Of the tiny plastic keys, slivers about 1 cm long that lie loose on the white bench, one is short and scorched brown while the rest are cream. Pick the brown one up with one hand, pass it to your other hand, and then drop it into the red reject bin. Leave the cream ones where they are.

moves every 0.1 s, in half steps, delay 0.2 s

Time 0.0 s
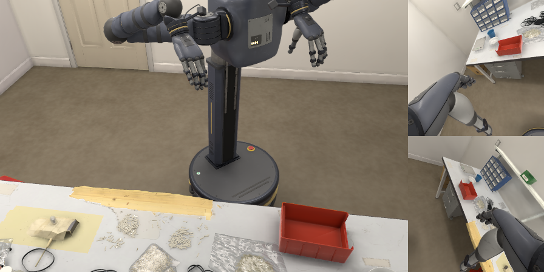C539 R491633487500600500553500415096t515488623i521606624m504606625r487607622l472604602e418618549 L583629512500600500447500585096t515512623i521394624m504394625r487393622l472396602e645571562

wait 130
R508500493500502500500t500504501i500496501m500496500r500496500l500497502
R515500486498504499500t500512501i500488501m500488500r500488500l500491505
R513500490t500511501i500488501m500488500r500488500
Rt500513500i500488500m500488500r500488500l501491504
Rt500511500i500489500m500488500r500488500l501491503
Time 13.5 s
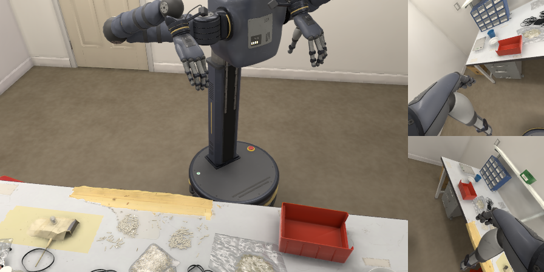C539 R492633485500600500552500414087t515496624i521597626m504599625r488599622l472599605e418617546 L583629512500600500447500585096t515512623i521394624m504394625r487393622l472396602e645571562

Rt500512500i500489500m500488500r500488500l501491502
Rt500513500i500489500m500488500r500488500l500488501
Rt500512500i500489500m500488500r500488500l500487500
Rt500510500i500488500m500488500r500488500l500488500
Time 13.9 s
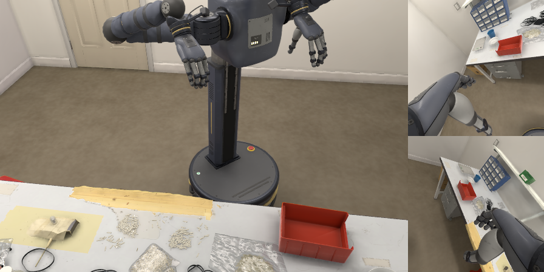C539 R493633485500600499552499414059t515509624i521583626m504584625r488584622l473587609e418617546 L583629512500600500447500585096t515512623i521394624m504394625r487393622l472396602e645571562

Rt500509500i500493500m500489500r500493500l500494500
R500498497t500504500i500494500m500495500r500495500l500495500
R501496488499500502500t500503500m500497500r500497500l500496500
R501492478496502502500t500500499l500497500
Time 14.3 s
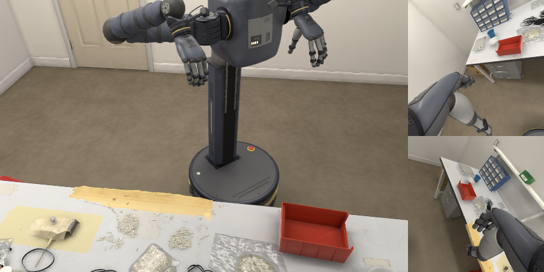C539 R493633485500600499552499414034t515522624i521571626m504570625r488572622l473574609e418616546 L583629512500600500447500585096t515512623i521394624m504394625r487393622l472396602e645571562

R502488467494504501500t501510498i500494499m500496499e503500465
R505484456493504502500t500501500i500499500m500499500
R507480448490504503500t500508499i500495499m500498499
R508478439489506502500t499497501i500502500m500502500
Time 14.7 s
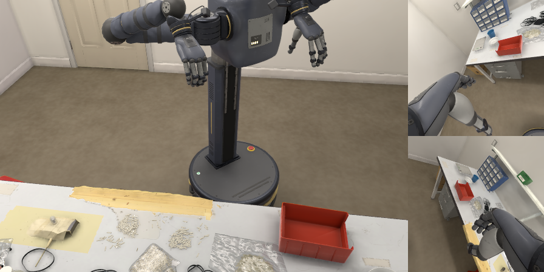C539 R493630479499600496550497413025t515527623i521566625m504567625r488569622l473571609e419616538 L583629512500600500447500585096t515512623i521394624m504394625r487393622l472396602e645571562

R513474430489508502500i500502500e514498431
R518474422489508502500
R526474415488510499500
R532476409487512498500
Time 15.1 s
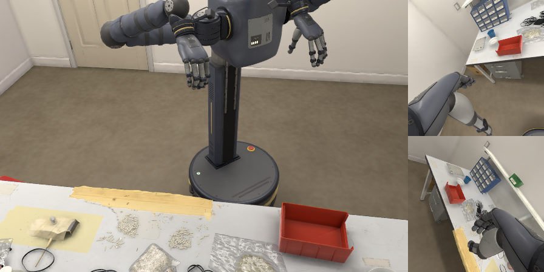C539 R495625465497599489546492412027t515526624i521567625m504568625r488569622l473571609e422614524 L583629512500600500447500585096t515512623i521394624m504394625r487393622l472396602e645571562

R539476407485512496500
R548478406486512495500
R553484405488514496500
R560490405489516494500
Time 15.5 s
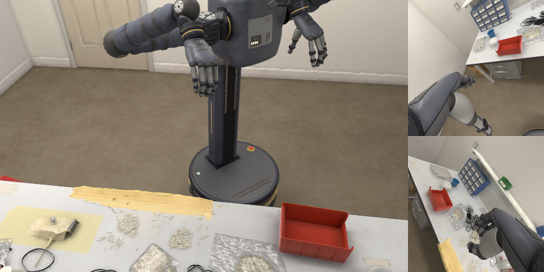C539 R502620444498598480538483409028t515525624i521568625m504569625r488569622l473571609e431615504 L583629512500600500447500585096t515512623i521394624m504394625r487393622l472396602e645571562

R569498407490516493500
R576506412492518491500
R580512420493518492500e594532428
R584520428493518492500e598538436
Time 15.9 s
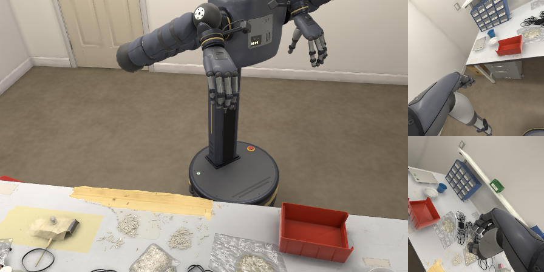C539 R516619423500597474526475407028t515525624i521568625m504569625r488569622l473571609e448618485 L583629512500600500447500585096t515512623i521394624m504394625r487393622l472396602e645571562

R586532434496520492500e599540447
R586538444498520493500e602542456
R588544456499518494500e602544466
R585548466498518496500e601540475
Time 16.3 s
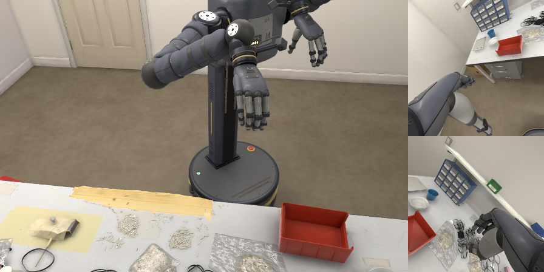C539 R535624408502596472511472405028t515525624i521568625m504569625r488569622l473571609e471627473 L583629512500600500447500585096t515512623i521394624m504394625r487393622l472396602e645571562

R584552475500518497500e596538484
R581554485500518497500e596538492
R576554494501516498500e590538500
R572552501503514500500e582536506
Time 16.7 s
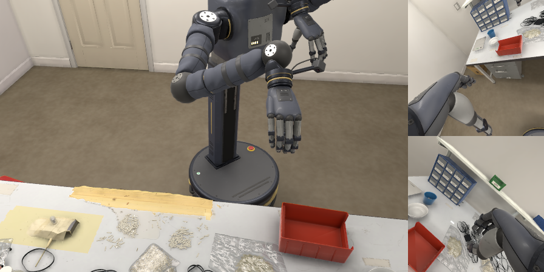C539 R553635400501596472497472404028t515525624i521568625m504569625r488569622l473571609e492635469 L583629512500600500447500585096t515512623i521394624m504394625r487393622l472396602e645571562

R565550506502512501500e574532511
R557546510502510501500e565530513
R550540513502510501500e556524515
R542536514500508500500e546518512
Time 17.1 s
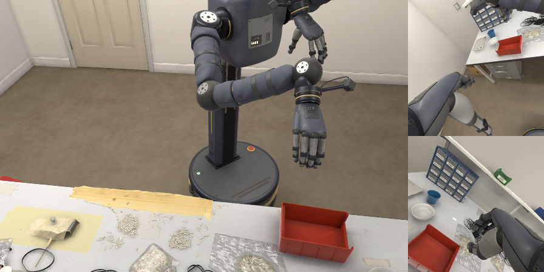C539 R568646401498596474487474404028t515525624i521568625m504569625r488569622l473571609e509642471 L583629512500600500447500585096t515512623i521394624m504394625r487393622l472396602e645571562

R535528513499506502500e538516513
R524522511500504503500e532514511
R517514508502504501500
R509508504500502500500
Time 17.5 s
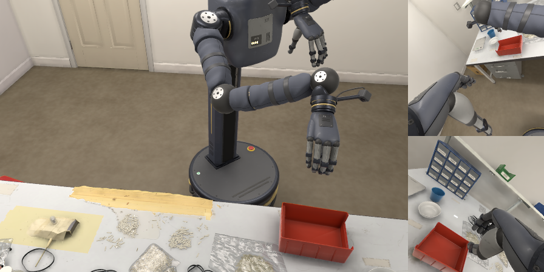C539 R577653404496597474482474405028t515525624i521568625m504569625r488569622l473571609e518646474 L583629512500600500447500585096t515512623i521394624m504394625r487393622l472396602e645571562

hold
hold
hold
hold
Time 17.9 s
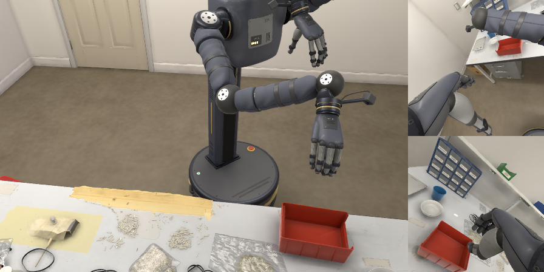C539 R579655404495597475481474405028t515525624i521568625m504569625r488569622l473571609e519647474 L583629512500600500447500585096t515512623i521394624m504394625r487393622l472396602e645571562

R500502500 L500504500
R500512500e500512500 L500514500e500514500
R500528500e500528500 L500528500e500528500
R500540500e502540501 L500540500e500538500
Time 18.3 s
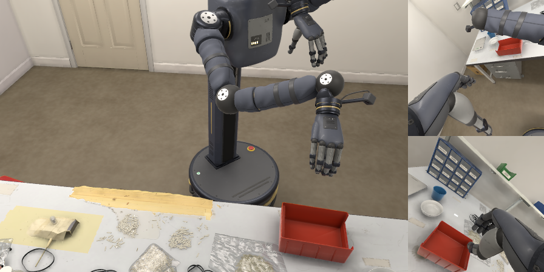C539 R579655404495597475481474405028t515525624i521568625m504569625r488569622l473571609e519648474 L583630512500600500447500585096t515512623i521394624m504394625r487393622l472396602e645572562

R500548500e500544503 L500548500e501544498
R502548501e499544502 L500548500e501544498
R500546500e500542500 L500544500e501542498
R500538500e500540500 L499538502e500540500
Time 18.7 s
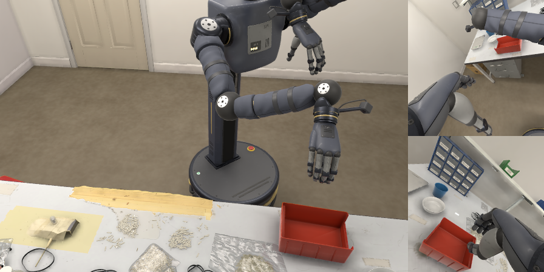C539 R579665404495597475481474405028t515525624i521568625m504569625r488569622l473571609e519657475 L583639512500600500447500585096t515512623i521394624m504394625r487393622l472396602e645582561

R500540500e500542500 L499540502e500540500
R500540500e500542500 L500540500e500540500
R500540500e500540500 L500540500e500540500
R500538500e500538500 L500538500e502540501
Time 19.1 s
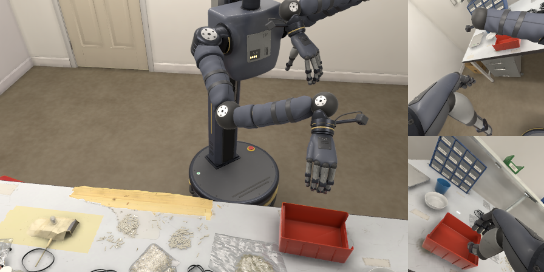C539 R579674404495597475481474405028t515525624i521568625m504569625r488569622l473571609e519666475 L583649512500600500447500585096t515512623i521394624m504394625r487393622l472396602e645591561

R499538502e500540500 L502538501e502540501
R499538502e500538500 L502536501e502538501
R500536500e500536500 L500536500e500536500
R500534500e501536498 L500534500e499536502
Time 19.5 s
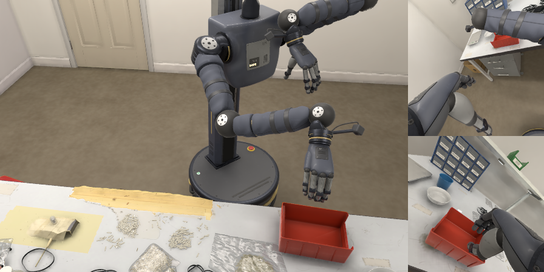C539 R579683404495597475481474405028t515525624i521568625m504569625r488569622l473571609e519675475 L583657512500600500447500585096t515512623i521394624m504394625r487393622l472396602e645599561

R500528500e502534497 L500528500e499536504
R500516500e502522497 L500516500e499524504
hold
L499500502
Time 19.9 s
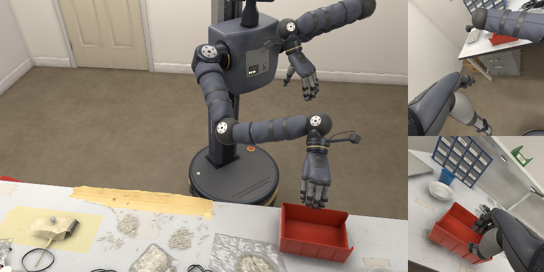C539 R579690404495597475481474405028t515525624i521568625m504569625r488569622l473571609e519682474 L583664512500600500447500585096t515512623i521394624m504394625r487393622l472396602e645606562

hold
hold
hold
hold
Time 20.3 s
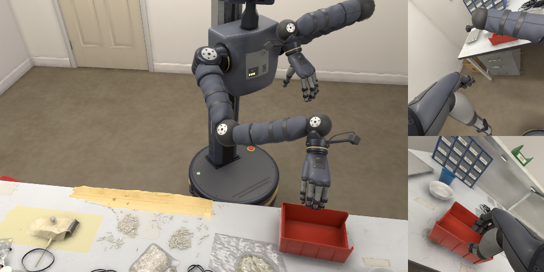C539 R579690404495597475481474405028t515525624i521568625m504569625r488569622l473571609e519681474 L583664512500600500447500585096t515512623i521394624m504394625r487393622l472396602e645606562

hold
hold
hold
hold
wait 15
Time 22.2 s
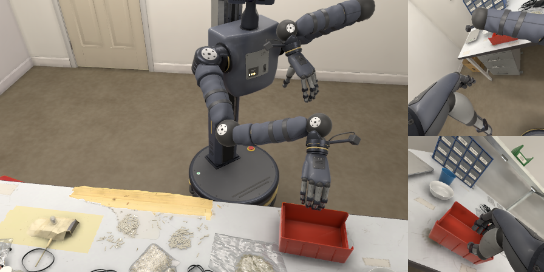C539 R579690404495597475481474405028t515525624i521568625m504569625r488569622l473571609e519682474 L583664512500600500447500585096t515512623i521394624m504394625r487393622l472396602e645606562

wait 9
R500508500
R502518501
R499528502
R499534502
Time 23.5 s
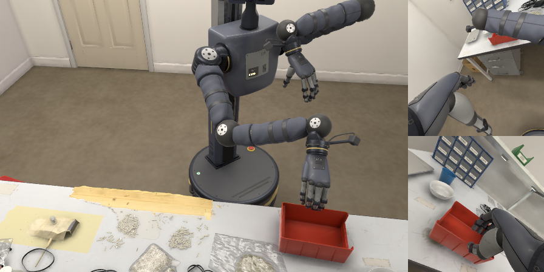C539 R579692404495597475481474405028t515525624i521568625m504569625r488569622l473571609e519683475 L583664512500600500447500585096t515512623i521394624m504394625r487393622l472396602e645606562

R500536500
R502534501
R502526501
R500514500
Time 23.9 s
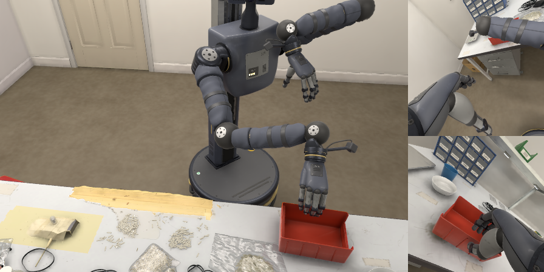C539 R579699404495597475481474405028t515525624i521568625m504569625r488569622l473571609e518686476 L583664512500600500447500585096t515512623i521394624m504394625r487393622l472396602e645606562

R500506500
hold
hold
hold
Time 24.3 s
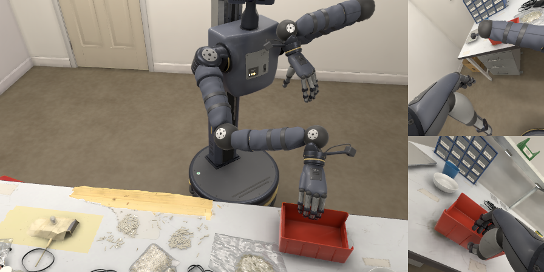C539 R579701404495597475481474405028t515525624i521568625m504569625r488569622l473571609e518687476 L583664512500600500447500585096t515512623i521394624m504394625r487393622l472396602e645606562

Rt500505500i500496500m500496500r500495500l500495500
hold
Ri500495500m500496500r500495500l500495500
Rt500504500i500495500m500496500r500495500l500495500
Rt500504500i500495500m500496500r500495500l500495500
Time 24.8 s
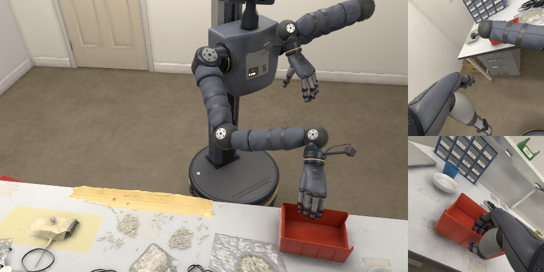C539 R579701404495597475481474405021t515529624i521565625m504565625r488565622l472567609e518687476 L583664512500600500447500585096t515512623i521394624m504394625r487393622l472396602e645606562

Rt500504500i500495500m500496500r500495500l500495500
Rt500504500i500495500m500496500r500494500l500495500
Rt500504500i500495500m500496500r500495500l500495500
Rt500499500i500495500m500496500r500494500l500495500
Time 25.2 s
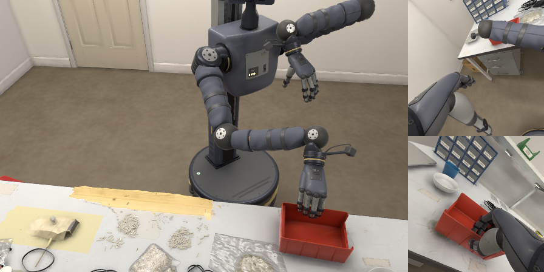C539 R579701404495597475481474405012t515533624i521559625m504561625r488559622l472561609e518687476 L583664512500600500447500585096t515512623i521394624m504394625r487393622l472396602e645606562

Rt500499500i500495500m500496500r500494500l500495500
Ri500495500m500495500l500496500
Rm500495500
Rm500495500
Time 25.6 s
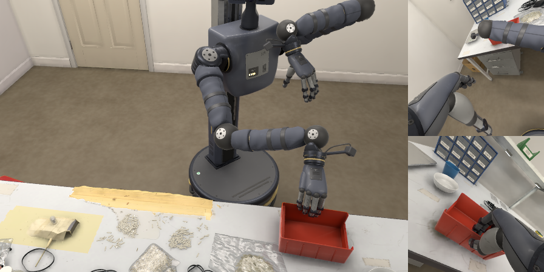C539 R579701404495597475481474405006t515533625i521553626m504556625r487552622l472555609e518687476 L583664512500600500447500585096t515512623i521394624m504394625r487393622l472396602e645606562

Rt501507499i500497499m500500499
Rt501513497i499494498m500499499
Rt502517495i499491497m500499499r500496500l500496500
Rm500498499r500497499
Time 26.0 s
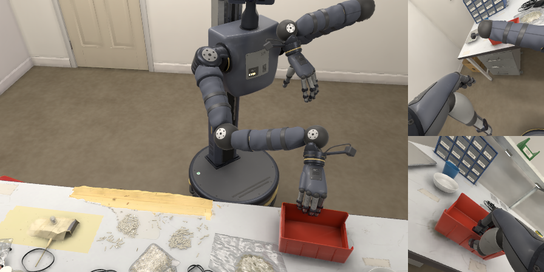C539 R579701404495597475481474405001t515535625i521550625m504552625r487551622l472553609e518687476 L583664512500600500447500585096t515512623i521394624m504394625r487393622l472396602e645606562

Rt501515495i499490496m500497499r501496498l501498499
Rr501495498l502498499
Rr501497498
Rm500499500l501500500
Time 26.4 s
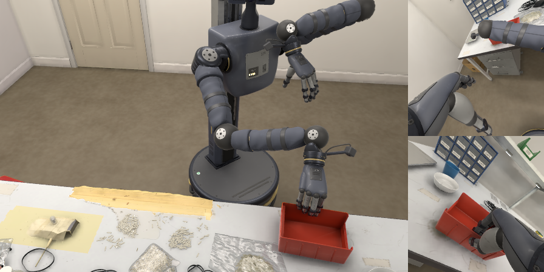C539 R579701404495597475481474405000t515536625i521550625m504551624r487549622l472551609e518687476 L583664512500600500447500585096t515512623i521394624m504394625r487393622l472396602e645606562

hold
hold
Rr500499499
hold
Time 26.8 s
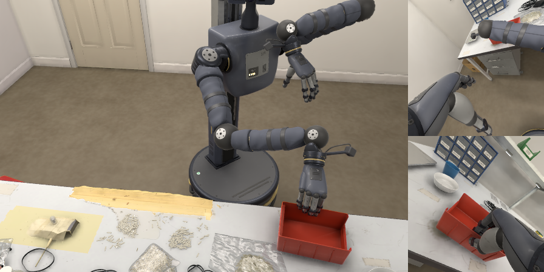C539 R579701404495597475481474405000t515536624i520550625m504551624r488549621l473551609e518687476 L583664512500600500447500585096t515512623i521394624m504394625r487393622l472396602e645606562

R501500506
R500500513
R502500521
R503498527
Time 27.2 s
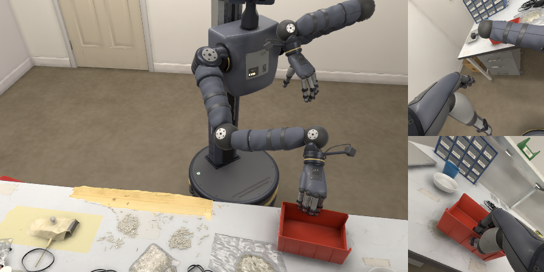C539 R579702405495597475481474405000t515537624i520550626m504551625r487550621l473551609e517688477 L583664512500600500447500585096t515512623i521394624m504394625r487393622l472396602e645606562

R502498531
R503498530
R502500521
R502498514
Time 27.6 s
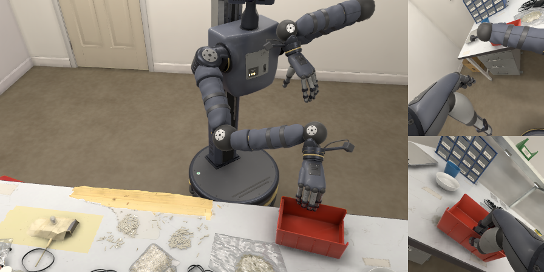C539 R579702411495597475481474405000t515537624i520551626m504551625r487550621l473551609e516690478 L583664512500600500447500585096t515512623i521394624m504394625r487393622l472396602e645606562

hold
hold
hold
hold
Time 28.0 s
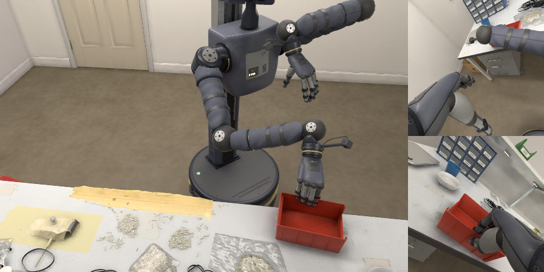C539 R580702413495597475481474405000t515537624i520551626m504551625r487550621l473551609e516691478 L583664512500600500447500585096t515512623i521394624m504394625r487393622l472396602e645606562

Rt500514495i500489496m500498499r500499500
hold
hold
hold
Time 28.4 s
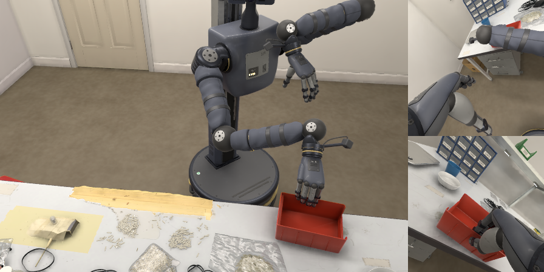C539 R580701413495597475481474405000t515537624i522550626m504550624r487550622l473551609e517691478 L583664512500600500447500585096t515512623i521394624m504394625r487393622l472396602e645606562

Rt500512496i499493497
Rt500504499i499498499m500499500
Rt500499500i500501500m500501500r500501500l500501500
Rt500499500i500503501m500503500r500503500l500502500
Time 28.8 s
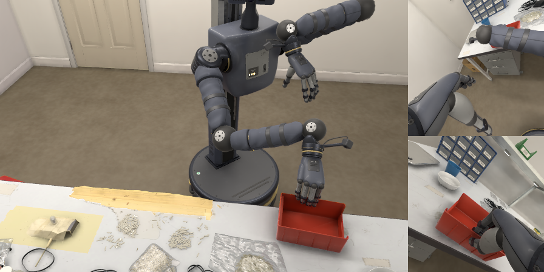C539 R580701413495597475481474405000t515535625i522550625m504550624r487550622l473551609e517691478 L583664512500600500447500585096t515512623i521394624m504394625r487393622l472396602e645606562

Rt500498500i501507502m500504500r500504500l500504500
Rt500497499i501508501m500505500r500505500l500505500
Rt500489499i500516500m500513501r500516500l500515500
Rt500483500i499521499m500516501r500518500l499517501
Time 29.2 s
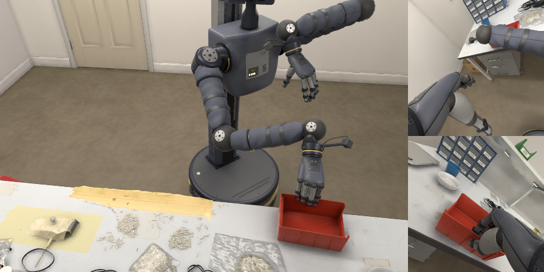C539 R580701413495597475481474405006t515532625i522554627m504554624r487553621l473555609e517691478 L583664512500600500447500585096t515512623i521394624m504394625r487393622l472396602e645606562

Rt500488500m500514500l500517500
Rt500495500m500511500r500510500l500510500
R500498500l500506499
hold
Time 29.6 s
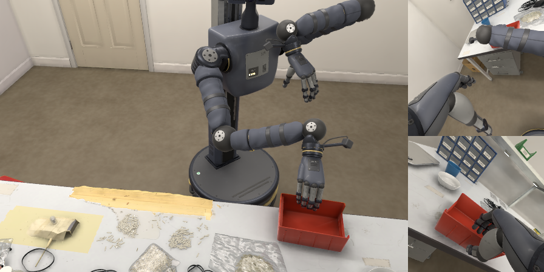C539 R580701413495597475481474405038t515518624i521574626m504570625r487571622l473574609e517691478 L583664512500600500447500585096t515512623i521394624m504394625r487393622l472396602e645606562

Rl500502500
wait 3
R500498500
R500490500
R499476502
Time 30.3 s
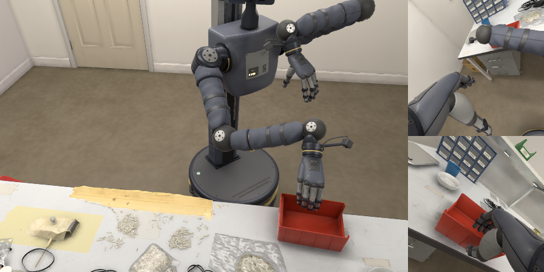C539 R580701413495597475481474405040t515519624i521575626m504574625r487574622l473577609e517691478 L583664512500600500447500585096t515512623i521394624m504394625r487393622l472396602e645606562

R499454502
R500438500e506464485
R502442501
R500458500
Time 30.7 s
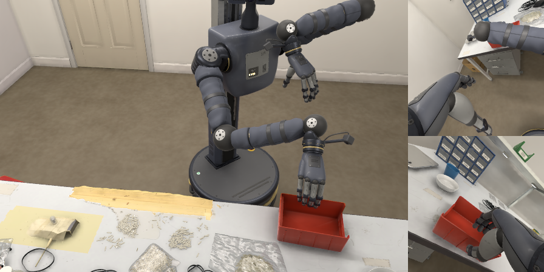C539 R579694413495597475481474405040t515519624i521575626m504574625r487574622l473577609e518686476 L583664512500600500447500585096t515512623i521394624m504394625r487393622l472396602e645606562

R500478500
R500492500
hold
hold
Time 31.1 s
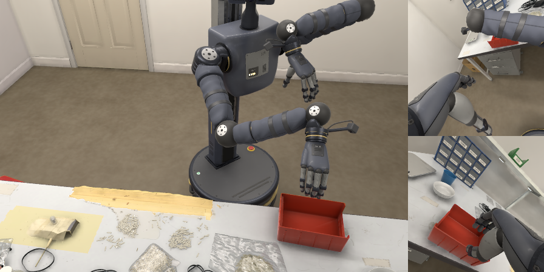C539 R579686413495597475481474405040t515519624i521575626m504574625r487574622l473577609e519683475 L583664512500600500447500585096t515512623i521394624m504394625r487393622l472396602e645606562

hold
hold
hold
R500502500
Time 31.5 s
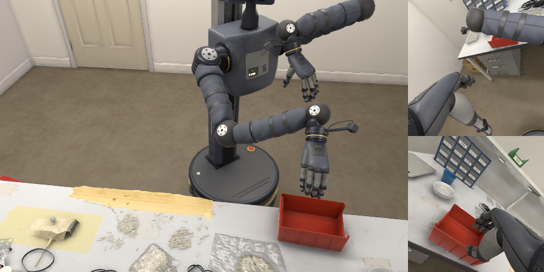C539 R580686413495597475481474405040t515519624i521575626m504574625r487574622l473577609e519683475 L583664512500600500447500585096t515512623i521394624m504394625r487393622l472396602e645606562

hold
hold
hold
hold
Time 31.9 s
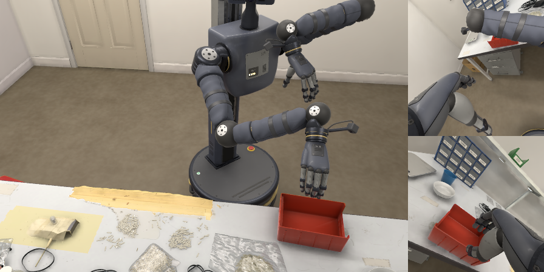C539 R580686413495597475481474405040t515519624i521575626m504574625r487574622l473577609e519683475 L583664512500600500447500585096t515512623i521394624m504394625r487393622l472396602e645606562

hold
hold
hold
hold
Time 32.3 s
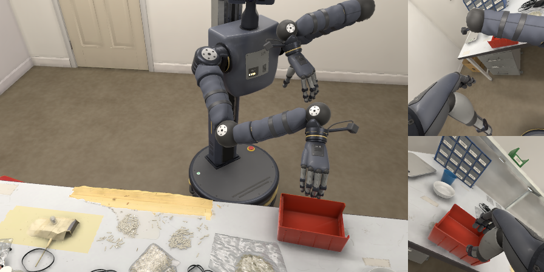C539 R580686413495597475481474405040t515519624i521575626m504574625r487574622l473577609e519683475 L583664512500600500447500585096t515512623i521394624m504394625r487393622l472396602e645606562

hold
hold
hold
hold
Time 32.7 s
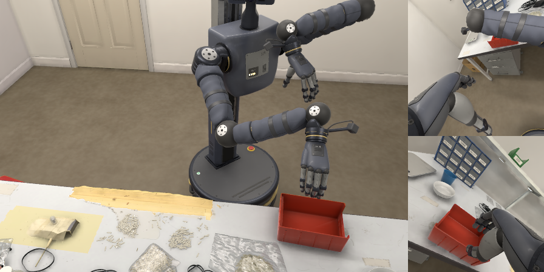C539 R580686413495597475481474405040t515519624i521575626m504574625r487574622l473577609e519683475 L583664512500600500447500585096t515512623i521394624m504394625r487393622l472396602e645606562

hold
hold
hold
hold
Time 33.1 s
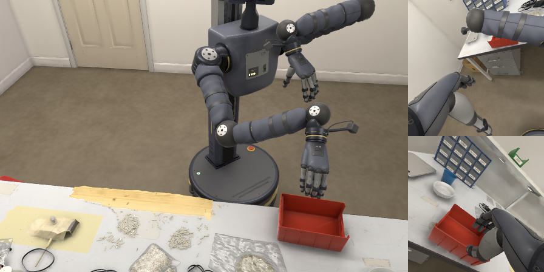C539 R580686413495597475481474405040t515519624i521575626m504574625r487574622l473577609e519683475 L583664512500600500447500585096t515512623i521394624m504394625r487393622l472396602e645606562

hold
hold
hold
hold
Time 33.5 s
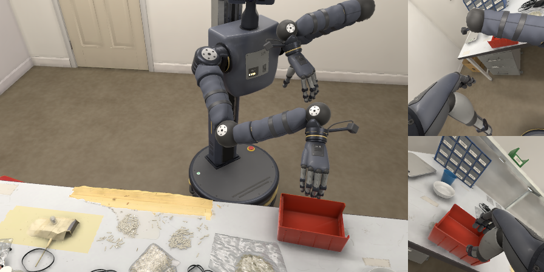C539 R580686413495597475481474405040t515519624i521575626m504574625r487574622l473577609e519683475 L583664512500600500447500585096t515512623i521394624m504394625r487393622l472396602e645606562

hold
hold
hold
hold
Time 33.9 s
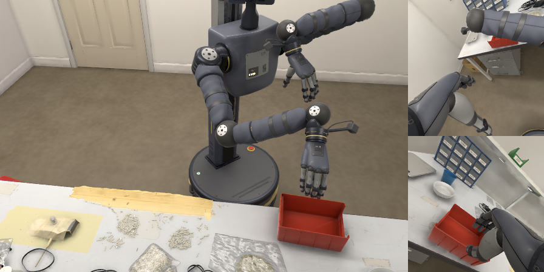C539 R580686413495597475481474405040t515519624i521575626m504574625r487574622l473577609e519683475 L583664512500600500447500585096t515512623i521394624m504394625r487393622l472396602e645606562

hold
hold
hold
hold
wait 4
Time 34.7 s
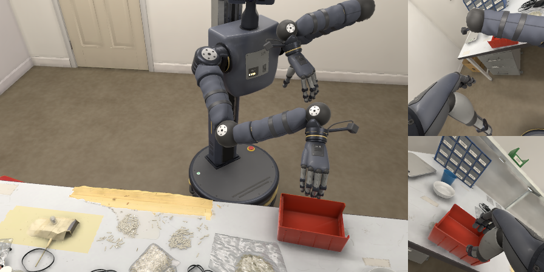C539 R580686413495597475481474405040t515519624i521575626m504574625r487574622l473577609e519683475 L583664512500600500447500585096t515512623i521394624m504394625r487393622l472396602e645606562

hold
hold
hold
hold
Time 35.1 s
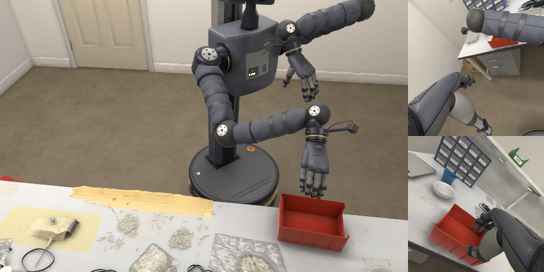C539 R580686413495597475481474405040t515519624i521575626m504574625r487574622l473577609e519683475 L583664512500600500447500585096t515512623i521394624m504394625r487393622l472396602e645606562

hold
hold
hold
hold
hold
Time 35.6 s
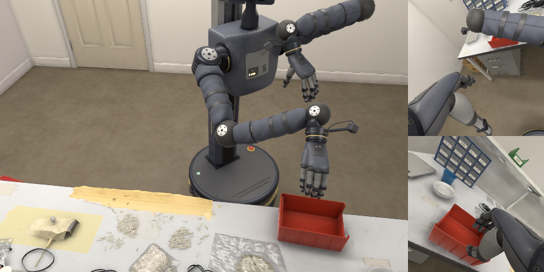C539 R580686413495597475481474405040t515519624i521575626m504574625r487574622l473577609e519683475 L583664512500600500447500585096t515512623i521394624m504394625r487393622l472396602e645606562

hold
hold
R488500499500502500500
R474498495501504498500
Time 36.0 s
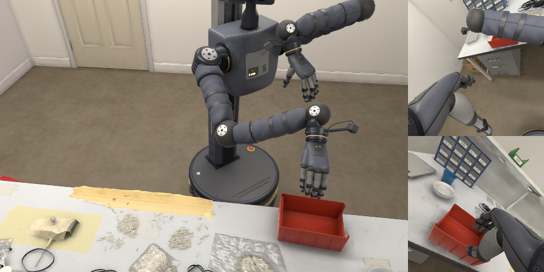C539 R580686413495597475481474405040t515519624i521575626m504574625r487574622l473577609e519683475 L583664512500600500447500585096t515512623i521394624m504394625r487393622l472396602e645606562

R452496491503508500500
R431496486504512498500
R414496481505516496500
R403498480505518496500
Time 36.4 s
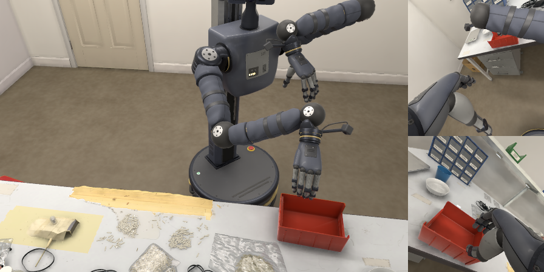C539 R570686412495597477475476406040t515519624i521575626m504574625r487574622l473577609e513684474 L583664512500600500447500585096t515512623i521394624m504394625r487393622l472396602e645606562

R398498479504518498500
R398500479504518498500e434498498
R398502479505518496500
R397502478505518496500
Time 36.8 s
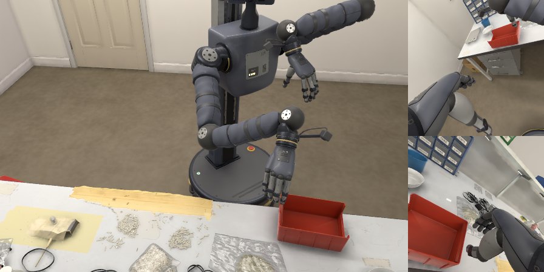C539 R548686407494598481462480410040t515519624i521575626m504574625r487574622l473577609e499685473 L583664512500600500447500585096t515512623i521394624m504394625r487393622l472396602e645606562

R398504479506518499500
R398506479504518498500
R400508480505518496500
R398508479505518496500
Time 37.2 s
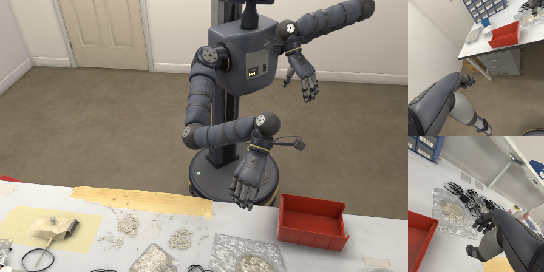C539 R525687403494599485450484415040t515519624i521575626m504574625r487574622l473577609e487685475 L583664512500600500447500585096t515512623i521394624m504394625r487393622l472396602e645606562

R398510479505518496500e446490509
R400512480504518498500
R401512479504516498500
R401514479505516496500
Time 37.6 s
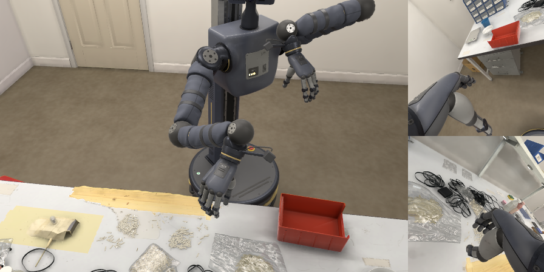C539 R503689398495599490438489422040t515519624i521575626m504574625r487574622l473577609e475683477 L583664512500600500447500585096t515512623i521394624m504394625r487393622l472396602e645606562

R398516479505518496500
R398516479504518498500
R400518480504518498500
R400520480504518498500
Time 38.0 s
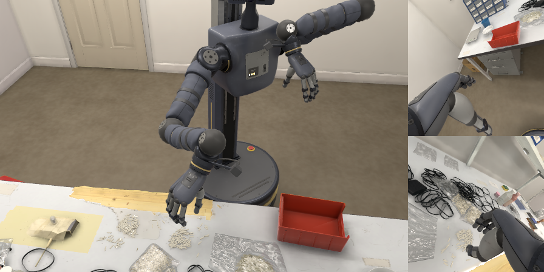C539 R481693394497600494429494430040t515519624i521575626m504574625r487574622l473577609e467681479 L583664512500600500447500585096t515512623i521394624m504394625r487393622l472396602e645606562

R403520480504518498500
R403520480504518498500
R413520483504516498500
R426518485503512500500
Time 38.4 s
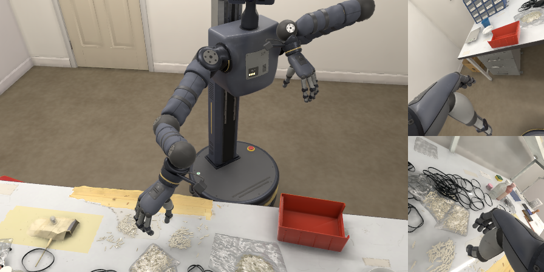C539 R459697390499600498420498441040t515519624i521575626m504574625r487574622l473577609e464678480 L583664512500600500447500585096t515512623i521394624m504394625r487393622l472396602e645606562

R447512491503508500500
R468508493500506500500
R485504496
hold
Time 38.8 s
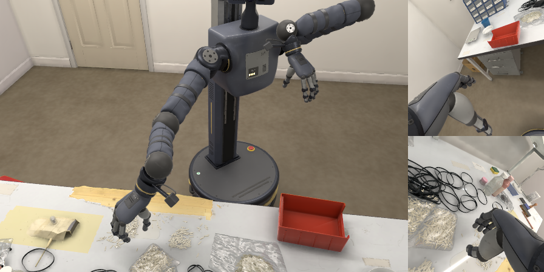C539 R447700387500600500416500446040t515519624i521575626m504574625r487574622l473577609e464675478 L583664512500600500447500585096t515512623i521394624m504394625r487393622l472396602e645606562

hold
R502498501
hold
hold
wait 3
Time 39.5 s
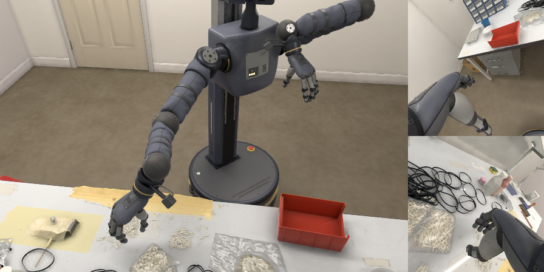C539 R446700387500600500415500447040t515519624i521575626m504574625r487574622l473577609e464675479 L583664512500600500447500585096t515512623i521394624m504394625r487393622l472396602e645606562

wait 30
Rt500497501i499504501m500497499
Rt500489502i498513502m501484489r501489496l501495499
Rt500478501i496523500m502473471r502473480l504476491
Rt500474498i495524497m502476460r502468459l506464474
Rt500479497i496518496m502486465r501479454l505469459
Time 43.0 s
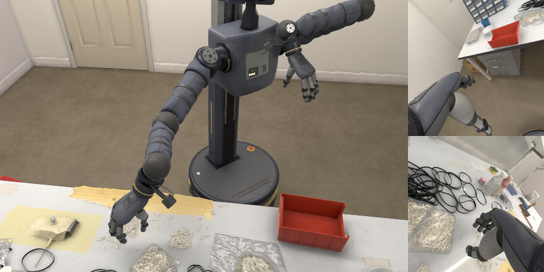C539 R446700387500600500415500447046t515512626i520583627m504564619r488568619l473574609e464675479 L583664512500600500447500585096t515512623i521394624m504394625r487393622l472396602e645606562

Rm501495481r501492469l502485460
Rm500498493r501498487l500498477
Rm500500494r501500497l500501491
Rr500500498l500501497
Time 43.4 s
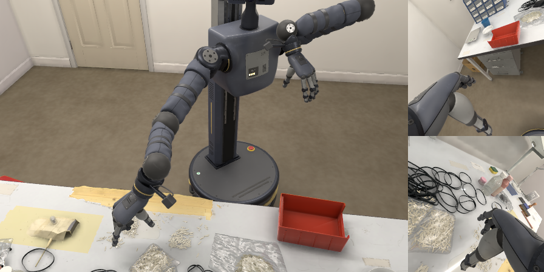C539 R446700387500600500415500447071t515488623i515605624m506544579r490541572l478538565e464675479 L583664512500600500447500585096t515512623i521394624m504394625r487393622l472396602e645606562

Rt500502501i500498501r500500496l501500498
R498500506t501514502i500485502r500500496
R495498514500496500500t501517500i500483498
R486498532500490500500t501513501i500486497e450508530
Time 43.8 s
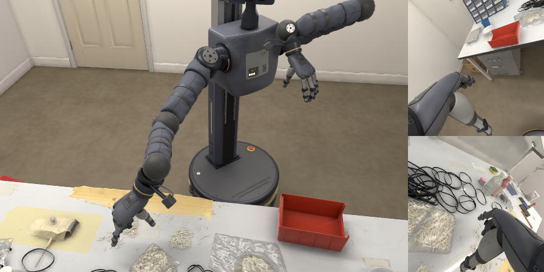C539 R446700387500600500415500447071t515488623i515605624m506544574r490540568l479539560e464675479 L583664512500600500447500585096t515512623i521394624m504394625r487393622l472396602e645606562

R481496553501486498500t500506500i500490487
R476496562501484498500t500501499i501489484e415496561
R477496560500484500500i501489487e417488568
R481496558500484500500t500504494i501490494e433494563
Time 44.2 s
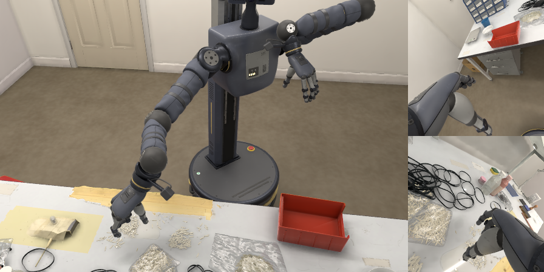C539 R443700396500600500420500440044t515505626i515583617m506544574r490540566l479539559e449676489 L583664512500600500447500585096t515512623i521394624m504394625r487393622l472396602e645606562

R483498560501482498500t501510487i501490499e457522558
R481500563501482498500t500511483i501489500e471542556
R475504566503482500500t501510486i501495500e477548558
R471504573502480501500t501509493i501496500e479550564
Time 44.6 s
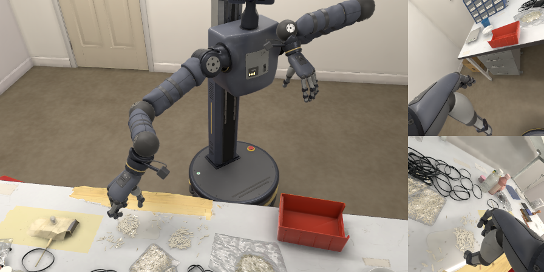C539 R439700409500600500429500430030t516512617i517570608m506544574r490540566l479539559e439680502 L583664512500600500447500585096t515512623i521394624m504394625r487393622l472396602e645606562

R468506581500478500500t501509498i500498500e486558572
R469506579500480500500t501511500e493556570
R473506570502482501500t500504500i500499499
R483506550502488501500t500500499i501496499m500500499r500500499l500500499
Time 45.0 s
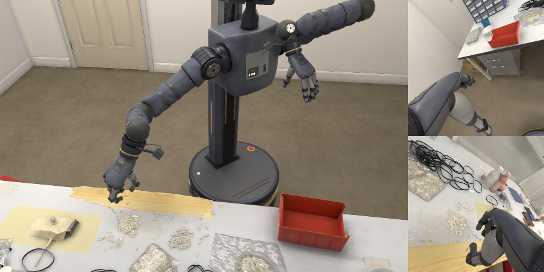C539 R433701425500600499441500420016t517523607i518565608m506544574r490540566l479539559e436692517 L583664512500600500447500585096t515512623i521394624m504394625r487393622l472396602e645606562

R490504530503492500500t500502499i500499500m500499500r499500500l500500501
R495502514m500500501r499500500l500500501
Rt501504500m500500501r500500501l500500501
R500500500500500500500t500501499i500498499r501500500l500500499
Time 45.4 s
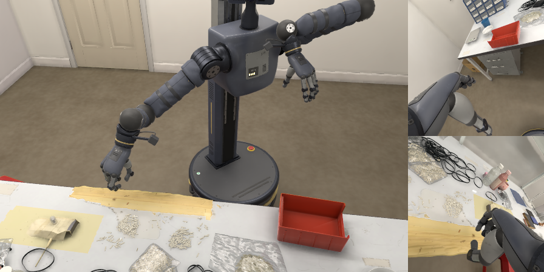C539 R430702435500600500448500415011t517527606i518562608m506543574r490540566l479539559e436697523 L583664512500600500447500585096t515512623i521394624m504394625r487393622l472396602e645606562

Rt500501500i500501500l500500499
Ri500501500
hold
R501500498
Rr499500500
hold
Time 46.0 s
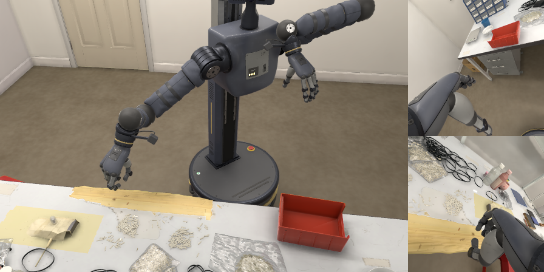C539 R430702435500600500448500415009t517530606i518564608m506544574r491540566l479539559e436697523 L583664512500600500447500585096t515512623i521394624m504394625r487393622l472396602e645606562

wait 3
Li498500500m500513500r500505501
Li496500500m500539491r500528499l501515506
Li495500500m501557468r501560478l505546502
Lm502548453r502560452l507564478
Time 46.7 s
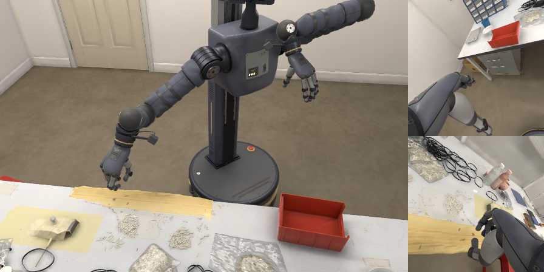C539 R430702435500600500448500415009t517530606i518564608m506544574r490540566l478539559e436697523 L583664512500600500447500585096t515512623i520394624m504401625r487396622l472396602e645606562

Li498500500m502524459r504536447l506549454
Lm501506478l503521458
Ll500500478
Ll500499493
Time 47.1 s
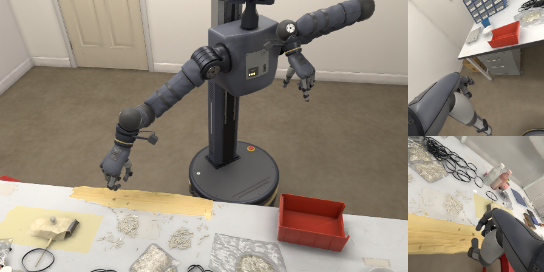C539 R430702435500600500448500415009t517530606i518564608m506544574r490540566l478539559e436697523 L583664512500600500447500585071t515512623i516396624m506456578r490460573l478463574e645606562

Lm500500499r500500499l500499497
Ll501500497
hold
hold
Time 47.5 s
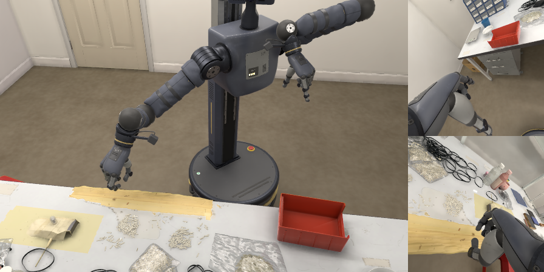C539 R430702435500600500448500415009t517530606i518564608m506544574r490540566l478539559e436697523 L583664512500600500447500585072t515512623i516395624m506456574r490460566l478461560e645606562

hold
Rt507505502i499505504m500500503
Rt531519501i497529510m499504523r500498510l500500502
Rt545536492i502556505m497541549r498519544l499503523
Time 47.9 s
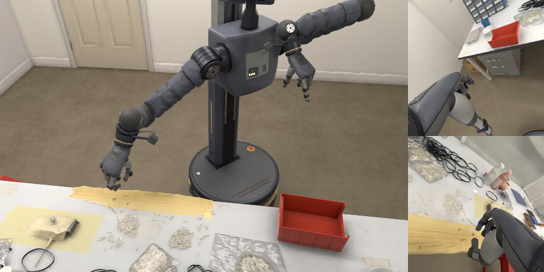C539 R430702435500600500448500415008t518531607i518565609m506544575r490540566l478539559e436697523 L583664512500600500447500585072t515512623i516395624m506456574r490460566l479461559e645606562

Rt541550478i507568488m498594535r493568551l490533544
Rt516555467i510550480m499600507r493601523l481570533
Rt495543471i508525483r495584493l482580502
Rt491524481i504506495m501526483l489547489
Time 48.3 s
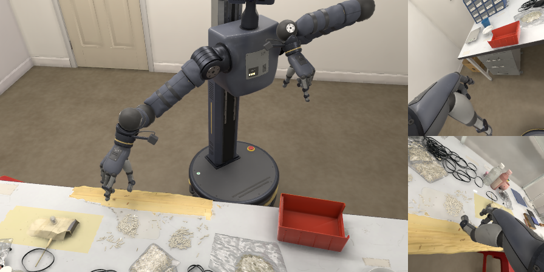C539 R430702435500600500448500415035t569579590i522635605m503625622r484598622l472568603e436697523 L583664512500600500447500585072t515512623i516395624m506456574r490460566l479461559e645606562

Rt492507497i499493507m500506495l499515491
Rt497490508i493469523m499475514r500489508l501499502
Rt491474515i490438528m500420512r503444517l504472513
Rt480461512i494421518m502399476r506408491l512433500
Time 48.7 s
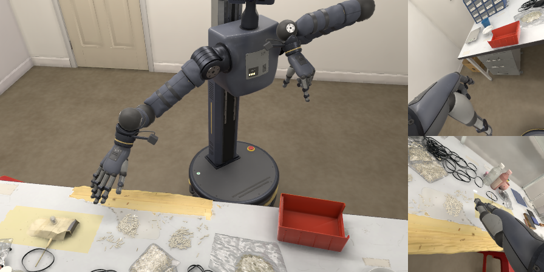C539 R430702435500600500448500415023t559601576i523632608m504645610r483638604l461616592e436697523 L583664512500600500447500585072t515512623i516395624m506456574r490460566l479461559e645606562

Rt468454499i498436504m503425455r507417459l515427472
Rt472466494i501465497r504456447l510452459
Rt484480494i501488497m501495484
Rt493494496i501496499m500499494l504499489
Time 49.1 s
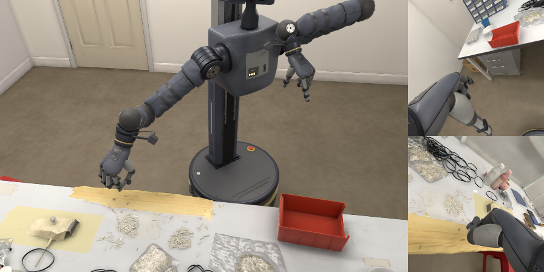C539 R430702435500600500448500415000t530553584i517553626m506545581r490541578l475539574e436697523 L583664512500600500447500585072t515512623i516395624m506456574r490460566l479461559e645606562

Rt498497498m500500496l502500495
Rt498497499i500498499m500500497l500501496
Rt498498500
hold
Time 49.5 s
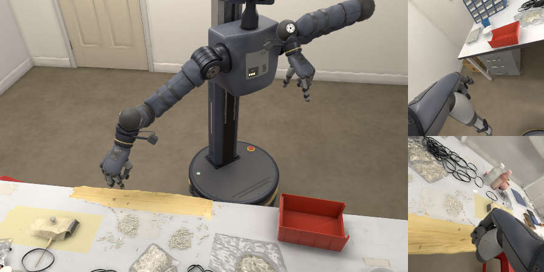C539 R430702435500600500448500415000t522545580i517549625m506544575r490540566l478538561e436697523 L583664512500600500447500585072t515512623i516395624m506456574r490460566l479461559e645606562

R505504496
R512512487
R517526478
R520540470
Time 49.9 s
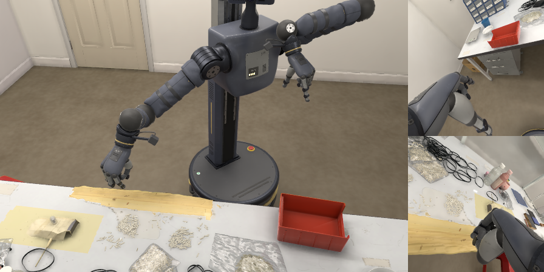C539 R431703433500600500448500415000t521545580i517548624m506544575r490540566l477539560e436697522 L583664512500600500447500585072t515512623i516395624m506456574r490460566l479461559e645606562

R516540472
R506530482
R499518492
R498508499
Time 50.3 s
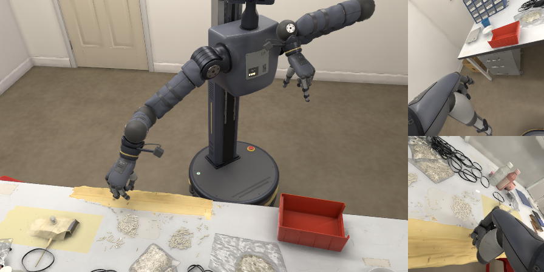C539 R434711428500600501448500415000t521545580i517548624m506544575r490540566l477539560e437698521 L583664512500600500447500585072t515512623i516395624m506456574r490460566l479461559e645606562

R498504499
R498504499
hold
R497502500
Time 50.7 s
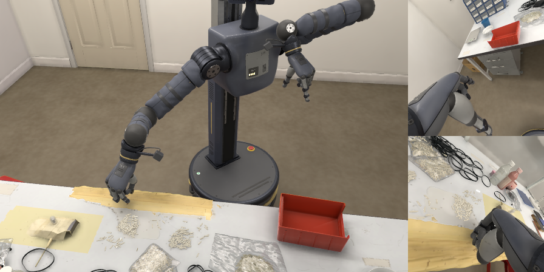C539 R433713427500600500448500415000t521545580i517548624m506544575r490540566l477539560e438698521 L583664512500600500447500585072t515512623i516395624m506456574r490460566l479461559e645606562

R497504500
R498504499
R498504499
Ri499504502
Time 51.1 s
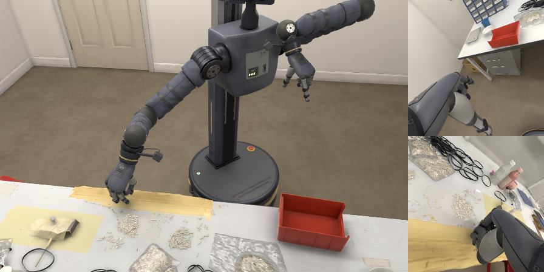C539 R433713427500600500448500415000t521545580i517548624m506544575r490540566l477539560e438698521 L583664512500600500447500585072t515512623i516395624m506456574r490460566l479461559e645606562

R500502500
hold
Ri500501500
Ri500499500
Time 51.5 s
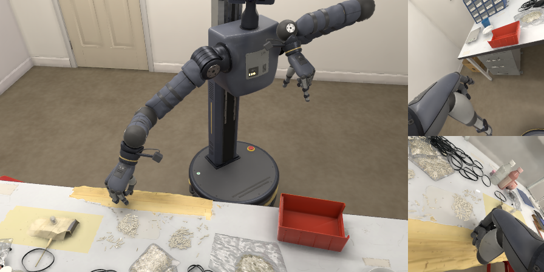C539 R433713427500600500448500415000t521545580i517551625m506544575r490540566l477539560e438698521 L583664512500600500447500585072t515512623i516395624m506456574r490460566l479461559e645606562

Ri501496499
Ri500497499
hold
R499502502i500498499
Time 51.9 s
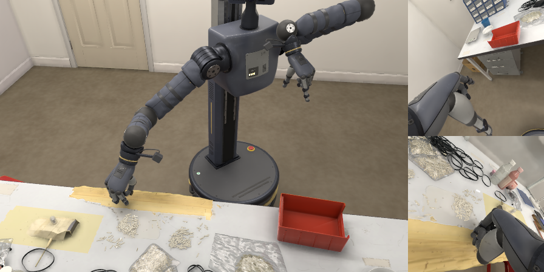C539 R433714427500600500448500415000t521545580i517548625m506544575r490540566l477539560e438698521 L583664512500600500447500585072t515512623i516395624m506456574r490460566l479461559e645606562

Ri500501500
hold
hold
hold
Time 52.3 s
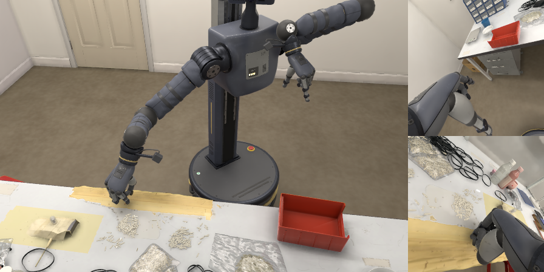C539 R433714427500600500448500415000t521544580i518545624m506544575r490540566l477539560e438699521 L583664512500600500447500585072t515512623i516395624m506456574r490460566l479461559e645606562

R500502500
R498504499
hold
hold
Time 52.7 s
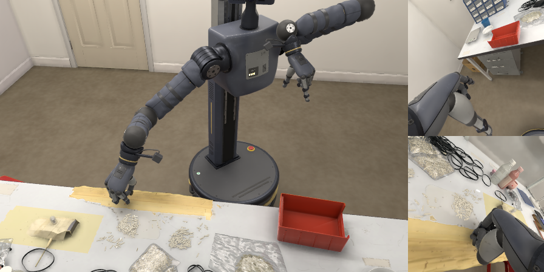C539 R432714427500600500448500415000t521544580i518545623m506544575r490540566l477539560e438699521 L583664512500600500447500585072t515512623i516395624m506456574r490460566l479461559e645606562

Ri499503501
Ri499504501
hold
R499506502i499505502
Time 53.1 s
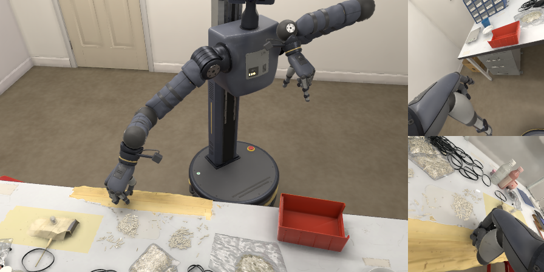C539 R432714427500600500448500415000t521544580i518545623m506544575r490540566l477539560e438699521 L583664512500600500447500585072t515512623i516395624m506456574r490460566l479461559e645606562

R497508500
hold
Ri499506502
Ri499507502
hold
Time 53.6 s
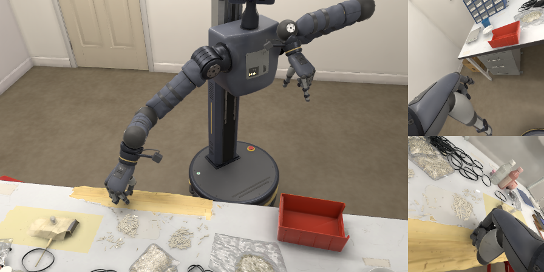C539 R432714427500600500448500415000t521544580i518545624m506544575r490540566l477539560e438699521 L583664512500600500447500585072t515512623i516395624m506456574r490460566l479461559e645606562

Ri498508502
hold
R497508498500504500500
R497504498500508500500
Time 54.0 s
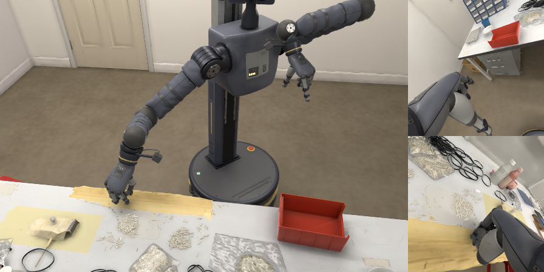C539 R432714427500600500448500415000t521544580i518546624m506544575r490540566l477539560e438699521 L583664512500600500447500585072t515512623i516395624m506456574r490460566l479461559e645606562

R495504496500516500500i498508502
R495504494502526501500i498509502
R496504492502534501500e501488478
R493504492500536500500i498509502e502486477
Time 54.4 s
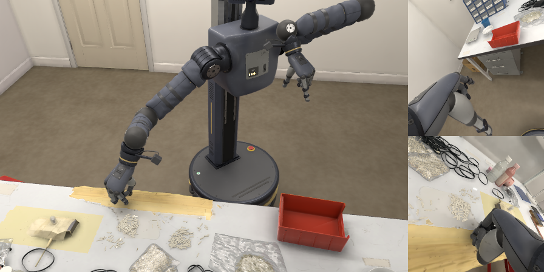C539 R432714426500600500438500421000t521544580i517547624m506544575r490540566l477539560e439698519 L583664512500600500447500585072t515512623i516395624m506456574r490460566l479461559e645606562

R493504492501538498500i498509502
R493504492501538498500
R493506490500538500500
R494506491500538500500
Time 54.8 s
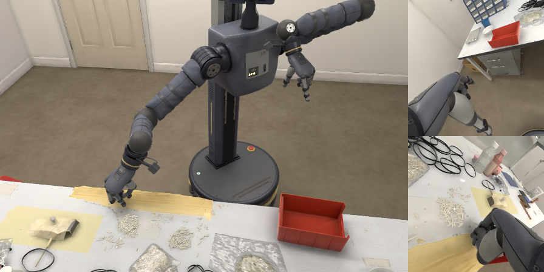C539 R430714425500600500419500441000t521544580i517549625m506544575r490540566l477539560e440696514 L583664512500600500447500585072t515512623i516395624m506456574r490460566l479461559e645606562

R493506492502538501500
R493506492502538501500
R492506491500538500500
R493506490500540500500
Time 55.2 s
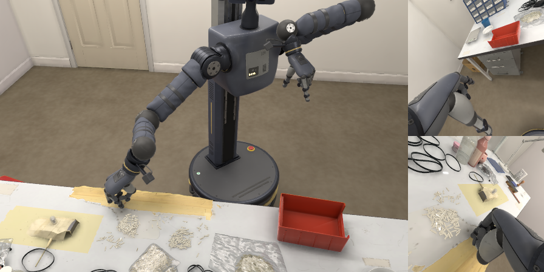C539 R429714423500600500406500466000t521544580i517549625m506544575r490540566l477539560e443693507 L583664512500600500447500585072t515512623i516395624m506456574r490460566l479461559e645606562

R494506491500534500500
R496506495501526498500
R497504498503518500500
R498498499
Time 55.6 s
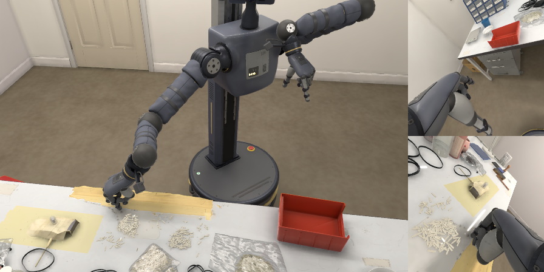C539 R428714421500600500400500490000t521544580i517549625m506544575r490540566l477539560e446691501 L583664512500600500447500585072t515512623i516395624m506456574r490460566l479461559e645606562

R500488503500502500500
R506474512i499506501e488492506
R507466518i500498500
R508468516i501497499
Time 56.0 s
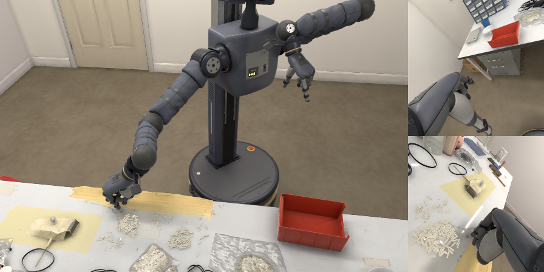C539 R428711422500600500400500494000t521545580i517552626m506544575r490540566l477539560e446690500 L583664512500600500447500585072t515512623i516395624m506456574r490460566l479461559e645606562

R506480512i501497499e492492504
Ri500498499e492492504
R500498500
Ri500498500
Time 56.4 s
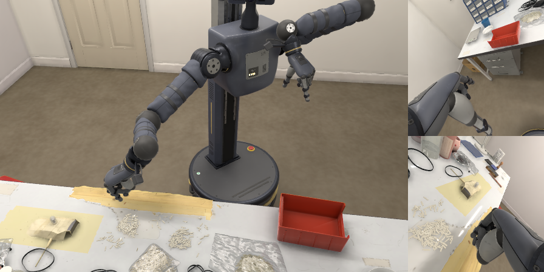C539 R430707425500600500400500494000t521545580i517548625m506544575r490540566l477539560e444688501 L583664512500600500447500585072t515512623i516395624m506456574r490460566l479461559e645606562

Ri500498500
hold
Ri500501500
R500498500
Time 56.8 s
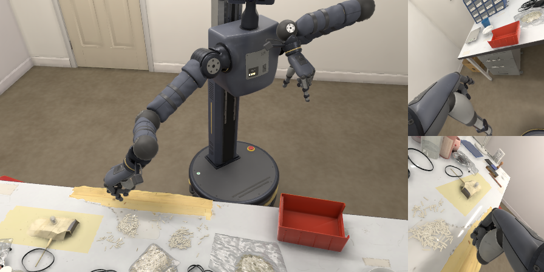C539 R430707425500600500400500494000t521544580i517547624m506544575r490540566l477539560e444688501 L583664512500600500447500585072t515512623i516395624m506456574r490460566l479461559e645606562

Ri500502501
hold
hold
hold
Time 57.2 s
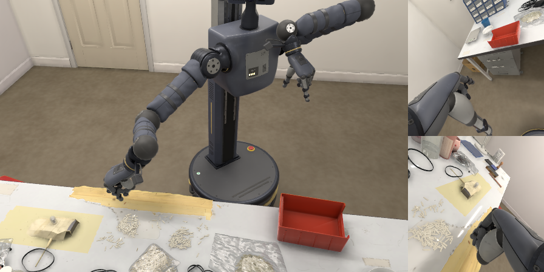C539 R430706425500600500400500494000t521544580i518547624m506544575r490540566l477539560e444688501 L583664512500600500447500585072t515512623i516395624m506456574r490460566l479461559e645606562

hold
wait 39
R499500502500494500500
R499500502500488500500
R500500503500480500500
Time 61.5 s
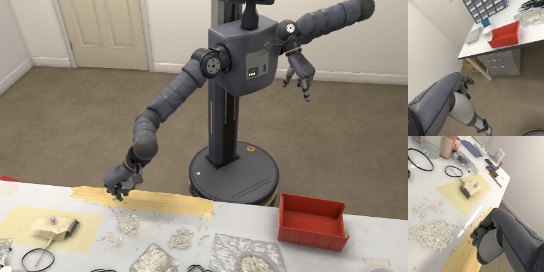C539 R430706425500600500400500494000t521544580i518547624m506544575r490540566l477539560e444688501 L583664512500600500447500585072t515512623i516395624m506456574r490460566l479461559e645606562

R500502503500472500500
R500502503500468500500
R500502503500468500500
R500504503500466500500
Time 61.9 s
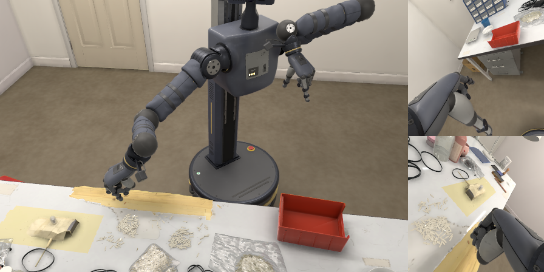C539 R429707425500600500403500476000t521544580i518547624m506544575r490540566l477539560e441690505 L583664512500600500447500585072t515512623i516395624m506456574r490460566l479461559e645606562

R500504503500466500500
R500502503499466502500
R502502504499466502500
R500504503500466500500
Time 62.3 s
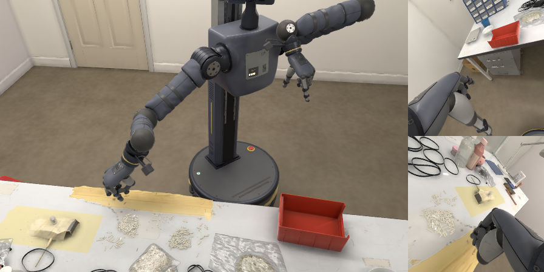C539 R430707426500600500412500452000t521544580i518547624m506544575r490540566l477539560e439693511 L583664512500600500447500585072t515512623i516395624m506456574r490460566l479461559e645606562

R500502503500466500500
R500502503500466500500
R500502503500466500500e492506524
R500504503500466500500
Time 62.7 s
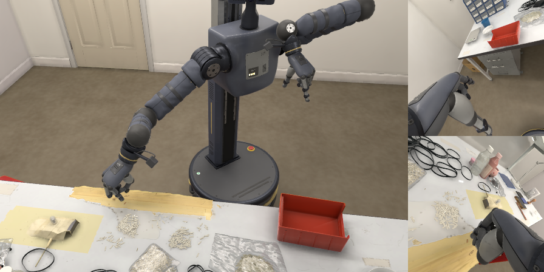C539 R430708426499600500427500431000t521544580i518547624m506544575r490540566l477539560e438696516 L583664512500600500447500585072t515512623i516395624m506456574r490460566l479461559e645606562

R499504504498466499500
R500502503498466499500
R500502503500466500500
R500504503500466500500
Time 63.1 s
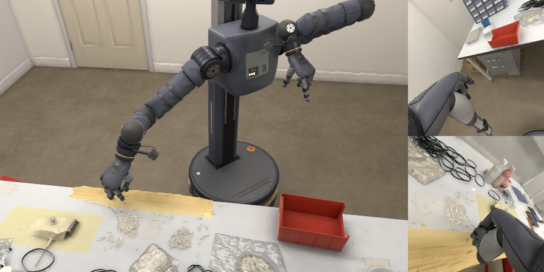C539 R430709427500600500448500415000t521544580i518547624m506544575r490540566l477539560e437697520 L583664512500600500447500585072t515512623i516395624m506456574r490460566l479461559e645606562

R500504503500466500500
R500502503500468500500
R500502503500470500500
R500502503500478500500
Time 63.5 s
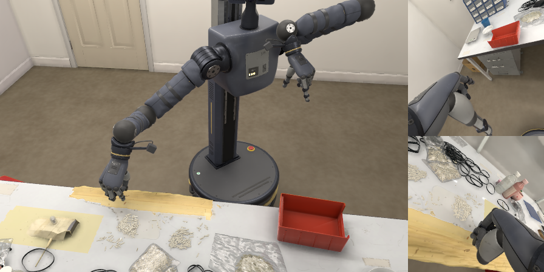C539 R430710427500600500472500404000t521544580i518547624m506544575r490540566l477539560e437697522 L583664512500600500447500585072t515512623i516395624m506456574r490460566l479461559e645606562

R500502503500486500500
hold
R500498500500498500500
hold
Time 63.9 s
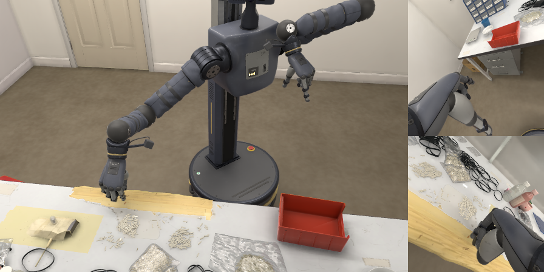C539 R430710428500600500486500401000t521544580i518547624m506544575r490540566l477539560e436697523 L583664512500600500447500585072t515512623i516395624m506456574r490460566l479461559e645606562

hold
R500500500
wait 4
R501506498
R501510498
R501512498
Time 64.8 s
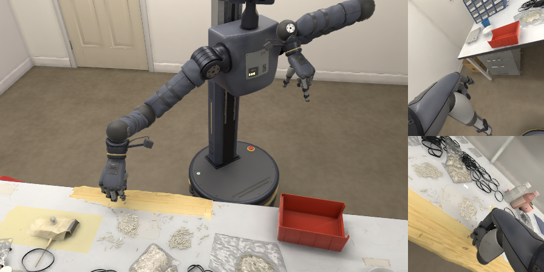C539 R430710428500600500486500401000t521544580i518547624m506544575r490540566l477539560e436697523 L583664512500600500447500585072t515512623i516395624m506456574r490460566l479461559e645606562

R502512501
R502510501
R500506500
R500504500
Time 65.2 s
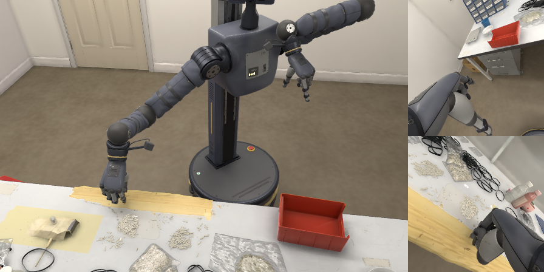C539 R430713428500600500486500401000t521544580i518547624m506544575r490540566l477539560e437699523 L583664512500600500447500585072t515512623i516395624m506456574r490460566l479461559e645606562

hold
R500502500
R500502500
hold
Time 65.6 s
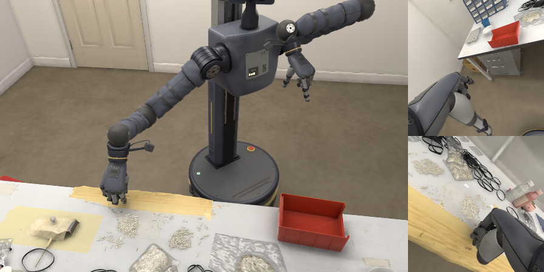C539 R430713427500600500486500401000t521544580i518547624m506544575r490540566l477539560e437699524 L583664512500600500447500585072t515512623i516395624m506456574r490460566l479461559e645606562

hold
Ri499501500
hold
hold
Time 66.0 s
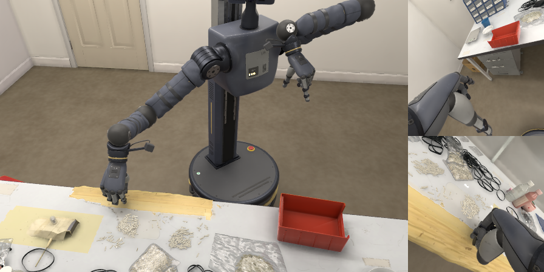C539 R430714427500600500486500401000t521544580i518547624m506544575r490540566l477539560e437699524 L583664512500600500447500585072t515512623i516395624m506456574r490460566l479461559e645606562

hold
R500502500500504500500i499503501
R498502499500512500500
R498500496500520500500
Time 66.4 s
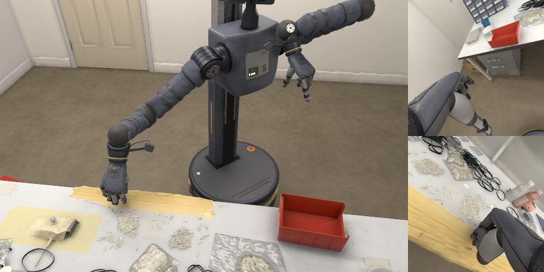C539 R430714427500600500486500401000t521544580i517546624m506544575r490540566l477539560e437699524 L583664512500600500447500585072t515512623i516395624m506456574r490460566l479461559e645606562

R498502493500528500500i499503501
R498502493500532500500e499496492
R499500494500534500500i500501500
R498500493500534500500
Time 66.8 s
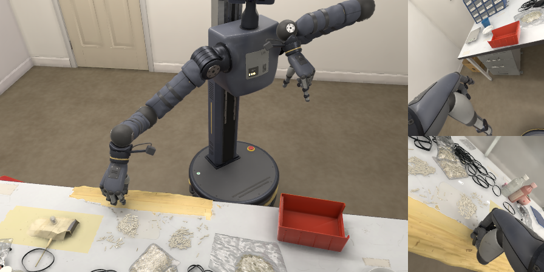C539 R430714426500600500469500405000t521544580i517548624m506544575r490540566l477539560e437699522 L583664512500600500447500585072t515512623i516395624m506456574r490460566l479461559e645606562

R499500492500534500500
R498500493500534500500i499503501
R498500493500534500500i499504502
R498500493500534500500
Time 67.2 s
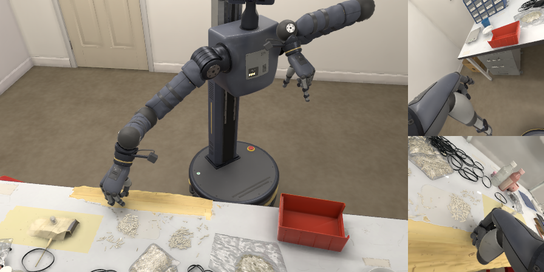C539 R429714425500600500446500416000t521545580i517548624m506544575r490540566l477539560e438698519 L583664512500600500447500585072t515512623i516395624m506456574r490460566l479461559e645606562

R498502493500532500500i500501500
R498502493500532500500i500498500
R498500493500534500500
R498500493500534500500
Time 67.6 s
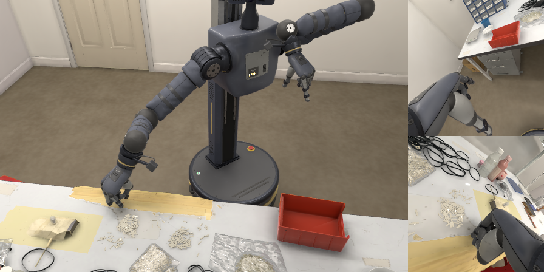C539 R429714424500600500426500432000t521544580i517548625m506544575r490540566l477539560e440697514 L583664512500600500447500585072t515512623i516395624m506456574r490460566l479461559e645606562

R498500493500534500500i500499500e505482474
R498500493502534501500
R498500493502532501500i500501500
R499500494500526500500
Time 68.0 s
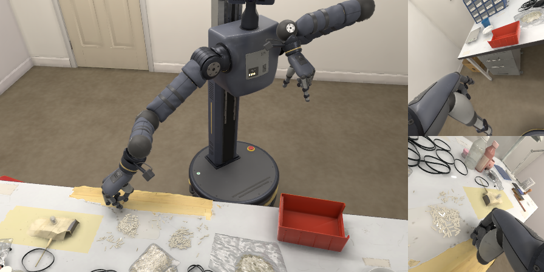C539 R428714422500600500411500454000t521545580i517547624m506544575r490540566l477539560e442694509 L583664512500600500447500585072t515512623i516395624m506456574r490460566l479461559e645606562

R501500496500518500500i500501500
R500496497500510500500i499504501
R500490500i499504502
R502478511i500500501
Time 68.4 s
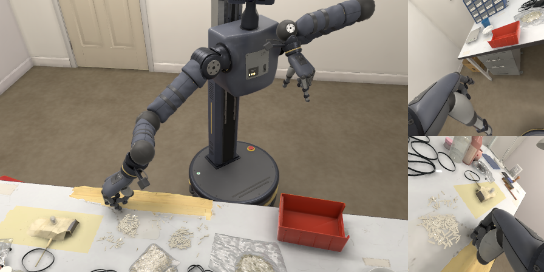C539 R428714421499600500405500470000t521545580i517547624m506544575r490540566l477539560e443692505 L583664512500600500447500585072t515512623i516395624m506456574r490460566l479461559e645606562

R504466518
R504466518
R504474515
R501486508501500498500
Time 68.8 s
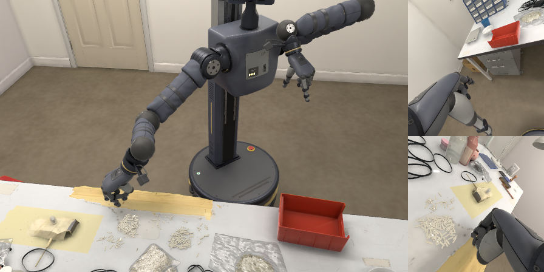C539 R428708423499600500404499471000t521545580i517547624m506544575r490540566l477539560e442691505 L583664512500600500447500585072t515512623i516395624m506456574r490460566l479461559e645606562

hold
hold
hold
hold
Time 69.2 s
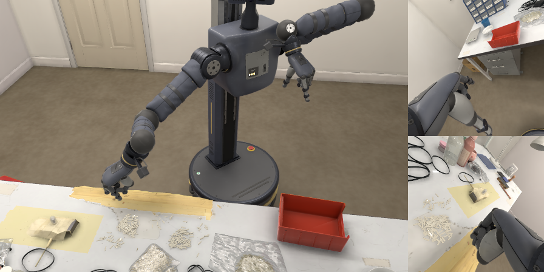C539 R429706425500600500404500471000t521544580i518547624m506544575r490540566l477539560e442691505 L583664512500600500447500585072t515512623i516395624m506456574r490460566l479461559e645606562

hold
hold
hold
hold
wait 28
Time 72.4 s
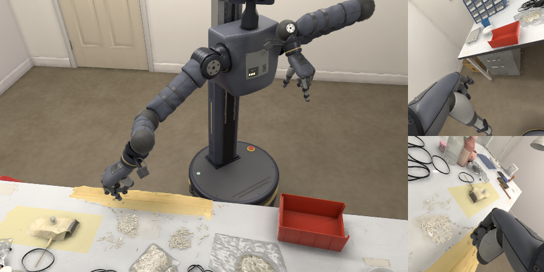C539 R429706425500600500404500471000t521544580i518547624m506544575r490540566l477539560e442691505 L583664512500600500447500585072t515512623i516395624m506456574r490460566l479461559e645606562

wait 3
Rt500500504i499507502
Rt498495525i497524505
Rt495473542i497538504l501500500
Rt495449538i499547500
Rt496450520i500539495
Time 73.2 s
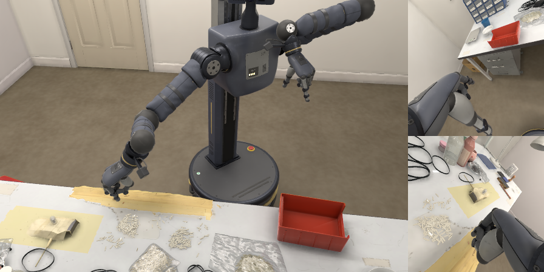C539 R429706425500600500404500471000t519540604i515566628m506544575r490540566l477539560e442691505 L583664512500600500447500585072t515512623i516395624m506456574r490460566l479461559e645606562

Rt499466502l501500500
hold
Rt500495498
hold
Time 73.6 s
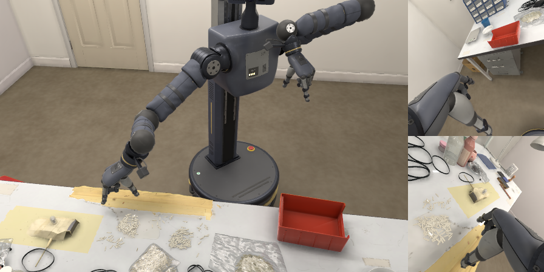C539 R429706425500600500404500471067t515490624i515600625m506544575r490540566l478539560e442691505 L583664512500600500447500585072t515512623i516395624m506456574r490460566l479461559e645606562

Rt500501501i500501500
R500500503500498500500t500513501i500492500
R500500503500494500500t500516500i500489500
R501500506500488500500t500512500i500490497
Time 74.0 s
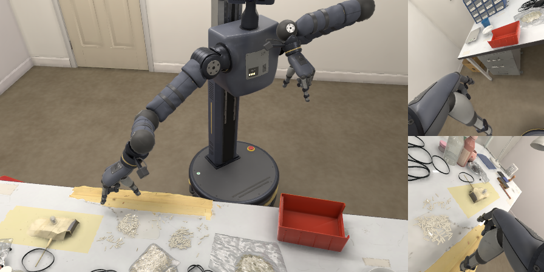C539 R429706425500600500405500470066t515491624i515599626m506544575r490540566l479539560e442691506 L583664512500600500447500585072t515512623i516395624m506456574r490460566l479461559e645606562

R501500508500480500500t500507497i500490489
R501502508500476500500t501509491i501488482
R501504508500474500500t500512483i501489485
R502504507500472500500t500509485i501490492
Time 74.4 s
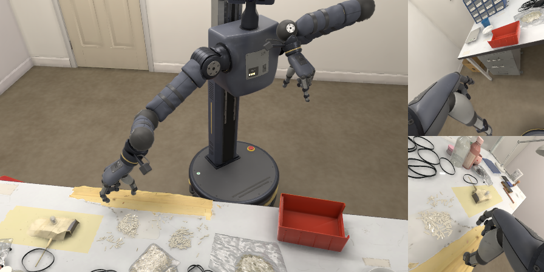C539 R429706426500600500409500458041t516507622i516582616m506544575r490540566l479539560e441693509 L583664512500600500447500585072t515512623i516395624m506456574r490460566l479461559e645606562

R501504506499474502500t500510490i501490498
R501508506500474500500t501510497i502488500
R501508506500474500500t501512499i500495500
R500508503500474500500t501509500i500495500e493506522
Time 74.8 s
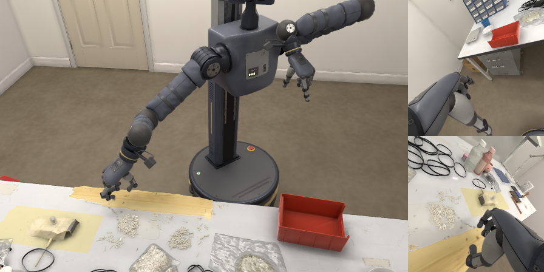C539 R429707428500600500420500440021t516520607i517569608m506544575r490540566l479539560e440696514 L583664512500600500447500585072t515512623i516395624m506456574r490460566l479461559e645606562

R500508503500478500500t501506500
R502506501500484500500t500496500
R500504500498488499500t500497499i501495498m500500498r500500498l500500498
R500502500t500501500i500499500m500500499r500500499l501500500
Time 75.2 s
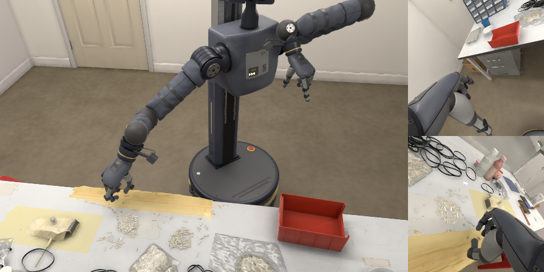C539 R429709428500600501431500428010t518529607i518564608m506544574r490540566l479539560e439697518 L583664512500600500447500585072t515512623i516395624m506456574r490460566l479461559e645606562

Rt500503500m500500501
Rt500504500m500500501r500500501l500500501
R500500500t500501499i500498499
Rt500501500i500501500
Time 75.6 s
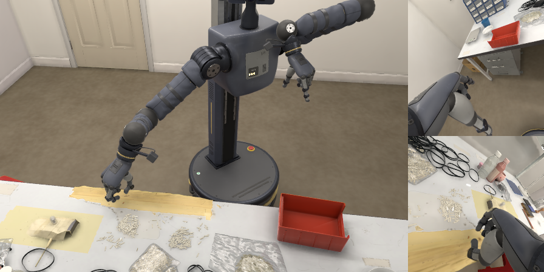C539 R429710428500600500433500426009t517529606i518563608m506543574r490540566l479539560e439698518 L583664512500600500447500585072t515512623i516395624m506456574r490460566l479461559e645606562

Ri500501500
hold
hold
hold
hold
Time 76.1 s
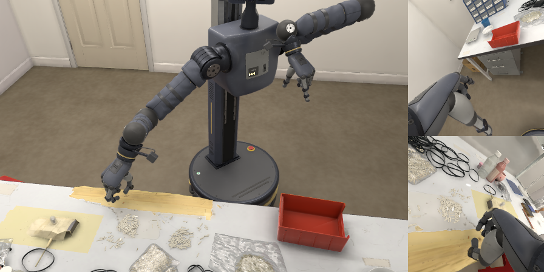C539 R429710428500600500433500426008t517530606i518564607m506543574r490540566l478539560e439698518 L583664512500600500447500585072t515512623i516395624m506456574r490460566l479461559e645606562

R501504498500496500500
R502510497500494500500
R501516498502494501500
R501518498502496501500
R501518498500496500500
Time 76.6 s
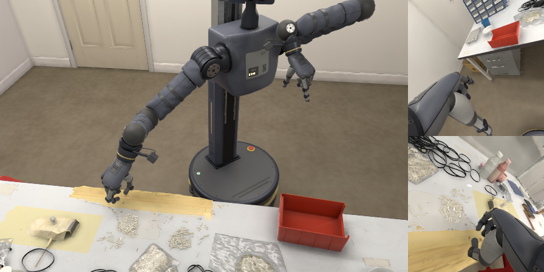C539 R429711428500600500435500424008t517530606i518564608m506543574r490540566l478539560e439699519 L583664512500600500447500585072t515512623i516395624m506456574r490460566l479461559e645606562

R500518500
R500518500500498500500
R500518500500496500500
R500516500
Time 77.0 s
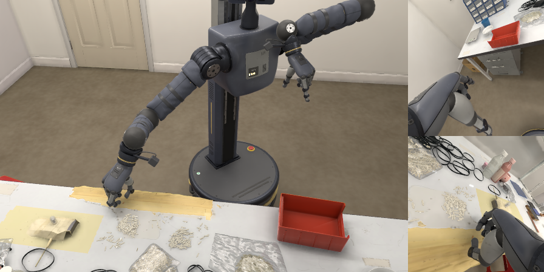C539 R429715428500600500437500422008t517530606i518564608m506543574r490540566l478539560e440700520 L583664512500600500447500585072t515512623i516395624m506456574r490460566l479461559e645606562

R500514500
R502510501
R500510500
hold
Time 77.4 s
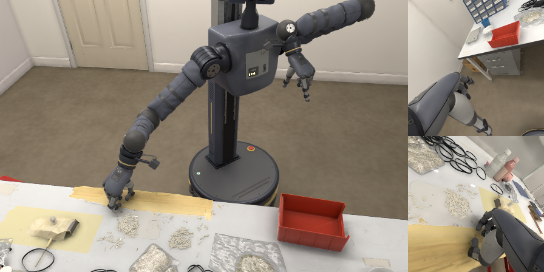C539 R430718428500600500438500421008t517531606i518564608m506543574r490540566l478539560e440701521 L583664512500600500447500585072t515512623i516395624m506456574r490460566l479461559e645606562

Rt501499502
R498510499500500500500
hold
Rt501499502
hold
hold
Rt501499503
hold
Rt501498503
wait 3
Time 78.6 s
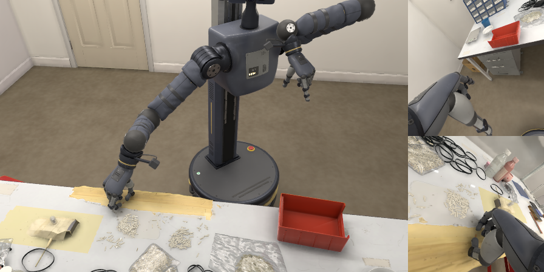C539 R429717428500600500439500421008t518531606i518564608m506543574r490540566l478539560e440701521 L583664512500600500447500585072t515512623i516395624m506456574r490460566l479461559e645606562

R500512500
hold
hold
hold
hold
hold
Rt502498503
hold
hold
hold
Rt501497503
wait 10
Rt501496503
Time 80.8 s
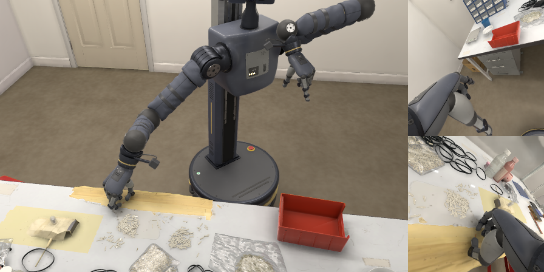C539 R429717428500600500439500421008t518530606i518564608m506543574r490540566l478539560e440701521 L583664512500600500447500585072t515512623i516395624m506456574r490460566l479461559e645606562

hold
Rt501500501i500498500
R502502501t500502499i500498499r500500499l501500499
R502492501t501505498i501496498m500500497r500500497l501500498
R500486503t500507497i501493497l501500497
R498482506t500507497m500500497r500500497
R498488506500514500500t499498502i499502502m500500503r500500502l500500502
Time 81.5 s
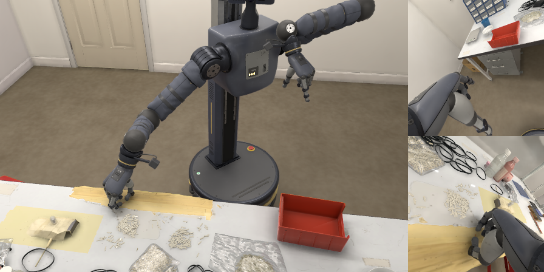C539 R430716428500600500438500421002t518535605i519560606m506543572r490540564l479539558e440701521 L583664512500600500447500585072t515512623i516395624m506456574r490460566l479461559e645606562

R499496502500532500500m500500502r500500502l500500502
R501500498500552500500m500500502e506490472
R501500498500570500500m500500501r500500501l500500501
R500500500500578500500
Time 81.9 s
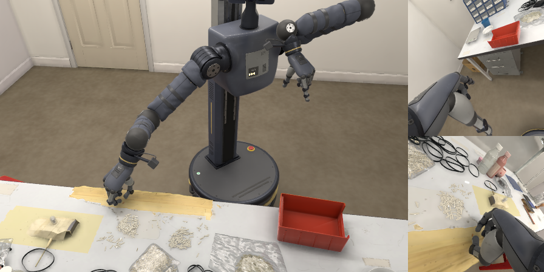C539 R429715428500600500422500437004t517533606i518562608m506543573r490540565l479539559e441700517 L583664512500600500447500585072t515512623i516395624m506456574r490460566l479461559e645606562

R500500500500576500500
R500500500500564500500
R501498498500550500500e502468464
R501498498500544500500e458418479
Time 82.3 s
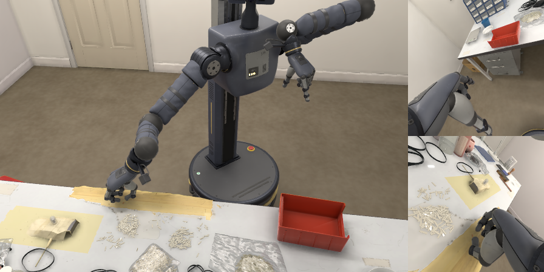C539 R429715428500600500401500487005t517533607i518562608m506543574r490540566l478539560e446698506 L583664512500600500447500585072t515512623i516395624m506456574r490460566l479461559e645606562

R500500500500542500500e449394482
R500500503501540498500e468406479
R500502503501534498500e486430479
R500504500
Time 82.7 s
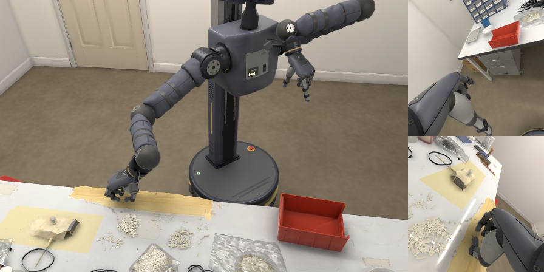C539 R429715428500600500402500519005t517533607i518562608m506543574r490540566l478539560e439679502 L583664512500600500447500585072t515512623i516395624m506456574r490460566l479461559e645606562

R500508500498504499500e496484495
R500512500e496488499
R500512500e497494500
R500512500500500500500e497494500
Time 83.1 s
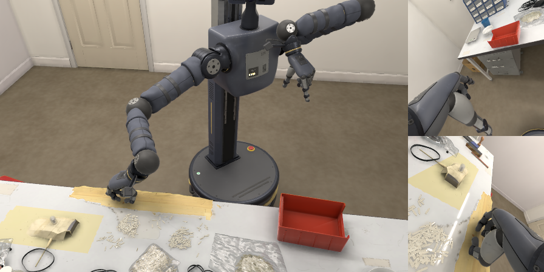C539 R429717428500600500404500527005t517533607i518562608m506543574r490540566l478539560e437673500 L583664512500600500447500585072t515512623i516395624m506456574r490460566l479461559e645606562

R500508500e497490500
R500506500e498492499
Re498492499
hold
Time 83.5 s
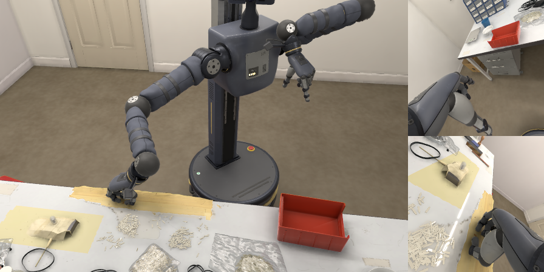C539 R429718428499600500404500527004t517533607i518562607m506543574r490540566l478539560e437672500 L583664512500600500447500585072t515512623i516395624m506456574r490460566l479461559e645606562

R502506501501500498500
Rt501499500
Ri500500501
hold
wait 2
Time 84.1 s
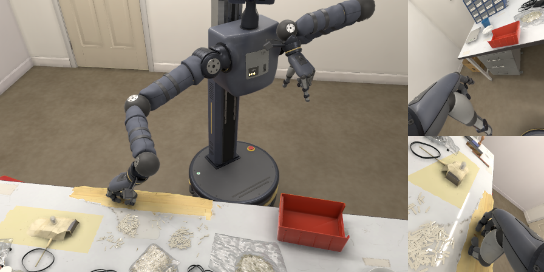C539 R429718428499600500404499527005t518532607i518561608m506543574r490540566l478539560e437671500 L583664512500600500447500585072t515512623i516395624m506456574r490460566l479461559e645606562

hold
R502504501t500504500i500497501
Rt499505500i500495501e497492500
Ri500495500
Ri501495500
Rt500501500i501495500
Ri501495500
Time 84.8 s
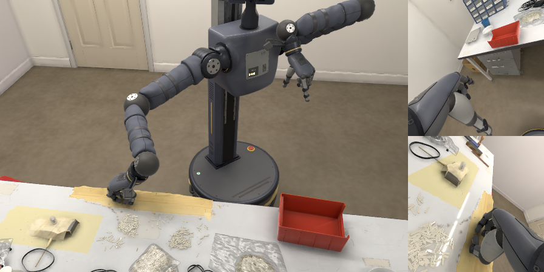C539 R429718429500600500404500527000t517537607i518557608m506543574r490540566l478539560e436670500 L583664512500600500447500585072t515512623i516395624m506456574r490460566l479461559e645606562

Rt500496500i500495500
Rt501500499i500498499m500500499r500500499l500500499
Rt500503498i500497498m500500497r500500497l501500497
hold
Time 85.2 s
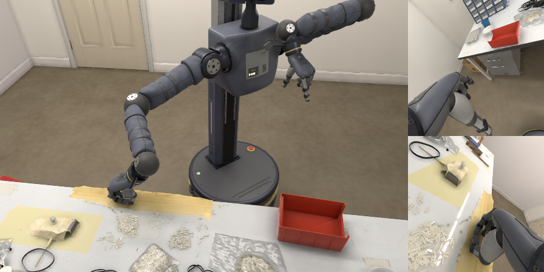C539 R429718429500600500404500527000t517535606i519552608m506543574r490540566l478539560e436670500 L583664512500600500447500585072t515512623i516395624m506456574r490460566l479461559e645606562

Rt500503499m500500497r500500497
Ri500499500m500500497r500500497l500500498
Rm500500497l500500498
Rm500500497r500501498l500501498
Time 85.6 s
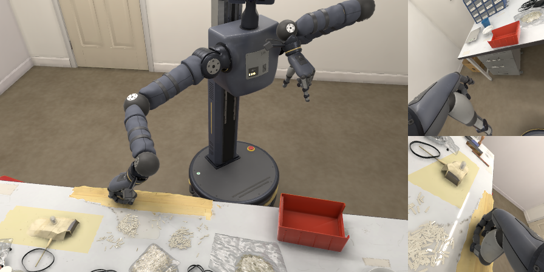C539 R429718429500600500404500527000t517538605i519551606m507543570r490540562l479539556e436670500 L583664512500600500447500585072t515512623i516395624m506456574r490460566l479461559e645606562

Ri500499500r500501498l500501498
R501500498m500501498
R500496497r500501499
R499492494
R497492488i500499500
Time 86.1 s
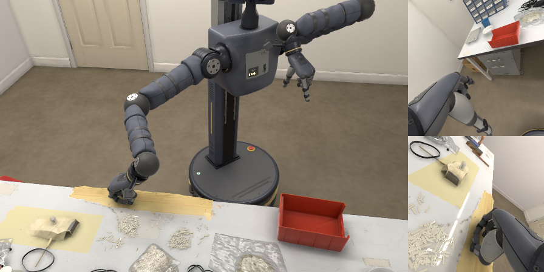C539 R429718428500600500404500527000t517538605i519551607m507544567r490541559l478540554e437670500 L583664512500600500447500585072t515512623i516395624m506456574r490460566l479461559e645606562

R498494483m500500501
R497498480t500502500
R497500480i500498499m499500500
R499504482t500503499m500500499
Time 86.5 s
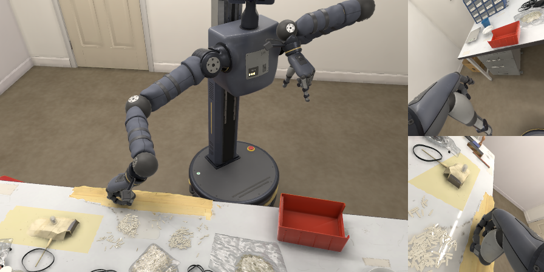C539 R429717425500600500404500527000t517538605i519551607m507544567r490541559l478540554e439672497 L583664512500600500447500585072t515512623i516395624m506456574r490460566l479461559e645606562

R498506486
R499508492t500502499
R499504494m500500501l500500501
R501502498r500500501
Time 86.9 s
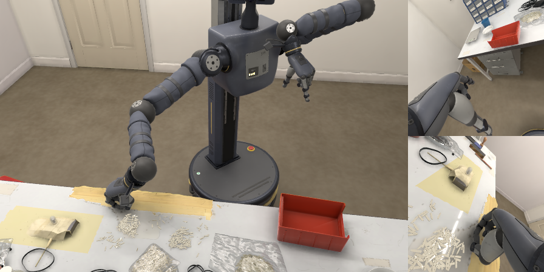C539 R428718422500600500404500527000t517539606i519551607m507544566r490541559l478540554e442674495 L583664512500600500447500585072t515512623i516395624m506456574r490460566l479461559e645606562

hold
hold
Rm500500501
hold
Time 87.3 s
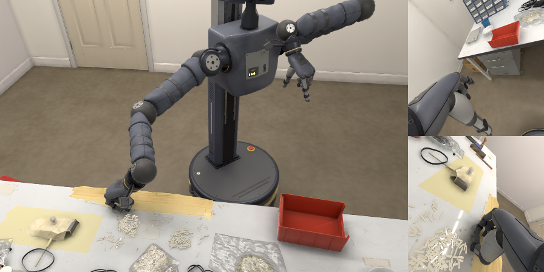C539 R428718422500600500404500527000t517539606i519551607m507544568r490541560l478540555e443674495 L583664512500600500447500585072t515512623i516395624m506456574r490460566l479461559e645606562

Ri500499500
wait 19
Rt500501499
hold
hold
Rt501501500
hold
Rt501502500
hold
hold
Rt500502499i500498499
hold
hold
hold
hold
Ri500499499
hold
Rt500501499i500499500
R499498502i500499500r500500501
R500492503t500498500i499504501m500500502r500500502l501500502
R503488510t500494500i499509500m499501503r500500503l501498503
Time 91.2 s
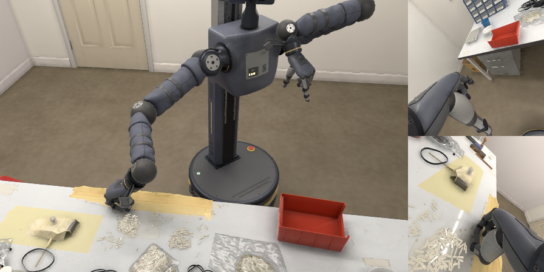C539 R428718422500600500404500527000t517539606i519551607m507544568r490541560l478540555e443674495 L583664512500600500447500585072t515512623i516395624m506456574r490460566l479461559e645606562

R504486521t500493501i498511501m499501504r499501503
R506488529i499508500m500500502r500500502l500499503e472472521
R507494530m500500502r500500502e470456520
R508498526i500501500e475452516
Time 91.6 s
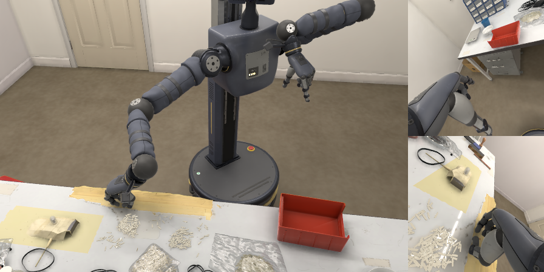C539 R429716426500600500404500527005t517533606i518561608m506545572r490542564l479538558e439671498 L583664512500600500447500585072t515512623i516395624m506456574r490460566l479461559e645606562

R506500519r500499501e484466511
R504500511m500499501r500499501
hold
Rt500501500m500499501
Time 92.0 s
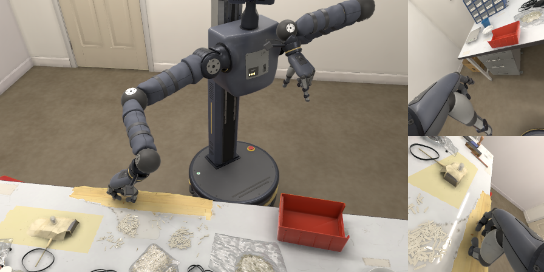C539 R430716430500600500404500527007t517532607i518562608m506545573r490541565l479539559e435663501 L583664512500600500447500585072t515512623i516395624m506456574r490460566l479461559e645606562

hold
Rm500500501
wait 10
R497500498500498500500
R494502495500494500500
R495506494500492500500
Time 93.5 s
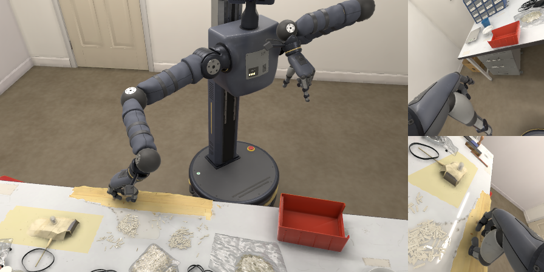C539 R430716430500600500404500527005t517533607i518562608m506544574r490540566l479539559e435663501 L583664512500600500447500585072t515512623i516395624m506456574r490460566l479461559e645606562

R496510495500494500500
R500510497500496500500
R500508500500496500500
R500506500
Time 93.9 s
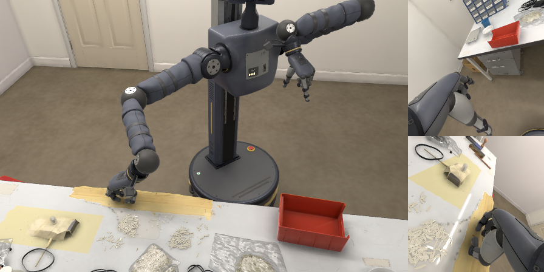C539 R429717429500600500403500523005t517533607i518562608m506544574r490540566l479539559e435663501 L583664512500600500447500585072t515512623i516395624m506456574r490460566l479461559e645606562

R500504500500498500500
hold
hold
R500504500
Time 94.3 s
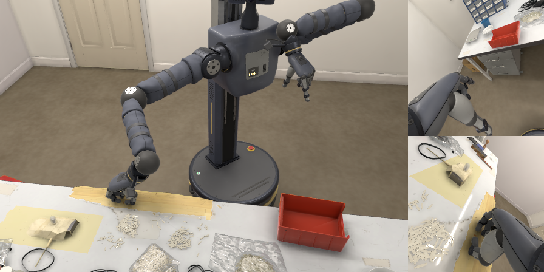C539 R429718429500600500402500521005t517533607i518562608m506544574r490540566l479539559e434663501 L583664512500600500447500585072t515512623i516395624m506456574r490460566l479461559e645606562

hold
Rt500499500
Rt500504500i500495501
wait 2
Rt500502500i500495500
Ri500495500
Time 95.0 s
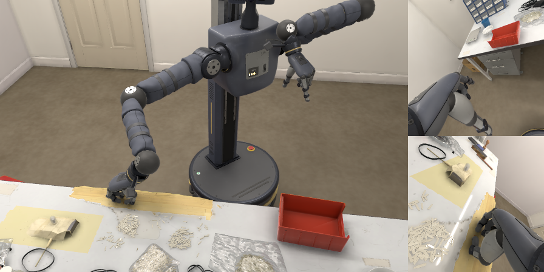C539 R429718429500600500402500521000t517536607i518558608m506544574r490540566l479539559e434663501 L583664512500600500447500585072t515512623i516395624m506456574r490460566l479461559e645606562

Rt500501500
Rt500502500i500496500
Rt500503500
Rt500504500
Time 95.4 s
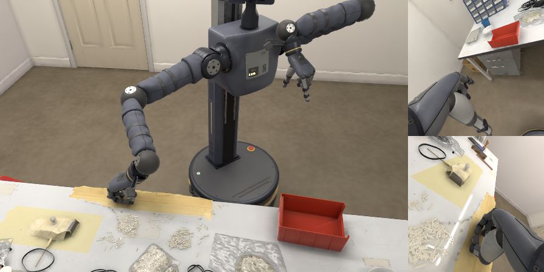C539 R429718429500600500402500521000t517537607i519554608m506544574r490540566l479539559e434663501 L583664512500600500447500585072t515512623i516395624m506456574r490460566l479461559e645606562

Rt500500499i500499500
R500504500500500500500t501502498i501497499m500500499r500500499
Rt501504497i501495497m500500497r500500497l501501498
Rt501506496i501495497
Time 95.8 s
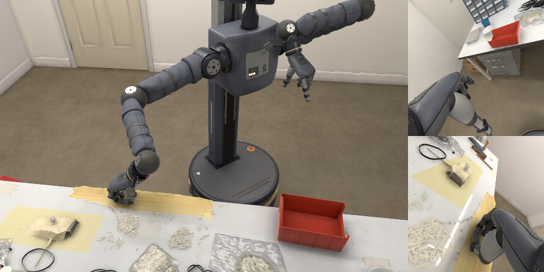C539 R429718428500600500402500521000t517538607i519553608m506544574r490540566l479539559e434663501 L583664512500600500447500585072t515512623i516395624m506456574r490460566l479461559e645606562

Rm500500497r500500497l501500497
Rt501507496i501495497m500500497r500500497l500500498
Rm500500497l500500498
Rm500500497r500500497l500500498
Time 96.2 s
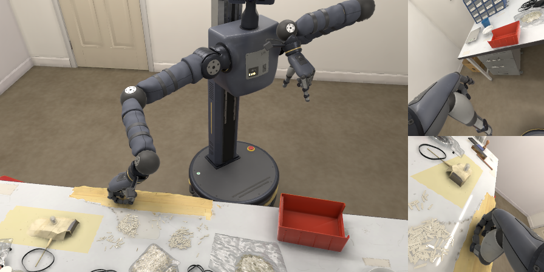C539 R429718428500600500402500521000t517538606i519552607m506544571r490540562l479539557e434663501 L583664512500600500447500585072t515512623i516395624m506456574r490460566l479461559e645606562

hold
Rm500500497r500501497l500501498
hold
Rm500500497r500501498l500501498
hold
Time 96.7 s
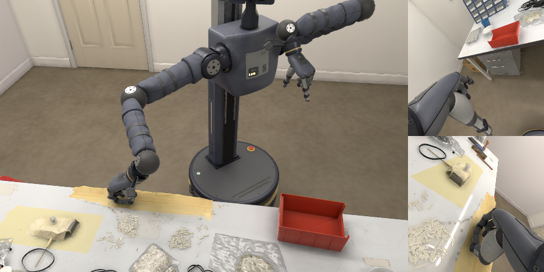C539 R429718428500600500402500521000t518538606i519552607m506544566r490541558l479540553e434663501 L583664512500600500447500585072t515512623i516395624m506456574r490460566l479461559e645606562

Rm500501498r499501498l500501498
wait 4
R501502498
R501502496
R500502493
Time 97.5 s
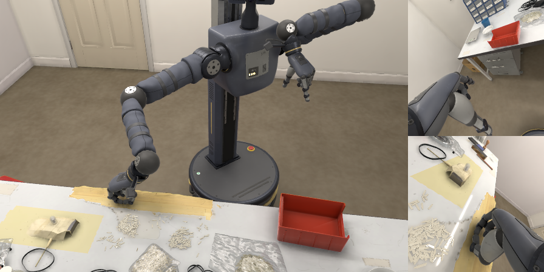C539 R429718428500600500402500521000t518538606i519552607m506545564r490542556l478541551e434663501 L583664512500600500447500585072t515512623i516395624m506456574r490460566l479461559e645606562

R497502490
R497502490
R497502488
R498502486
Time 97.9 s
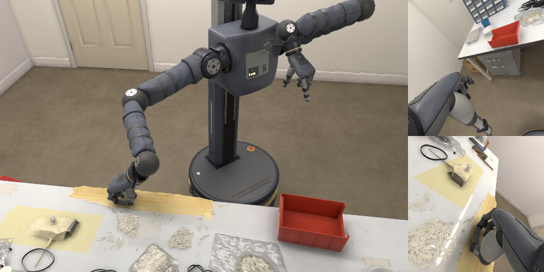C539 R429718427500600500402500521000t518538606i520552607m506545564r490542556l478541551e436666500 L583664512500600500447500585072t515512623i516395624m506456574r490460566l479461559e645606562

R498502486
R497502488i500497500m500500499r500501500
R497502488t501504498i500499501
R500502487m500500502r500500502l501500501
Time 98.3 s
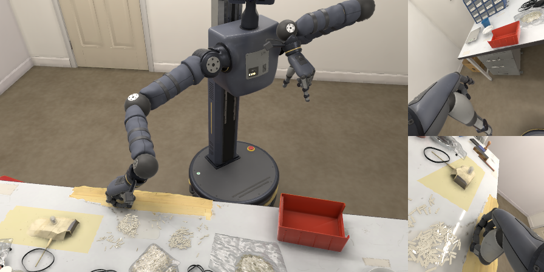C539 R428718424500600500402500521000t517538606i520550605m506545563r490542556l478541551e438670498 L583664512500600500447500585072t515512623i516395624m506456574r490460566l479461559e645606562

R500502490
R499502494i500498500m500499503r500499502l501499502
Rt500506497i500497499
hold
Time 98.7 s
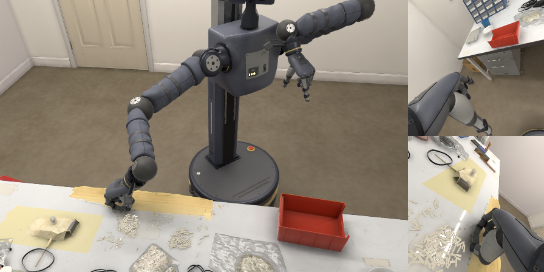C539 R428718422500600500402500521000t518538607i520551606m506545565r490542558l479541552e440671496 L583664512500600500447500585072t515512623i516395624m506456574r490460566l479461559e645606562

Rt501507496i501496498m500501499r500501499l500501499
hold
Rm500501498r500501498
hold
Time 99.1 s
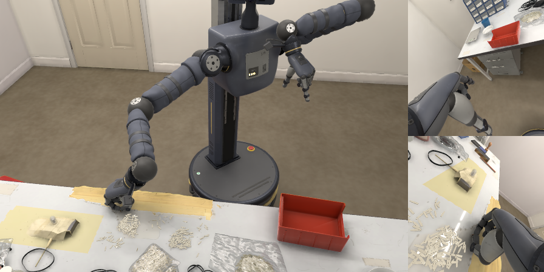C539 R428718422500600500402500521000t517538607i520550606m507544565r490542558l479541553e440671496 L583664512500600500447500585072t515512623i516395624m506456574r490460566l479461559e645606562

hold
hold
hold
Rt501504498i500498500
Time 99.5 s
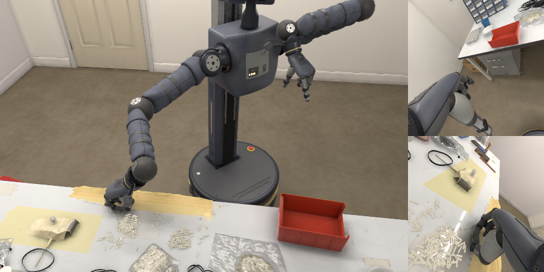C539 R428718422500600500402500521000t517538607i520550605m507545564r490543557l478542552e440671496 L583664512500600500447500585072t515512623i516395624m506456574r490460566l479461559e645606562

R500500500t500499500i500499500
Rt500498500i500502500
R500500500t500497500i500503500
R500492500t500491501i499512501m500499504r500499504l500498502
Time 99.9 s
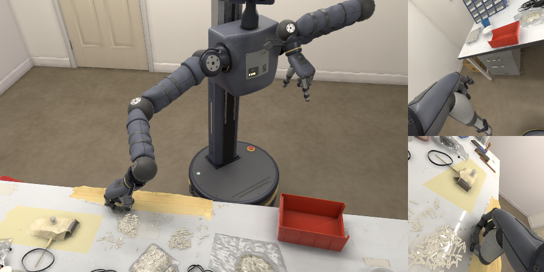C539 R428718422500600500402500521000t517538607i520550606m507545564r490543557l478542552e440671496 L583664512500600500447500585072t515512623i516395624m506456574r490460566l479461559e645606562

R500484500t500490501i498511501m500499507l500499503
R500480497t500495500i498509501m500498508r500499503l501497504
R498484496500498500500m500500506r500497504l501499505
R498490496500488500500t500502499i499502501m500500504r500498504
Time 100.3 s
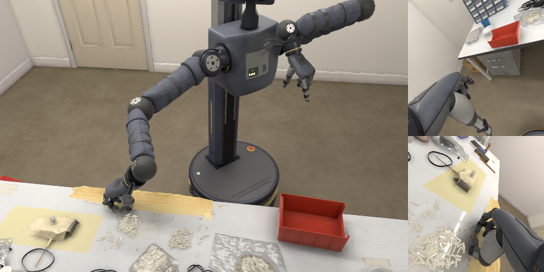C539 R428716421500600500402500521008t517529607i519561607m507544569r490542560l478540554e440671496 L583664512500600500447500585072t515512623i516395624m506456574r490460566l479461559e645606562

R498496496500476500500
R498498499500456500500r500500502l500500502e461424529
R500498500499438502500r500500502
R503496502498428499500e476330532
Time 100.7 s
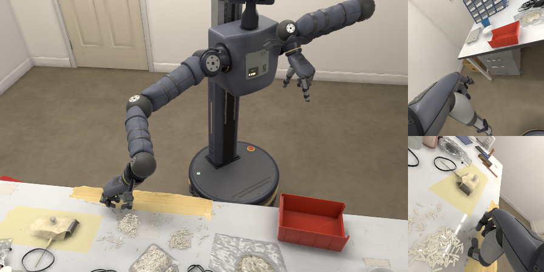C539 R428715420500600501400500507008t517530606i518564608m507543574r490540564l479539558e436663499 L583664512500600500447500585072t515512623i516395624m506456574r490460566l479461559e645606562

R506498502501424498500r500501501
R500498503501424498500
R499500502500424497500
R499500502500424497500
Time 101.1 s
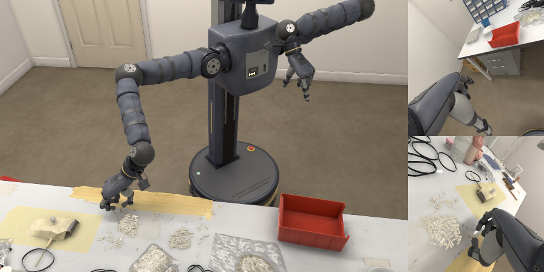C539 R428714421499600501411499455008t517530606i518564608m507543574r490540566l479539560e433634506 L583664512500600500447500585072t515512623i516395624m506456574r490460566l479461559e645606562

R500498500498424499500
R500498500498430499500
R500498500500438500500
R501498498499450502500
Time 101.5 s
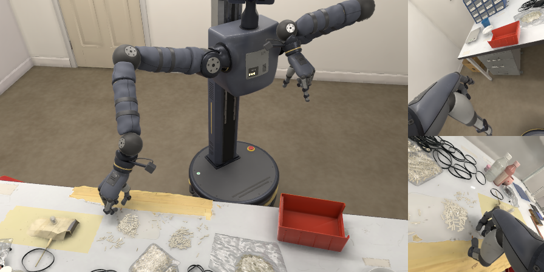C539 R428714421500600500450500414008t517530606i518564608m507543574r490540566l479539560e432625512 L583664512500600500447500585072t515512623i516395624m506456574r490460566l479461559e645606562

R500498497497462500500
R500500500500478500500
R500500500500490500500
hold
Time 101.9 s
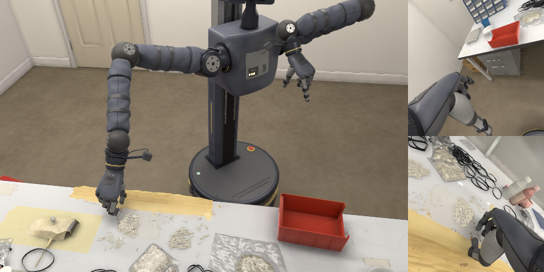C539 R427714421500600500481500402008t517530606i518564608m507543574r490540566l479539560e430627515 L583664512500600500447500585072t515512623i516395624m506456574r490460566l479461559e645606562

hold
hold
hold
R502500501
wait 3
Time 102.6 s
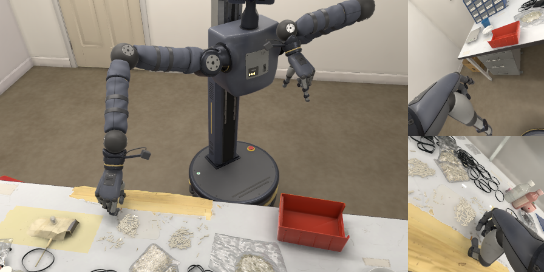C539 R428714421500600500483500401008t517530606i518564608m507543574r490540566l479539560e430628515 L583664512500600500447500585072t515512623i516395624m506456574r490460566l479461559e645606562

hold
hold
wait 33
R503504502500504500500
R505508504500508500500
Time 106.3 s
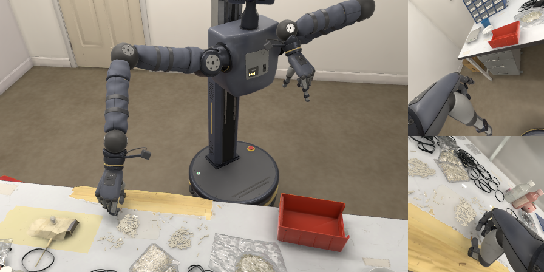C539 R428714421500600500483500401008t517530606i518564608m507543574r490540566l479539560e430628515 L583664512500600500447500585072t515512623i516395624m506456574r490460566l479461559e645606562

R505512504500508500500
R503514502500506500500
R502514501500504500500
R502512501500504500500
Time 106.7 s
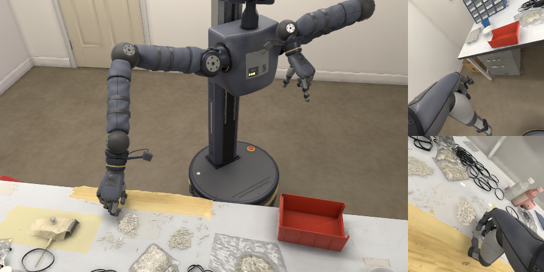C539 R428716421500600500478500402008t517530606i518564608m507543574r490540566l479539560e431627513 L583664512500600500447500585072t515512623i516395624m506456574r490460566l479461559e645606562

R502510501
R500506500
hold
hold
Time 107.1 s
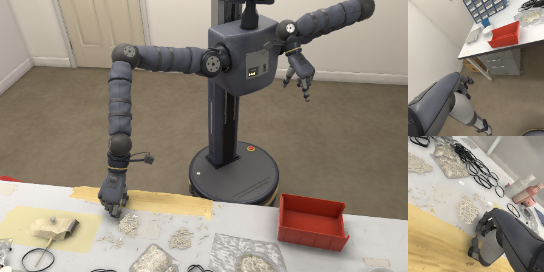C539 R429718421500600500476500403008t517531606i518564607m507543574r490540566l479539560e431627512 L583664512500600500447500585072t515512623i516395624m506456574r490460566l479461559e645606562

Ri500500501
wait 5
Rt501499501
Rt501500501
Rt500505500i500496501
R500502503
Ri501495500
Ri501495500
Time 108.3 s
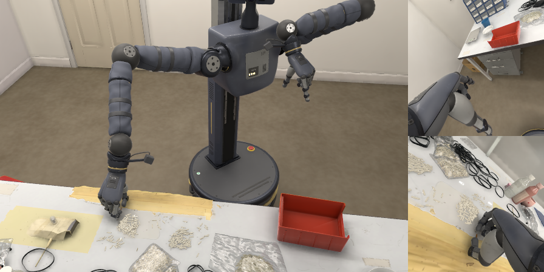C539 R429718421500600499476500403003t517534606i518561608m507543574r490540566l479539560e431627512 L583664512500600500447500585072t515512623i516395624m506456574r490460566l479461559e645606562

Rt500501500i500495500
R500502500t500501500i500496500
Rt500499500i500500501
Rt500500499i500500499m500500499r500500499l500500499
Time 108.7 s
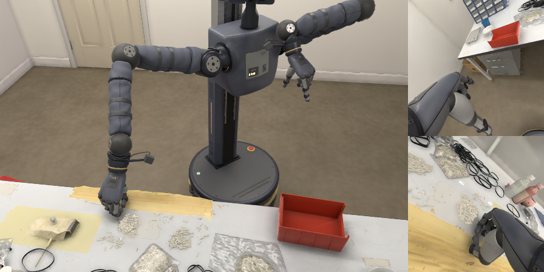C539 R429718421500600500476500403000t517535607i519556608m507543574r490540566l479539560e431627513 L583664512500600500447500585072t515512623i516395624m506456574r490460566l479461559e645606562

Rm500500498r500500498l500500498
Rt500501499i500498499m500500497
Ri500498500r500500498l500501498
hold
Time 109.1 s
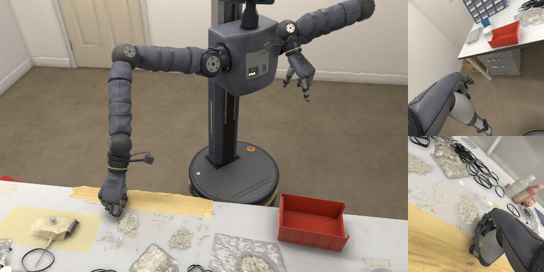C539 R429718421500600500476500403000t517535606i519556607m507544572r490540564l478539558e431627512 L583664512500600500447500585072t515512623i516395624m506456574r490460566l479461559e645606562

hold
hold
R500496500m500500499r500501499
R500490500
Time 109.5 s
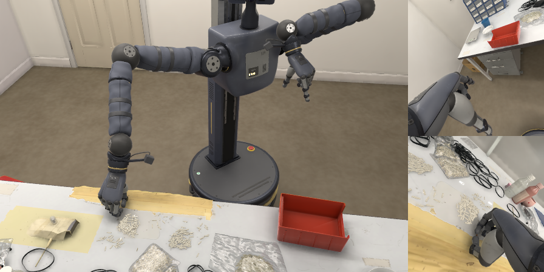C539 R429718421500600500476500403000t517535606i519556607m507543571r490540563l478540557e431627512 L583664512500600500447500585072t515512623i516395624m506456574r490460566l479461559e645606562

R500482500
R500476500
R500472500
R500470500
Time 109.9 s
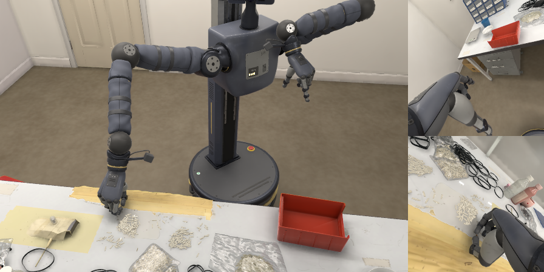C539 R429715421500600500476500403000t517535606i519556608m507544570r490541562l478540557e431626514 L583664512500600500447500585072t515512623i516395624m506456574r490460566l479461559e645606562

R500480500
hold
hold
hold
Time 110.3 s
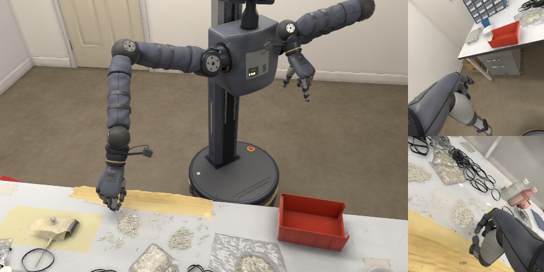C539 R428711421500600500476500403000t517535606i519556608m507544570r490541562l478540557e431624515 L583664512500600500447500585072t515512623i516395624m506456574r490460566l479461559e645606562

hold
hold
hold
hold
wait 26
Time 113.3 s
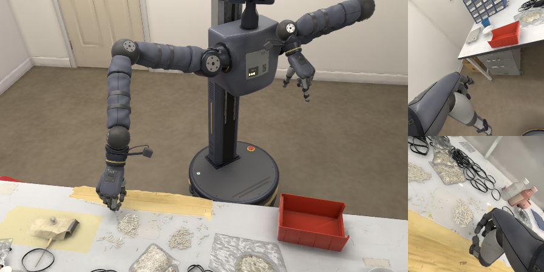C539 R428711421500600500476500403000t517535606i519556608m507544570r490541562l478540557e431624515 L583664512500600500447500585072t515512623i516395624m506456574r490460566l479461559e645606562

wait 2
R502488501 L502496497497502500500t500496501i499504501
R502476504 L505494494496506499500t500488501i499511501
R508462506500498493500 L507490488491512498500t500489501i500511501
R517454508503496482500 L509484482488518499500t500487500i500513500
R527450510503494472500 L510482477484520501500t500488500i500513500
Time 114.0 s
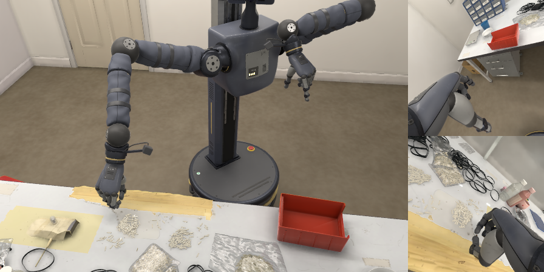C539 R429707422502600500477500403000t517535606i519556608m507544570r490541562l478540557e431622517 L584663510500600496451503587057t515502624i515405625m506456574r490460566l479461559e647607563

R542450511502490467500 L512480474482522501500t500487500i500513500
R556450512503490465500 L512482474480524500500t500486500i500513500
R569452511503490465500 L512484474480526500500t500488500i500512500
R578458513503490465500 L510486473482526501500t500490500i500512500
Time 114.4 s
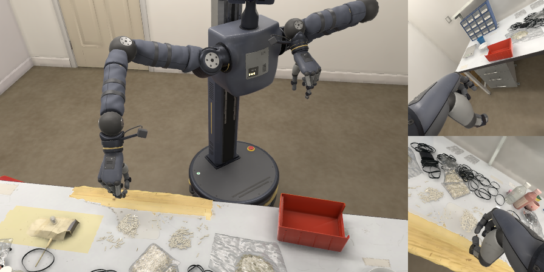C539 R439696424525597503484507402000t517535606i519556608m507543570r490541562l478540557e427626524 L586659504499599484466515593035t515488624i515420625m506456574r490460566l479461559e653610567

R585462513503490465500 L510486473482524501500t500491500i500512500
R589466511504490468500 L509490474479524502500t500491500i500507500
R590470512504492468500 L509492474479524502500t500491500i500505500
R593474512503492470500e499508494 L509494474480522503500t500498499i500505499
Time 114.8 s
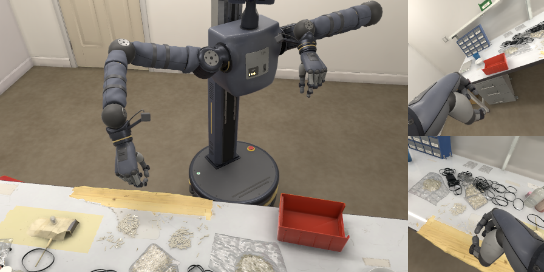C539 R458687427548587508494512401000t517535606i519556608m507543570r490541562l478540557e425629526 L588656498494595470484529595016t515476624i515433625m506456574r490460566l479461559e660616572

R595476513503492472500 L509494474479522504500t501486496i502518495m500500498r500500498l500500498
R595478513503492472500 L507496473478522506500t500497499i500504499m500501500r500500499l501500500
R595480513503492472500 L506498472478522506500t501484495i502513495m500500498r500500498l500500499
R596482512503494472500 L506498472478522506500t499504502i498491503m500500501r500500501l500500501
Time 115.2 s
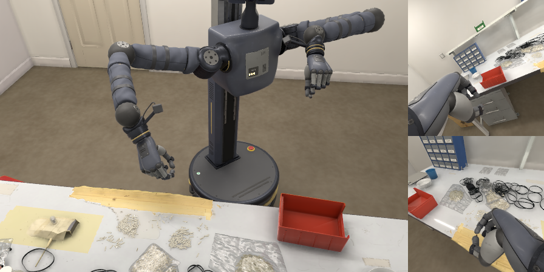C539 R479681430565575513503515401000t517535606i519556608m507543570r490541562l478540557e425632524 L589654491485589458499543590000t516465622i517446623m506456573r490460565l479461558e666625576

R594482510503494472500 L505500474478520506500t500497500i500503500m500500499r500499500l500499500
R596484512502492474500 L503502472476520505500t499508503i498491503m500500502r500500501l500500501
R598486513502492474500 L501506471475518506500i499494501m500500501
R598486513503494472500 L501508471475518506500
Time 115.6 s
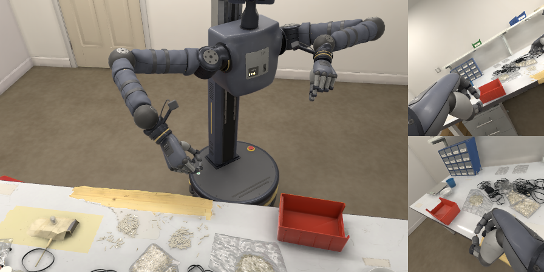C539 R501676433578560518511516402000t517535606i519556608m507543570r490541562l478540557e425637519 L590654485474580447511557581000t515464623i516444624m506457573r490460565l479460559e670635578

R598488513503494472500 L499510472475516506500t500503501
R596488514500492473500 L499510472472514507500
R596490514500492473500 L495512469471514509500e495602486
R598490513503494472500 L494516468472512507500e488622486
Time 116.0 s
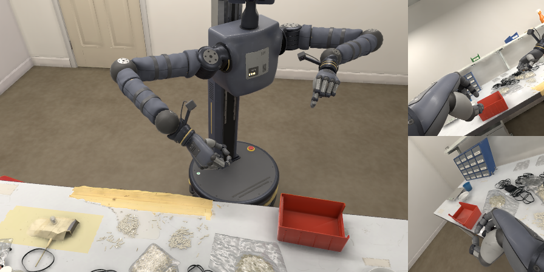C539 R523673436587543524520514403000t517535606i519556608m507543570r490541562l478540557e428644512 L589655478463568436517572567008t515470625i515437625m506456574r490460566l478461559e672650577

R598490513504494471500 L494518468471510506500e473630483
R599492514503492470500 L492518467470508507500e458640483
R598492516503492470500 L489518467470504507500e442640484
R598492516504492468500 L489518467469502505500e434626488
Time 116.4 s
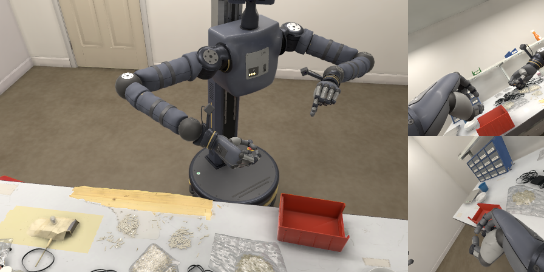C539 R545670439593523530528511405000t517535606i519556608m507543570r490541562l478540557e434654501 L587658471455551427518586548008t515470625i515437625m506456574r490460566l478461559e667677574

R597494517502490467500e555592453 L487520468468502503500e428606486
R588498518502490467500e563616465 L485520466468500503500
R574498515505492466500e566620482 L483520465469498502500
R558496513503494470500e562606494 L482518467470496500500
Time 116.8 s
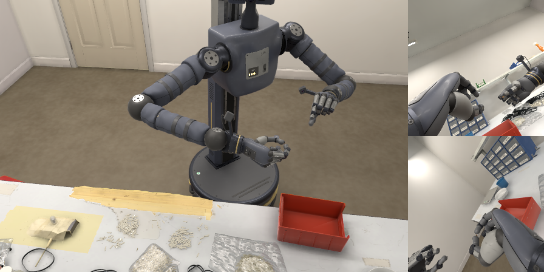C539 R566668443593499537537505407000t517535606i519556608m507543570r490541562l478540557e445672491 L585662463453531418516595526008t515470625i515437625m506456574r490460566l478461559e652699571

R542498511501496478500e552584501 L484516468473496500500
R530498510501498488500e534548501 L481514466483498500500
R521496508e520516497 L480510463492500501500
R511496506 L484506471497500500500e486490475
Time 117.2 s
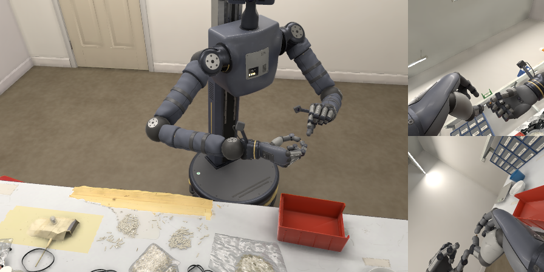C539 R576667446590483540541500409000t517535606i519556608m507544570r490541562l478540557e457690490 L581665455455515412516598509008t515470625i515437625m506456574r490460566l478461559e640707566

L489504482
L496502492
L500500497
hold
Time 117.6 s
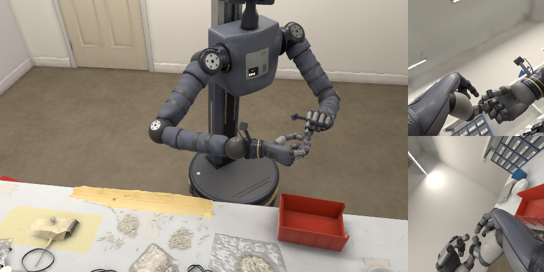C539 R577666446590483540541500409000t517535606i519556608m507543570r490541562l478540557e458690490 L578666450454514412516598507008t515470625i515437625m506456574r490460566l478461559e638706562

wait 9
L498500499
L496500495
L493498490
L491498488
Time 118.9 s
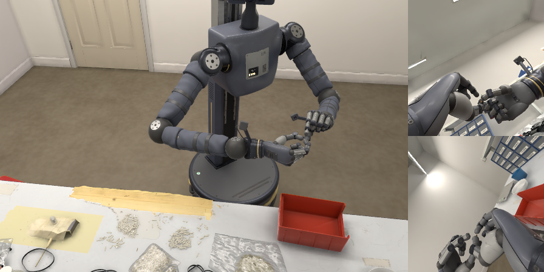C539 R577666446590483540541500409000t517535606i519556608m507543570r490541562l478540557e457690490 L578666450455514412516598507008t515470625i515437625m506456574r490460566l478461559e637706561

L493498490
L496500495
L498500499
L500500500
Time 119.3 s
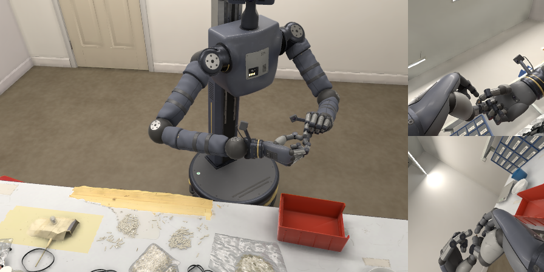C539 R577666446590483540541500409000t517535606i519556608m507544570r490541562l478540557e457690490 L577666448454514412516598507008t515470625i515437625m506456574r490460566l478461559e636705559

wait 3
Lt500493500i500504501
hold
Lt500493500i501505500
Lt500494499i501508499
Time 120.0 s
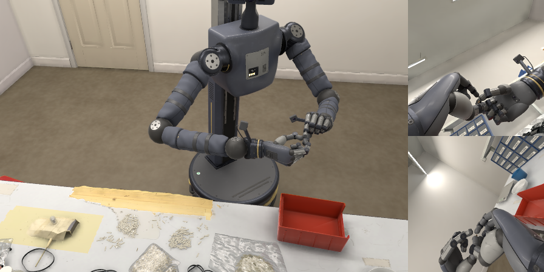C539 R577666446590483540541500409000t517535606i519556608m507543570r490541562l478540557e457690490 L577666448454514412516598507003t515466625i515439626m506456574r490460566l478461559e636705559

Lt500499499
Li500506500
Lt500497499i500503499m500500499r500500499l500500499
Li500502498m500500498r500500498
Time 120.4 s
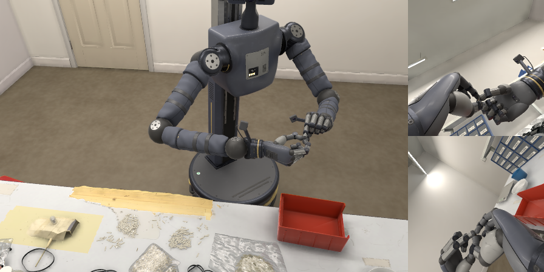C539 R577667446590483540541500409000t517535606i519555608m507543570r490541562l478540557e457690490 L577666448454514412516598507000t515463624i516445626m506456574r490460566l478461559e636705559

Lt501495499i501503498m500500497l501500498
Rt501501500i500498499 Lr500499498
Lm500500498
R500500500 Lt500498500i500503499l500499499
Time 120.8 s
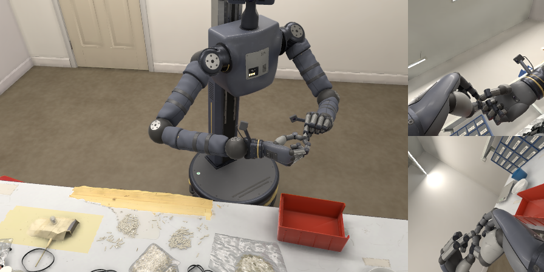C539 R577667446590483540541500409000t517535606i519555607m507543570r490541562l478540557e457690490 L577666448455514412516598507000t515461624i516445626m506456572r490460564l479461558e636705559

Lr500500499
hold
hold
hold
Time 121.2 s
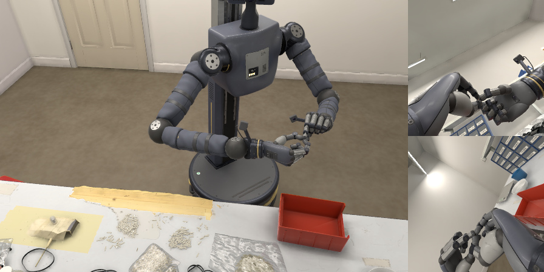C539 R577667446590483540541500409000t517534606i519555607m507543570r490541562l478540557e457690490 L577666448454514412516598507000t514461624i516445626m506456571r490459563l479460557e636705559

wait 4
Rt500502499i500499500
hold
hold
Rt500499500i500502500m500500501r500499501
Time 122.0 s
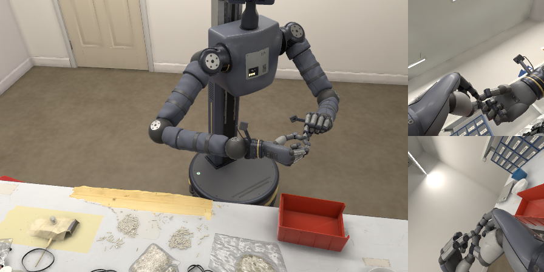C539 R577667446590483540541500409000t517534606i519555608m507543570r490541562l478540557e457690490 L577666448454514412516598507000t514461624i516445626m506456571r490459563l479460557e636705559

Rt500496501i499507500m500500502r500500502l500500501
Rt500494501i499510500m500499503l500500502
Rt500494501m499500502r500500502
Rt500497500m499500502r500500502
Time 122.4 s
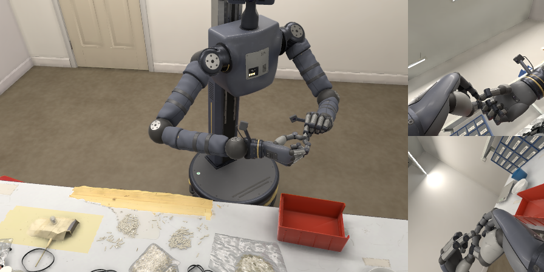C539 R577667446590483540541500409004t517532607i518559608m507543571r490541564l478540557e457690490 L577666448455514412516598507000t514461624i516445625m506456571r490459563l479460557e636705559

Rt500499499
Rr500500501l501499501
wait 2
R498500499
R492502497
R483504492
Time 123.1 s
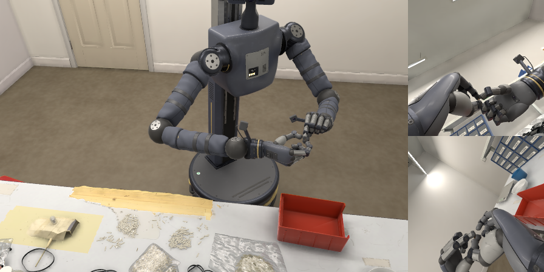C539 R577667446590483540541500409011t517528606i518565608m506543574r490541566l479539560e457690490 L577666448454514412516598507000t514461624i516445625m506456571r490459563l479460557e636705559

R468506486e491516518
R459506482e492524524
R462508484e494522521
R472506487
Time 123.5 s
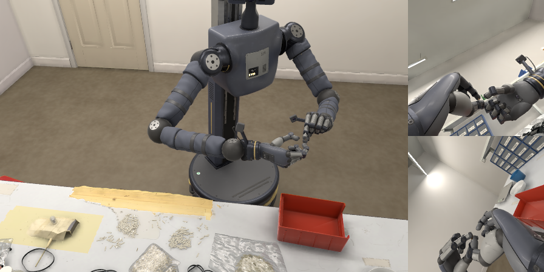C539 R572668444590483540541500409011t517528606i518565608m506543574r490541566l479539560e456693493 L577666448454514412516598507000t514461624i516445625m506456571r490459563l479460557e636705559

R488502493
hold
hold
hold
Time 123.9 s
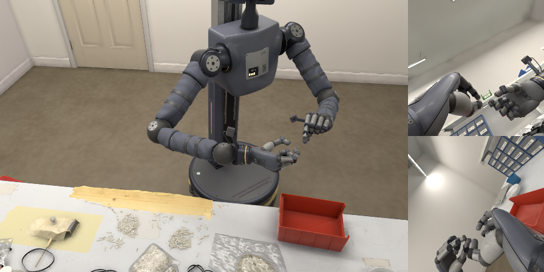C539 R567669442590483540541500409011t517528606i518565608m506543574r490541566l479539560e455695495 L577666448455514412516598507000t514461624i516445625m506456571r490459563l479460557e636705559

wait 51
R478494499 L499500494501500496500
R454486495e480502520 L500500487502498491500
R427478491e473506530 L495498476502498484500
R410476488e468502533 L493500465502496477500
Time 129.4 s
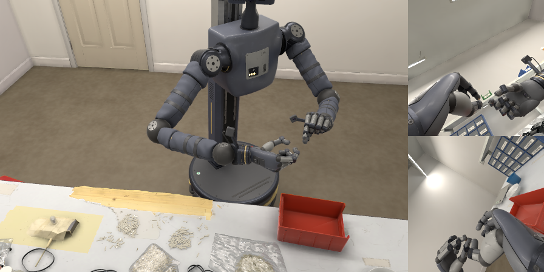C539 R564668441590483540541500409011t517528606i518565608m506543574r490541566l479539560e453695497 L577666447455515412518598508000t514461624i516445625m506456571r490459563l479460557e637703558

R404474486e468500533 L495502456504494471500
R407474488e476504529 L496504452505494469500
R420476490 L496506452505494466500
R436482492 L495510454505494466500
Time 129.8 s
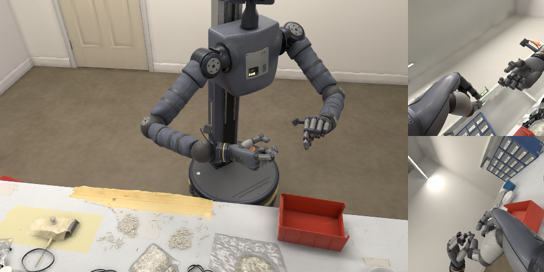C539 R545662439590483540541500409011t517528606i518565608m506543574r490541566l479539560e446695504 L576667438462525411535593511000t514461624i516445625m506456571r490459563l479460557e639692551

R456486495 L493512455505494466500
R474492495e501504506 L493516455505494466500
R488496496e506508502 L495518456505492466500
L495522459505492466500
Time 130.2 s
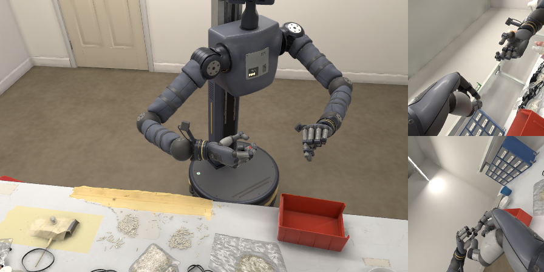C539 R533659437590483540541500409011t517528606i518565608m506543574r490541566l479539560e443695507 L575670428473536411557581516000t514461624i516445625m506456571r490459563l479460557e639677543

L494526461505494466500
L494528461506494465500
L493530462506494465500
L493532462505494466500
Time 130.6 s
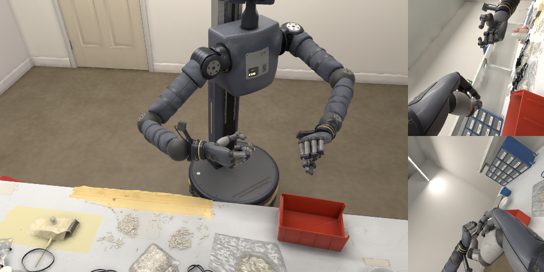C539 R532659437590483540541500409011t517528606i518565608m506543574r490541566l479539560e444695507 L574675419489545411575563522000t514461624i516445625m506456571r490459563l479460557e633664536

L493536465504494468500
L494538468504494471500
L497542468503496482500
L497542470
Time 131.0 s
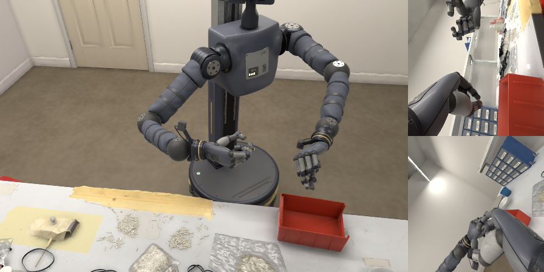C539 R532659437590483540541500409011t517528606i518565608m506543574r490541566l479539560e444695507 L573683411504548413587542527000t514461624i516445625m506456571r490459563l479460557e620655530

L498536479
L500522487
hold
hold
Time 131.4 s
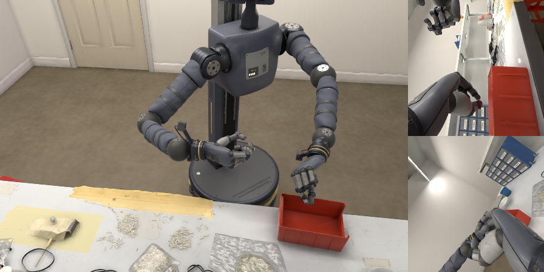C539 R532659437590483540541500409011t517528606i518565608m506543574r490541566l479539560e444695507 L573691405508549413588537529000t514461624i516445625m506456571r490459563l479460557e609660528

hold
L500500500
hold
hold
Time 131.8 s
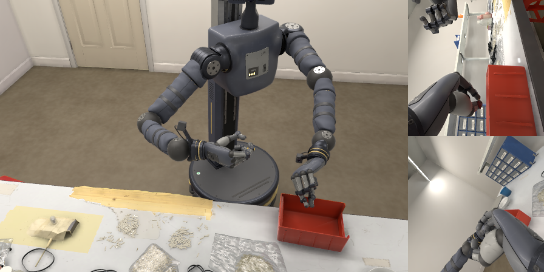C539 R532659437590483540541500409011t517528606i518565608m506543574r490541566l479539560e444695507 L573692405508549413588537529000t514461624i516445625m506456571r490459563l479460557e608660528

hold
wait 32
Li500501500
Lt501500500i500501500
Lt500502500i500498500
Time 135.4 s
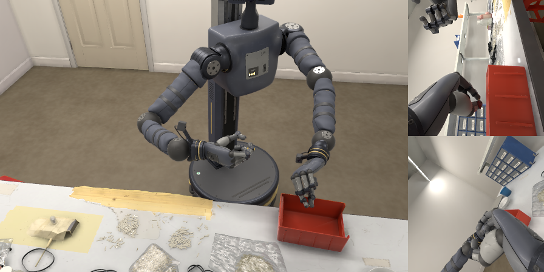C539 R532659437590483540541500409011t517528606i518565608m506543574r490541566l479539560e444695507 L573692405508549413588537529000t514461624i516445625m506456571r490459563l479460557e608661528

Lt500503500i500497500
Lt500504500i500496500
Lt500508500i499492500m500500501r500500501l500500501
Lt500508500i499492500m500500502r500500502
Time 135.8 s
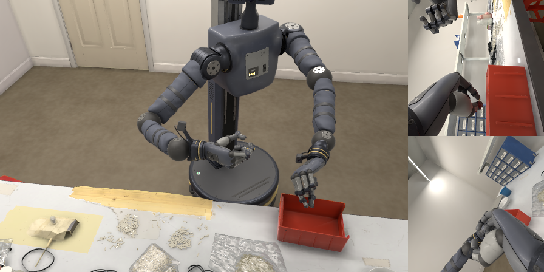C539 R532659437590483540541500409011t517528606i518565608m506543574r490541566l479539560e444695507 L573692405508549413588537529000t515463624i516442626m506456571r490459563l479460557e608661528

Li499494500m500500502l500500502
Lm500500502r500500502
Lm500500502
Lr500500501l500501501
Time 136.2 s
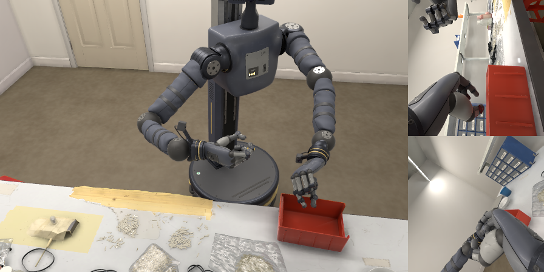C539 R532659437590483540541500409011t517528606i518565608m506543574r490541566l479539560e444695507 L573692405508549413588537529010t514471624i515435626m506456573r490459565l478460558e608661528

hold
hold
hold
L502492501501500498500
L500480503
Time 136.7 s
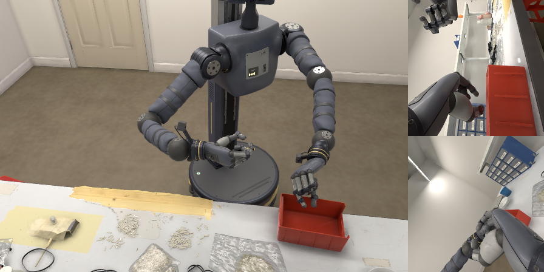C539 R532659437590483540541500409011t517528606i518565608m506543574r490541566l479539560e444695507 L573692405508549413588537529010t515471624i515435626m506456574r490459566l478461559e608661528

L500456507503500500500
L500430513504500498500
L503412520505500496500
L503408527507500498500
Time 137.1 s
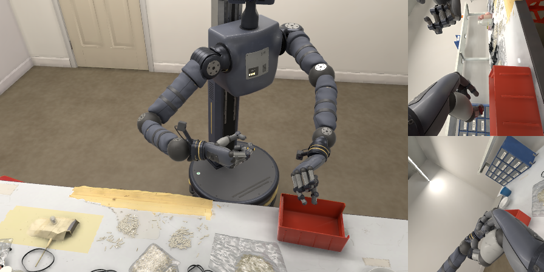C539 R532659437590483540541500409011t517528606i518565608m506543574r490541566l479539560e444695507 L573685406508550414589536529011t515471624i515435626m506456574r490459566l478461559e612651528

L504406528
L501406528504500498500
L500406530504500498500
L502406531504500498500
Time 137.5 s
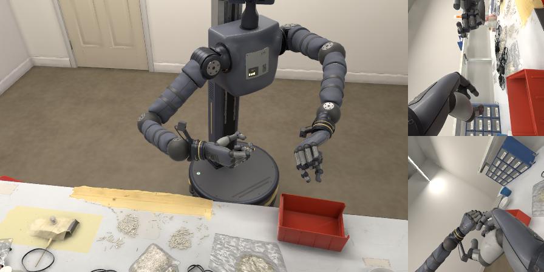C539 R532659437590483540541500409011t517528606i518565608m506543574r490541566l479539560e444695507 L573665411509553416589533531011t515471624i515435626m506456574r490459566l478461559e616630533

L503408530504500498500
L503412530
L501426526503500500500
L501450518e494466521
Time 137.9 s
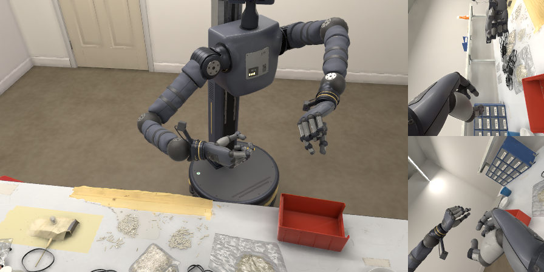C539 R532659437590483540541500409011t517528606i518565608m506543574r490541566l479539560e444695507 L574645418510555417590531532011t515471624i515435626m506456574r490459566l478461559e614611540

L500472510e500486510
Le502496504
hold
hold
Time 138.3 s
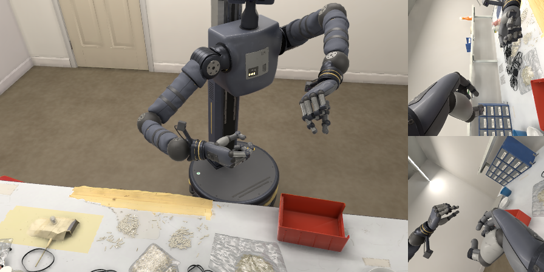C539 R532659437590483540541500409011t517528606i518565608m506543574r490541566l479539560e444695507 L574635421510556418590530532011t515471624i515435626m506456574r490459566l478461559e613607543

hold
hold
hold
hold
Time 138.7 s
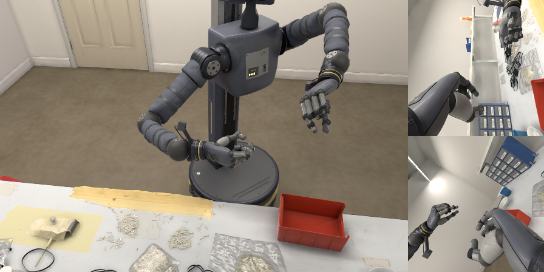C539 R532659437590483540541500409011t517528606i518565608m506543574r490541566l479539560e444695507 L574635421510556418590530532011t515471624i515435626m506456574r490459566l478461559e613607543

hold
hold
hold
hold
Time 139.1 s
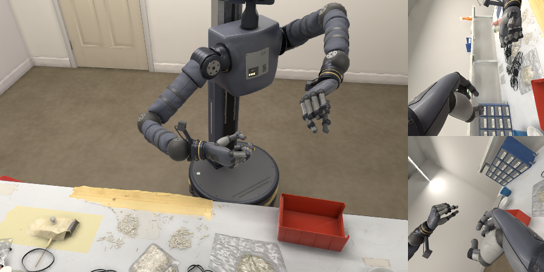C539 R532659437590483540541500409011t517528606i518565608m506543574r490541566l479539560e444695507 L574635421510556418590530532011t515471624i515435626m506456574r490459566l478461559e613607543

hold
hold
hold
hold
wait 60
done
